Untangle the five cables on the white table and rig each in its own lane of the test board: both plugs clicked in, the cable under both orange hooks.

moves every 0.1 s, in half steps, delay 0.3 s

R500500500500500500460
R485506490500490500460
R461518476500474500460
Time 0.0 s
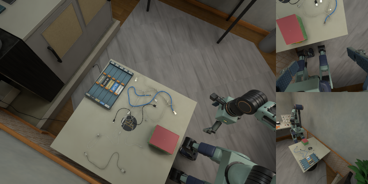C570 R602691284500600500547500588138e644589214

R436530460500454500460
R416538449500440500460
R402544441500432500460
R398546438500430500460
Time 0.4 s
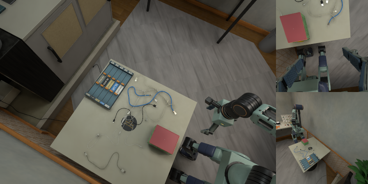C570 R597694281500600500535500594112e643589214

R401546439498430501460
R400546437499428503468
R398544438499428503500
R401544439499430503500
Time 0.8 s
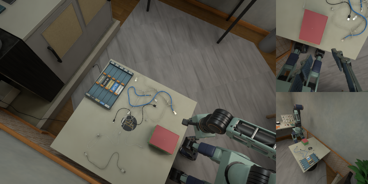C570 R576703268501600500484500599054e635589218

R402546441499430503500
R402548441499428503500
R399552440499428503500
R403556442499428503500
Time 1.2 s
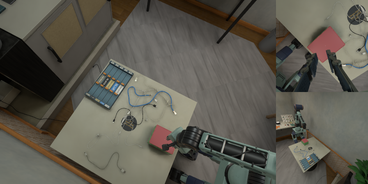C570 R555713255501600500436501577030e620592223

R407562445499426503500
R410566447499424503500
R410572447499422503500
R413574453499426503500
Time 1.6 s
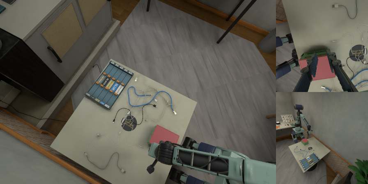C570 R533725242501600500405501532030e602599226

R416576453499426503500
R413578453499422503500
R416576453500424504500
R416576453500424504500
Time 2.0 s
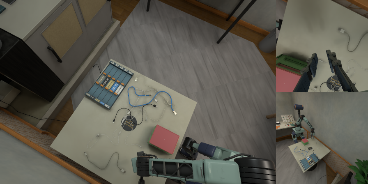C570 R514741231501600500403501475030e583612230

R427566461501434502500
R443552473501450502500
R466530485500470504500
R486512496499488503500
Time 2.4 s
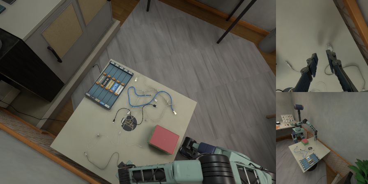C570 R497757220501600500432501427030e567632231

hold
hold
hold
R500498500
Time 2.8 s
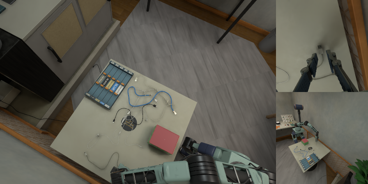C570 R490763217501600500448500415030e561643230

hold
R500498500
hold
hold
R500504500500500500494
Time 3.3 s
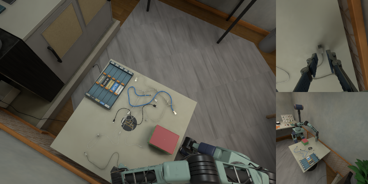C570 R490763217500600500447500415030e561642230

R504520500501504502500
R508536498501506502500
R506536499500504500500
R502526499500502500500
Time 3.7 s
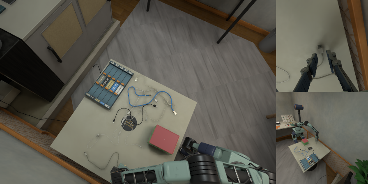C570 R490763217500600500447500415029e561642230

R500514500
hold
hold
R498508501
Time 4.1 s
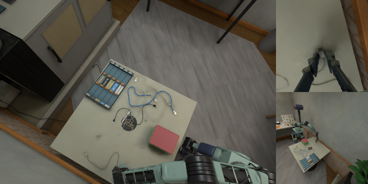C570 R492769217500600500445500417024e560645229

R497502502500500500490
R497502502500500500490
R497502502498500501477
hold
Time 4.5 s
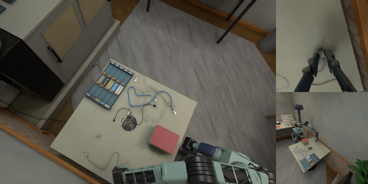C570 R491769217500600500445500417024e559645229

hold
hold
R499496498
R501470497
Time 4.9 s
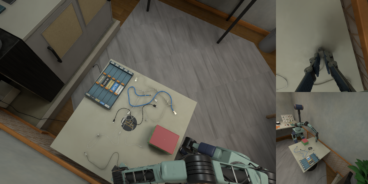C570 R491769217500600500445500417015e559645230

R502436499501502502500e519454494
R502404503499510507500e535430496
R500384509497518511500e549416502
R497374515495528516500
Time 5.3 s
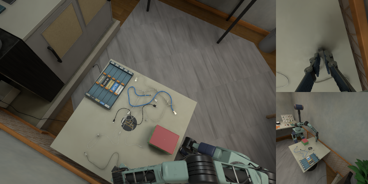C570 R491765217499600500444500417015e560644230

R494376517495534519500
R491376521494538522500
R491374521493538525500
R495374524492540523500
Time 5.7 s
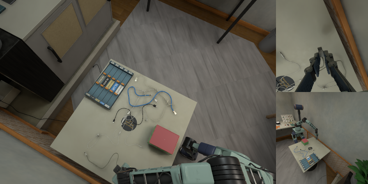C570 R491739219488599499432491427015e571626230

R498376524492544518500
R499380531490548515500
R501380534489550513500
R507380540486552512500
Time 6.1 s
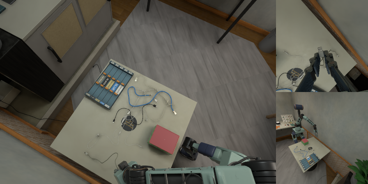C570 R489712224471596500417474451015e587609228

R511386540484554512500
R516390548483560510500
R523396553481564506500
R534406559478566506500
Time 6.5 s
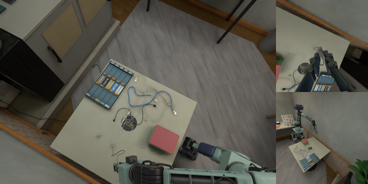C570 R490686232462592504408462489015e600600225

R542416566478568506500
R549430571480570505500
R557438576480574505500
R565448578478574506500
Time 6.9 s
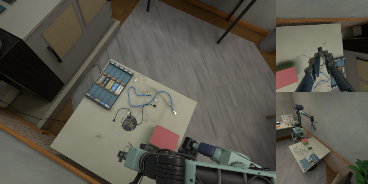C570 R496664244459591509417459538015e610595222

R572456583478574506500
R576468586480574505500
R580476588480574505500
R584480588481574504500
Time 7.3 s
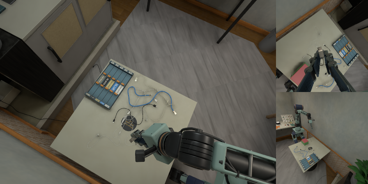C570 R510651261462591516453466582015e618592221

R587484589481572504500
R586484591482574505500
R586486591482574505500
R583486589481570504500
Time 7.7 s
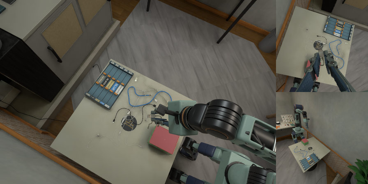C570 R528646280469593521506479598015e624591221

R578488585481566504500
R577486583484566504500
R580486584484566504500
R571488577484560504500
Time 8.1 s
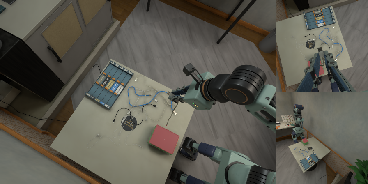C570 R546642299477595522556494582015e626591224

R556492562488548502500
R534494536494530501500
hold
hold
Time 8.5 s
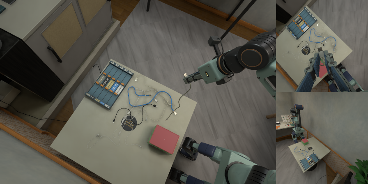C570 R562640316483597520587505548015e623593231

hold
hold
hold
hold
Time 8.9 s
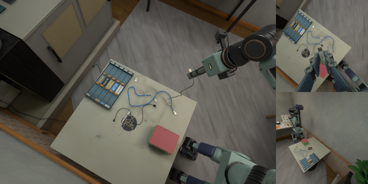C570 R565639318485597520591506540015e621594233

R498502501
hold
hold
hold
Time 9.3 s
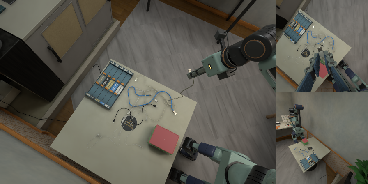C570 R565639318485597520591506541015e621594233

hold
hold
hold
hold
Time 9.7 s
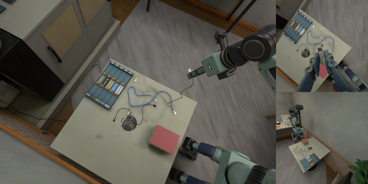C570 R564639319485597520591506541015e621594234

B499499501
B499497503
B498496505
R501500502 B497494507
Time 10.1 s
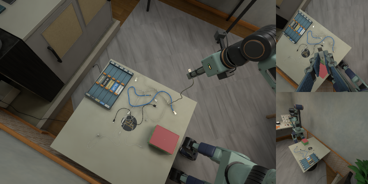C570 R564639319485597520591506541015e621594233

B497493508
B496491510
B495489511
B495488513
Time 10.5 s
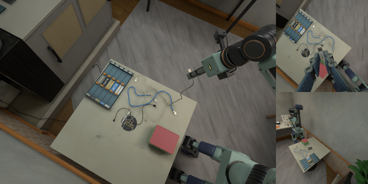C570 R565639318485597519590506542015e623594234

B494487515
B493485517
B492483518
B492482519
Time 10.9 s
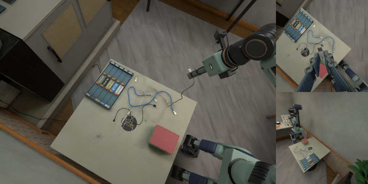C570 R565639319484597519589506546015e625594237

B492481521
B491479523
B490478524
B490477526
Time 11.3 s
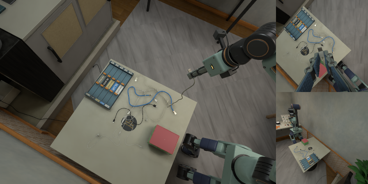C570 R565639319483597518586506550015e630594240

B490475528
B489474529
B488472530
B488472531
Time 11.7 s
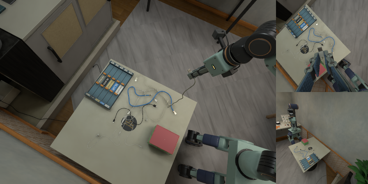C570 R565639319482597516582506557015e636594245

B487470533
B487469533
B486468534
B486468536
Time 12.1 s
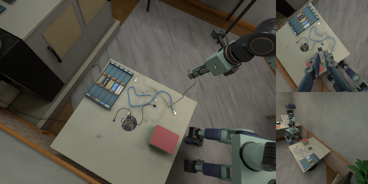C570 R565639320480597515576506564015e642594252

B486467537
B486465538
B485464539
B484464539
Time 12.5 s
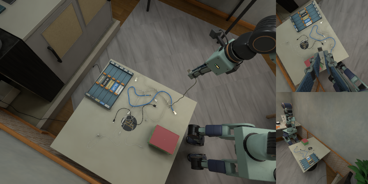C570 R566639320479597512569506572015e649594261

B484463541
B484462542
B484461542
B484461542
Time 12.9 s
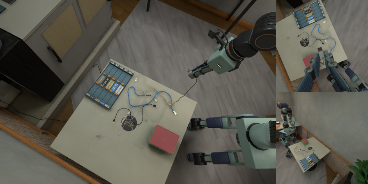C570 R566639320477597510560506580015e656594272

B484460543
B483460544
B483460544
B483459545
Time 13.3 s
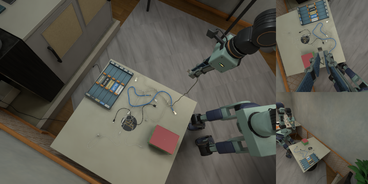C570 R566639321476597507549506587015e661594285

B483458545
B482458546
B483459545
B483458546
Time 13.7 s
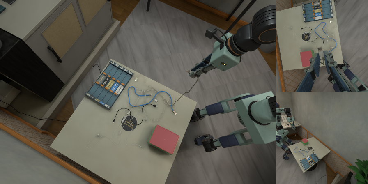C570 R566639322476597504537506593015e665594298

B483458545
B482458546
B482458546
B483459545
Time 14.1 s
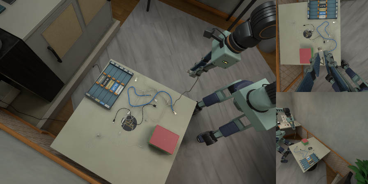C570 R566639322475597500524506597015e668594313

B483458545
B483459545
B483459545
B483459545
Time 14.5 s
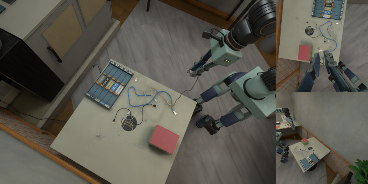C570 R566639323475597497510506599015e668594328

B483460543
B483460544
B484461543
B484462542
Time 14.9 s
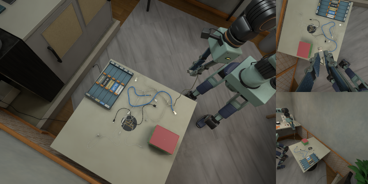C570 R565639324476597493497506600015e666594342

B484462541
B484462541
B485464539
B485465538
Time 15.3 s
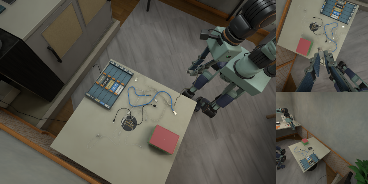C570 R565639324477597490484506598015e663594356

B486465538
B486467537
B486467536
B486468534
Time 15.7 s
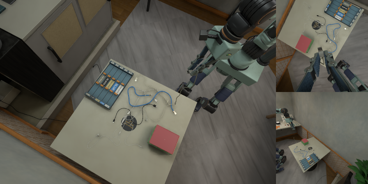C570 R565639325479597488472506596015e658594368

B487469534
B488471533
B488472531
B488473529
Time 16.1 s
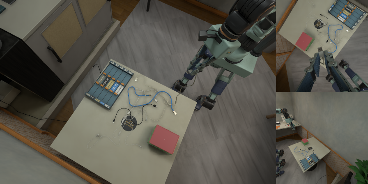C570 R564639325480597485462506592015e652594378

B488474528
B489475527
B490477526
B491478524
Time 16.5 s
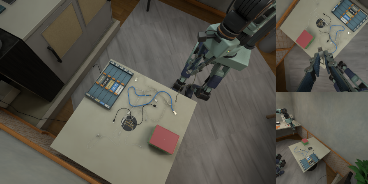C570 R564639325481597484453506588015e646594386

B491479523
B491480522
B492483519
B493484518
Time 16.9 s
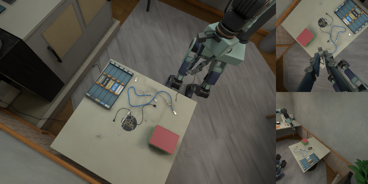C570 R564639325483597482447506584015e641594393

B494485516
B494487515
B494488513
B495490511
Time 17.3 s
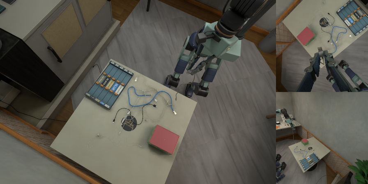C570 R564639325484597481442506581015e636594398

B496491510
B497493508
B498494506
B498496504
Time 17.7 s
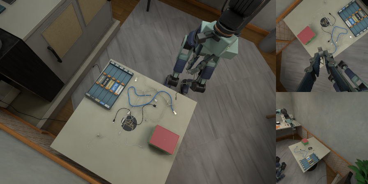C570 R564639326485597481439506579015e633594401

B499498503
hold
B499498500
B498494500
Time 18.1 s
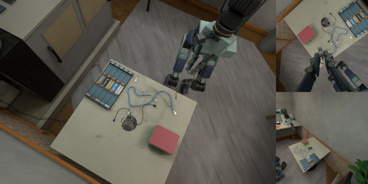C570 R563639326485597480437506578015e631594402

B498489500
B497485500
B496481500
B495478500
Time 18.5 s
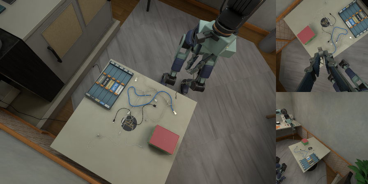C570 R562639326485597480437506578015e630594403

B494475500
B494472500
B493469500
B493467500
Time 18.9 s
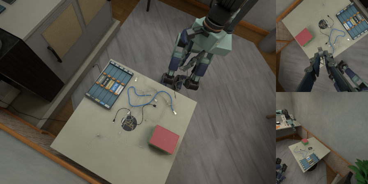C570 R554639330485597480437506578015e623594406

B492465499
B492464499
B492463500
B491462500
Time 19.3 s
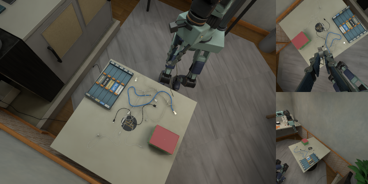C570 R541639336485597480437506578015e611594412

B491462500
B492462500
B492463500
B492465500
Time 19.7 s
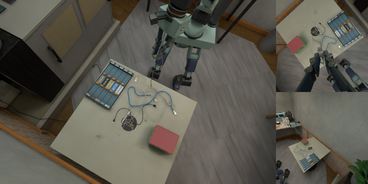C570 R526639344485597480437506578015e596594419

B492466500
B493469500
B494472499
B494474499
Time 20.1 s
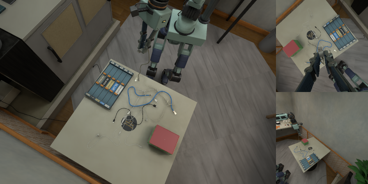C570 R511639351485597480437506578015e581594426

B495478500
B496481500
B497485500
B498490500
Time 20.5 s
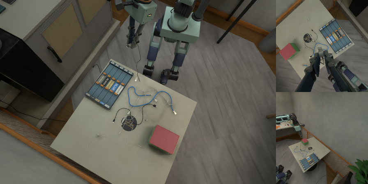C570 R500639356485597480438506578015e569594432

B499494500
hold
hold
hold
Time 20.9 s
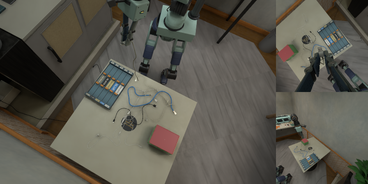C570 R495639358485597480438506578015e563594435

hold
hold
hold
hold
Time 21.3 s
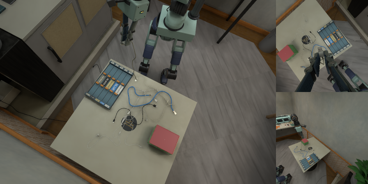C570 R495639358485597480438506578015e563594435

hold
hold
hold
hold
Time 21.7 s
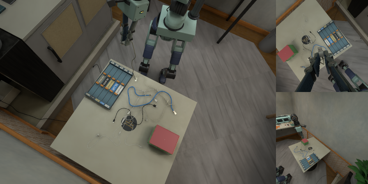C570 R494639358485597480438506578015e563594435

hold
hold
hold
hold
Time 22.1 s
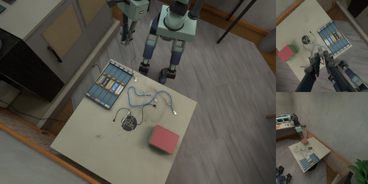C570 R494639358485597480438506578015e562594435

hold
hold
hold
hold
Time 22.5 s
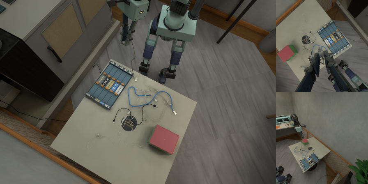C570 R494639358485597480438506578015e562594435

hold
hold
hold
R505500502 B502498500
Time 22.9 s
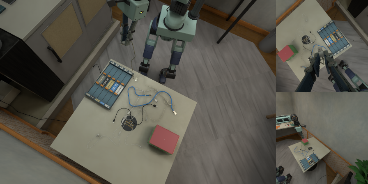C570 R494639358485597480438506578015e562594435

R512500505 B504496500
R516500507 B505494500
R519500510 B506492499
R523498512 B508490499
R523500512 B509489499
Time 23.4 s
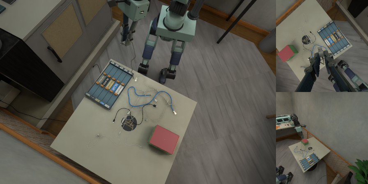C570 R495639358485597480438506578015e562593435

R525500511 B509489500
R525500511 B509490500
R524500509 B508490500
R518500508 B506492499
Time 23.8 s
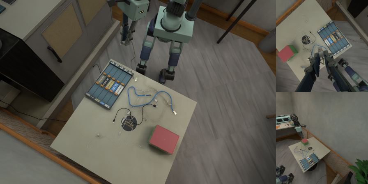C570 R494639359485597480438506578015e561592438

R513500506 B505494499
R509498504 B503496500
R505500502
hold
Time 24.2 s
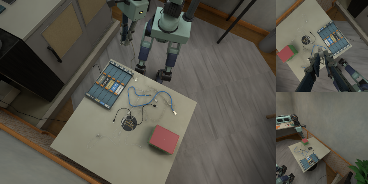C570 R494639359485597480438506578015e558591439

hold
hold
hold
hold
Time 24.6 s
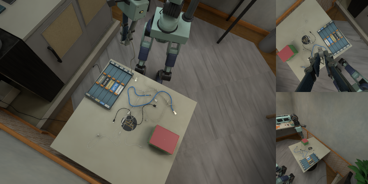C570 R494639359485597480438506578015e558590440

hold
hold
R489526509504500495500
R477556520511502491500
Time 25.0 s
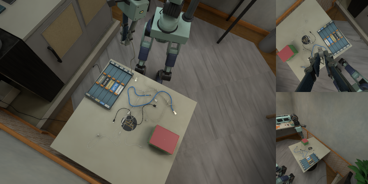C570 R494639359485597480438506578015e558590440

R465586527515502489500
R460606532517502490500
R460612532513504495500
R462616531510504501500
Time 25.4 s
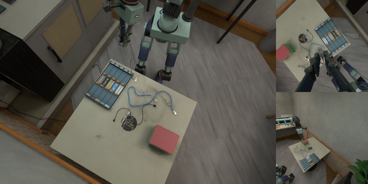C570 R491647361489598486439505579015e556591438

R463616532508504507500
R464614530507504508500
R464618530505502509500
R463616528502500512500
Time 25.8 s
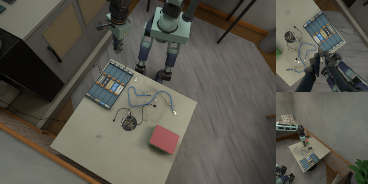C570 R483672368492600495441499581015e552593432

R466618529500500516500
R467618528496498518500
R468618529494492522500
R470614533491486524500
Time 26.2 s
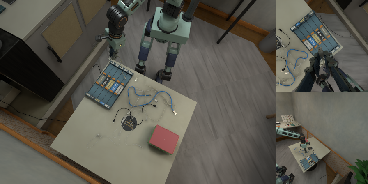C570 R475698375484599499442492581015e548595428

R473600534486478524500
R476584534486474524500
R479576535485472522500
R480566530485474518500
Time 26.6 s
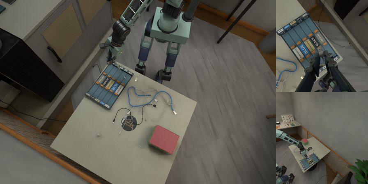C570 R468724382470595492438487577015e544597423

R481554527485476513500
R482550522485478513500e418530537
R481550520482478513500e421540527
R474562515475480505500e397560542
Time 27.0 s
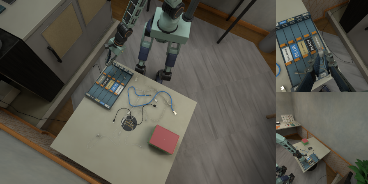C570 R464740389459588475426484565015e531601426

R459576512465482495500e369590577
R453570494465486490500
R458542471477492492500
R464516454497498495500
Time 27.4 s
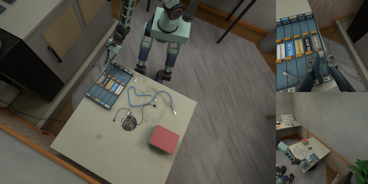C570 R459752393459580456417489555015e512610434

R470508448514500492500
R476506454524500486500
R485504469535500480500
R488500486531502482500
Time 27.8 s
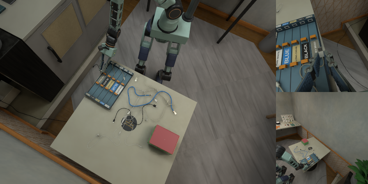C570 R450761386467576444414501552015e495624444

R491496496516502491500
hold
hold
hold
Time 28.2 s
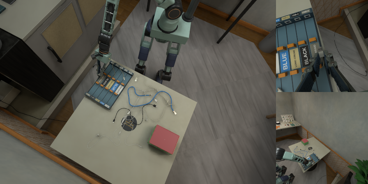C570 R447761380477590462415500552015e493627447

hold
R501514502503498498500
R504528502507498496500
R513522495
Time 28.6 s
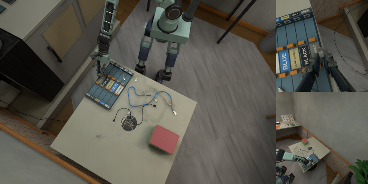C570 R447761380477590463415500552015e492627449

R524506486
R529494479
R523490476
R508482466
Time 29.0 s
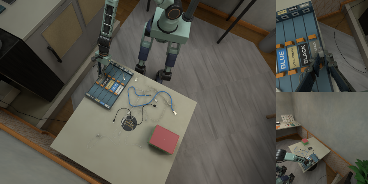C570 R449765379479591465414500551015e491630447

R490478455
R478484441
R470494434
R469500433
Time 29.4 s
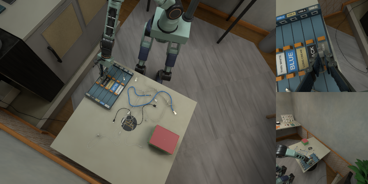C570 R452762373479591465414500551015e494626440

R471502441
R481516462498500501500
R490528487
R486522508
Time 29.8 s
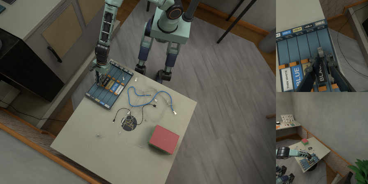C570 R446761359480592466414500551015e491633437

R476506514
R471500510503500498500
R473500497510500494500
R475498480519498489500
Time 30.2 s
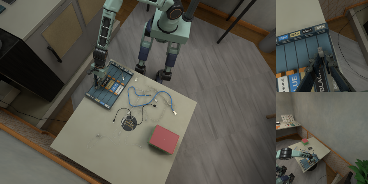C570 R442765357479591465414500551015e488638434

R479500468524494486500
R483502462527490487500
R486504464525490488500
R492502477515494494500
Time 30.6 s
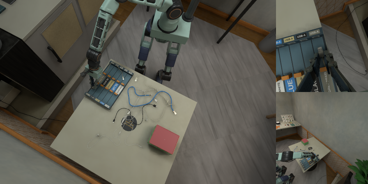C570 R437765355486595474413501550015e485645435

hold
R498496501500500500500
hold
hold
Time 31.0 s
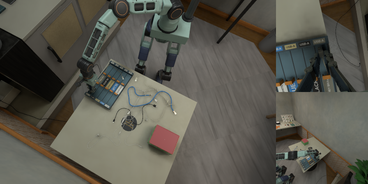C570 R434766348494599488411500545015e484658422

R496502498
R494502494
R494502494
R497500495
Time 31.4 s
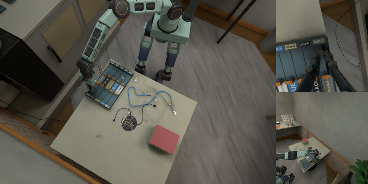C570 R434765349494599488411500545015e484658422

R497500495
hold
R496500498
R495502498
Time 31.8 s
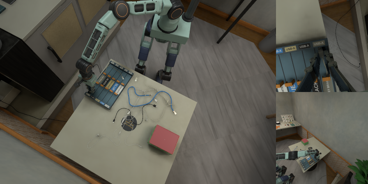C570 R433765347494599488411501545015e484660421

R495504498
R496504500
R497506502
R494506501503502501500
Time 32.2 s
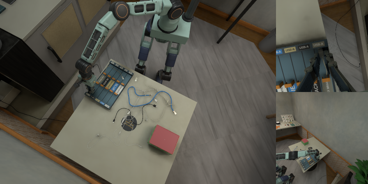C570 R433766347494599488411501545015e484660420

R495504498513508495500
R496498493524514489500
R498498492520512491500
R497500495
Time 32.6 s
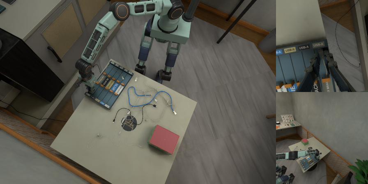C570 R433766347495599489411500545015e485661420

R497502495502500499500
R496502493
hold
R497502495
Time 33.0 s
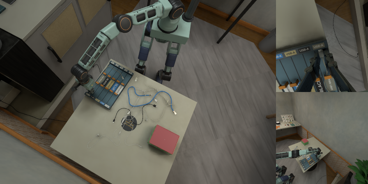C570 R432765346500600500414500551015e488670409

hold
hold
R495504491
R492508486
R487510482
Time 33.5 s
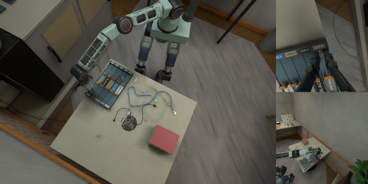C570 R432765345500600501414500551015e489672407

R486514480
R486514480498502501500
R490512487500502500500
R490512487499500503500
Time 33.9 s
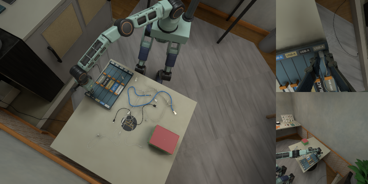C570 R432765345501600501414500551015e491676405

hold
hold
R490510490494500506500
R495508496491500508500
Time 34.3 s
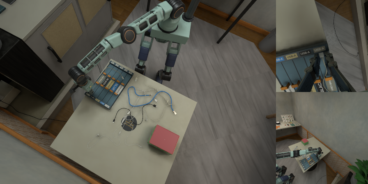C570 R431765344502600503414501551015e494683400

R499506503488500507500
R503506505490500506500
R503504505
R503504505
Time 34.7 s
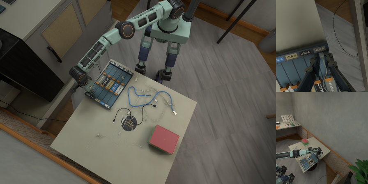C570 R431765344500600500414500551015e490675405

hold
hold
R501506502497500502500e492500514
R499508498495500503500e491498517
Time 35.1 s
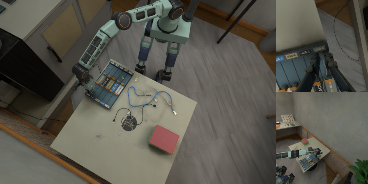C570 R432765344497600496414500551015e487667411

R496510493493500504500
R493512492493500504500
R492512491497500502500
R492512491500500500500
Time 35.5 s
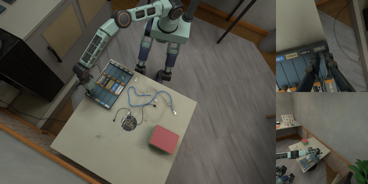C570 R432765344496600494414500551015e487667413

R494510494502500499500
R497506499502500499500
R501504502502500499500
R503502505503500498500
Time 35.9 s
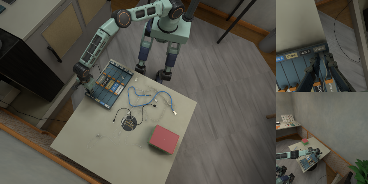C570 R432765344496600494414500551014e487667413

hold
hold
hold
R503504505502500499511
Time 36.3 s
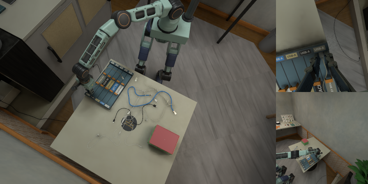C570 R432765344497600495414500551015e487667412

hold
hold
hold
R500496500
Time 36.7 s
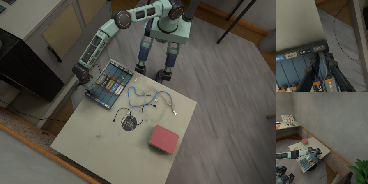C570 R432765345497600496414500551022e487667412

R504472502
R510450510500500500488
R531458535
R555486561
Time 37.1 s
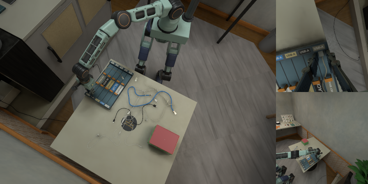C570 R432765345497600496414500551026e487667412

R569506576e498418577
R576516581499502498500e502428572
R565526566e505452550
R546534545e502480524
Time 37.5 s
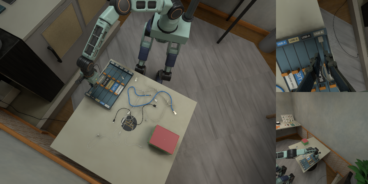C570 R440758354497600496414499551014e486652421

R525540520e496506505
R508542507502500499486
R502532499
R499520498
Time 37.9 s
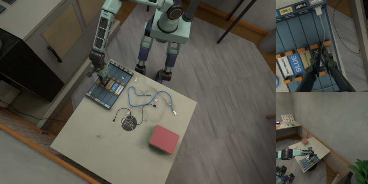C570 R452764367497600495415500552014e487641432

hold
hold
hold
hold
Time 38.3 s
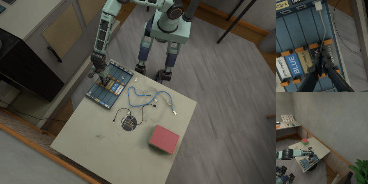C570 R453767367497600496415500552003e486643431

R494518506499504498500
R486516512499512498500
R480516521500516500500
R474516526500518500500
R477516524500514500500
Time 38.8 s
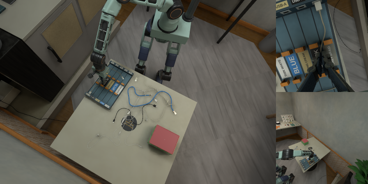C570 R453767367498600495415500553003e486644431

hold
hold
R493516511
hold
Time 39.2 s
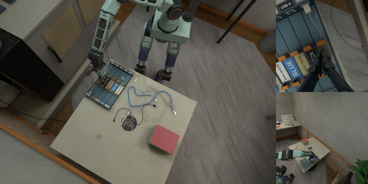C570 R450767369498600494422502562003e486644433

hold
R498518508
R502518503503500501511
R504518502
hold
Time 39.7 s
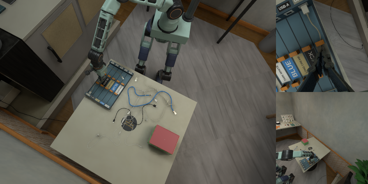C570 R450767370498600494422502563003e486643433

hold
hold
R501498506
R501468511501504497511
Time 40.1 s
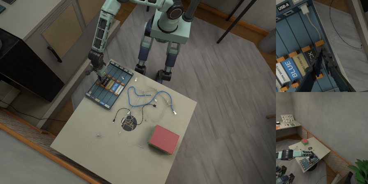C570 R450767370497600495422501563012e486643432

R511446512501524490500e509472516
R528444512505552481500e509476511
R540462514509570472500e506488506
R546472513510576469500e503494505
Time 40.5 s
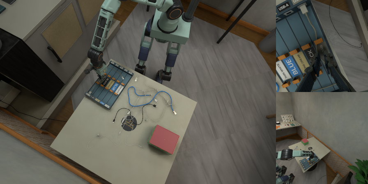C570 R450763371499600496425502566015e487641434

R548478512507576468500e500496512
R548482512506576467500e497496520
R549492514502574462500e489504538
R551504513494570457500e481518559
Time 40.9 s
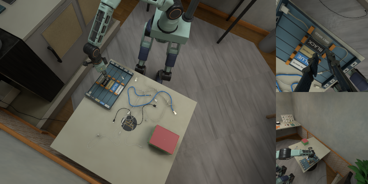C570 R459755374517599498468508594025e488637436

R553518512484568456500e475532581
R551528508476564454500
R553534509472564454500
R555536508472562454500
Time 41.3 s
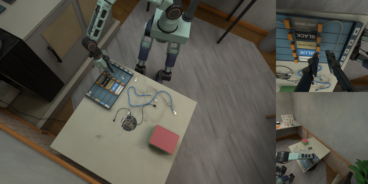C570 R470754377539590481525510596025e487638444

R552532507474556458500
R542526506479546466500
R527516503486528480500
R510506501493510492500
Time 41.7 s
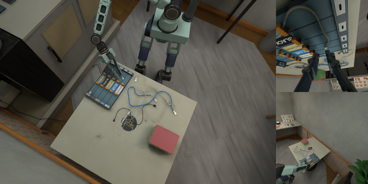C570 R482761378548567444570509571025e482650467

hold
hold
R501508497505500497495
R499514494510500494500
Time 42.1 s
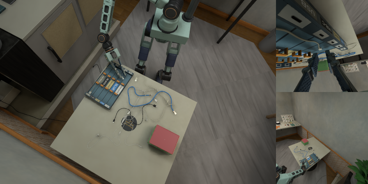C570 R487764379545555430582505557025e482661481

R497518495
R500518500e495510491
R501512502e498510501
Re499506503
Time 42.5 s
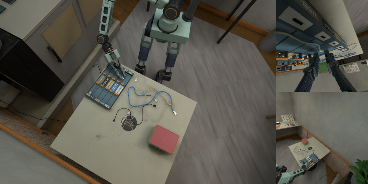C570 R486766378547557432582500557020e481661478

R500506500503500501500
hold
hold
R501504502
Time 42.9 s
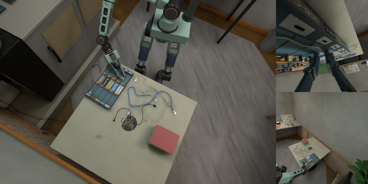C570 R486767378547557433582500557019e481662478

R501504502501502502481
hold
hold
hold
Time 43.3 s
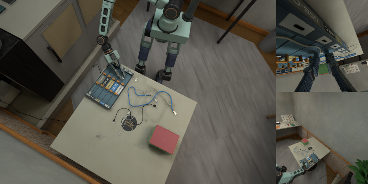C570 R486767378547557433582500557019e481662477

R497502499
hold
R497498499
R497474499500494504500
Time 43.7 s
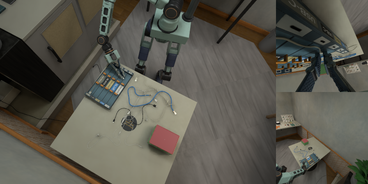C570 R487767378547558433582499557010e481661478

R499448498502484508500
R499452498506462519500e504444450
R498470497508440530500
R498478497510430534500
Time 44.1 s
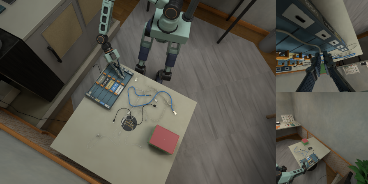C570 R486763378547559434581501559010e481659477

R501480497512428537500
R501482497512428537500
R501482497512428537500e523454415
R503480498512428537500e530454423
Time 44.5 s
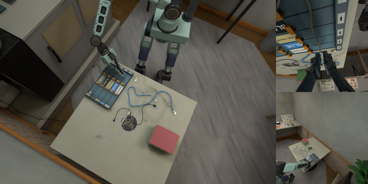C570 R486756378556574461546511588010e482647462

R504480500509428536500
R505486502507428533500
R506490506504424528500
R504492511499422519500e520478475
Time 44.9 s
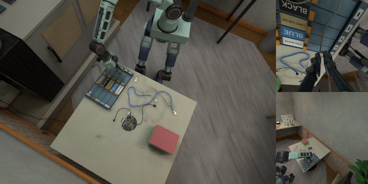C570 R486752377544590496491509599010e487637444

R502496515497422511500e509488492
R501500518496422505500e505492502
R504500519495422503500
R502500520495422503500
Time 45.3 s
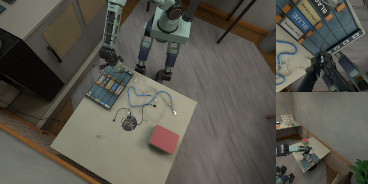C570 R487750379522596517437501577010e494629434

R502502520494420501500
R501502522494418501500e505486525
R501500522494420501500e504484532
R499502526494420501500e505484536
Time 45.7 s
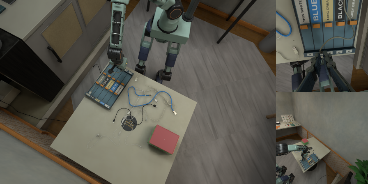C570 R487750383508597522404502528010e496626434

R497504527493422499500e503486542
R494504531494420497500e502488552
R488504535492422493500e497494564
R461508545486438487500e485512596
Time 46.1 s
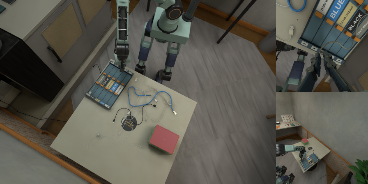C570 R487750389495598518405501468010e497623440

R434512554477456481500e476538628
R420514554470492476500e476560640
R427512546468526472500e483570632
R453510534467550475500
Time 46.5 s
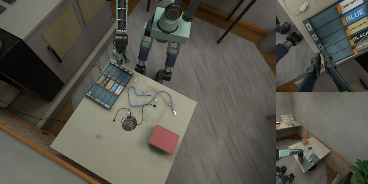C570 R481751397495600506434501425010e496623455

R478510522467566478500
R495508515467570482500
R499508514470572483500
R502512512473574485500
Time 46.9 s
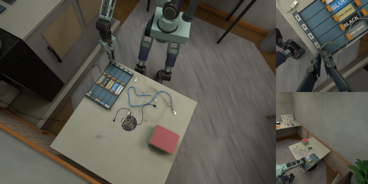C570 R469754406512597479418498443010e492636483

R505514509477574488500
R507516505480576489500
R509514504481574488500
R508512502485564490500
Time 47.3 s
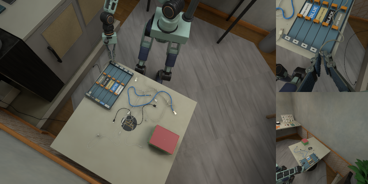C570 R469756409504588454400502495010e499639499

R504508502487550494500
R500504500494528497500
hold
hold
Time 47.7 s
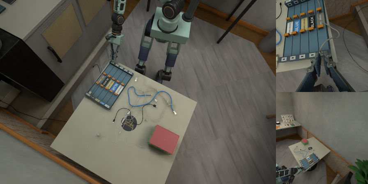C570 R471759410484582445411512544010e502630495

hold
R507490508521496500500
R509478516544492496500
R509478525562488488500
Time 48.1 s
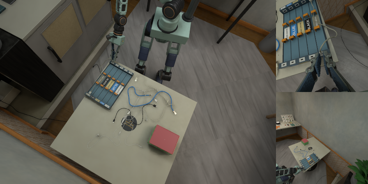C570 R470760410481581445415514551010e502628491

R508486535569490479500
R506494543571492471500e508482364
R508502546569494468500e478522397
R507510549566494467500e459546411
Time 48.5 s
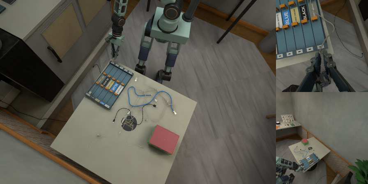C570 R472756414489596474412503548010e506613468

R509512543560494473500e454560418
R507514537547496478500
R508514530535498485500
R508514526527500487500
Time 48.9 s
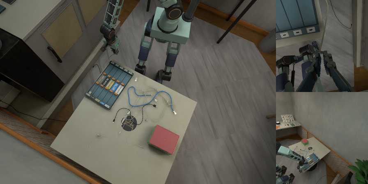C570 R474757424512597522410501544010e503615444

R507512524522500490500
R503508514513500495500
hold
hold
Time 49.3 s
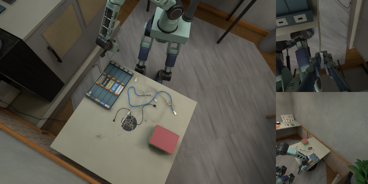C570 R475760430523586546410501544010e496626433

R501500502
hold
hold
hold
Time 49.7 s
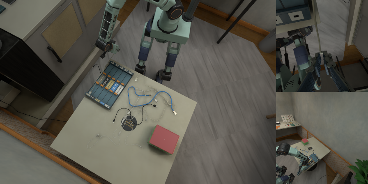C570 R476761431524584549410500544010e495629431

R498468488494502501500
R498438476489504504500
R515432462488514507500
R537448451490522506500
R555478451495528503500
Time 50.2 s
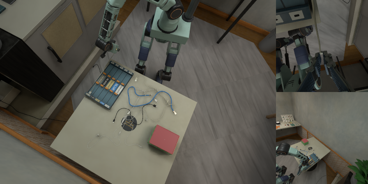C570 R475758431524585547410501544009e496627432

R565506452499532498500
R562524456502532495500
R554532458503530494500e483524482
R548532463504526495500e479528484
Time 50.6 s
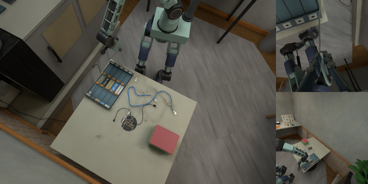C570 R482747421525589537418500557010e504617434

R540530468502522496500e484524484
R522518483501514497500
hold
hold
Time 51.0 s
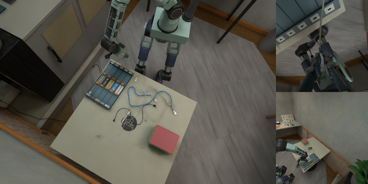C570 R495753412536587533432500573010e501621429

hold
R503498469502522499500
R507496436501544497500
R504498415502560495500
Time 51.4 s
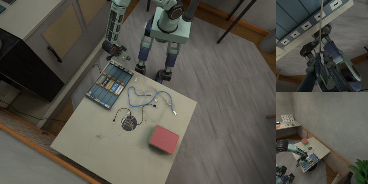C570 R498756410539587531437501578010e500623428

R500502403501570490500
R491506404501574486500
R487512413500570484500e464546514
R489516424498566480500
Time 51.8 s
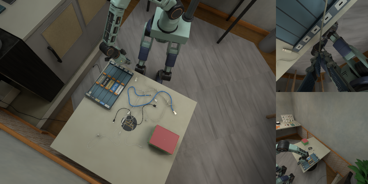C570 R499755398548586520461500592010e499626427

R494522432496558477500
R501528444493548476500
R508530461492538477500
R505520481495522487500
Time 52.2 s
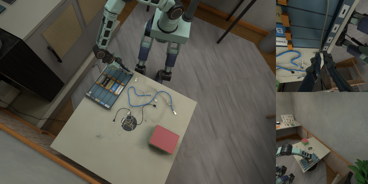C570 R497758379561579493511500599010e491636427

R502508495
hold
R501500502500500500500
R501496502500498500500
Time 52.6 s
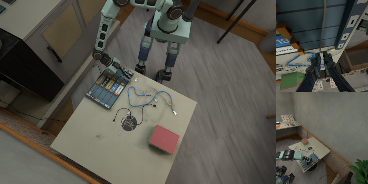C570 R497763370568568472538500592010e485646431

R508472509501486502500
R515444519500472504500
R514422540501454506500
R505412562502440508500
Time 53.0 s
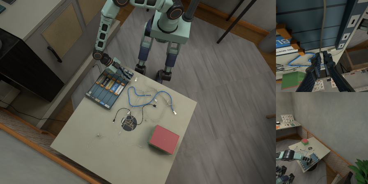C570 R497763370568568472538500592010e485646432

R488420580500436509500
R474434595500432509500e527458503
R460454603500426509500e518472504
R448472603499420507500
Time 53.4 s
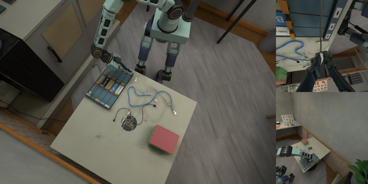C570 R500748379569572493508501600010e492634429

R436486598498418505500
R426494593498418505500
R415500581499418503500
R404502570499418503500
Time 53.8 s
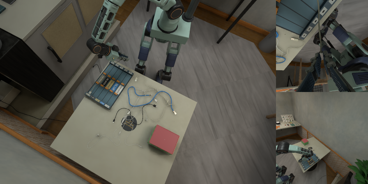C570 R492737400558576527456502590010e497626430

R395506558498420504500e499498507
R388508545496420505500e498496513
R386512530495420503500e500496512
R382514514494418501500e499496514
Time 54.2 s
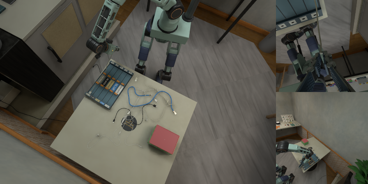C570 R474736418532578554413502549010e498625429

R381516496491418500500
R381518480491418500500
R388518465490420499500
R403518454484430495500
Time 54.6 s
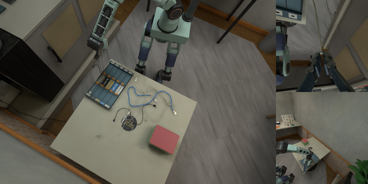C570 R450738425497581559400502492009e498624432

R462518469471474493500
R525516491459522489500e496490566
R564514507453550483500
R578514511453562478500
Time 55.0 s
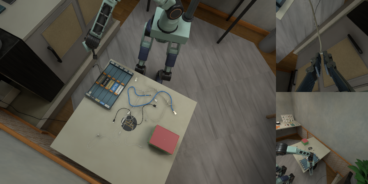C570 R427741418470585543420502440009e496626436

R581516509452566481500
R584518505450566485500
R587518495444564490500
R586522481441562497500
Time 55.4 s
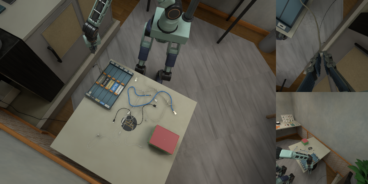C570 R437745418488597519406495466009e497622451

R584524470441558501500
R580528466439556502500
R566528470442550499500
R546530476449540495500
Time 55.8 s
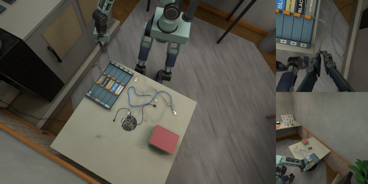C570 R455749417495598483401497514009e504615468

R523534484467524494500
R508536493485510497500
R501526497
hold
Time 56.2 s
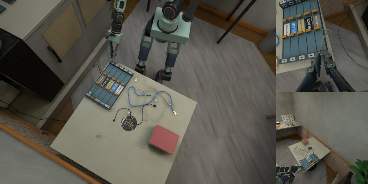C570 R470755410482584449413510548009e505623489

hold
hold
R502504499
R501508497
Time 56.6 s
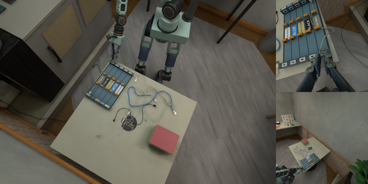C570 R471760409481581444415515551009e502630494

R501508497
R500508500
hold
R497502499
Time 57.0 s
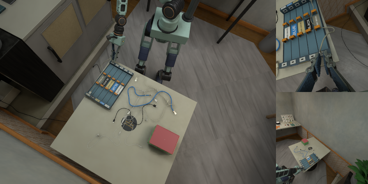C570 R471761409481581445415515551009e501631493

R496502498
hold
R496502498
R496502498
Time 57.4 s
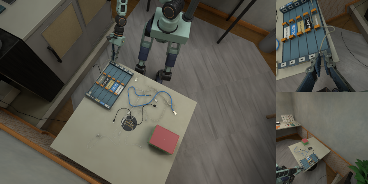C570 R471761409481581444415515551009e501631494

R496502500
R495500503
R495500503
R495502503502500503500
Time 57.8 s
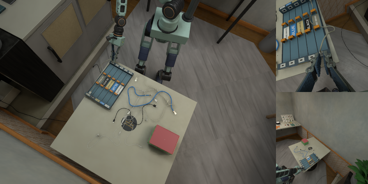C570 R470762409481581445415515551010e500631493

R498504501508500514500
R503504498516500523500e487448397
R502504499513500518500
hold
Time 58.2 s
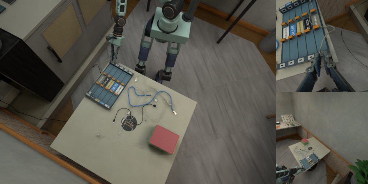C570 R470762409481581445415514551009e500632493

hold
hold
R498508501
R500514500
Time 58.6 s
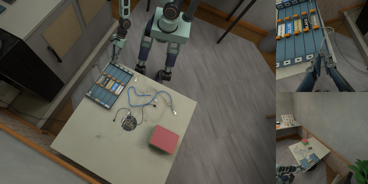C570 R470762409471582450414500551010e499625479

R500518500
R500520500
R501522497
R501524497
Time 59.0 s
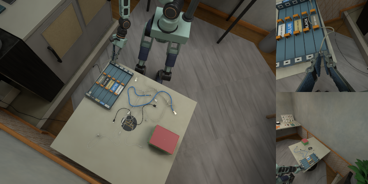C570 R471762409471581450414500551009e498625480

hold
hold
R501518497
R501510497
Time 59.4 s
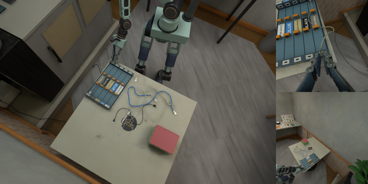C570 R471763409469580449414499551010e497627480

R501502497
R501498497
R501496497
hold
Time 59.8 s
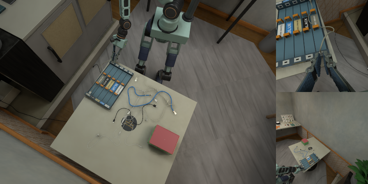C570 R471763409470581449414500551009e498627480

hold
hold
R502498499498500501512
hold
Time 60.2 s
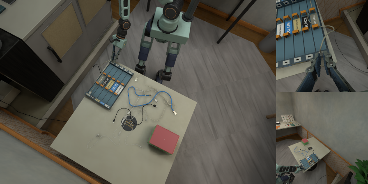C570 R471763409471582451414500551010e498625478

hold
hold
R501500502502500496500
R507490512516500488500
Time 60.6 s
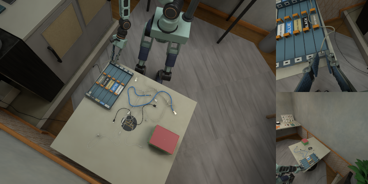C570 R471763408471582451414500551022e498625478

R513476523530498483500
R508454518534490483500
R495434507531482485500
R472422486530466488500
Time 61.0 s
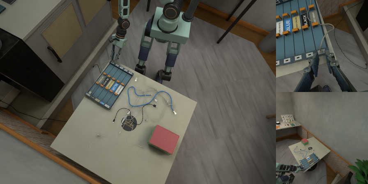C570 R472761410475587457414501551022e500621474

R448424465531450489500
R424450442528438493500
R412486426526434497500
R412520426524436498500
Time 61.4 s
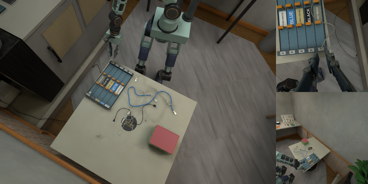C570 R468747410491597476406499534022e512608462

R425542432522442502500
R448552453515458503500
R471548473509474504500
R487530489505488504500
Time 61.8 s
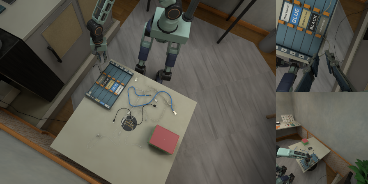C570 R450745396502600493401501487022e500618450

hold
hold
hold
hold
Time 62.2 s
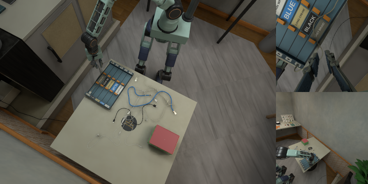C570 R445753390501600500405501470022e492630441

R498506501513520499496
R497510502528542496500
R497514499538556494500
R496516505543564494500e487574416
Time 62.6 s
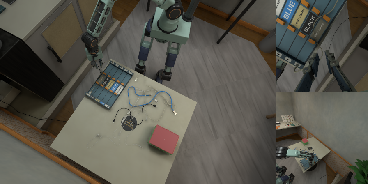C570 R445753391501600501404501472022e492629440

R496518505547568494500
R493520508545566495500
R497520506539558496500
R499522510530542497500
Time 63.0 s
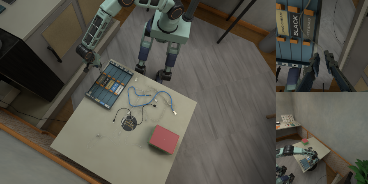C570 R444756391512595527402507517018e491640424

R506528515517524497500
R509530516506508499482
R506518510
hold
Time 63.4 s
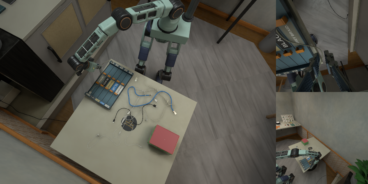C570 R443761393528585544416500554018e488665411

hold
hold
hold
R500500500497498502500
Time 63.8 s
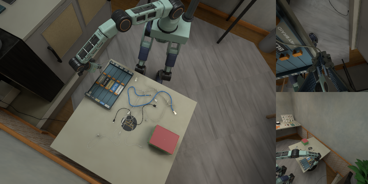C570 R444764395529584545416500555003e488668411

R506502506487490505500
R513502511475482509500
R518502515466474513500
R521502516458468515500
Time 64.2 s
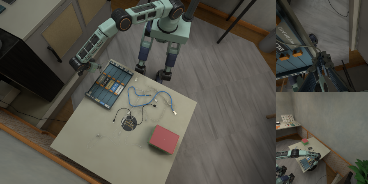C570 R444764395528586543415500553003e488666411

R524504518454466517500
R530506520454468517500e517412599
R535508517461478516500
R542506509475502509500
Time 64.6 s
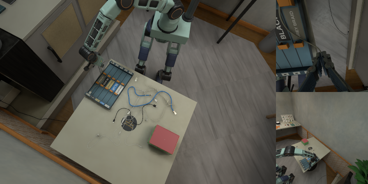C570 R448765398511597523406503534003e490642423

R547504498490524503500
R547504489499534498500
R546502483501538497500
R544500480502546499500
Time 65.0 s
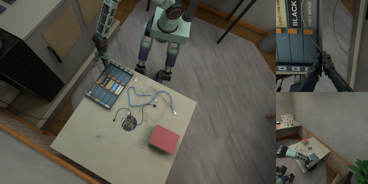C570 R456766401499600500404500527003e494627439

R538500478502552499500
R535502476502562499500
R529502474499568498500
R525500475500568500500
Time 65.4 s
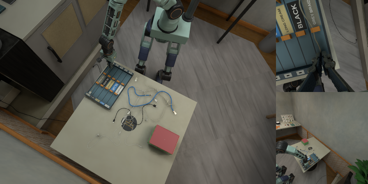C570 R466766397500600500417500555003e499623432

R519498473500570500500
R516500472500570500500
R512500472500570500500
R511500471499570498500
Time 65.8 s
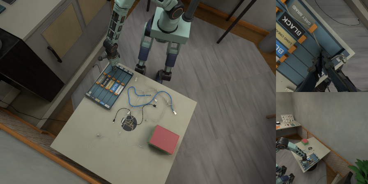C570 R472766392500600500455500589003e504621423

R507500468499570498500
R503502469500570500500e518508467
R501502469500568500500
R500500472500560500500
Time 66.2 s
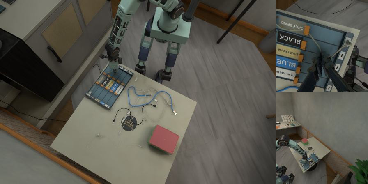C570 R474766385500600500507500600003e510621414

R502500476500546500500
R504502479498526501500
hold
R506504487497502499500
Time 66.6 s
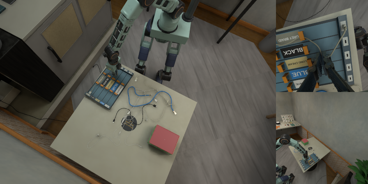C570 R473766381500600501552499586003e514623407

hold
hold
hold
hold
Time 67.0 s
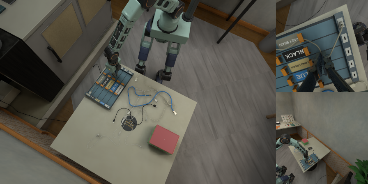C570 R473766380500600501558499581003e515623405

hold
hold
hold
hold
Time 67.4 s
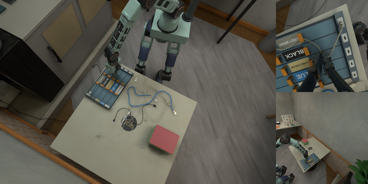C570 R473766380500600501558499581003e515623405

hold
hold
hold
hold
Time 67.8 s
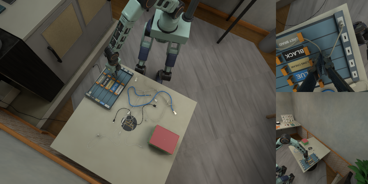C570 R474766380500600501558499581003e515623405

hold
hold
hold
hold
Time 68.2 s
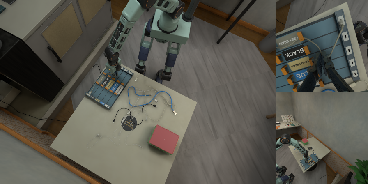C570 R474766379500600500558500581003e515623405

hold
hold
R500500500
hold
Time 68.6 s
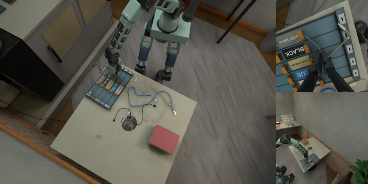C570 R474766378500600500558500581003e515623405

hold
hold
hold
hold
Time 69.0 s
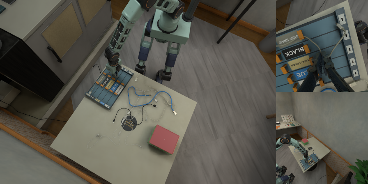C570 R474766378500600500558500582003e515623405

hold
hold
hold
hold
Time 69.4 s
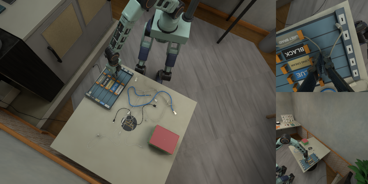C570 R474766378500600500558500582003e515623405

hold
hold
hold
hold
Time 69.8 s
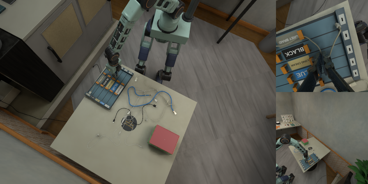C570 R474766378500600500558500582003e515623405

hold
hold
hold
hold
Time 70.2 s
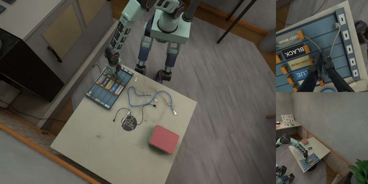C570 R474766378500600500558500582003e515623405

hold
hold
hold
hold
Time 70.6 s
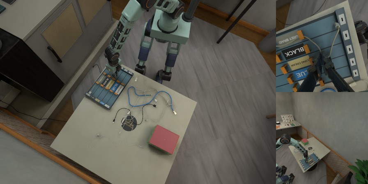C570 R474766378500600500558500582003e515623405

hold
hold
R494498510
R489498518500500500510
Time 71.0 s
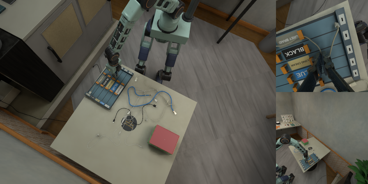C570 R474766378500600500558500582003e515623405

R492498514
hold
R500500500
R500496500
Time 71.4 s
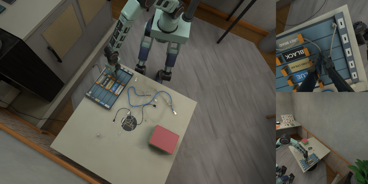C570 R473766381500600500558500582007e514623406

R500470500500496500500
R500438500500490500500
R503410494500478500500
R506396487500464500500
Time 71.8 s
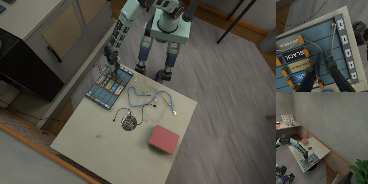C570 R473765381500600500558500582013e514623407

R514406476500444500500
R529422465501428497500
R525440467502432499500
R516460475502446499500
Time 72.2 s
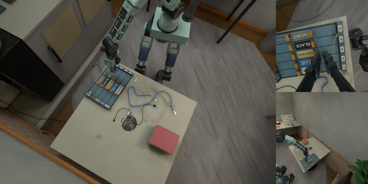C570 R472746379499600500539501592013e521612413

R506480487500470500500
hold
R500500500
hold
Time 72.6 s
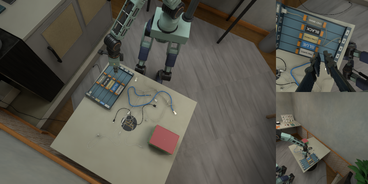C570 R478734373500600500495500600013e526607418

hold
hold
hold
hold
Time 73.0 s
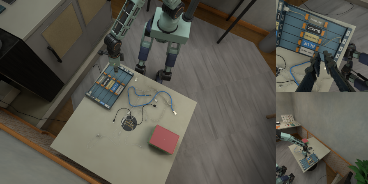C570 R478734373500600500493500600013e527606418

hold
hold
hold
hold
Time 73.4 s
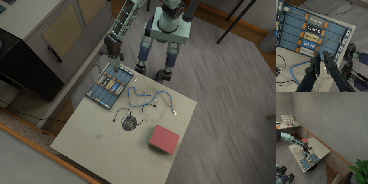C570 R478734373500600500494500600013e526606418

hold
hold
hold
R499502503500500496511
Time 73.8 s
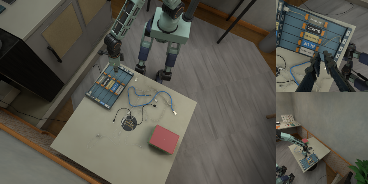C570 R478734373500600500494500600013e526606418

R493518516498506476500
R485540534497514454500e402554521
R479558549496518436500
R479566556493522426500
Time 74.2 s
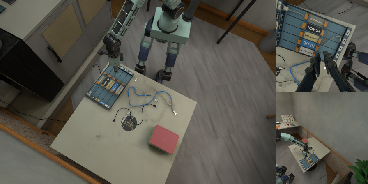C570 R478734373503600500494501600015e526607418

R481566555492522424500
R481566557491522427500
R485562550493518435500
R489552541495516447500
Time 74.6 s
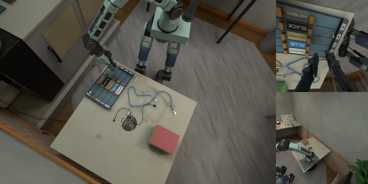C570 R474747384548587493510503599024e501625423

R496532525498510469500
R500514512
R500500500499500498500
hold
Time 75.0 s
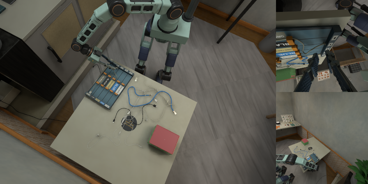C570 R470759394580557481523500597024e480662432

hold
R499498498504518507492
R500498496510538513500
R499496494512554516500
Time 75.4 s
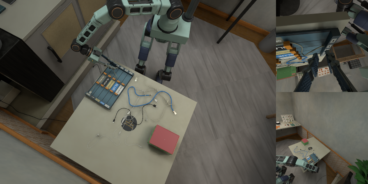C570 R470759394581555480524500597024e479667433

R499496489513564518500
R497494490515566519500
R500494491515566519500
R500502491512556516500
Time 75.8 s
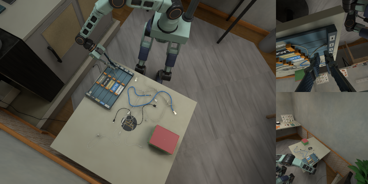C570 R470759393566564461552497585016e481654438

R501510493510544513500
R500522496507528508500
R499528498504514502484e494508513
R499520498e490514510
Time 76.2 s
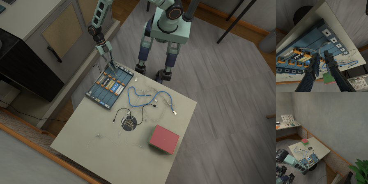C570 R470759391535576445585500553016e489633445

Re497506502
R500500500
R497500499500496500500
R489500493500480500500
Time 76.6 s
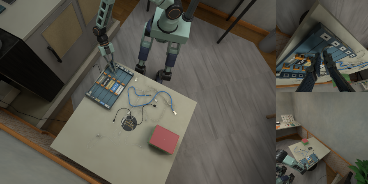C570 R470763390528578443590500544005e490632447

R479498487500460500500
R475498484500452500500
R477498488500456500500
R486498492500474500500
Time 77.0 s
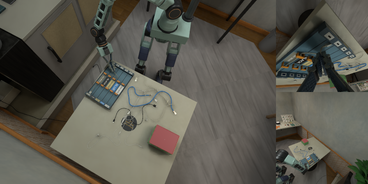C570 R468763389534577446585500553002e489633445

hold
R500500500500500500500
hold
R500500500
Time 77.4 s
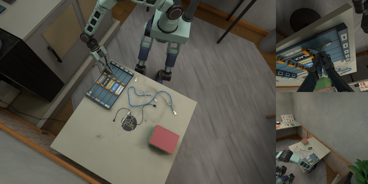C570 R464762387547577457568500573002e486642437

hold
hold
hold
R500500500500500500512
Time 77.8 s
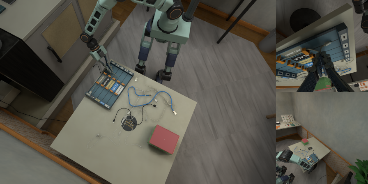C570 R464762387547577457568500573002e486642437

hold
hold
hold
R498496501500498500510
R499480507498488497500
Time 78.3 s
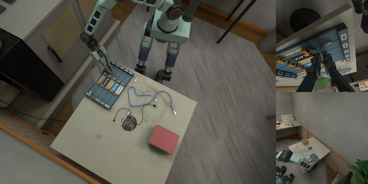C570 R464762387547577457568500573014e486642437

R497468515496474493500
R495478528492454486500
R496496537489438481500
R497506536491440480500
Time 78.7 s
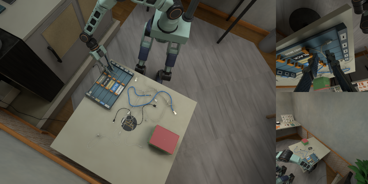C570 R464761388549577458565499576024e486642437

R501504530493452483500
R502502515495476491500
hold
hold
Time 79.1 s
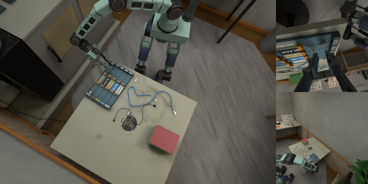C570 R463758394570567477531499595024e481658434

hold
R498500497500480504495
R497502495499456507500
R500504491499440510500
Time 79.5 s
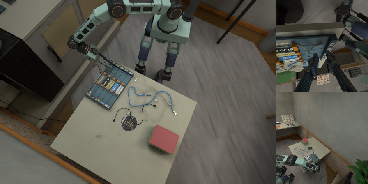C570 R463758396575564484521500598024e480664432

R500504491499432510500
R500502491500428512500
R502504492500428512500
R503500494499438510500
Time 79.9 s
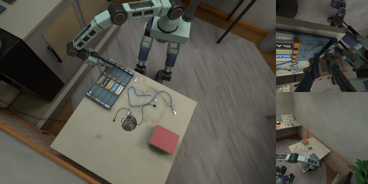C570 R463758395573568508487502599019e482668424

R501500497498454508500
R499500498500476504500
hold
hold
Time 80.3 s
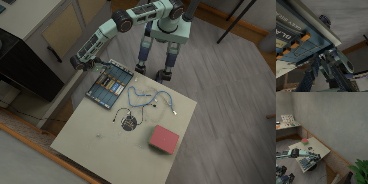C570 R463759394555573540442500581019e488667410

hold
R498520501500504500497
R494538501499506498497
R495540503499506498500
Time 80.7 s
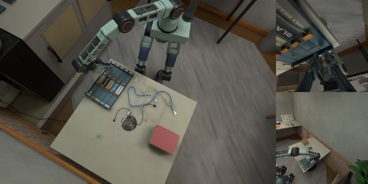C570 R463759394552574543437499578019e490665407

R498526501
R502514499
hold
hold
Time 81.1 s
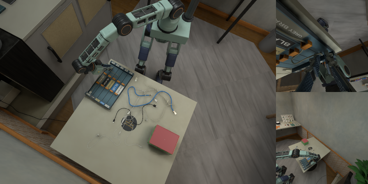C570 R462765394554573541440500580016e489671408

R500502500500500500484
hold
hold
R500502500
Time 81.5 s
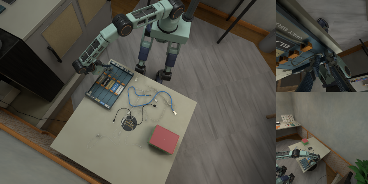C570 R462766394554574541440499580016e489672408

hold
hold
hold
hold
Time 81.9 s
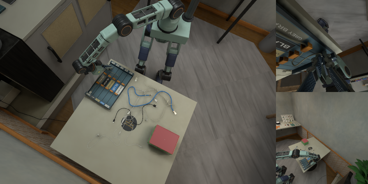C570 R462766394554574541440499580005e489673408

R502502499500500500510
R502502499500500500507
hold
hold
R498502501501500497500
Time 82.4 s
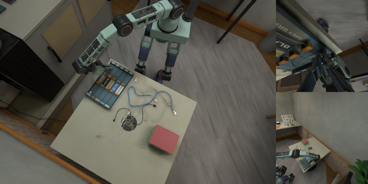C570 R462766394554574541440499580008e489673408

R496504500505500493500
R495502498505500493487
R497502499502500496500
hold
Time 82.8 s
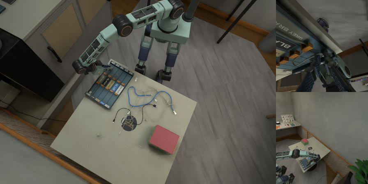C570 R462766394554573542440500580013e489674407

hold
hold
hold
hold
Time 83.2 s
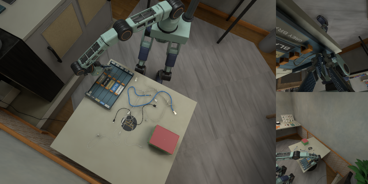C570 R461766394557570543440500580005e489681407

hold
R501478502499506507500
R505456504500512516500
R507458508498522529500
R509478511497530539500
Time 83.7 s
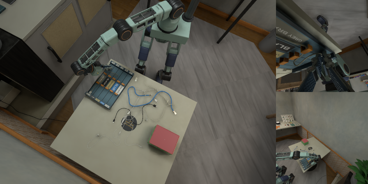C570 R462766394557570543440499580005e489681407

R511484515498534545500
R513484515498540554500
R518484515497544559500e573364516
R519484517498546561500e586380509
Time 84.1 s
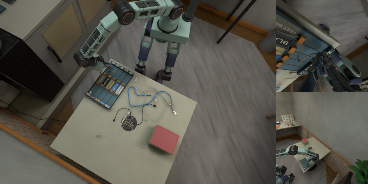C570 R463759396545583532457488590005e491654410

R519486517498546561500
R518488515498546561500
R520492514498544561500
R519498512499544558500e610478431
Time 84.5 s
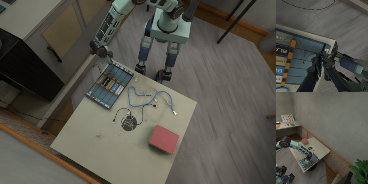C570 R466756399512597521497479598005e506625414

R518506511499542556500e608506415
R517518509499536547500
R517528506499528539500
R508520502500518525500
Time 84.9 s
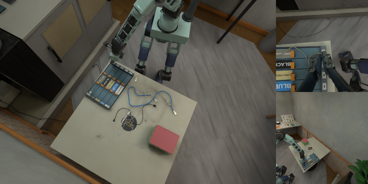C570 R470754402476595520536489593005e529613405

hold
hold
hold
R500504500
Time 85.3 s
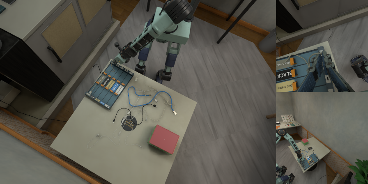C570 R473758403458587525553501585005e549622386

R498506501502500499500
R498508501
R498510501
hold
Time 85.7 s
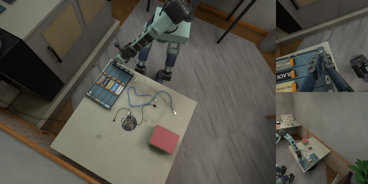C570 R473758403458587526553501585005e549623386

R497504499
hold
R496504498
R495504496
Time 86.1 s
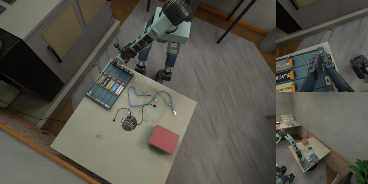C570 R472759403458587526553500585005e548624385

R494504497
R493504499
R493504504
R493504504
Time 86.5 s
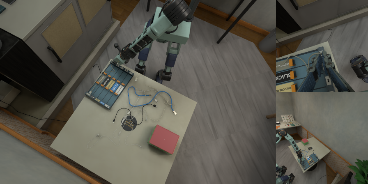C570 R472759403459587526554500584005e548624385

R493502504
R494502506
R494504506501500502500
R499506503510500513500
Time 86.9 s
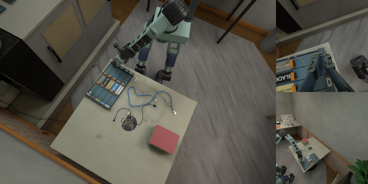C570 R471760404459587526553500585005e547624385

R503510501516500523500
R503508501513500518500
R499506503504500507500
R498506504
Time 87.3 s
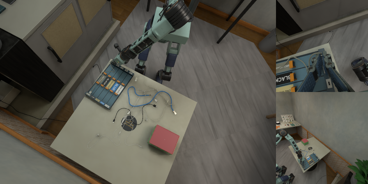C570 R471760404454584529553500585005e550627382

hold
hold
R498510504499500498500
R497514502497500495500
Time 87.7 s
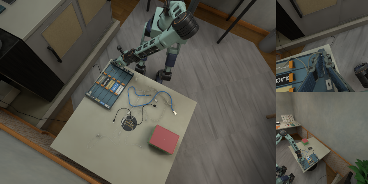C570 R471760403448580532553501585005e560635376

R497516502498500492500
R497520502498500492500
R498520501497500495500
R498522501496500493500
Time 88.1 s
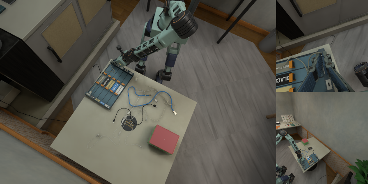C570 R471761403450581531553501585005e559634376

R498524501
hold
R498518501499498498500
R500512500500498500500
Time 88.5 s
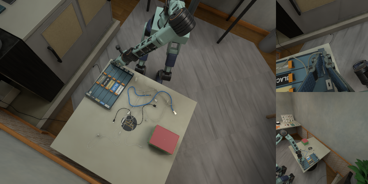C570 R471761403452583530554500584005e555632378

R500506500503500501500
R500500500504500502500
R500498500
hold
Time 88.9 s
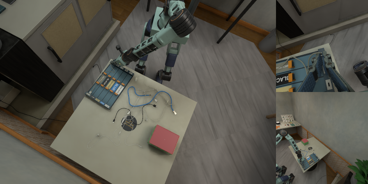C570 R471761403451582530553501585005e556633377

hold
R500498500500500500510
R500500500499500498507
R498498501491500484500
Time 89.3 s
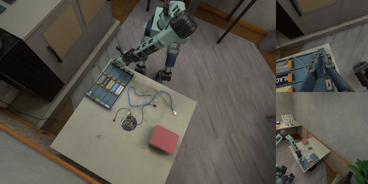C570 R471761403450581531553500585005e558634376

R497496502480500470500e384418584
R493494504480500470500
R496494500488500484500
R498498497497500495487
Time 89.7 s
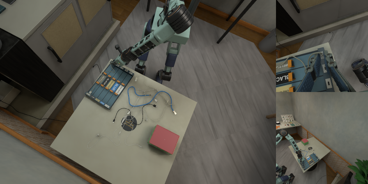C570 R471761403457586528553499585013e552630380

hold
hold
hold
hold
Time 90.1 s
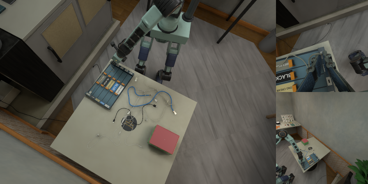C570 R471761404467592522553499585006e538620392

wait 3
R500504500
R500508500
R500512500
R500516500
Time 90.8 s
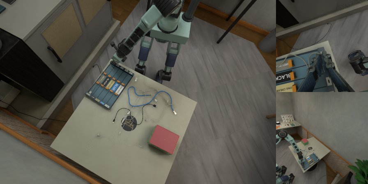C570 R471761404467592522553499585005e537620392

R500520500
R500524500
R500526500
R498524501
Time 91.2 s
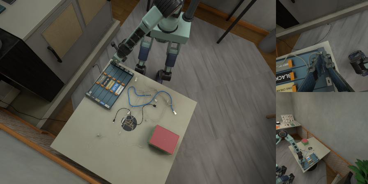C570 R471761404466592522553500585005e538620391

R498518501
R498510501
R498504501
R498498501
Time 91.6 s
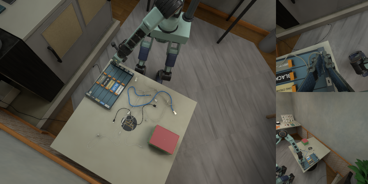C570 R471761404466591522553500585005e539621390

R498496501
hold
hold
R500498500
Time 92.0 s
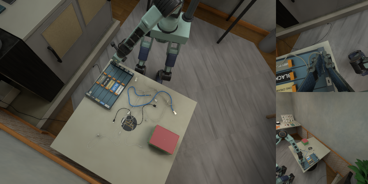C570 R471761404467592521553499585005e538620392

R500500500498500501510
R500500500500500500508
hold
hold
R502496499
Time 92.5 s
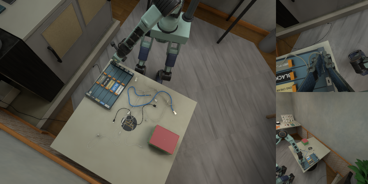C570 R471761404467592521553500585008e537620392

R513474495498500497500
R525454483495500491500
R526448453485500478500
R519452425479500468500
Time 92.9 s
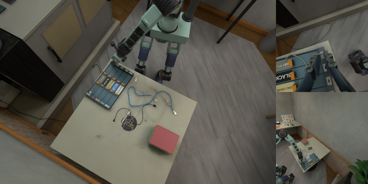C570 R471760404467592521553499585014e537620392

R508462422479500468500
R505476435484498472500
R503490464491500484500
R500498488
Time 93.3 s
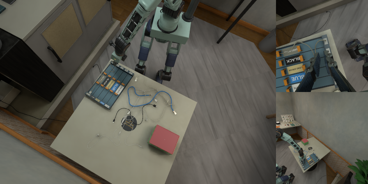C570 R476749392483598511553500585014e534609407

R501502497497500499500
hold
hold
hold
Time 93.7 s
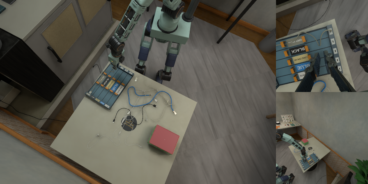C570 R476747386492600505553499585014e528609412

hold
R484512504501480497497
R465522508500458496497
R450532510499444494500
R444536511498434492500
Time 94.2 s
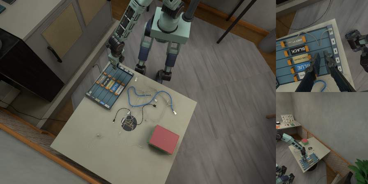C570 R476747386493600505551500586014e527609413

R441538510498432492500
R444536511499436494500
R461536508498454497500
R478540506499474498500
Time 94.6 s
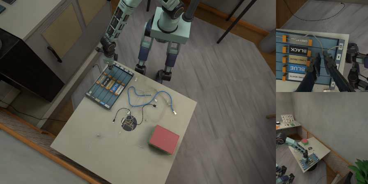C570 R465755388497600502509498600011e515615417

R492540502500488500500
R498536501500496500489
R500522500
hold
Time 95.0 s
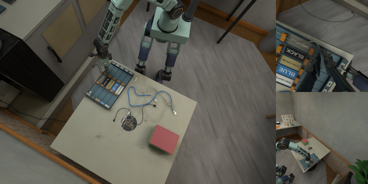C570 R458763390500600501480499598011e503623421

hold
hold
hold
R500500500500498500500
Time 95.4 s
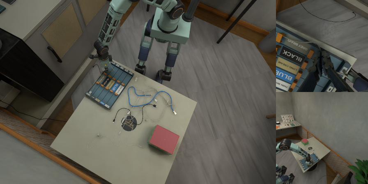C570 R458767390500600501479499598001e501627420

R506500499500482500500
R515500498500464500500
R520498498500450500500
R521498497500444500500
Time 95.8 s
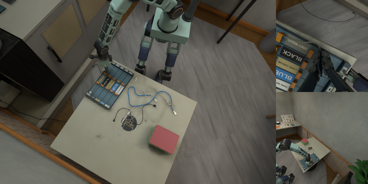C570 R458767390500600501477499597001e501627420

R520500498500448500500
R516498500500456500500
R506492506500456500500
R494486510500448500500
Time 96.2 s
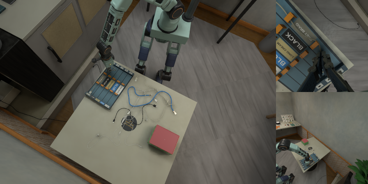C570 R462767389500600501442499582001e501625422

R485488513500438500500
R477492513500432500500
R473496513500430500500
R470498512502428499500
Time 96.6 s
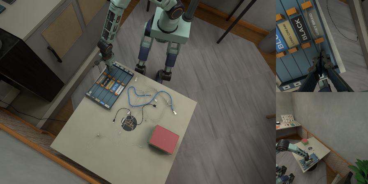C570 R463765390499600500417499555001e500624426

R474500510502430499500
R474498508500430500500e476520539
R479498503500428500500
R480500497500428500500
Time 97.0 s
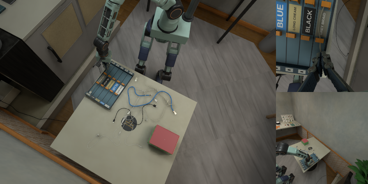C570 R457764393500600501400500505001e496626434

R485502495500428500500
R485500497498432501500
R486500496500438500500
R487500498500450500500
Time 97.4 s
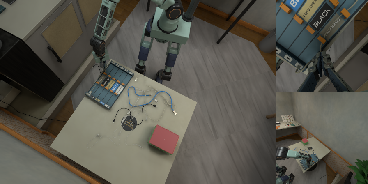C570 R452764393500600501412500453001e491630441

R494500497500472500500
hold
hold
R500500500
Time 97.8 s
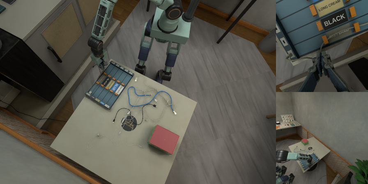C570 R450764393500600501439500421000e488634444

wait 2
R500500500500498500511
hold
R500500500500500500500
hold
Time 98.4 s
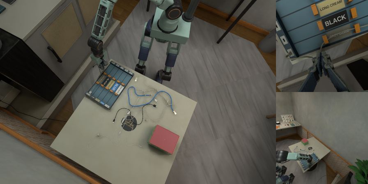C570 R450764393500600500440500420000e488634445

R500496500
R500468500
R502436499500500500518
R510406494
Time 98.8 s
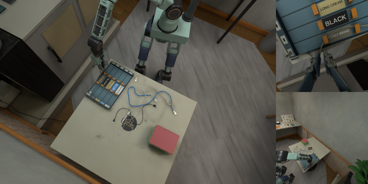C570 R450764393500600500440500420012e488634445

R524396482499500498500e538446518
R555426459498498497500
R585460435497496495500
R602480421499494494500
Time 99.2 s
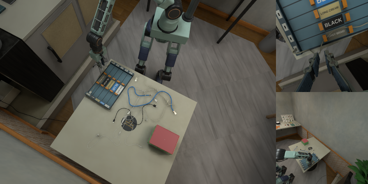C570 R450751392499600500440500420024e493627447

R603484423499496494500
R605490422496496493500
R605498422496494493500
R602512424497494495500e507506455
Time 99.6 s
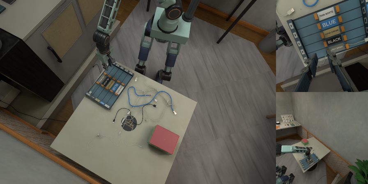C570 R466740380502600499442500418030e500619443

R603524426497492495500e503514448
R599534428496492493500
R599538428496492493500
R597540429497492495500
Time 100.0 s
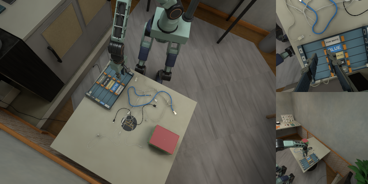C570 R489739363506600497445500416030e504617433

R599542428495492496500
R597542429495492496500
R598542430497490495500
R597540429497490495500
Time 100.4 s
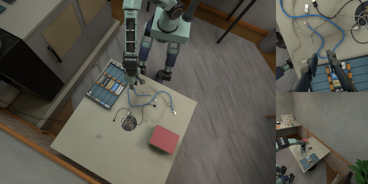C570 R511747347510599495451501413030e506622418

R597540431497492495500e525546431
R577532445496494498500e522540446
R556522461496496498500e519528461
R528510480
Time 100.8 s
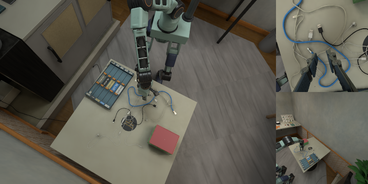C570 R532756331514599494457501410030e511631402

R508502493
R500500500
hold
R500502500500500500494
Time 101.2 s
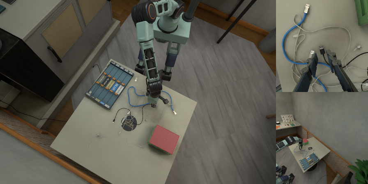C570 R545762322516599494460501408030e515637393

R500518500
R500534500500502500500
R499534498
R497526499
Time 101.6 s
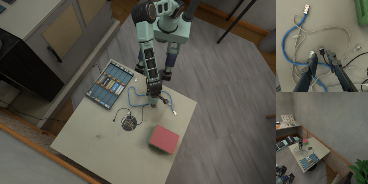C570 R545762322516598493460500408029e515637393

R498514501
hold
hold
hold
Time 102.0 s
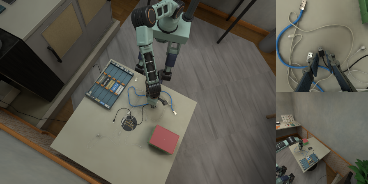C570 R545768322516599493459500409024e515641390

R500502500500502500490
R500502500500502500490
R500502500500500500490
R499502498500500500482
hold
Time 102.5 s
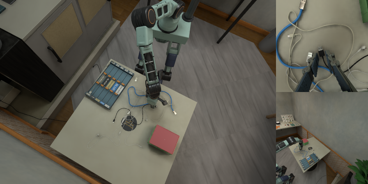C570 R545769322516599493458500409024e515641390

R500500500
R502496499
R502472496
R505440493
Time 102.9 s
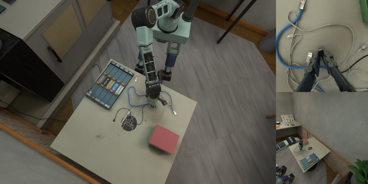C570 R545769322516599493458500409015e515641390

R506408490498506501500
R505388488496514500500
R503378489494526501500
R500376491492536502500e533418555
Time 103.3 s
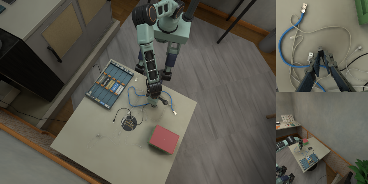C570 R545762321516599493458500409015e516637392

R496378493490542503500e540420558
R493378492489546501500
R493378492491548500500
R494382494493546499500
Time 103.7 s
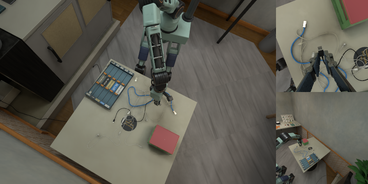C570 R546737319512598485442495419015e522620402

R490380494491546496500
R486378496492548493500
R485380497493550492500
R486378496493550492500
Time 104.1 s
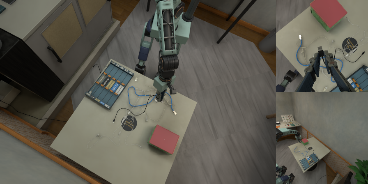C570 R544710318504597475418489444015e533605414

R487380498492548491500
R483382498493548488500
R481384499493548488500
R481386499494548485500
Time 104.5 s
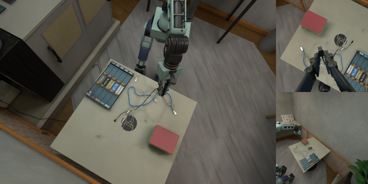C570 R541683317498595468403491480015e544597425

R482386501494548485500e505498504
R479388500492548486500e499502498
R479390500492548486500
R482392501494546485500
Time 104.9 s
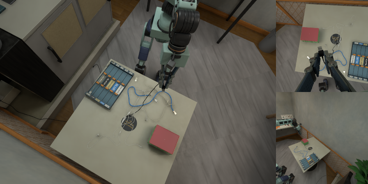C570 R538657317495593464401501517015e550594429

R482404501494542485500
R484424500494534490500
R490456499497520495500
R496488498
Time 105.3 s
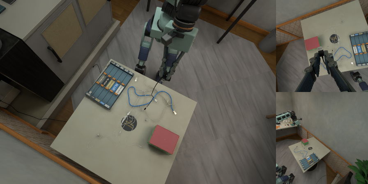C570 R534632317492592462414513550015e549595427

hold
hold
R500500500
hold
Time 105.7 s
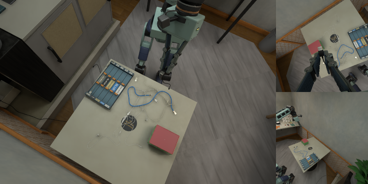C570 R531622317490591461425519563015e549596423

hold
hold
hold
hold
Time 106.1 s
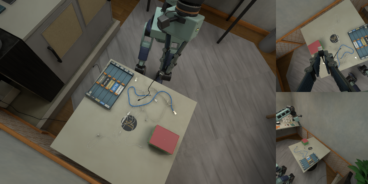C570 R531622317490591461424519563015e549596423

hold
hold
hold
hold
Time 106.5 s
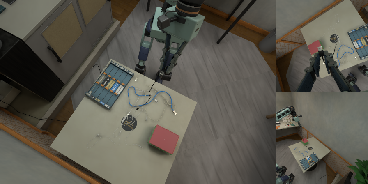C570 R531622317490591461424519563015e549596423

hold
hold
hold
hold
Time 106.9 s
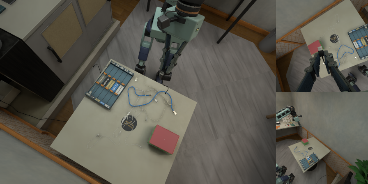C570 R531622317490591461424519563015e549596423

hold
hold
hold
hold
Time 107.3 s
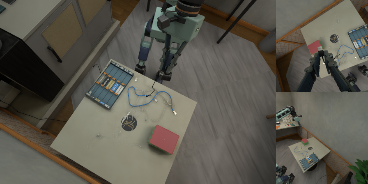C570 R531622317490591461424519563015e549596423

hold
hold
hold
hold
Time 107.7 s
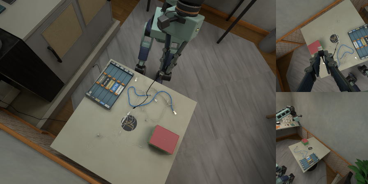C570 R531622317490591461424519563015e549596423

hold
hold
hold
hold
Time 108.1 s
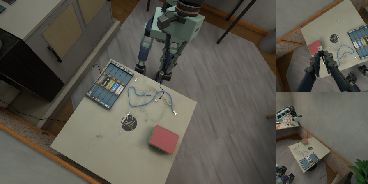C570 R531622317490591461424519563015e549596423

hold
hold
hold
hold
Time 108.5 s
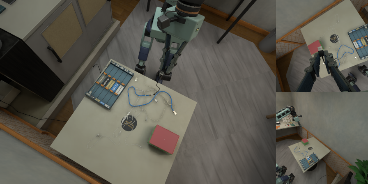C570 R531622317490591461424519563015e549596423

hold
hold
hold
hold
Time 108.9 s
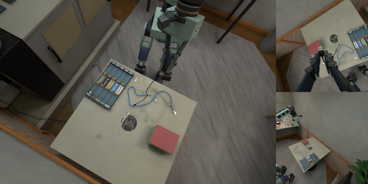C570 R531622317490591461424519563015e549596423

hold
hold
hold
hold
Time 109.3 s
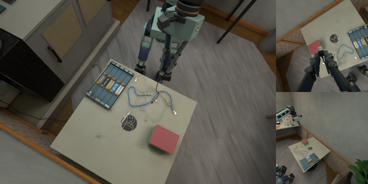C570 R531622317490591461424519563015e549596423

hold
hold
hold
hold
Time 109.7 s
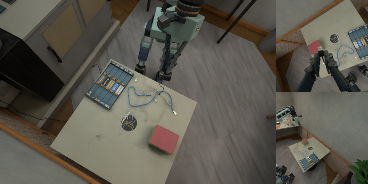C570 R531622317490591461424519563015e549596423

R483506523505506497500
R463512549513510495500
R446522572519514494500
R437536584521516493500
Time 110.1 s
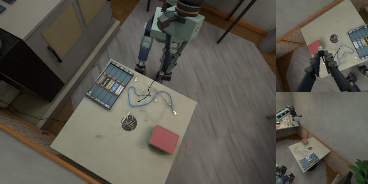C570 R531622317490591461424519563015e549596423

R440558580519516494500
R443574569514514497500
R445588557511512499500
R445592552509510500500
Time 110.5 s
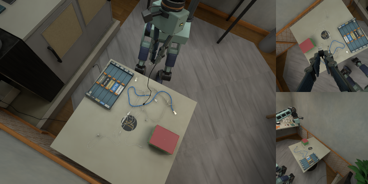C570 R521627331491596473432514572015e548595429

R446592551508508498500
R446594551506508499500
R449598547504506500500
R451604544503506501500
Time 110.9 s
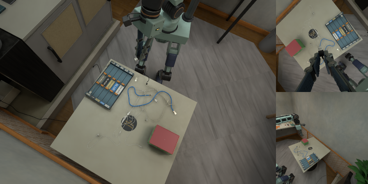C570 R509645345491598482439509579015e550592436

R453608543
R455608539499502503500
R455610539498500504500
R458612540498498504500e472504504
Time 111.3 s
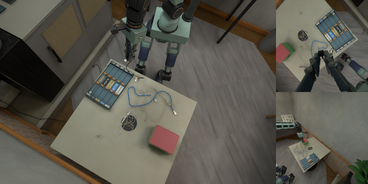C570 R497667355492599486443507582015e550592440

R459612542496498505500e465506504
R459612542494498506500
R462612542494494506500
R465610543492492509500
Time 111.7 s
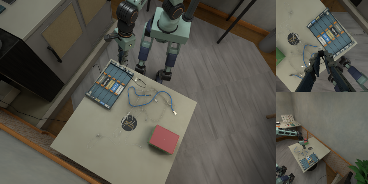C570 R488691364490598484443507582015e546592440

R465612548488484516500
R464616550485474522500
R463616553480464530500
R465614552477460536500
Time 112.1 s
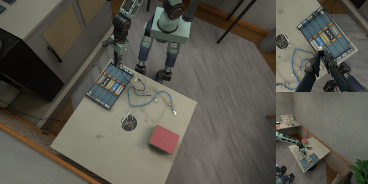C570 R480716373487597479439509579015e536595440

R461610541472468536500e370584555
R457608525469480531500e366610548
R459582496477490520500e397600526
R458552475486498512500e434574501
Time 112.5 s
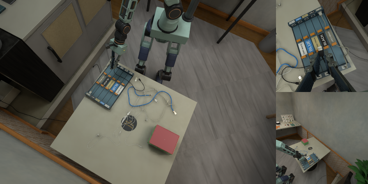C570 R472741385475589461421504561015e517604447

R462526457
R466512448503500501500
R474506455517500490500
R483504466527502482500
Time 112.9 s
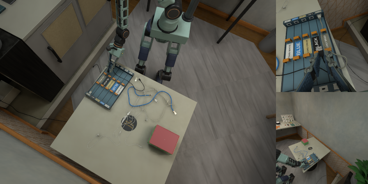C570 R463759385466575444415500552015e495624454

R492500482521502488500
hold
R500498500500500500500
R500500500
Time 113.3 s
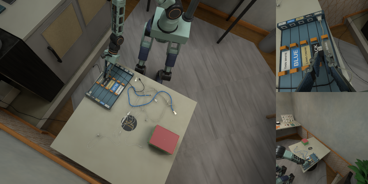C570 R457762376470583452415500553015e496624442

hold
hold
hold
hold
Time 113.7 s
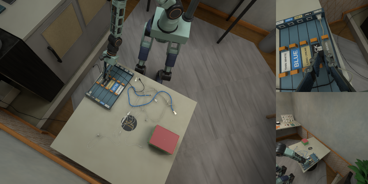C570 R457761375472585455415499553015e497623439

R503512498503500498500
R507524496504500495500
R517520490504500495500
R524506486
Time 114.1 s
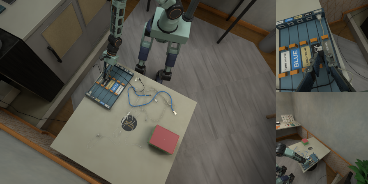C570 R457762375472585455415500553015e497623439

R523494480
R516488475
R499482466
R483478454
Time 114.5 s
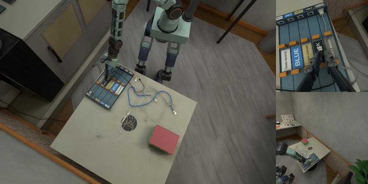C570 R460765373474587457415500553015e497624434

R474486446
R472496438
R472502438
R473502444
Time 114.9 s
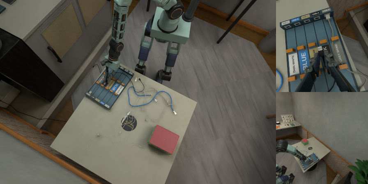C570 R461761366474587458415500553015e500622429

R484514463
R492526486
R487520505
R475508517
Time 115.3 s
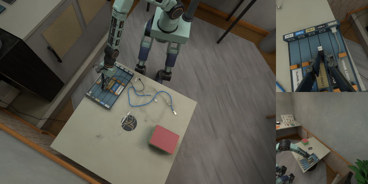C570 R454761353474587458415500553015e500627422

R468500513502500499500
R470498503507498496500
R478498485514496492500
R482500469519494489500
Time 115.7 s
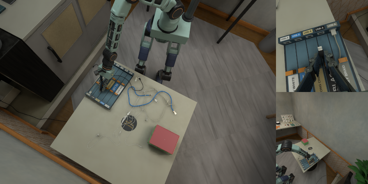C570 R451765352474587458415500553015e497631421

R484500461521492488500
R484500463517490490500
R491500480510494497500
R496500493
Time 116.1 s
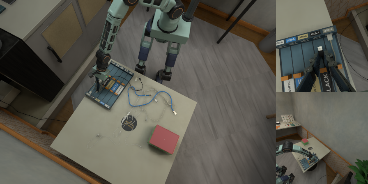C570 R446765350480592465414500550015e496634418

hold
hold
hold
hold
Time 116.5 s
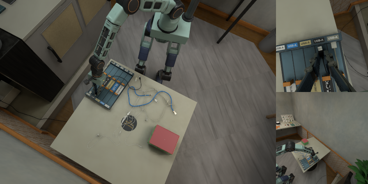C570 R443765345485595473411500547015e497639413

hold
R499500498
R498500497501498497500
R497502495
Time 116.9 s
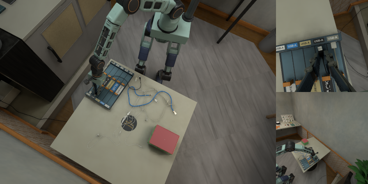C570 R443765345485595473412500547015e496639413

R495502496500500500500
R498500497
R498498497
R496500498
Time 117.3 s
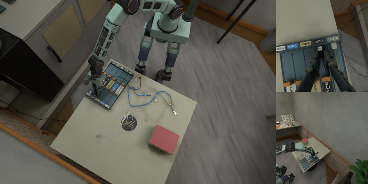C570 R443765344487595473411501546015e496640413

R496504500
R496504500
R496504500
R498504501
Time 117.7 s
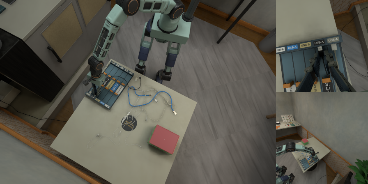C570 R442765344486595473411500546015e496641412

R497506502503502498500
R498502497514508492500
R501496493524514486500
R500496491519510489500
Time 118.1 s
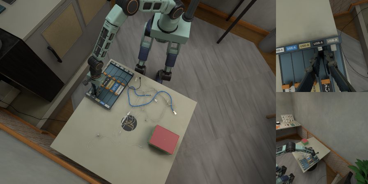C570 R442765344486595472411500546015e495641413

R498500492
R498500492
hold
R498500492
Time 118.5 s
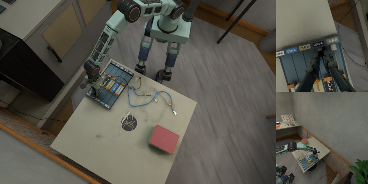C570 R442764342492599485414501552015e497646406

hold
hold
R495504487
R491506484
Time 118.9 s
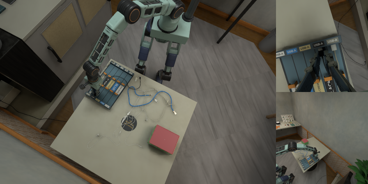C570 R442764342492599486415501552015e498646405

R489510481
R487512477
R486510476504500500500
R486506476508500498500
R487510477492502507500
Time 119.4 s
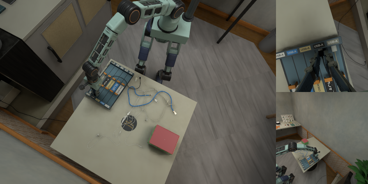C570 R441764342493599486414501552015e497648404

R489514481475502517500
R490510483483500510500
R489506481500500500500
R492502486503500498500
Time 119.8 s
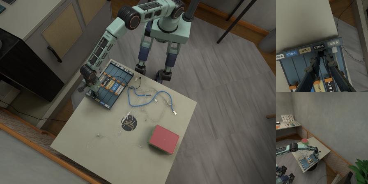C570 R441765341494599490415500552015e497652402

R495500491
R498498497
R500496500
R501494502
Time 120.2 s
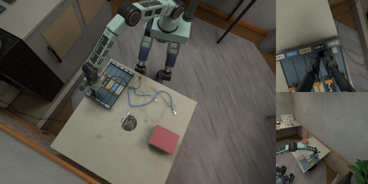C570 R441765341493599487415501552015e497649404

hold
hold
R500496500500500500500
R502500499500500500510
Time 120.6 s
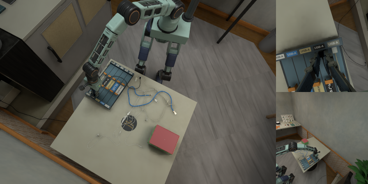C570 R441765341492599486415501552015e498648404

R502500499500500500506
hold
hold
R501500502
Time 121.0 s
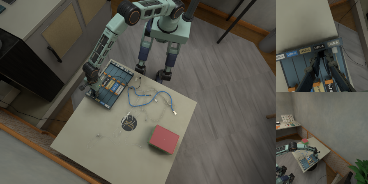C570 R441765341492599486415501552020e498648404

R502498503
R503496505
R503496505500502500500
hold
hold
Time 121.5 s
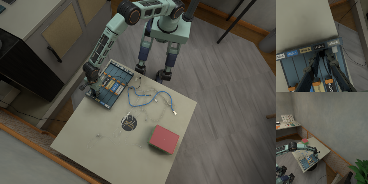C570 R441764341492599486415501552021e498647404

R500502500500500500479
hold
R500500500
hold
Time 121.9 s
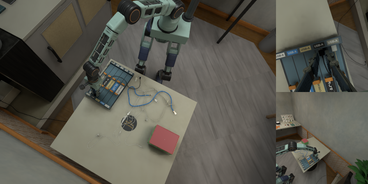C570 R442764342492599486415501553021e498646405

hold
hold
hold
hold
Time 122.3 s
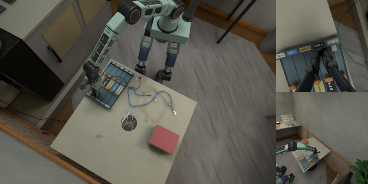C570 R442764342492599486415501553015e498646405

R497502495
R494502490
R490504483
R488506479
R484506477503500498500
R483504475505500497500
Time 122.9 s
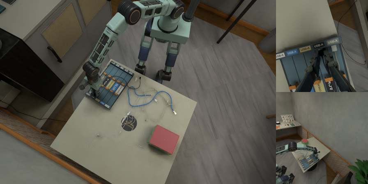C570 R442764342493599487415501553015e498647404

R486508476491500508500
R489510481475500517500
R489504481490500506500
R487500477509500495500
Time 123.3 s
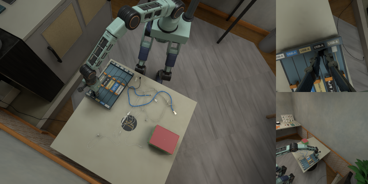C570 R441764341496600492415501553015e497653401

R488504479499500503500
R491508484480500514500
R492506486486500508500
R492502486502500499500
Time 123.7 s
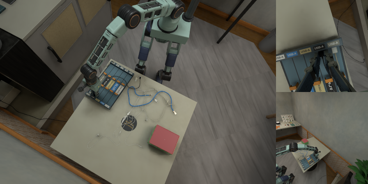C570 R441764340495599491415500553015e498652402

R494500490503500498500
R500500496
R503500501
R505498504
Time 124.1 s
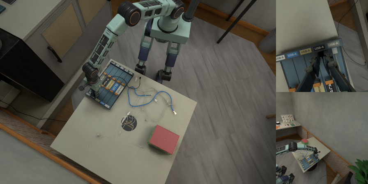C570 R441764340492599487415500553015e498649403

R506496506
hold
hold
R504498502
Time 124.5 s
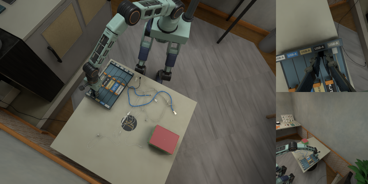C570 R441765340491598485415500553015e498647404

R502500499502500499511
hold
R500500500
hold
R498496501
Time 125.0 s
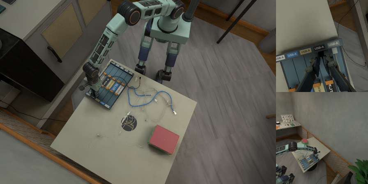C570 R441765340491599486415500553016e498648404

R501472502
R507444505
R529424515509496495500
R556424526518492492500
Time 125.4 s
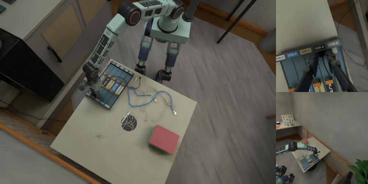C570 R441764340491599486415500553026e498648404

R582440531529488490500
R599458540536486486500
R607468543539484484500
R607470543539484484500
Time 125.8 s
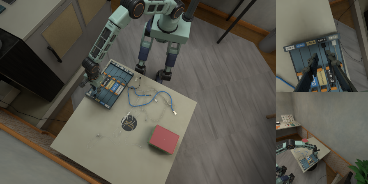C570 R447750343494599491414499550026e503637405

R608482544542484485500
R611498545544482484500
R609520546547480485500
R608538544548480487500
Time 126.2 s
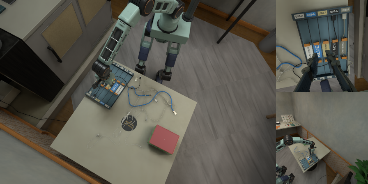C570 R469742352503598518408496540026e513629401

R605550544548480487500
R603558543545480486500
R600560542543482487500
R596558540542482490500e531584446
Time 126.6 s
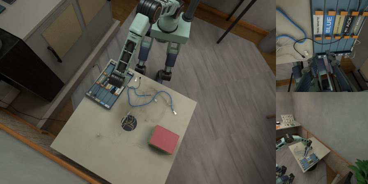C570 R492745361508587549403495525026e521633391

R579546533536484491500e529574458
R553532525526490492500
R528518512511496496500
hold
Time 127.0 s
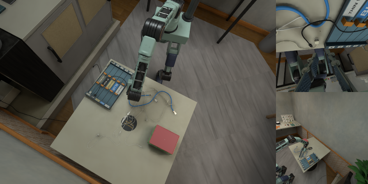C570 R514757370505565576400498509026e528649378

R500500500
hold
R501504502500502500492
R500520509500508500500
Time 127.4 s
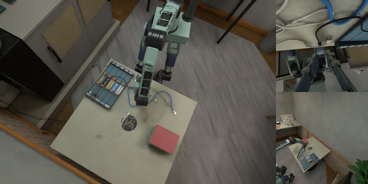C570 R521761374503556583400500504026e531657373

R501538513500512500500
R498538504500510500500
R494526490
R496512489
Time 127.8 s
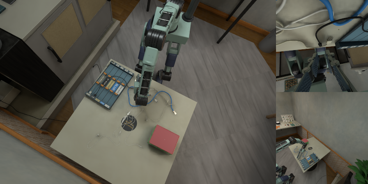C570 R521763375505556583400500506019e530658374

hold
hold
hold
R498506492497498499514
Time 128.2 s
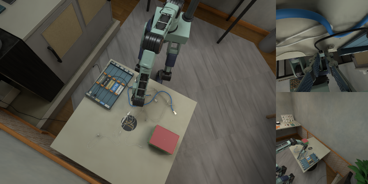C570 R521768374509555583401500511018e529664373

R497504490
R495504491
R493504492
R495496496
R500488500499498498486
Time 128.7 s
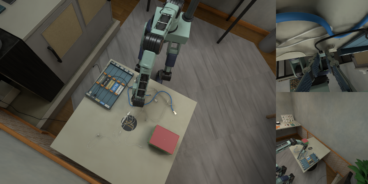C570 R520768374509555583401499511027e529665373

R505486504
R506494506
R505504504
R503508501
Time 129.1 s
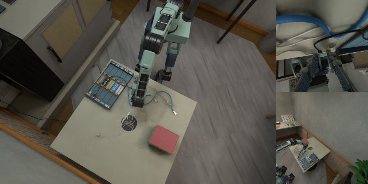C570 R520767373509556583401500510029e529664373

R502512499
R500514500
R500510500
hold
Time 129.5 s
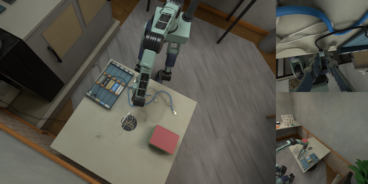C570 R521767374509556583401500510018e529663373

hold
R498502501
R497502499497498499483
hold
hold
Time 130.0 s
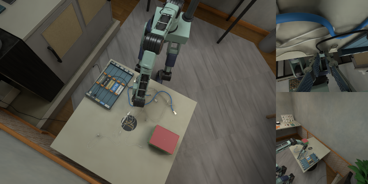C570 R521769374508555583401500510018e530665373

hold
hold
R502500499
R500496500500498500500
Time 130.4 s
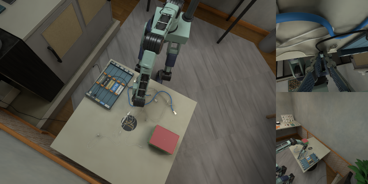C570 R520769374508556583400500509010e530664373

R499470503496494500500
R495442507486490499500
R483436514466476496500
R470446524449462492500
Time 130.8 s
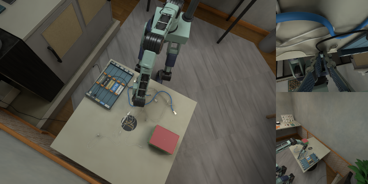C570 R521768374507556583400500509010e530664373

R462454531441452490500
R455458537439446489500
R443472542448440486500
R428486548460432482500
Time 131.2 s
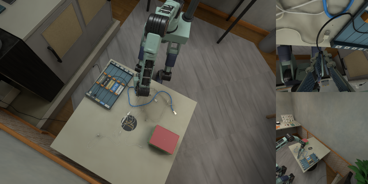C570 R517757377496574567401503490010e531636383

R420498545470438480500
R419502544473450481500
R418504542473462481500
R418508542469482474500e424510605
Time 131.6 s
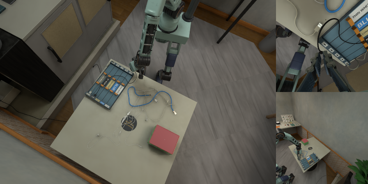C570 R504750386484595528415502447010e530609410

R418512542468504468500e414528611
R433510536464526470500e424534612
R463508528463550475500
R486508520464568481500
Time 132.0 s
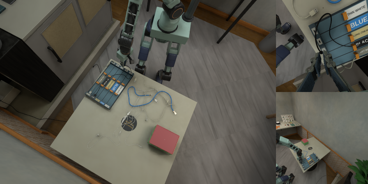C570 R487751395496600504433500425010e517607431

R495510516466574480500
R497510515467576482500
R502512512471578485500
R507514508477580488500
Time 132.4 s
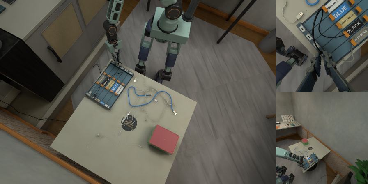C570 R478754401511596475412498452010e504614455

R507516505480580489500
R507514505482572489500
R507512505483562491500
R506508503489542493500
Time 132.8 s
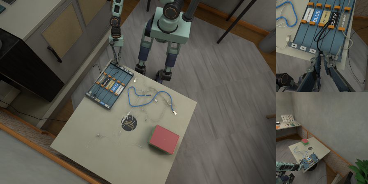C570 R478756404499588452401504509010e502620478

R503502501494518497500
R500500500
hold
hold
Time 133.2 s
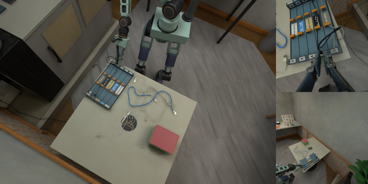C570 R480759404481582447415514552010e501631495

R500502500502500499500
R502508496509498495500
R505514493514496492500
R503514494
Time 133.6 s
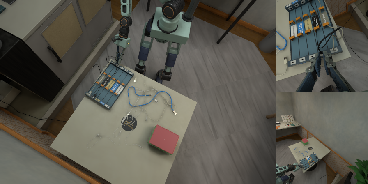C570 R480759404481582446416515552010e501632496

R501508497
R498504501
R496504500502500499500
hold
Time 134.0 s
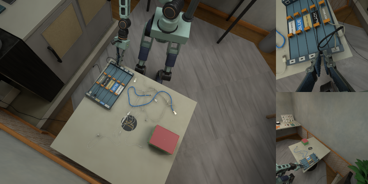C570 R481761403484586451416514552010e499628486

R495504498
hold
R495506498
R496504500
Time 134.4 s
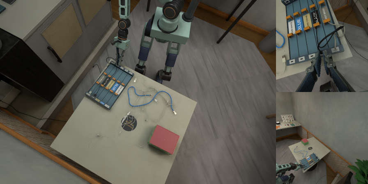C570 R480761403485586451416514552009e499627485

R495504503
R495504503
R496504505502500503500
R498506504509502516500
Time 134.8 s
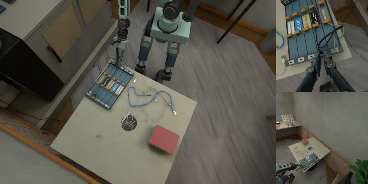C570 R480761403485586452416514552010e499627485

R503506501516502523500
R502506499512500516500
R498506501505500504500
R498506504502500499500
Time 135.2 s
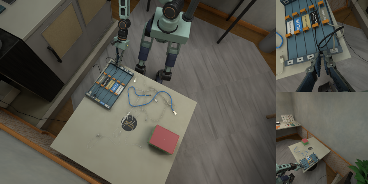C570 R479761403481586453415509552010e498628485

hold
hold
R498510501
R498516501
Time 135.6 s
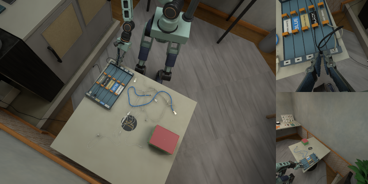C570 R480761403474587457415500552010e497627481

R498520501
R500522500
R499524498
R499526498
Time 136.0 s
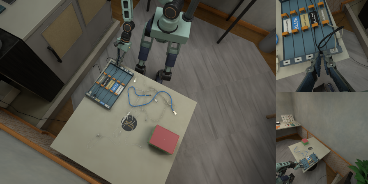C570 R480762403474587457415500552009e497628481

R499528498
R499524498
R499518498
R499510498
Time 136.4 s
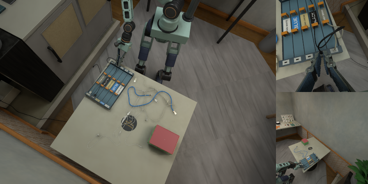C570 R480763403473586456415500552010e496630483

R499504498
R499498498
R499496498
hold
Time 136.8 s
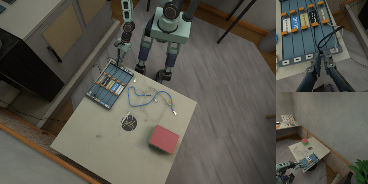C570 R480763403474586457415500552009e496629482

hold
R499500498
R499502498498500501510
R499502498498500501508
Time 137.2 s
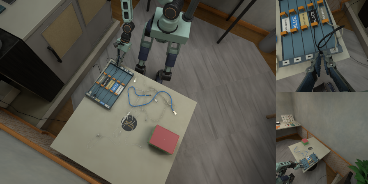C570 R480763403475587459415500553009e497627479

hold
hold
hold
hold
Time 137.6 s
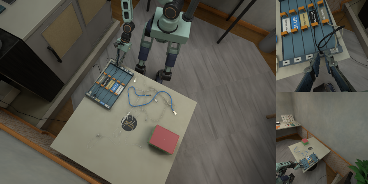C570 R480763403474587458415500553017e496628480

R501502502497500502500
R501500502493500504491
R501500502493500504483
hold
hold
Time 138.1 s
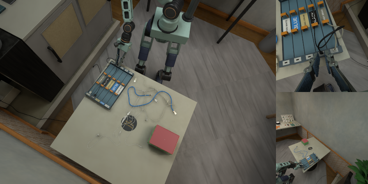C570 R480763403473586457415500553018e496629481

hold
hold
hold
hold
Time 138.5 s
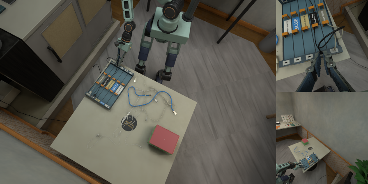C570 R480763403472585455415500553010e496632486

R502504499
R502510499
R502514499
R501520497501500497500
R499524498
R499530498
hold
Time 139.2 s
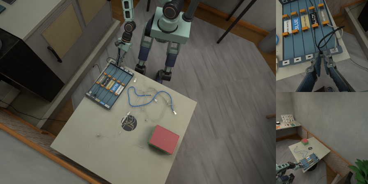C570 R480763403471584454415500552009e496633487

hold
R499522498
R501514497
R501506497
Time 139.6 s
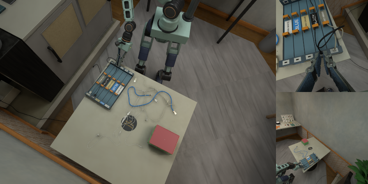C570 R480763403471583453415500552010e495634488

R501500497
R501498497
hold
hold
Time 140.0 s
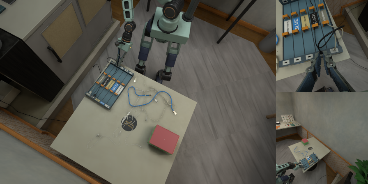C570 R480763403472584454415500552009e496633486

R501500497
R501502497500500500512
Re498508508
hold
hold
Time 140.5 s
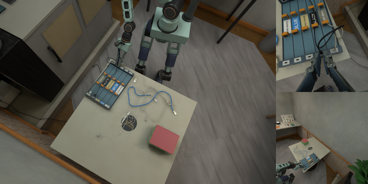C570 R480763403472585455415500553009e496631484

R498502501501500497500
R508494514511498491500
R515478526521498484509
R515452519515498478500
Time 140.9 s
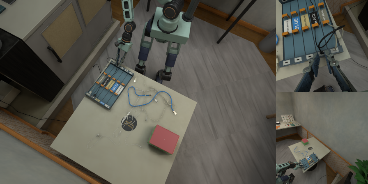C570 R480763403472585455415500553021e496632485

R511428507502494471500
R512408493489490465500
R519400477482484464500
R544430452488474475500
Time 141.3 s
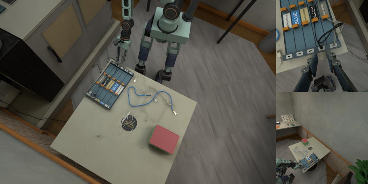C570 R483758406482591463415504552031e505615471

R567474427496466489500
R580508413504462502500
R584524413506460510500
R586530412505460513500
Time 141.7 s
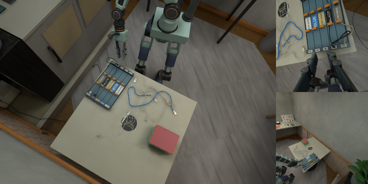C570 R488739402508589455412528540030e519603462

R583530411505462513500
R581528412507462512500
R582528414508462514500
R584530413506462515500
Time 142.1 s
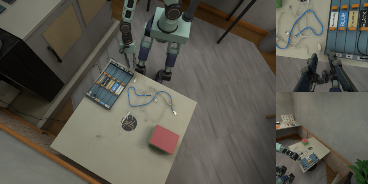C570 R506743383516591462403522513030e517604448

R586530412505462513500
R586530412507462512500
R587530414506462515500
R586528417506462515500
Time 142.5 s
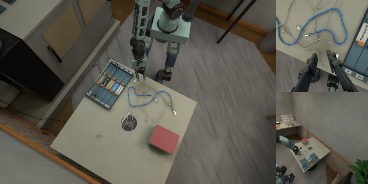C570 R523750364515595472402512486030e522606425

R583528419505464513500
R565522436503472510500
R547516453502478508500
R525508475
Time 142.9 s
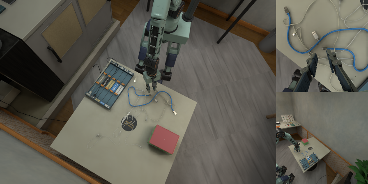C570 R542756345513597481409504459030e537612401

hold
hold
hold
hold
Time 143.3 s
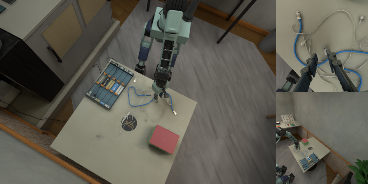C570 R552760334509599486417500445030e547617391

R500500500 B502504500
B505510500
B508517500
B511524500
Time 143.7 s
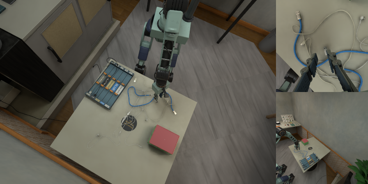C570 R552760334510598485417500445030e547617392

B513529500
B514532500
B515533500
B516533500
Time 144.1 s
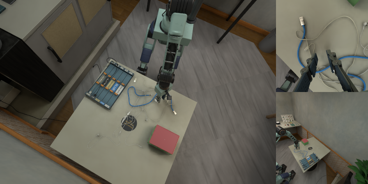C570 R558760330510598485417500445030e553617387

B515531500
R500500500 B513528501
B510523501
B508517500
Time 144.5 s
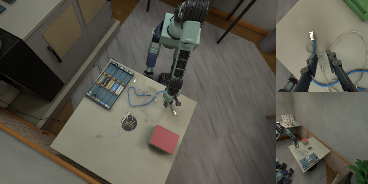C570 R570760320510598485417500445030e565617377

B505510500
hold
hold
hold
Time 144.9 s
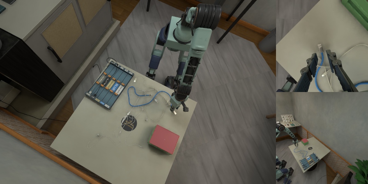C570 R580760313509598486417500445030e575617370

hold
hold
R502524496500498500494
R506546494
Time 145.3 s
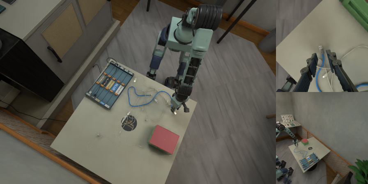C570 R580760312510598485417500445030e575617370

R502546496500498500500
R498528504
R498514504
hold
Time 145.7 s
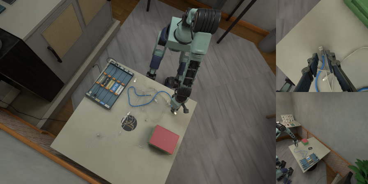C570 R581765312510598486417500444024e575620366

hold
R499504503
R498502505500502500490
R498502505500502500490
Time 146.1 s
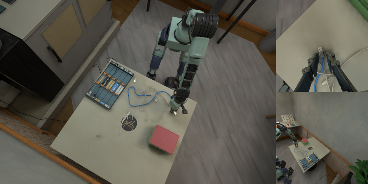C570 R580768312510598485418500443024e574623365

R499502503500502500476
hold
hold
hold
hold
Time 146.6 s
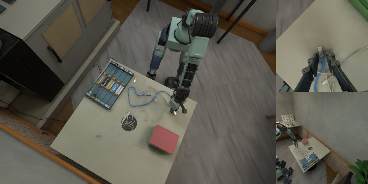C570 R580768312510598485417500444024e574622365

hold
R500496500
R500470500
R501436497
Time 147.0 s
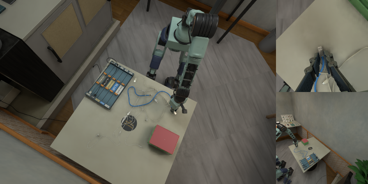C570 R580769313510598485417500445015e574622365

R498404497503502501500
R497384495504506502500
R494374494505510504500
R492372493507512505500
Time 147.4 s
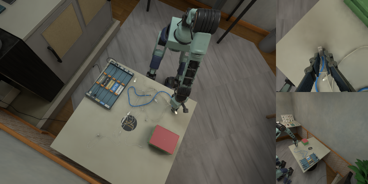C570 R580762312510598485417499445015e575618369

R491372492507514505500
R491372492505516504500
R489374493505516504500
R486374492502514503500
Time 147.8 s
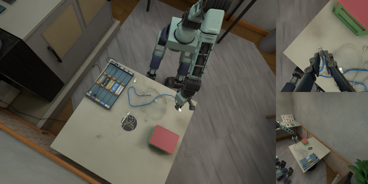C570 R579735311506599487413499450015e582605382

R482372492499516503500
R479372496497516502500
R479378496495514503500
R478376494494516501500
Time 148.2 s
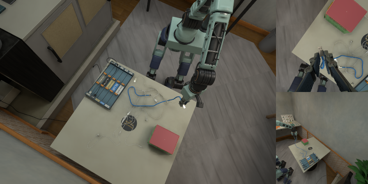C570 R577708309502599489408497460015e587598394

R478376494492516502500
R476374495489516501500
R476374498489516501500
R475376500487516501500
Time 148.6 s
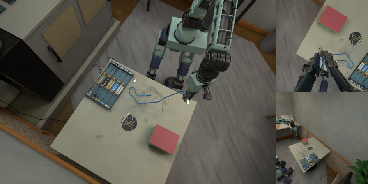C570 R572680308499599485404495472015e589594404

R476380498484514500500
R475378500482514501500
R476378502480514502500
R476376502476514502500
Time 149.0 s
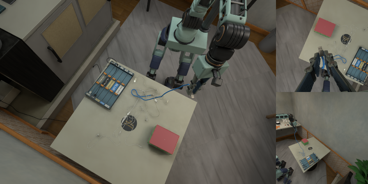C570 R567653308495597477402492484015e589592410

R479378503476514502500
R480378505474514503500
R480380505474514503500
R481384506473514501500
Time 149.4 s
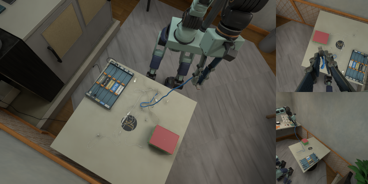C570 R562626308492592463401489496015e590591414

R481386506471512502500
R482386505470510503500
R484384504470512503500
R484390504470512503500
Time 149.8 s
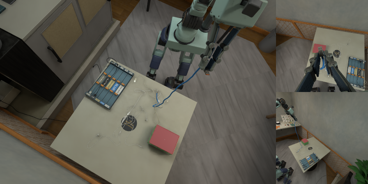C570 R557599309485583447401488509015e589591416

R484402504472510504500
R487420505479508503500
R494454501487506501500
R499486498
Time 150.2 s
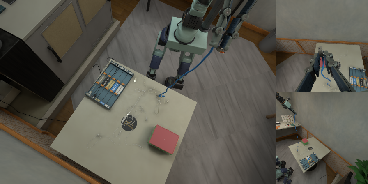C570 R554574311478569431403489520015e589591415

hold
R500500500
hold
hold
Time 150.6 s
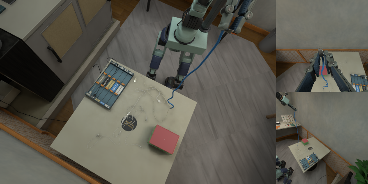C570 R552563312474562426404490525015e588591412

hold
hold
hold
hold
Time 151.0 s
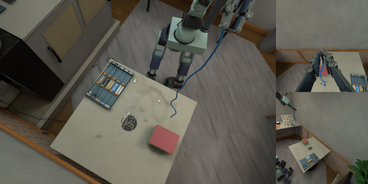C570 R552563312474562426404490525015e588591412

hold
hold
hold
hold
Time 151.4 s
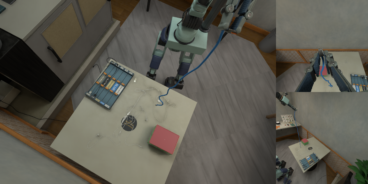C570 R552564312474562426404490525015e588591412

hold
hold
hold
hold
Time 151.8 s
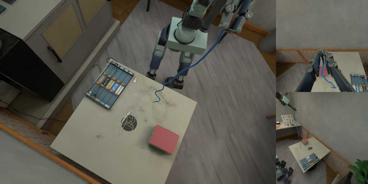C570 R552564312474562426404490525015e588591412

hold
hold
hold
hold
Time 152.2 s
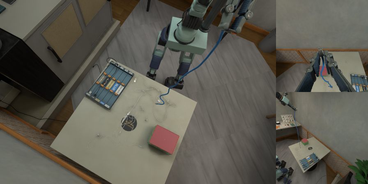C570 R552564312474562426404490525015e588591412

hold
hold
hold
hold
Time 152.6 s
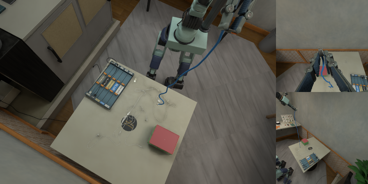C570 R552564312474562426404490525015e588591412

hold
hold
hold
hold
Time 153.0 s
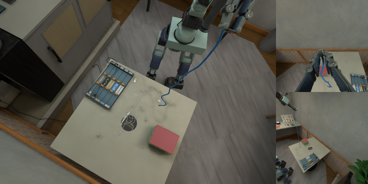C570 R552564312474562426404490525015e588591412

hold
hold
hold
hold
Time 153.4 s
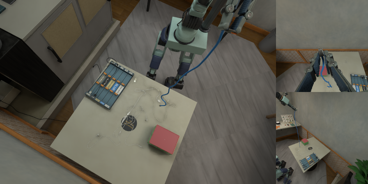C570 R552564312474562426404490525015e588591412

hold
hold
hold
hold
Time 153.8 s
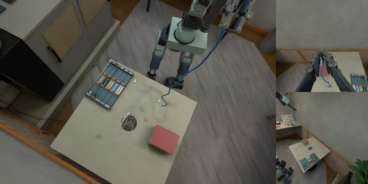C570 R552564312474562426404490525015e588591412

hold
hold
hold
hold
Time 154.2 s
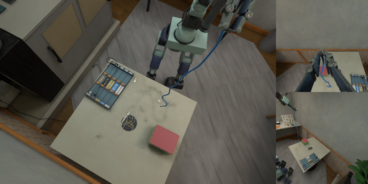C570 R552564312474562426404490525015e588591412

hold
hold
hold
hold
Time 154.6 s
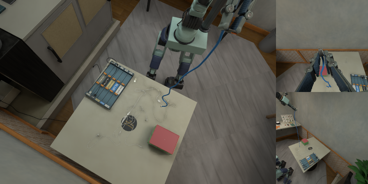C570 R552564312474562426404490525015e588591412

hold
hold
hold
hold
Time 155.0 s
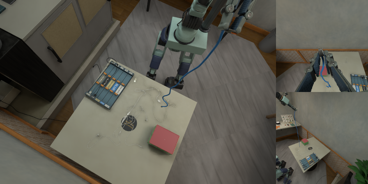C570 R552564312474562426404490525015e588591412

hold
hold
R520502482497496499500
R541504463495494496500
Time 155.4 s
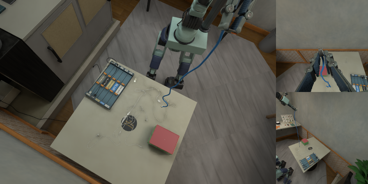C570 R552564312474562426404490525015e588591412

R554506453495494491500
R557508451495494491500
R554512453495494491500
R548522459499496489500
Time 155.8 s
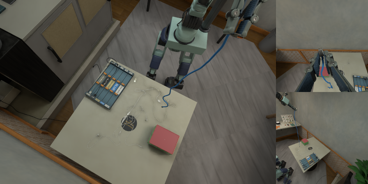C570 R556564308477561424403492523015e588592411

R534538471505498488500
R520548486510502490500
R510550497512506489500
R502554503514508488500
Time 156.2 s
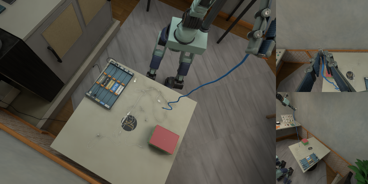C570 R568567298484560422402500520015e590593407

R492562509515510487500
R480564518515512487500
R469570527518516487500
R460576534521518488500
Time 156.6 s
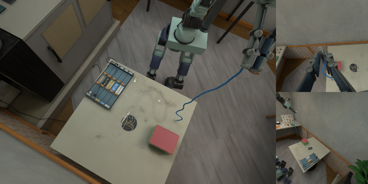C570 R571578296487568428403506524015e591592409

R450584542524520489500
R444584550525520488500
R438588553525520488500
R434588554524522489500
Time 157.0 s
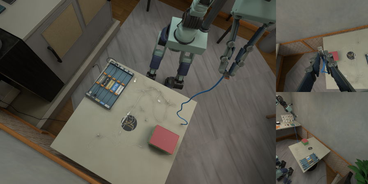C570 R565594301486578439407512536015e590591413

R432590555524522489500
R434590554524520489500
R436594550522520490500
R436596550522520490500
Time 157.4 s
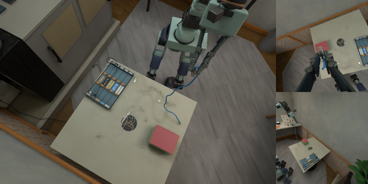C570 R551613313485588456415512552015e589590417

R438598549520518491500
R440602548520516491500
R442604547519516494500
R442602544518514495500
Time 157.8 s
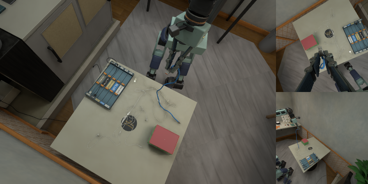C570 R537633324488595473425509566015e587591417

R445604545516512496500
R446608547515512498500
R449606547512510500500
R449606547509508504500
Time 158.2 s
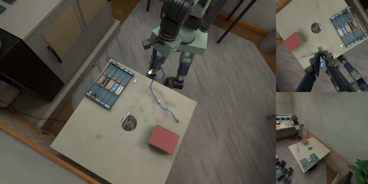C570 R525656334491599487434504575015e584592413

R451604547506506506500
R451606548505504509500
R452608550504502511500
R451608548502500512500
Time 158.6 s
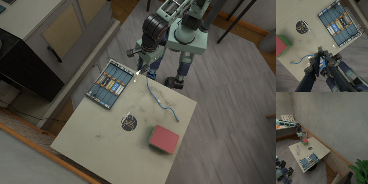C570 R513679345492600497440497580015e579593408

R454608549499498514500
R455608551496494518500
R458610551492486523500
R461606550489478525500
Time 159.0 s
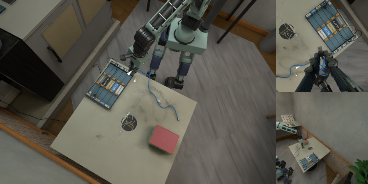C570 R502703355485599501442490581015e575596404

R471590542487472526500
R479572535488470523500
R482562533487472521500
R480558530485474518500
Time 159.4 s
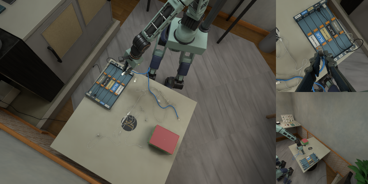C570 R493727366470595494436485575015e568598401

R480552521481478511500e408530564
R479544512477484504500e412536568
R480544509475488500500e413546570
R478544510475488500500e420552566
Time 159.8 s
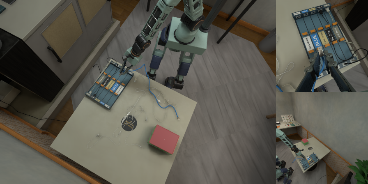C570 R489742374459588477424480562015e553602408

R474544508475488500500e424560564
R468544493473490497500e425570570
R463540475475492496500
R462524457486496496500
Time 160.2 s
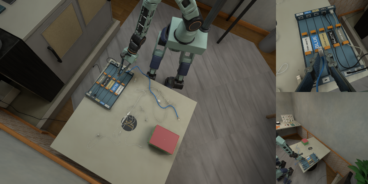C570 R485752377460582458418489556015e535612422

R466510448502498496500
R476506454521500488500
R484504468528500484500
R493500488517502490500
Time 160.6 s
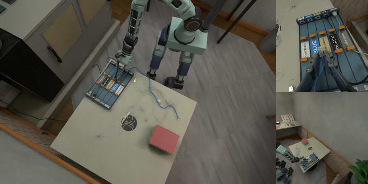C570 R477760372465574443415500552015e522625434

hold
R500498500500500500500
hold
hold
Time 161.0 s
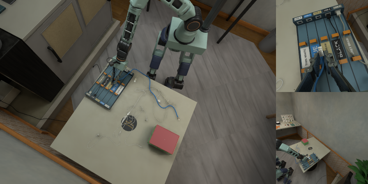C570 R473761365472585455415500552015e521626429

hold
R502508499495488503500
R502514499490476506500
R498518501487480505500
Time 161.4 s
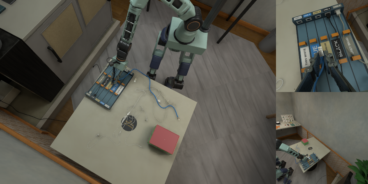C570 R473761365472585455415500552015e522626430

R503520498490490503500
R517516490497502502500
R525506483500512500500
R525492479504516500500
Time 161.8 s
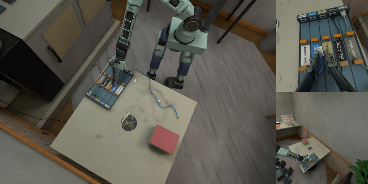C570 R473764365476581447409500542015e517633441

R518486476510514497500
R504480463512512493500
R488480451513508490500
R476486442510504494500
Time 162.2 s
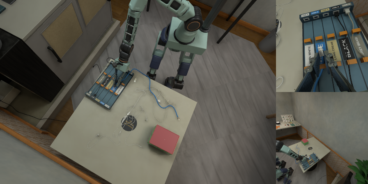C570 R478765361472580447412500547015e520629427

R471494441
R468498440502500499500
R472502447
R481514467
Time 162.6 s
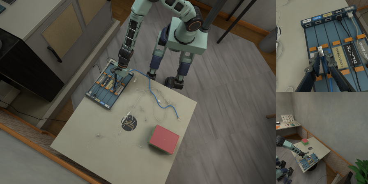C570 R476761352473586457415500553015e523626417

R490526487
R485520506
R477506513500500500500
R473498509505500497500
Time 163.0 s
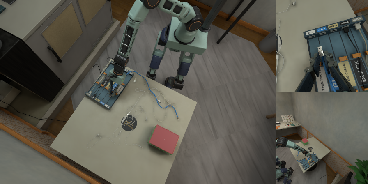C570 R470762341474587458415500553015e520631413

R469498502509500495500
R471498489513498495500
R481498471514494492500
R485500462512490493500
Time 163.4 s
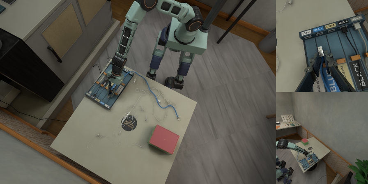C570 R467765341475587458415501552015e517636415

R486502467507490496500
R491502480
hold
R500498500500500500500
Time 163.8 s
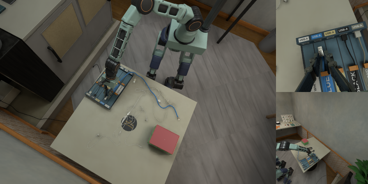C570 R462765337482592466413500549015e513643415

hold
R500500500
hold
R498502497
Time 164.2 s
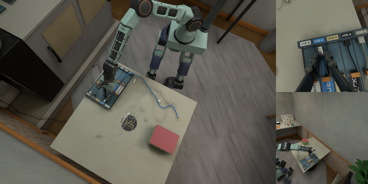C570 R461765334483593467412500547015e513645413

R494502494503498501500
hold
R497500495
hold
R498500497
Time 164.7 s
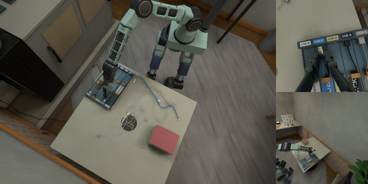C570 R460765334483593468411500546015e512646413

R496502498
hold
R496504498
R497504502
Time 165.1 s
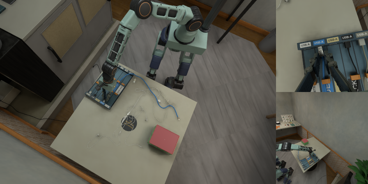C570 R460765333483593468411500546015e512647412

R497506502
R495506503503502498500
R496502498514508492500
R498496492524514486500
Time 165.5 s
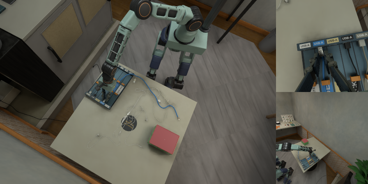C570 R459766333483593468411500546015e512647412

R498496492519512489500
R499500494
R497500495
R496500493
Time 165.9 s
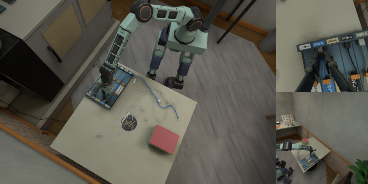C570 R459765332487596477413500550015e513649406

hold
hold
R495504491
R492508486
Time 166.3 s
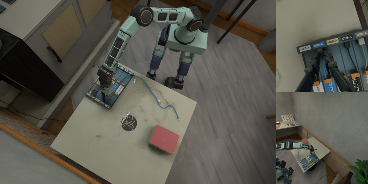C570 R459764331488597480414500552015e513650404

R490510483
R486512480500500500500
R487512482507500496500
R487510482510500497500
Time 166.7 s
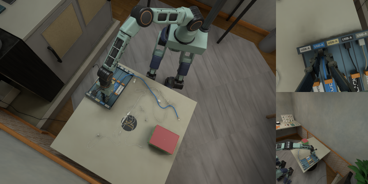C570 R458764331488597481414500552015e513651403

R488514484494500506500
R490516487477500516500e491478537
R490514487484500509500
R489508485502500499500
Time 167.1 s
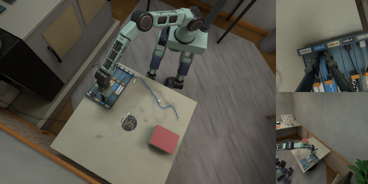C570 R458764330492599486414500552015e514656399

R491506489505500497500
R494504494
R499502498
R502498503
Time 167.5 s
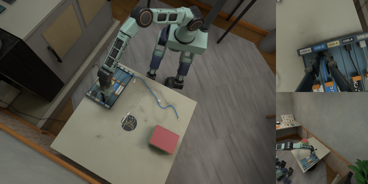C570 R458765330488597481414500552015e513653403

hold
hold
R500500500
R499500498500500500511
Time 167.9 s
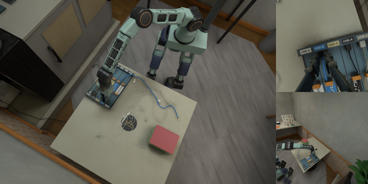C570 R458765330488597480415500552015e513652403

R499502498
hold
hold
R498494501
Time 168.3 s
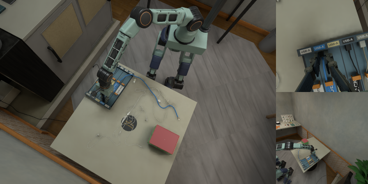C570 R458765330488597480415500552015e513652403

R501468502
R507442501499502498500
R535426496497516490500
R568428489494532481500
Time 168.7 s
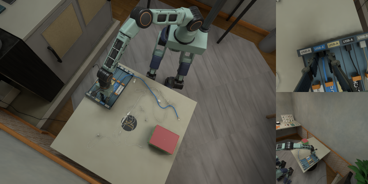C570 R458765330488597480415500552026e513652403

R595444481491544473500e524444514
R609462477490552466500e521452513
R615472476488556463500e523454512
R617472475488558463500e527452515
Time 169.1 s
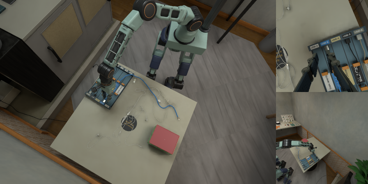C570 R465750329492597479422507562026e517640405

R618472477489558465500e528454516
R621472475488558463500
R620476476488556463500
R620482476488556463500
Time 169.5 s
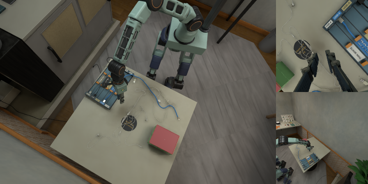C570 R489743324506595471458529586026e523629408

R621494475489554460500
R619508474491550459500
R616526473491546457500
R614540474491540457500
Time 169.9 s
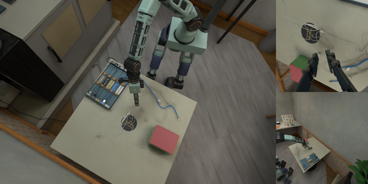C570 R516738318514590458507541591026e530619411

R612548475491538457500
R611548474490538458500
R611550474490538458500
R611550474491538457500e424658504
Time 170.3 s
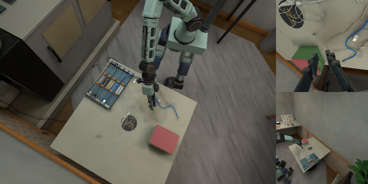C570 R541743313524581446550538578026e527622411

R613548473491538457500e437682499
R605546475491536459500e459688493
R589540479490530466500e479668491
R566528483493522476500e496632493
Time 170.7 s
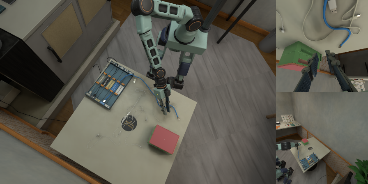C570 R566754307530568433580520556026e512648411

R535514492498512488500
R510504497
hold
hold
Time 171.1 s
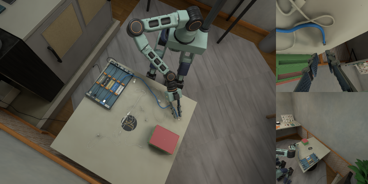C570 R585762302529557423593501536026e507683409

hold
hold
hold
R498502501
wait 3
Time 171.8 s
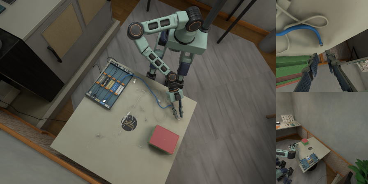C570 R586762302528557423594500534026e507685409

R507518501497502499494
R513534502
R510534501
R504526500500502500500
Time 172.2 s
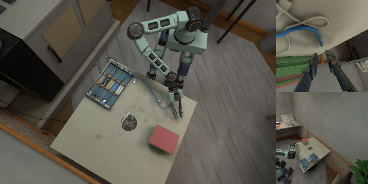C570 R586763302528556422594500534026e507685409

R500514500
R500504500
hold
hold
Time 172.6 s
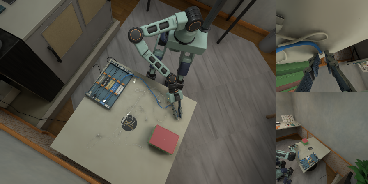C570 R588769302527555421594500533020e508695410

hold
R498502501500500500490
R498502501500500500490
R498502501501502502482
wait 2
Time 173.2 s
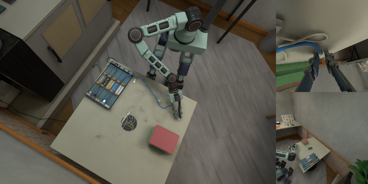C570 R588769303528555421594500533014e508695410

hold
R499496498502498499500
R497470499503496501500
R498444501503490505500
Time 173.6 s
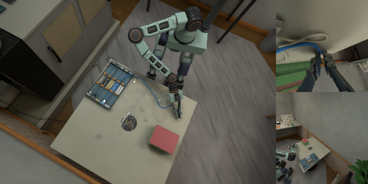C570 R588769303527555421595500532010e508695410

R497444506510476513500
R493456508514462517500e516342468
R489462509515456519500
R489462509516454521500
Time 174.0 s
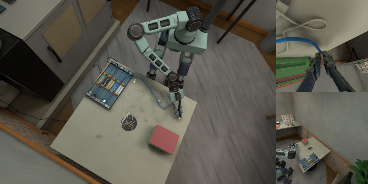C570 R588762303530558424593502538009e507686408

R491464508517454522500
R490462506517454522500
R489456509519446526500
R487448510522436531500
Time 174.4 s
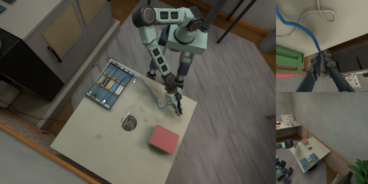C570 R585753305542571444574509566009e516648399

R486446515522430536500
R481450523521428534500
R477456532514424529500
R473462541508422523500
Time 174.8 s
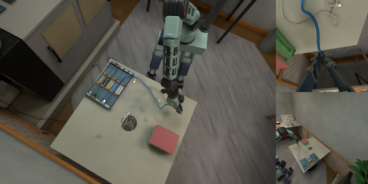C570 R582743307544586473538509592009e546619385

R471468551503420514500
R469472554499420507500
R466474558498420504500e488490523
R467472560498418504500e491486528
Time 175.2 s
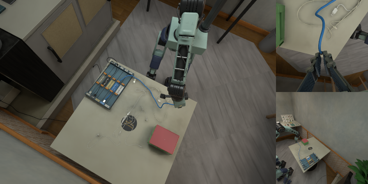C570 R578733314532595503481503598009e560613381

R469470559496420505500
R470470561496418505500
R470472561498420504500
R471472562498418504500
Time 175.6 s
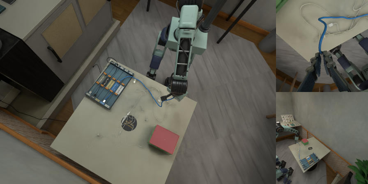C570 R571726327522596518428504569009e559610386

R471470562498420504500
R468470564496420505500
R454482570495422503500e528464569
R440496576494426501500
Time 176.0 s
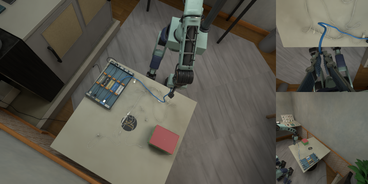C570 R564720340507597523401503515010e562604395

R421518575490442499500
R410536567488462495500
R404550562487478494500
R403558555487488494500
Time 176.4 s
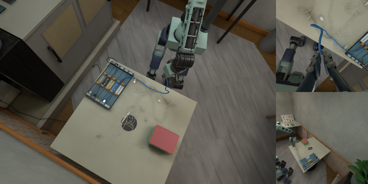C570 R553717356493598518408501460010e569595410

R401562556487492494500
R400562555487492494500e421528531
R400560555487492494500e414536539
R403560555487494494500e414544547
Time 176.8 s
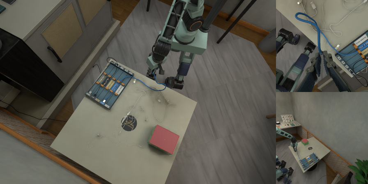C570 R533728369497600507415501447010e565595418

R410558551480512493500e420548562
R415558548472532491500
R430552542466550489500
R449546536464562488500
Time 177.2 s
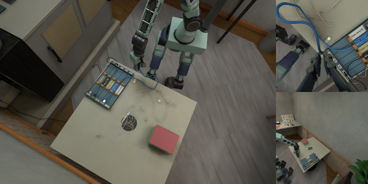C570 R512742381503600497418501443010e546603427

R465538527465570488500
R477532520468574488500
R491526512472576488500
R502520508477574488500
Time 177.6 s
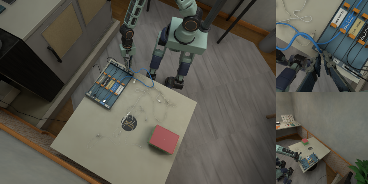C570 R498753390505595470402499480010e532615447

R506516506481566488500
R505512504485554490500
R503508501492532493500
R500502500496512498500
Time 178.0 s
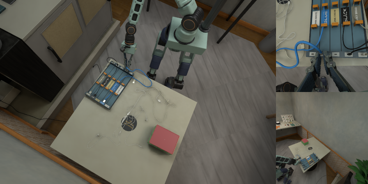C570 R497758392491588453407509534010e531623464

R500500500
hold
hold
hold
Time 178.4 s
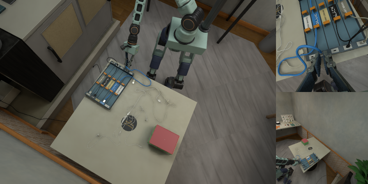C570 R497759393485585450416515552010e531626469

hold
R502504499501500502500
R503508498
R502510499
R500508500502500499500
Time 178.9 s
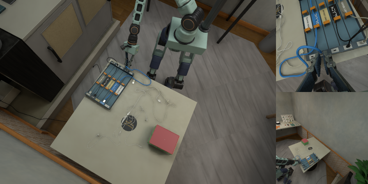C570 R497759393485585450416515552010e531626469

hold
R499504498
R497504499
R496504498
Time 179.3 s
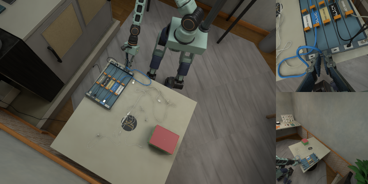C570 R497761393484586451416514552010e530627469

hold
R495504498
hold
R495502503
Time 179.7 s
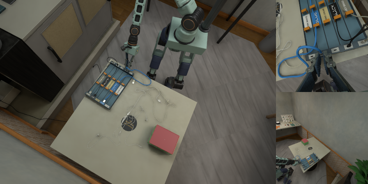C570 R497761392484586451416514552010e530627468

R493502504
R494504506501502502500
R497504502508502514500
R500504500516502523500
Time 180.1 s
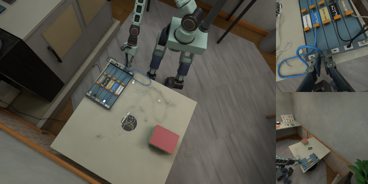C570 R497761392485586451416514552009e530627468

R502506499513500518500
hold
hold
R498510501
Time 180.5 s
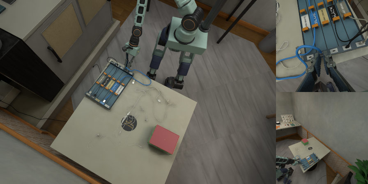C570 R497761392476586456415504553010e530624463

R500516500503502501500
R500520500
R499522498
R499522498
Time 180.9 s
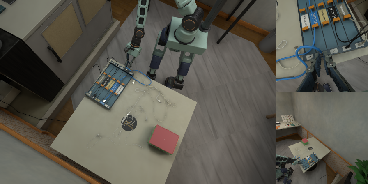C570 R497762392474586456415501552010e529624462

R499526498
hold
hold
R499518498
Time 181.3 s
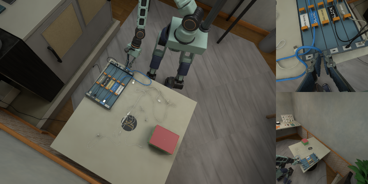C570 R497763392473586457415499552009e528625462

R499510498
R499504498
R499498498
R499496498
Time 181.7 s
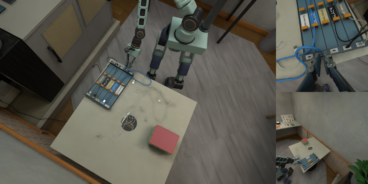C570 R497763392473586456415500552010e528626463

hold
hold
R501498497
R501500497498500501512
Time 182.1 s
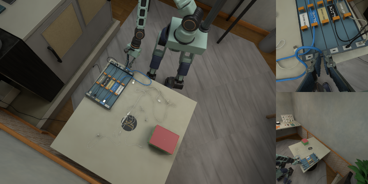C570 R497763392474587458415500553009e529624460

hold
hold
hold
R503500501501500497500
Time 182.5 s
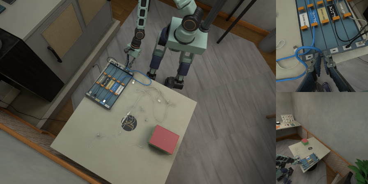C570 R497763392473587458415500553012e528624460

R510492513509500492500
R517478525519500489509
R519452526519500489500
R518432520517500490500
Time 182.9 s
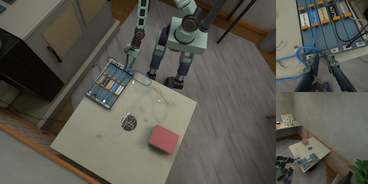C570 R497762393475588459415501553022e529624460

R519410512516498491500
R522394502516494491500
R538400478517478497500
R555420451519458501500
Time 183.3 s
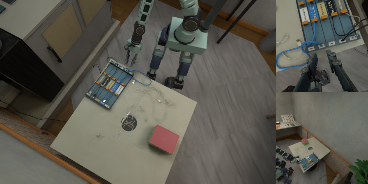C570 R501751398482594471415500553031e540608446

R570452428518442504500
R575478414517432506500
R577502408515432505500
R574518407511436503500
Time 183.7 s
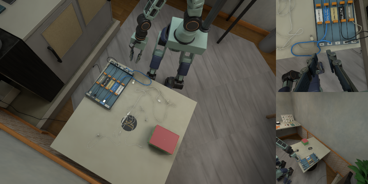C570 R510731391487597480406495533031e564594433

R569536410506444499500
R565550412502452496500
R560558415501458493500
R561564417500460491500
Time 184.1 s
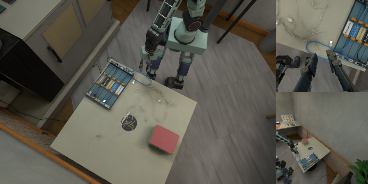C570 R527732371492599485402490484031e568593424

R558564419498462492500
R556564420499464494500
R556564420499464494500
R553560424499464494500
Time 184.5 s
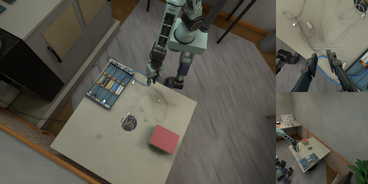C570 R540745353502599486412495453031e555601411

R542548440499472494500
R532534454500480496500
R517518477499490498500
hold
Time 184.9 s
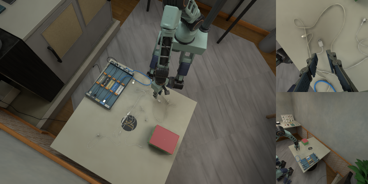C570 R551759336510599488427499431031e546614393

hold
hold
hold
hold
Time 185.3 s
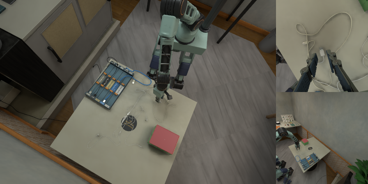C570 R555762332513599489432500427031e544619387

R500498500
hold
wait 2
R498516504500500500494
R496534505500502500500
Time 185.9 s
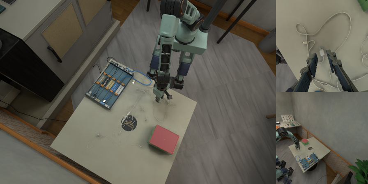C570 R554762332513599489432500427031e544619388

R496536505
R498526501
R500514500
hold
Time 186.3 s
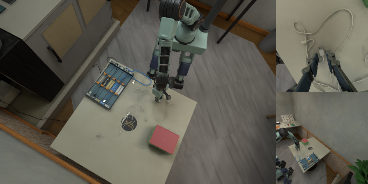C570 R554766333513599489431500427025e543621386

hold
R500502500
R500502500500500500490
R500502500500502500490
R500502500500502500490
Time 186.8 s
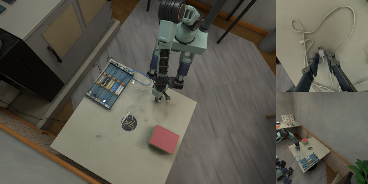C570 R554768333512599489431500427025e542623384

R499500498499500498483
hold
hold
R500496500
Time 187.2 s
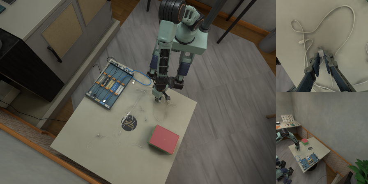C570 R554769333512599489431500428015e543623384

R500470500
R500440500499502503500
R497410495499508503500
R491390489499518503500
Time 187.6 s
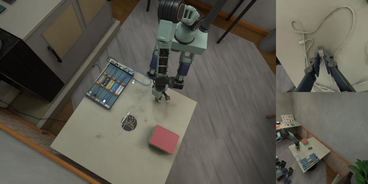C570 R554768333513598488431501428015e542623385

R486380483499526503500
R483380478500532504500
R482380476500532504500
R483380475500534504500
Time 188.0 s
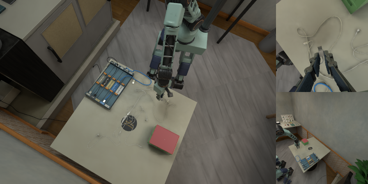C570 R552747331509599486424498435015e548611394

R480378477498536505500
R479380480498534504500
R477380483498536501500
R474382487497536499500
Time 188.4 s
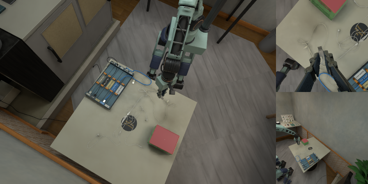C570 R548721326502599484411494455015e562600404

R470380487497536499500
R469384490497536499500
R467382491496538498500
R465384495496538498500
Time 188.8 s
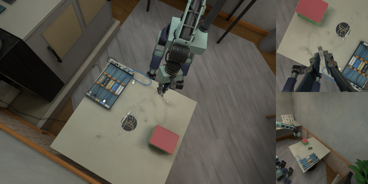C570 R543695323496598482402492480015e573594411

R461386499494538494500
R456390504492538493500
R450394510491540492500
R449396511490540490500
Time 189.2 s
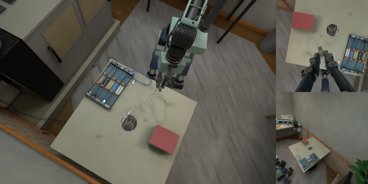C570 R536669321492598481401494508015e577592414

R447400512489540488500
R445406513487538489500e471508498
R441408517486540487500
R435412523482540485500
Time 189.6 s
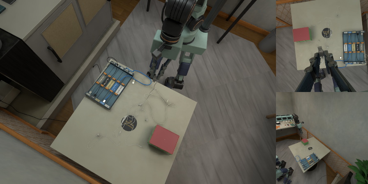C570 R526646323493597476407502537015e576593415

R437428527481536483500
R444446527483530487500
R467472514491518492500
hold
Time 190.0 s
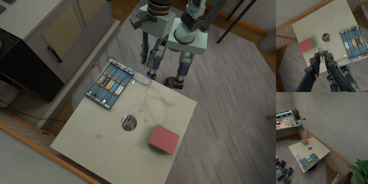C570 R513626327494594466423517561015e569594414

R499502498
hold
R498500501
hold
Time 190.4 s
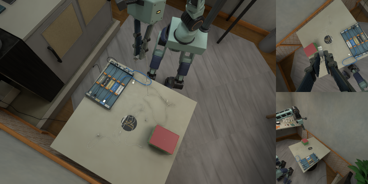C570 R508621330496592462431525568015e565596414

hold
hold
hold
hold
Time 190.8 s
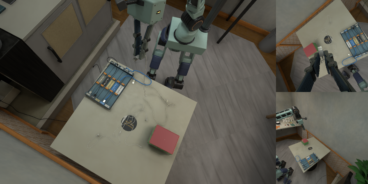C570 R507621330495592462431525568015e565596414

hold
hold
hold
hold
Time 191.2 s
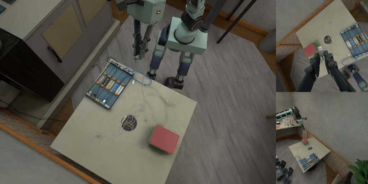C570 R507621330495592462431525568015e565596414

hold
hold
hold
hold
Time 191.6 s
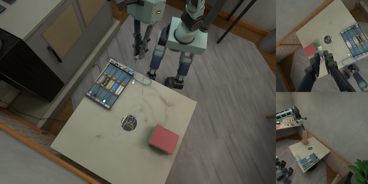C570 R507621330495592462431525568015e565596414

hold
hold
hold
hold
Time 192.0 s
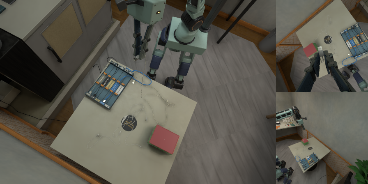C570 R507621330495592462431525568015e565596414

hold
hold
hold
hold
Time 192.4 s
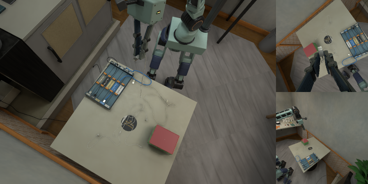C570 R507621330495592462431525568015e565596414

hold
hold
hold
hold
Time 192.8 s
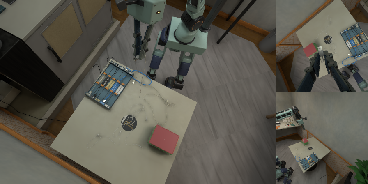C570 R507621330495592462431525568015e565596414

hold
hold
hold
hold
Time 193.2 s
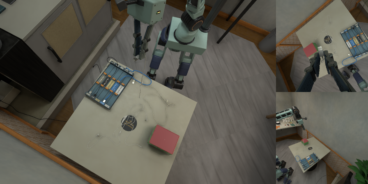C570 R507621330495592462431525568015e565596414

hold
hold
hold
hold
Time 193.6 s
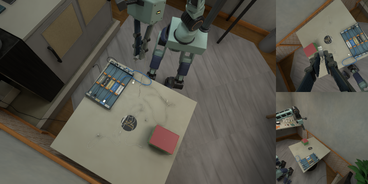C570 R507621330495592462431525568015e565596414

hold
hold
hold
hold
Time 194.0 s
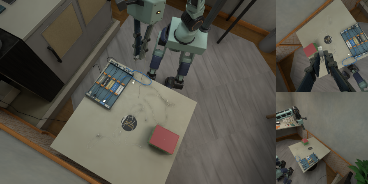C570 R507621330495592462431525568015e565596414

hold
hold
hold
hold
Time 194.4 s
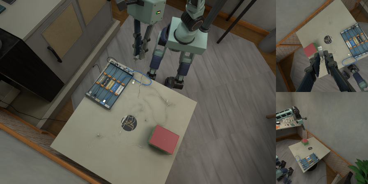C570 R507621330495592462431525568015e565596414

R524500486501498502500
R549502472502496503500
R564500466503494505500
R567500464503492505500
R567502464503492505500
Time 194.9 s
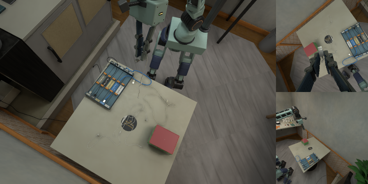C570 R511621328495592462430524567015e566595414

R567504464503494505500
R565510468505494504500
R558520472504496502500
R550528479505498502500
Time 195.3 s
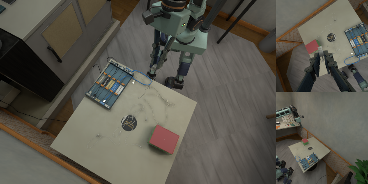C570 R525622321493593464426519564015e572594413

R542534485505500502500
R532544491507502501500
R521552497507504501500
R509558504509506500500
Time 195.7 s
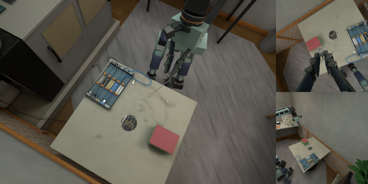C570 R537627315492594468424515563015e577593412

R501564511508506498500
R488574519508508498500
R476582527511510499500
R469590534511512499500
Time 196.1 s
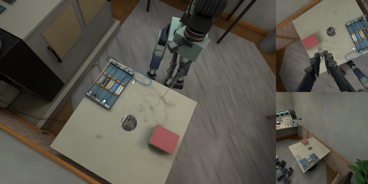C570 R541638315490596474426511566015e579592413

R462592538509512500500
R452596546509514500500
R448596550509512500500
R446598551510512501500
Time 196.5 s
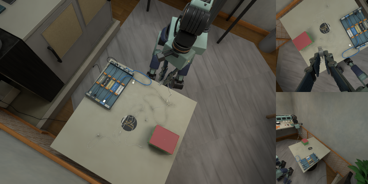C570 R536657321490598481431507572015e579592414

R445596552508510502500e474506499
R446598554509508504500
R447596553507506505500
R447598553507504505500
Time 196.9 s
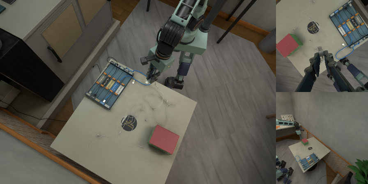C570 R525678332488599489438502579015e577592414

R448596555506502506500
R451598555505500509500
R453598554505498509500
R454600553499490507500
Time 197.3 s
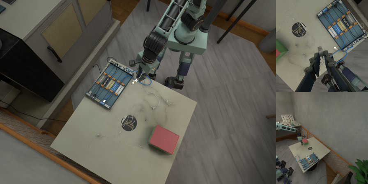C570 R513700344485599495442495581015e570594413

R454604556493480508500
R458606556483466507500e439520526
R462610554474456508500e411532553
R457614550464458514500
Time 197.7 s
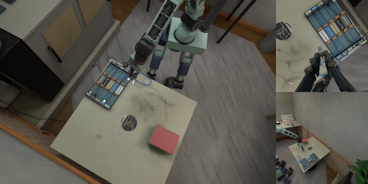C570 R503722356481598495438491578015e563598410

R454610540457464522500
R456594520451480528500
R459576500452494529500
R465546474468500521500
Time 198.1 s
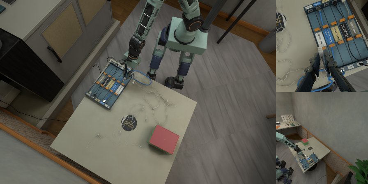C570 R494746367478593469418499558015e544605420

R467522454
R472510454512500493500
R481504467526500485500
R492498482521500488500
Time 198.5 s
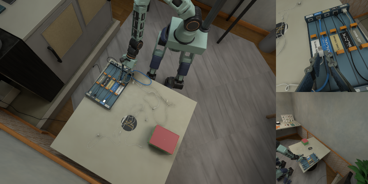C570 R486760365466576444415501553015e522624434

hold
hold
hold
R498508504490486506500
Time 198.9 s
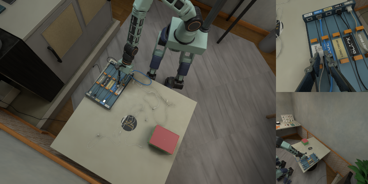C570 R482761359472585455415500553015e523624424

R498516505481476511500
R506516499482486508500
R521512488492500502500
R528508480502512499500
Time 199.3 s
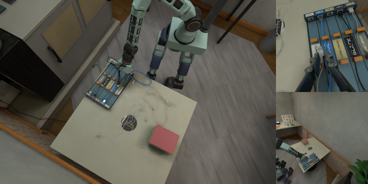C570 R482763359473582450412500547015e522625427

R526500476509516495500
R511486466516512491500
R493476456519506489500
R478480441514502492500
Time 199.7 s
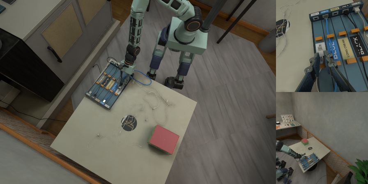C570 R486765357471579446413501548015e519630429

R471490436
R466498436502502499500
R469500442
R483514462
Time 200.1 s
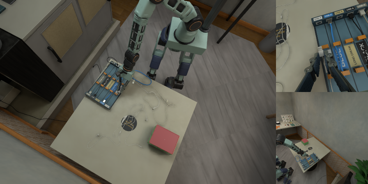C570 R484761346474586456415501552015e525624414

R489526485
R485522506
R477506513
R473498509505500497500
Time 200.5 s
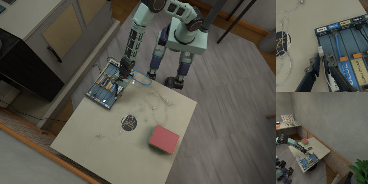C570 R479763336474586457415501553015e525628405

R474498499510498494500
R477498481516496491500
R483498466519494489500
R485500462517492490500
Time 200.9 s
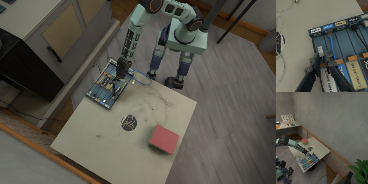C570 R474765337475588459415501553015e522631407

R485500465516490491500
R489500481
R496500493503498501500
hold
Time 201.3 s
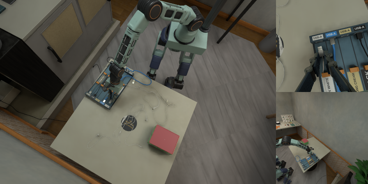C570 R470764331484594470412501548015e521636401

hold
hold
hold
hold
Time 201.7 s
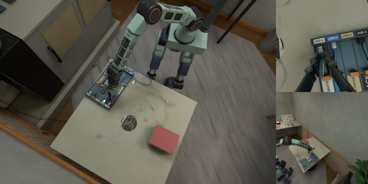C570 R469764329485595472411500546015e521639398

R499502498502500499500
R496504498
R495504496
hold
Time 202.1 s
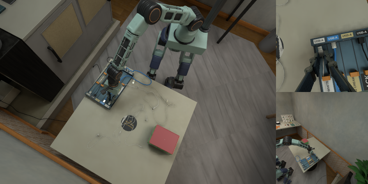C570 R469764329486595472411500546015e521638398

R497498495
hold
R496502498
hold
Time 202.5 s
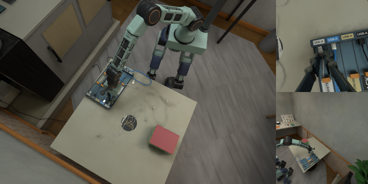C570 R468765328486595473411500546015e521640397

R496504500
R496504500
R497504502
R497504502503502498500
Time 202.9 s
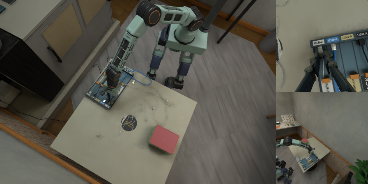C570 R468765328486595473411500546015e521640397

R496500498516508491500
R498496492524514486500
R500496491517512490500
R498498492
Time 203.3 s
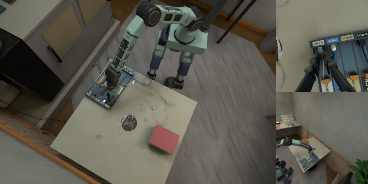C570 R467765328487596474412501547015e520641397

hold
R496500493
hold
hold
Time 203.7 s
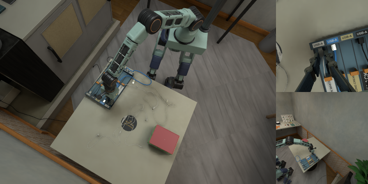C570 R467764326492599485415501552015e522645389

hold
hold
R499500494
R495502491
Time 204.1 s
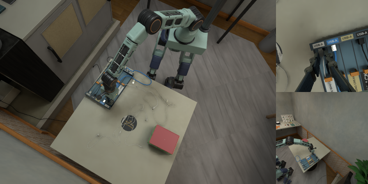C570 R467764326492599485415501552015e522645389

R492506486
R490510483
R486512480501500502500
R485510478506500499500
R488510484509500495500
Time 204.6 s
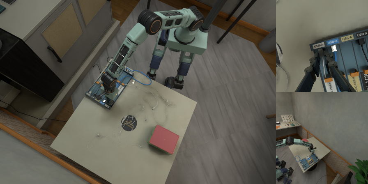C570 R467764326492599485415501552015e522646389

R489514485493500504500
R491518489478500515500
R490514487487500510500
R489510485503500498500
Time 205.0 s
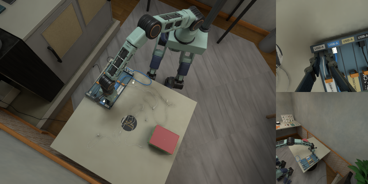C570 R466764324495599491415501552015e522651385

R491506489
R497504495
R500502500
R502498503
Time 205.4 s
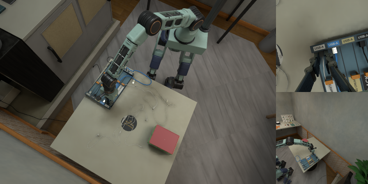C570 R466764324492599486415501552015e522648388

hold
R502498503
hold
hold
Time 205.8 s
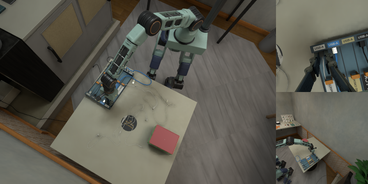C570 R466765324491598485415501552015e522646388

R501498502
R500500500502500499511
hold
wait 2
R500496500
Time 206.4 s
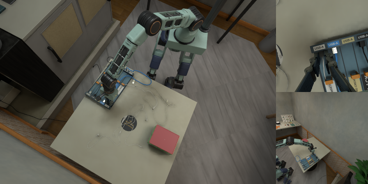C570 R466765324492599485415501552015e522647388

R500468500
R505440502497504499500
R525426504491526496500
R549430505485550490500
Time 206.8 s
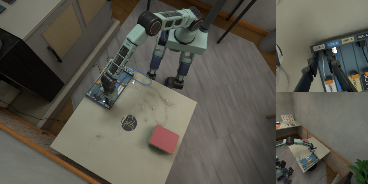C570 R466764325492599486415500552026e522647388

R563446506480568486500
R572466505477576483500
R574478504477578483500
R575478503477578483500
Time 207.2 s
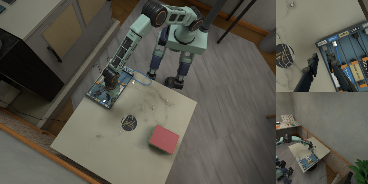C570 R471750325491598481427507567026e528633392

R575476503477578483500
R574478504477578483500
R574482501474578483500
R576486500472578479500
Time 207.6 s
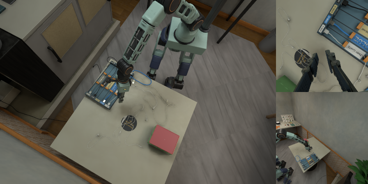C570 R487744326487594469477528593026e539618395

R575496499470576476500
R571508496466572473500
R568524494463568471500e446516542
R565534493458564471500e414542542
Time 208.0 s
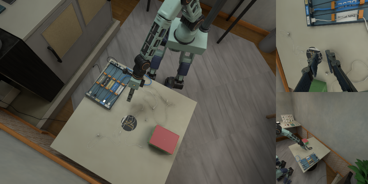C570 R503740327478589461536545582026e552608397

R568538487453562469500e390570537
R566540483450562469500
R565540484450562469500
R567542485450562469500
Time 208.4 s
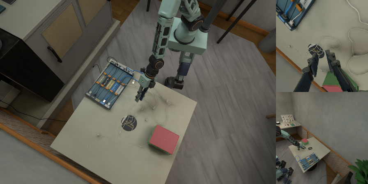C570 R519744326472582450578550538026e543610404

R565542484451562470500
R565542484453560469500
R557538486458552475500
R545530490467542482500
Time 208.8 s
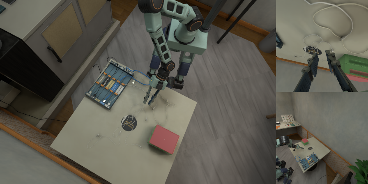C570 R534753323463568437593532480026e520636404

R527518494482524489500
R508506498494508497500
R498500501
hold
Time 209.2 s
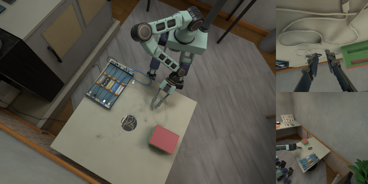C570 R546761320449557435580503440026e514670391

R500504500500502500493
R505520504500510500500
R510536506501518502500
R507540505503514501500
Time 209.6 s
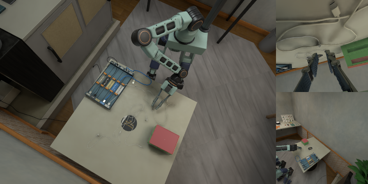C570 R547761319448556436578500437026e515673389

R505530504
R499514503500502500500
R500506500
hold
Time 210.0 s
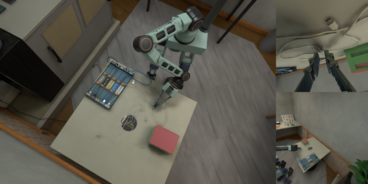C570 R549768320442556441572500430019e518682384

hold
R500502496513498511500
R500498491524498523500
R499498489528498525500
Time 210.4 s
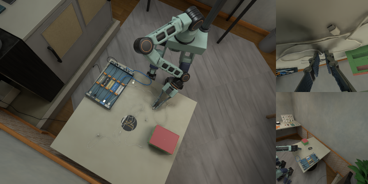C570 R549769321441555441571500430019e518683383

R499498489524498523500
R498498492515498514500
R498500497506500506491
hold
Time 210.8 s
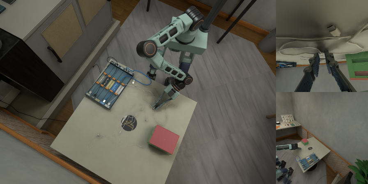C570 R549768319435555448571519432019e523682376

hold
hold
R501500502
R507500508
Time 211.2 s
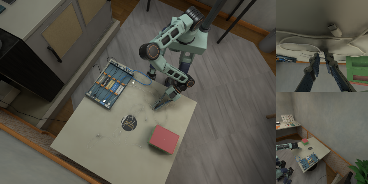C570 R549768318431554451569528434013e526681372

R512502514496500498500
R506506515478500478500
R495508512462500462500
R493510508472500470500
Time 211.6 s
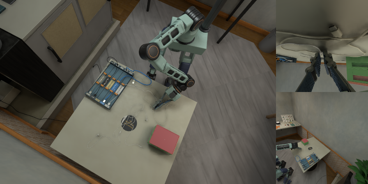C570 R549768319432554451569528434011e526681372

R498512504490500487495
R500512500501500497495
R502512499502500499495
hold
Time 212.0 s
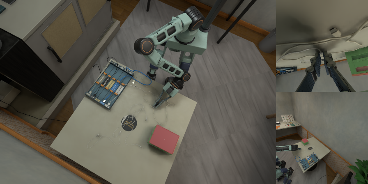C570 R549769322442555440572501431011e519683382

hold
hold
R502506499
R500496500503498498500
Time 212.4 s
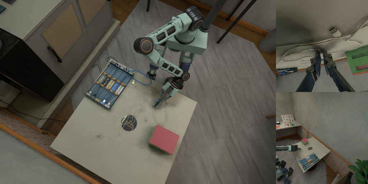C570 R549769322442555440572500430010e519683383

R497470502506490499500
R488446502509480500500
R477444504515462498500
R465452506522444499500e469352628
R459458509528434500500e490342644
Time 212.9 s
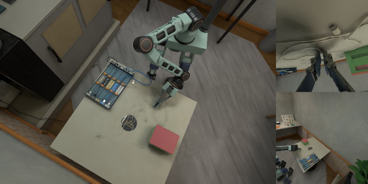C570 R549766322444557440574501433010e517679385

R461460508528432500500e523340625
R463462507527434499500
R463462507527436499500
R462460506527436499500
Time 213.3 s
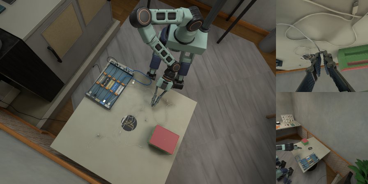C570 R542756323468567433593509464010e512650408

R462458501530434499500
R462458501530432499500
R454456512531432501500
R442452528532430507500
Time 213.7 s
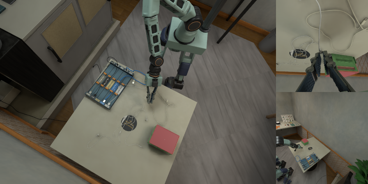C570 R534748325500580440598511514010e526622419

R430454551531436514500
R423460571527448519500
R424466585519448521500e507490512
R432474587515442522500e504490523
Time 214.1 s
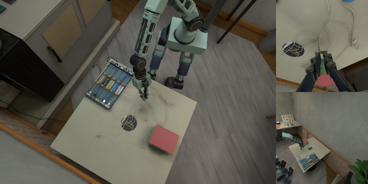C570 R523737327523591466578504563010e537614409

R450486579509432520500e500490525
R470498565503424517500e498492529
R484504557500420512500e497494531
R491506553499420510500e498494533
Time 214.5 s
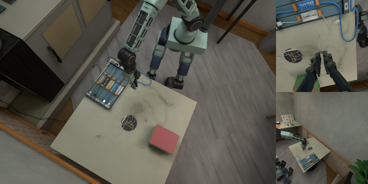C570 R507729345517598489545502589010e539611410

R493506552499418510500
R491506553498418508500
R491506553498420508500
R492506555496420509500e505492545
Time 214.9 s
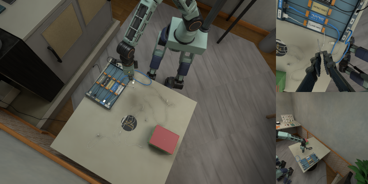C570 R502729358511599498487504599010e539610417

R495510565492422514500e513486568
R499516579483432519500e532476585
R508524587471458526500e553468594
R518530584461490524500e562470589
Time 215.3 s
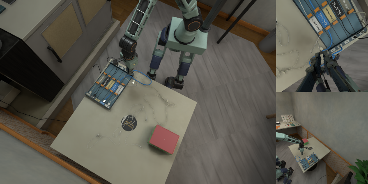C570 R500730369504600500432503573010e540608426

R521538582457506525500e549486590
R512556562458510519500e498524593
R506576538461508513500
R497580515469506506500
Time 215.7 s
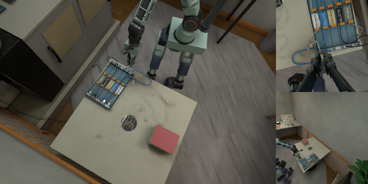C570 R502735387489597479412500548010e550602445

R497572499476504502500
R502554483484502495500
R504532470491500492500
R505516465496500493500
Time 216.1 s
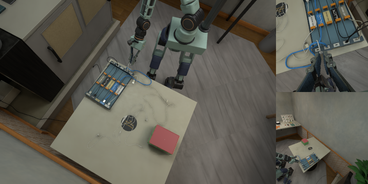C570 R504750396478586454415506552010e542614466

R508510466
R506504478
hold
hold
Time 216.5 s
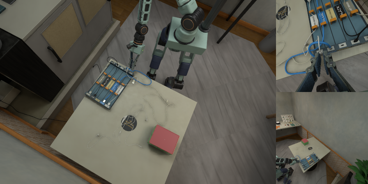C570 R505758391481582446416514552010e533625471

hold
R503506498502500503500
R503512498504500507500e488488459
R502512499
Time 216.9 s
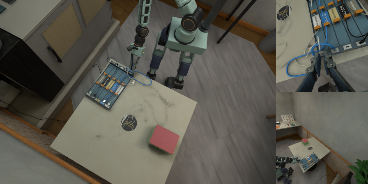C570 R506759388481582446416514552010e531625467

R500508500
hold
R498504501
R497504499
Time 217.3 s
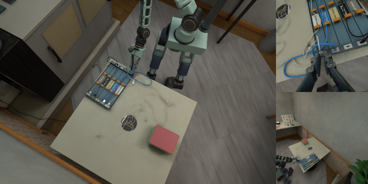C570 R506761388478582448415511552010e529624462

hold
R495504498
hold
R493504499
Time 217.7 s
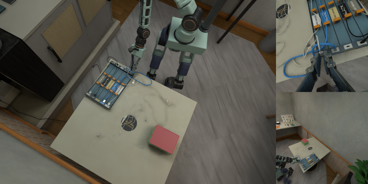C570 R506761388478582447415511552010e529624462

R495502503501500502500
R493502504
R496502505
R500504500507500512500
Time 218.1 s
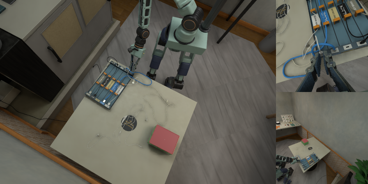C570 R506761388478582448415511552010e529624462

R503504498516500523500
R503504498514500517500
R500504500506500506500
hold
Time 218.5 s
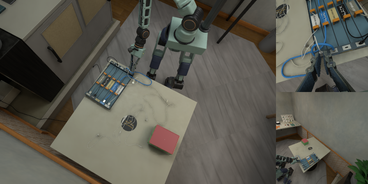C570 R505761388475582449415507552010e528623458

hold
R498510501
R500516500
R500518500
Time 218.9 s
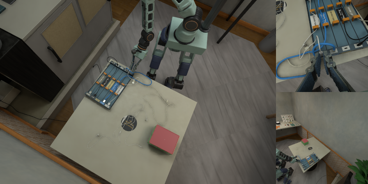C570 R506761388468582453415496552010e528620447

R500522500
R501526497
R501528497
R501528497
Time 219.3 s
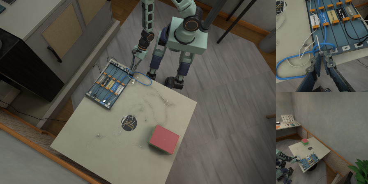C570 R506762388467582453415496552010e527621447

R501526497
R501520497
R501512497
R501506497
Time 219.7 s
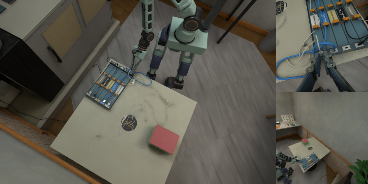C570 R506763388467581452415496552010e526622448

R501500497
R500498496
hold
hold
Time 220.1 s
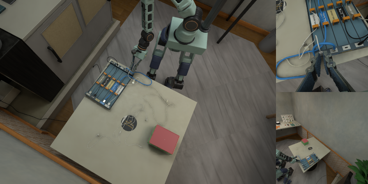C570 R506762388468582453415497552010e527621447

R501500497
R501500497498500501510
hold
R501502497
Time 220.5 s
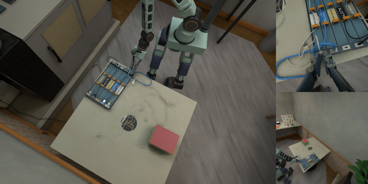C570 R506762388468583454415496552010e527620446

hold
R500500500502500499500
R508492509514500488500
R515478522526500476496
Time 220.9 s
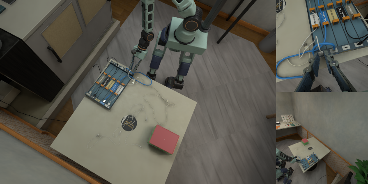C570 R506762388468583454415496552019e527620446

R517450522534502474500
R520430511536504475500
R525410495538512474500
R533404481535524473500
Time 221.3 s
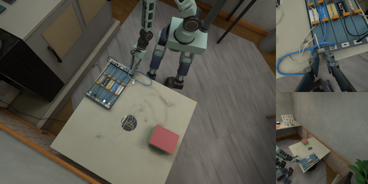C570 R507760390476589462415499552019e533614442

R543430462524548477500
R549466449513568486500
R551490444506578490500
R550500442504578491500
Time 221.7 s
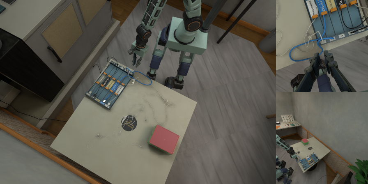C570 R513742390492599488420500560016e556598425

R552510441503580494500
R554522437502578495500e504512450
R559544439502572495500e493520439
R563568441500566496500
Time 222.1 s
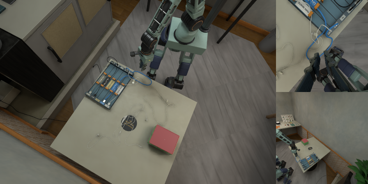C570 R523738379497600498462501593016e564596414

R562584444499558498500
R557584451500548500500
R545570463498536501500
R534550474498526501500
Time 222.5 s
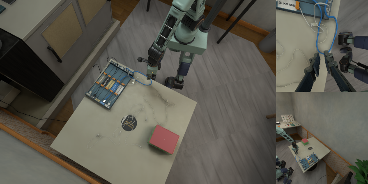C570 R536747365500600500516500599016e564601400

R518526487497514499500
R506508494
hold
R500500500500500500500
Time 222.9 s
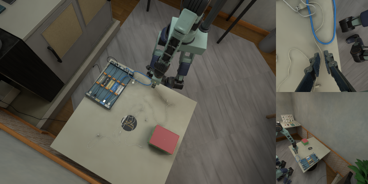C570 R546762357500600501543499590016e564610382

R500500500
hold
R500502500
R501514502
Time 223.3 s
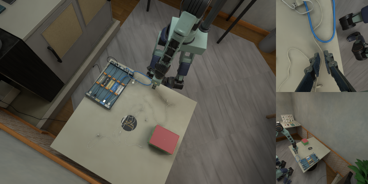C570 R547763356500600500545500589016e564611382

R499526503
R499528503
R501524502
hold
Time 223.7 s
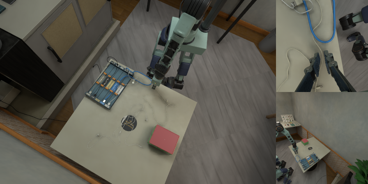C570 R547765356500600500545500589016e564611381

R500504500
hold
R500502500500500500492
R500502500500500500492
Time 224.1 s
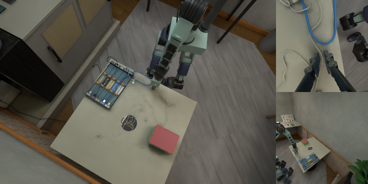C570 R547769357500600500545500589016e561615378

R500502500500500500492
R499500498500500500493
hold
R500500500
hold
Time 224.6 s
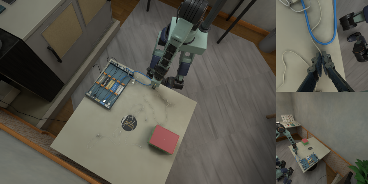C570 R547769357500600500545500589004e561615378

hold
R501498497500502500500
R508486482500510500500
R518476462500520500500
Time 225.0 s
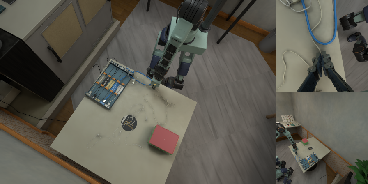C570 R547769357500600500545500589002e561615378

R528478447500524500500
R531486441500522500500
R534492435500520500500
R534496435500518500500
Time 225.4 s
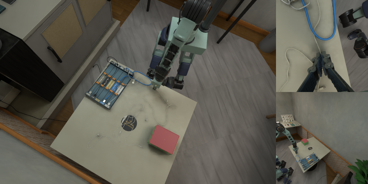C570 R548766353500600500552500585002e565614377

R532498431500516500500
R525500431498516501500
R519500432497516499500e518520476
R512500436499514498500e509522476
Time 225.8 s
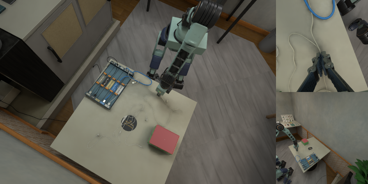C570 R555764339500600501564500576002e575615372

R506502434500514500500e511526475
R502504435498514501500e512530472
R500504436498512501500e510530473
R499502438497512499500e509530474
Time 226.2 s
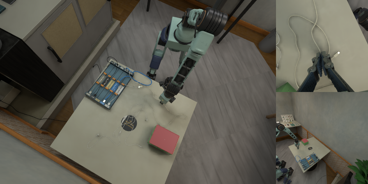C570 R560764324500600500573500568002e580619366

R499512450e505530476
R502518467500504500500e501528481
R500514484
hold
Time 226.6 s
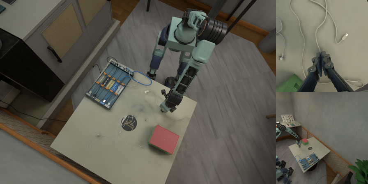C570 R560765310500600500580500561002e583626360

hold
hold
hold
R500500500500500500514
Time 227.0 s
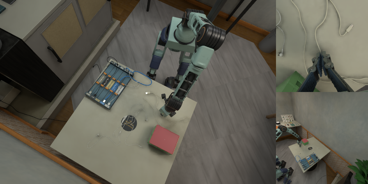C570 R560767306500600500581500559002e583630357

hold
hold
hold
R500496500
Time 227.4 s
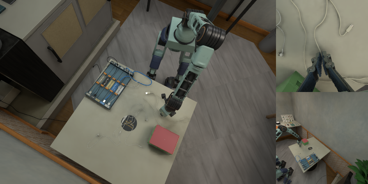C570 R560767306500600500581500559008e583630357

R499470503500498500500
R495448512501492502514
R476456546501466506500
R457484582503438510500
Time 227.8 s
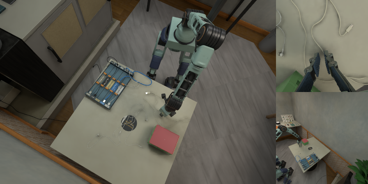C570 R560766306500600500580500559016e583630357

R447502601507424512500
R446506604507420512500
R447508606505420513500
R448508603505422513500
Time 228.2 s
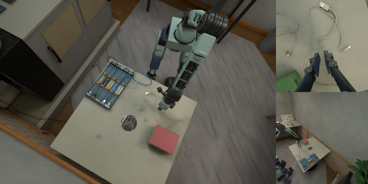C570 R553759318495600501557503582016e582621365

R460506583506438510500
R468504562505454509500
R482502533503474505500
hold
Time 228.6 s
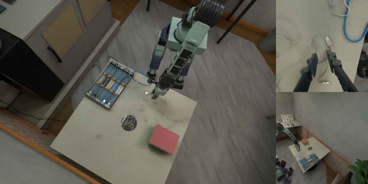C570 R543761340485599498502502600030e576614373

hold
hold
R488514500503504485492
R480528497507504471500
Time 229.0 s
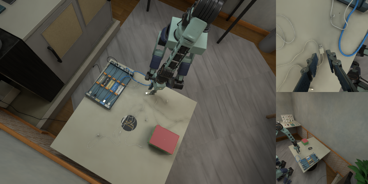C570 R539761346483598497486501599030e574612376

R478530498503504473500
R492524498500502484500
R497514499
hold
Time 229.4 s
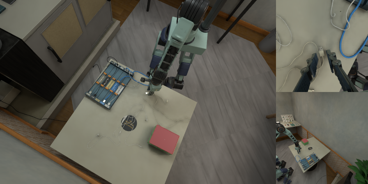C570 R537765346495600500488499599030e562615378

R499500498500500500500
R500498500500500500492
R500500500
hold
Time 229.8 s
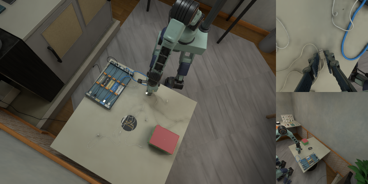C570 R536768346500600500489500599022e554618379

R500500500500500500497
R498500501
R484498509
R471496519
R466498521
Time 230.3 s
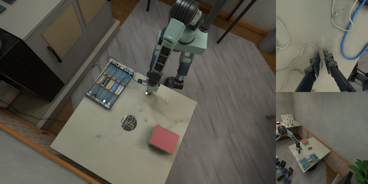C570 R536768346500600500488500599015e554618379

R471502519500500500509
R483504510
R495502503
hold
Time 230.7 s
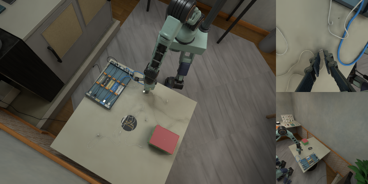C570 R531767350500600500489500599015e551618382

R501500502501500502500
R505502502501500513500
R512502500498500524500
R516504500498500524500
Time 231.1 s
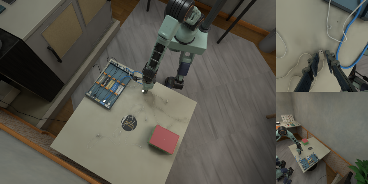C570 R529768351500600500489500599024e549618383

R510506501496500518500
R503506501499500510500
hold
hold
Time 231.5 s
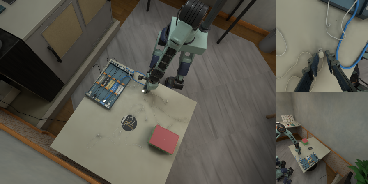C570 R531768351485599499489500599024e562617375

R503504498
R508502498500502500490
R508502498500502500490
R503502498502500499478
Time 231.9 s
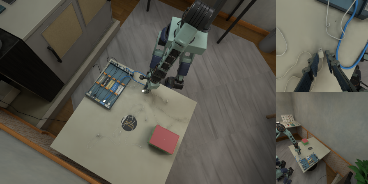C570 R531768351482598498489500599024e567617373

hold
R502502499499500498500
hold
R500496500
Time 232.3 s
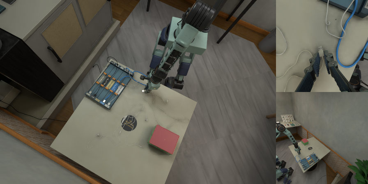C570 R532768350482598499489499599015e568617372

R497470502
R490440503
R474408503501498497500
R459392505503494494500
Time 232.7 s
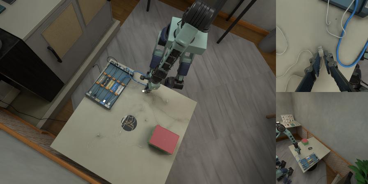C570 R533767350483599499489500599015e567617373

R446386506503492489500
R441384506502492487500
R438384505502494487500
R439388507501492490500
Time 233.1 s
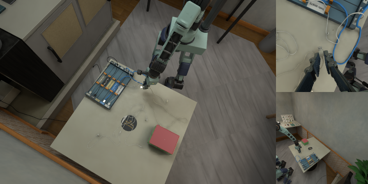C570 R526747351486599499486499599015e567606387

R439388510502490492500
R434388514503490494500
R430396523504488500500
R427406534506484506500
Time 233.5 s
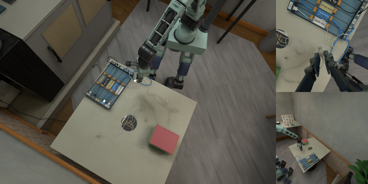C570 R513722353494600499481500598015e565599403

R424412545504480511500
R420422554504478516500
R416438564505476520500
R420462566505474520500
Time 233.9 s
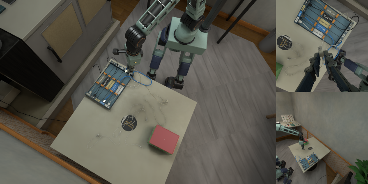C570 R498700359493600501470496595015e566597409

R438522556504472519500
R462584542502474512500
R478620533501476511500e470510503
R488626528500478509500
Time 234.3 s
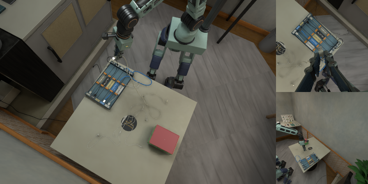C570 R481689372479598501454489588015e567595415

R495626524498478508500
R496628521497476506500
R496628518491470508500
R498628517484462509500
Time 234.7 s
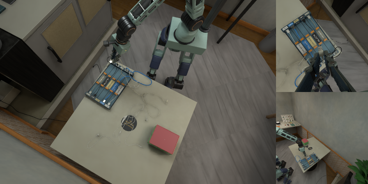C570 R476714379472596498439484578015e561597415

R497604511476466511500
R495578503471476510500
R494568501468480509500
R488566491461484508500
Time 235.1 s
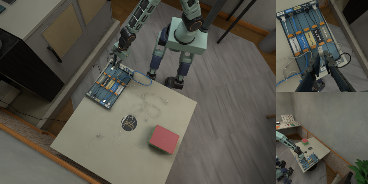C570 R475741383469594483423486563015e547604417

R478560478452488509500
R468538463458494508500e445622630
R463518452475498505500e463576544
R473510449501500497500e476514454
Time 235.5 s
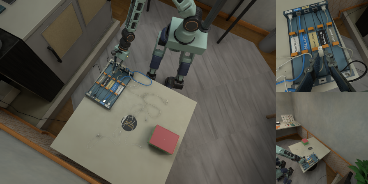C570 R474757383467584457416495554015e528619444

R481508458523502487500
R487502473526502485500
R493498488
hold
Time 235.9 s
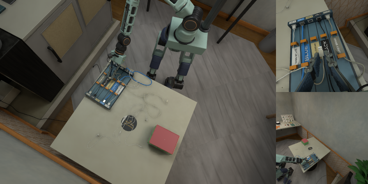C570 R467761373468578447415500552015e518636456

R500500500
hold
R501508497502500499500
R499522498504498495500
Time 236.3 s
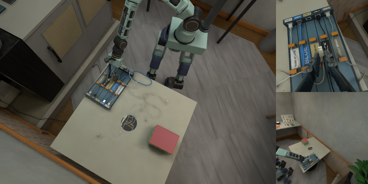C570 R466761371472585455415500553015e519631442

R505524493504498495500
R518512487503500498500
R528500480
R526492476
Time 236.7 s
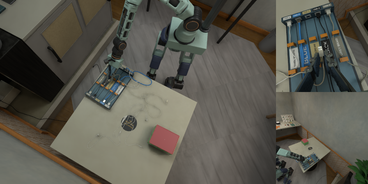C570 R466764370474586456415501552015e518632441

R519488469
R499480462
R481480451
R471490441
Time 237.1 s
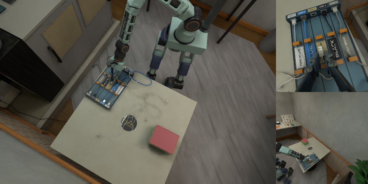C570 R471764366474587457415500553015e518630434

R468498435
R468500435498500501500
R474506450
R486522476
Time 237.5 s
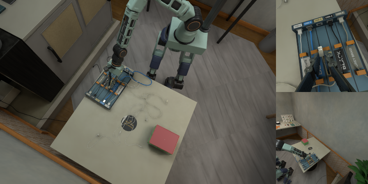C570 R466761354474587457415501552015e519630426

R490524499
R481512511
R475502512502500499500
R472500504507500496500
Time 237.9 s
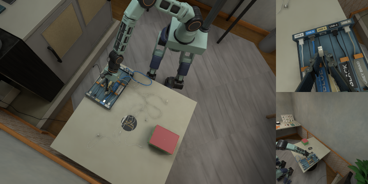C570 R462764346474587457415501552015e516635419

R473498492512498493500
R479498475516496491500
R485500465515494494500
R485500462513490495500
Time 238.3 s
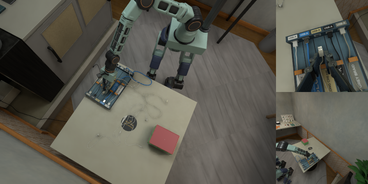C570 R457765347476588460415501552015e515638420

R488502475508492498500
R493500488
R501500497500500500500
R502500499
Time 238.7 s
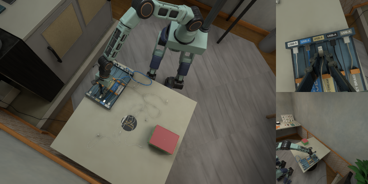C570 R453765340483593468412500547015e514643411

hold
hold
R508500507491500505500
R522498515476502511500
R530500524471502514500
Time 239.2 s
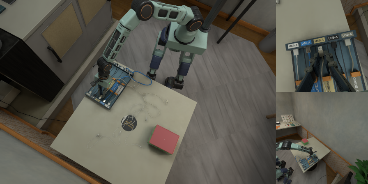C570 R453765339483593468412500547015e514645409

R527504524473500513500
R518506515482500508500
R506502506
hold
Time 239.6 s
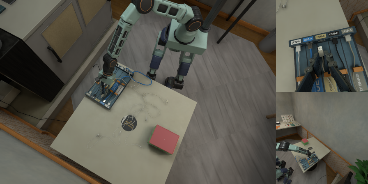C570 R456765342476587457412500548015e514641418

hold
R498500501
R488500507501496502500
R477500508501492502500
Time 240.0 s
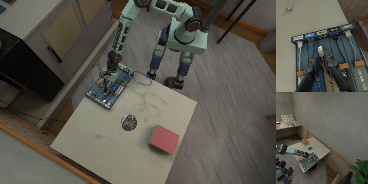C570 R459766344473582450412501548015e512642426

R473498501509494495500
R475496489519496489500
R484498472529500486500
R490500466532504487500
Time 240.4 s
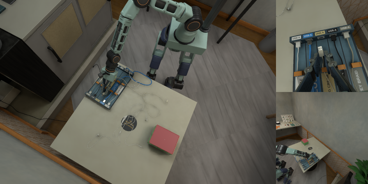C570 R456766345474582449411500545015e511644428

R498500476521504493500
R500498491
hold
hold
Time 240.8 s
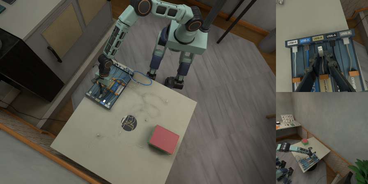C570 R452765341483592465411501545015e513645413

R498500497500502500500
R496500493
R496500493
R497502495
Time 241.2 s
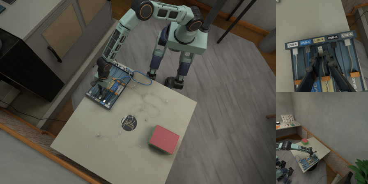C570 R452765340484593468411500545015e514645410

R498502497
R496500498
R496500498
R496502498
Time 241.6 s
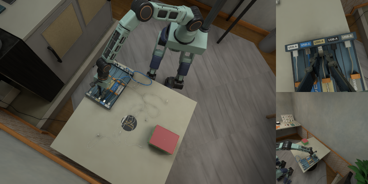C570 R451765339484594469411500546015e514646408

R495504498500500500500
R495504498
R497506502
R497506502502502499500
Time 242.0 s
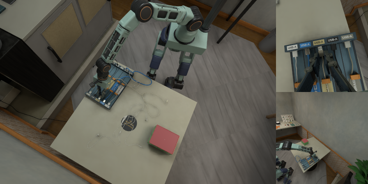C570 R451765339484594469411500546015e513647408

R498502497514508492500
R499496494524514486500
R500496491519512489500
R498500492
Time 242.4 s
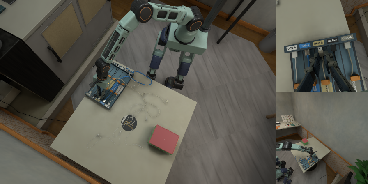C570 R451766338484594469411500546015e513648408

R499500494
R498500492
hold
hold
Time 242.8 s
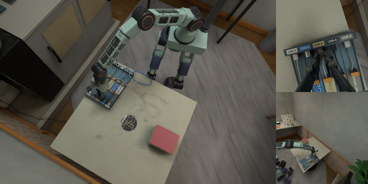C570 R451764337489598482415500552015e515651399

hold
R495504491
R492506486
R490510483
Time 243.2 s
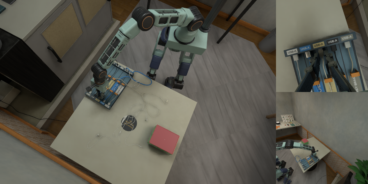C570 R450764337489598482415500552015e515651399

R488512479501500502500
R487512477505500497500
R489510481509502495500
R491512484493500504500
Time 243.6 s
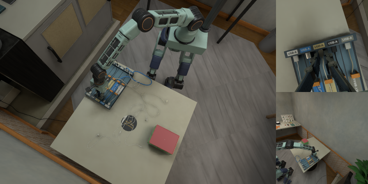C570 R450764336489598482415500552015e515653398

R492516486478500515500
R492512486487500510500
R491508484502500499500
R493504488505500497500
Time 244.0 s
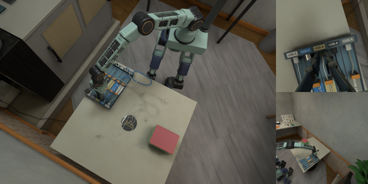C570 R449765335489598482415500552015e515656396

R496502493
R499500498
R502498503
hold
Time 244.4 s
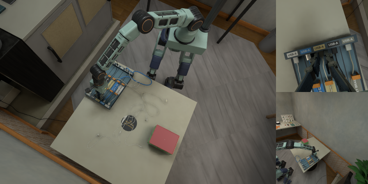C570 R449765335490598483415500552015e515654397

hold
R502498499
R499500498500500500511
hold
hold
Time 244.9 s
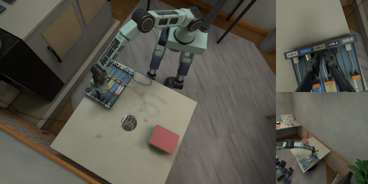C570 R449765335489598482415500552015e515652397

hold
R500496500
R503470501
R508442502502500499500
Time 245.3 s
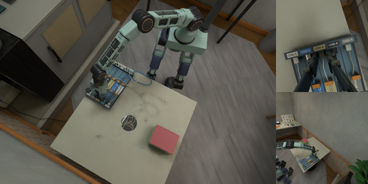C570 R449765335489598482415500552026e515653397

R537426500512500493500
R570428494524500486500
R599438488533500481500
R610454488538500478500
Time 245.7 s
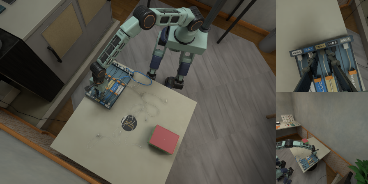C570 R451756335489598483415500553026e516648398

R618464488541500479500
R618468488541500479500
R620476489538498478500
R625490489537498479500
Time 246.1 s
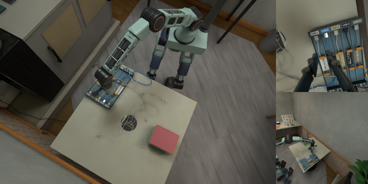C570 R472744333503600507415499553026e525641388

R626508491533496481500
R625522493530492483500
R624534496526490485500e531526457
R621540494523492487500e528530461
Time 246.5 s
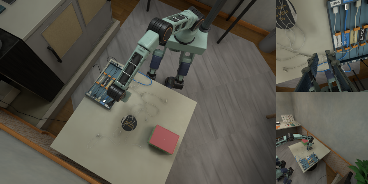C570 R498740331516593533414497551026e534643376

R619540495521492488500
R622542495521490488500
R619542495521490488500
R617542496520492486500
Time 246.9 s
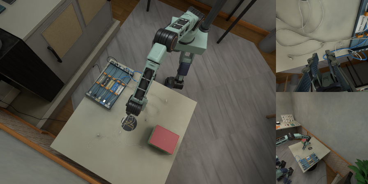C570 R524747329522583551411496545026e541648366

R616542494520492486500
R614538495519492489500
R595532497516492491500
R565524497510494494500
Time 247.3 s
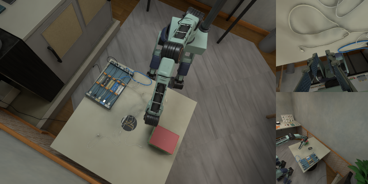C570 R550756328525572565407498537026e550658356

R531512498504498495500
R512504500
R500500500
hold
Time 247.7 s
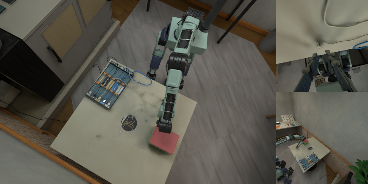C570 R568762327524563574405499532026e560669349

R499502498500500500494
R498514501
R498528504
R498532504500498500500
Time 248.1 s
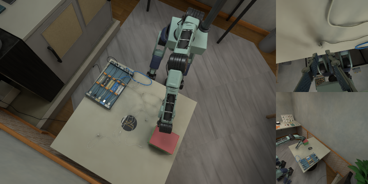C570 R569763327525563573405500532026e560670349

R498526501
hold
R498504501
hold
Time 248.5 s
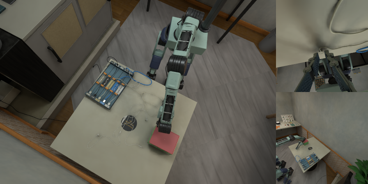C570 R568768328525563574405500531020e561674348

hold
R500504500
R500502500500498500481
hold
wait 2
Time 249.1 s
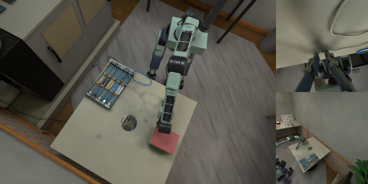C570 R568768328524563574405500531020e561675348

hold
hold
R500496500
R500470500
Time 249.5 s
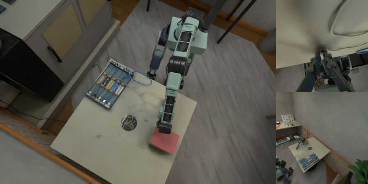C570 R568769328524563574405500530010e562675348

R498438501497500502500e486436512
R488404507487500505500
R477382513477502508500
R471374519469504511500
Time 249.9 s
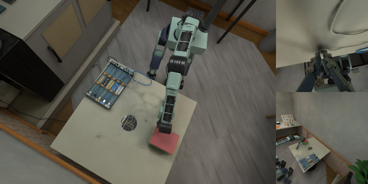C570 R568766328524563574405500530010e561673348

R469370522466504513500
R467372523466504513500
R465374524466506513500
R463376523463506512500
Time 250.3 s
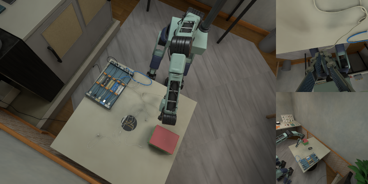C570 R564743330520575563405499532010e557641359

R458380528463504512500
R445396536464504514500
R425416542467506514500
R408446552470506512500
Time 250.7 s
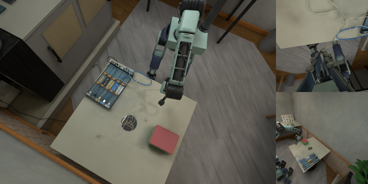C570 R556716336514591538407500536010e562609385

R393474559475506512500
R388498561476506511500
R389510560478506510500
R389518560481508511500
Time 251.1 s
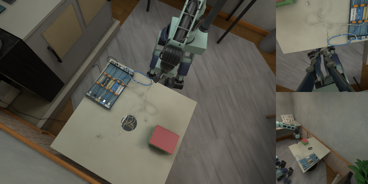C570 R541697345506599512408500539010e573595409

R392526561484508512500
R395540562483508510500
R400550563483508510500e461508520
R407560562484508512500
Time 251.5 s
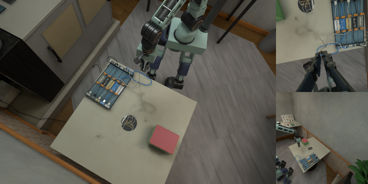C570 R517699358499600495410501544010e574592418

R416568559485508511500
R429574557485508511500
R440580557482506513500
R470580552478504515500
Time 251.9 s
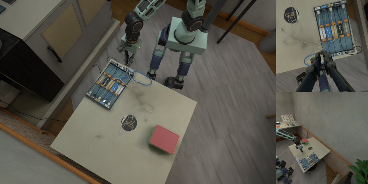C570 R496709372491598483413501549010e566594422

R494578547476502514500
R508568539480502514500
R512554533484502512500
R510530517490500506500
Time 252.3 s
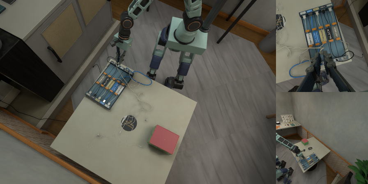C570 R483726384482594470415500552010e554599429

hold
hold
R501500497500500500500
hold
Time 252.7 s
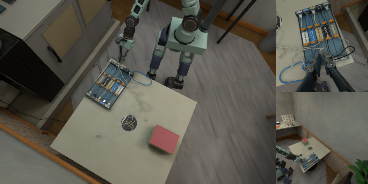C570 R485738391474588459415500553010e546605449

hold
hold
R506530515491502496500
R514560529483506494500
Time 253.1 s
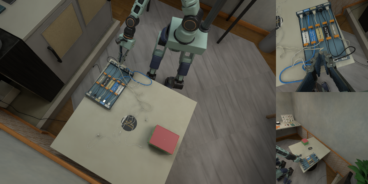C570 R485738391474587459415500553010e545605449

R517574534477508492500
R518574531477506492500
R513564518486504496500
R504546507495502498500
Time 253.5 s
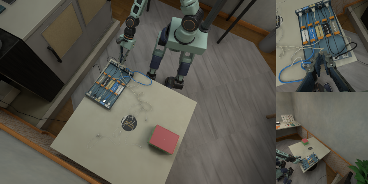C570 R487744394476586454417506555010e541612460

R500526500
hold
hold
hold
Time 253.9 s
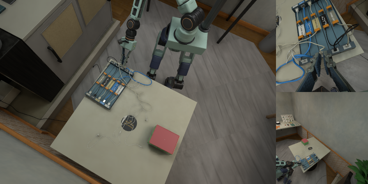C570 R489758398477581445419515556010e535631481

R503506501
R503510501502500499500
R502510499
R500508500
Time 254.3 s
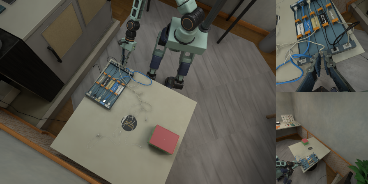C570 R489759398477581446419515556010e534632480

R498506501
hold
R497502499
R496502498
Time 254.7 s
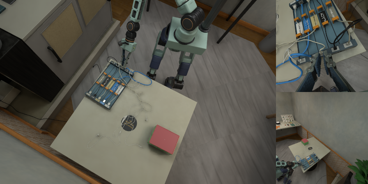C570 R490761398477581446419515556010e533633480

R495502498
R496502498
R496502500
R497502502
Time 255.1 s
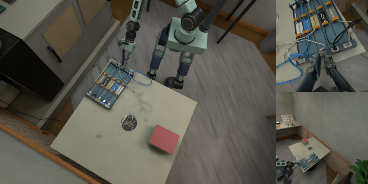C570 R489761398478581446419515556010e533633480

R496502505
R496502505501500502500
R499504503508502514500
R503504501516502523500
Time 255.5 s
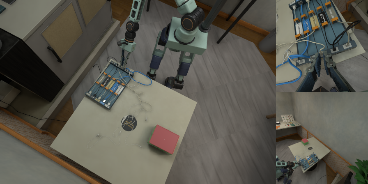C570 R489761398478581446419515556010e533633480

R503504501513500518500
hold
hold
hold
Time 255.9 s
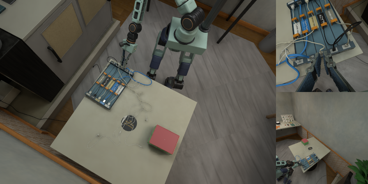C570 R489761398469582451418504558010e533636482

R499510503
R499514503
R501518502e492518507
R500522500
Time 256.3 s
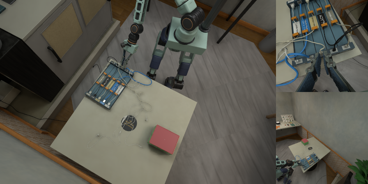C570 R489761398468581452418501557010e533636483

R500522500
R500524500
hold
hold
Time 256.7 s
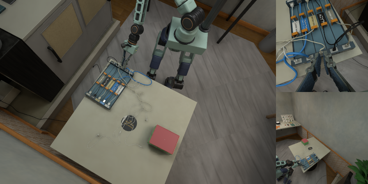C570 R489763398467581451418500557010e533639485

R499518498
R499510498
R499502498
R500498500
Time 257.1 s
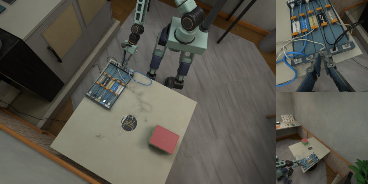C570 R489763398466580451418500557010e533641486

R500496500
hold
hold
R502498499
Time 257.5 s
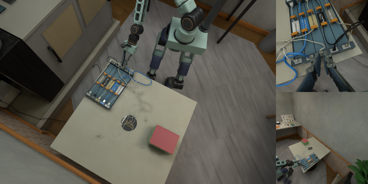C570 R489763398468582452418501557010e532637483

R502498499500500500512
hold
hold
hold
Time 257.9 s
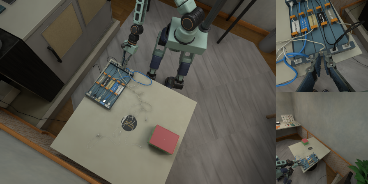C570 R489763398468582453418501557010e532637482

R502500503502500499500
R509494511513496490500
R516486521525492483500
R511464519529492481500
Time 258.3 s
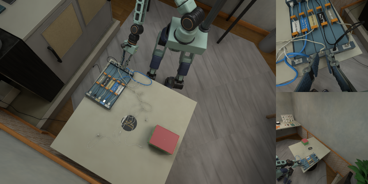C570 R489762398468582453418501557022e532637482

R504436511524494486500
R498410497519498489500
R492394482516500491500
R474400455516500491500e571452391
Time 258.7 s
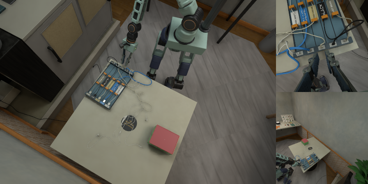C570 R492757402479592465415501553022e533618459

R455426424518500487500e527490409
R438456404522500485500
R433474393523500487500
R432480392521500488500
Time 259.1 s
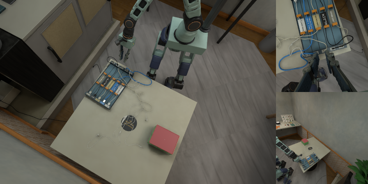C570 R488736395486596476415501553022e550601429

R433482393519500489500
R440484407516500491500
R454486427511500496500
R471492457506500499500
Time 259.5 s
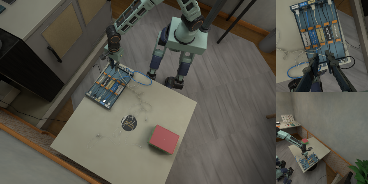C570 R474730373497600492415501553022e544608408

R486496480
hold
hold
hold
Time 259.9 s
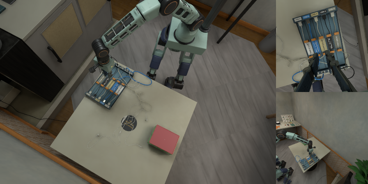C570 R465728359501600501415500552022e536621396

hold
hold
hold
hold
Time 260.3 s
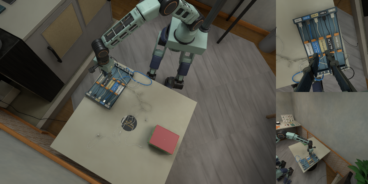C570 R465728359500600500415500553022e536621395

hold
hold
hold
hold
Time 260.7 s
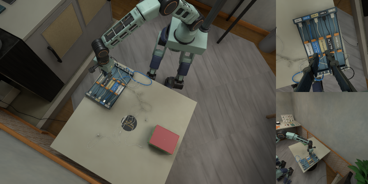C570 R465728359500600500415500553022e536621395

hold
hold
hold
hold
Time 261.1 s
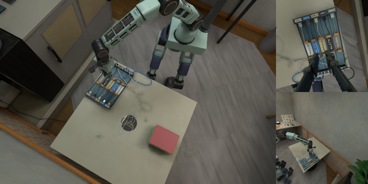C570 R465728359500600500415500553022e536621395

done
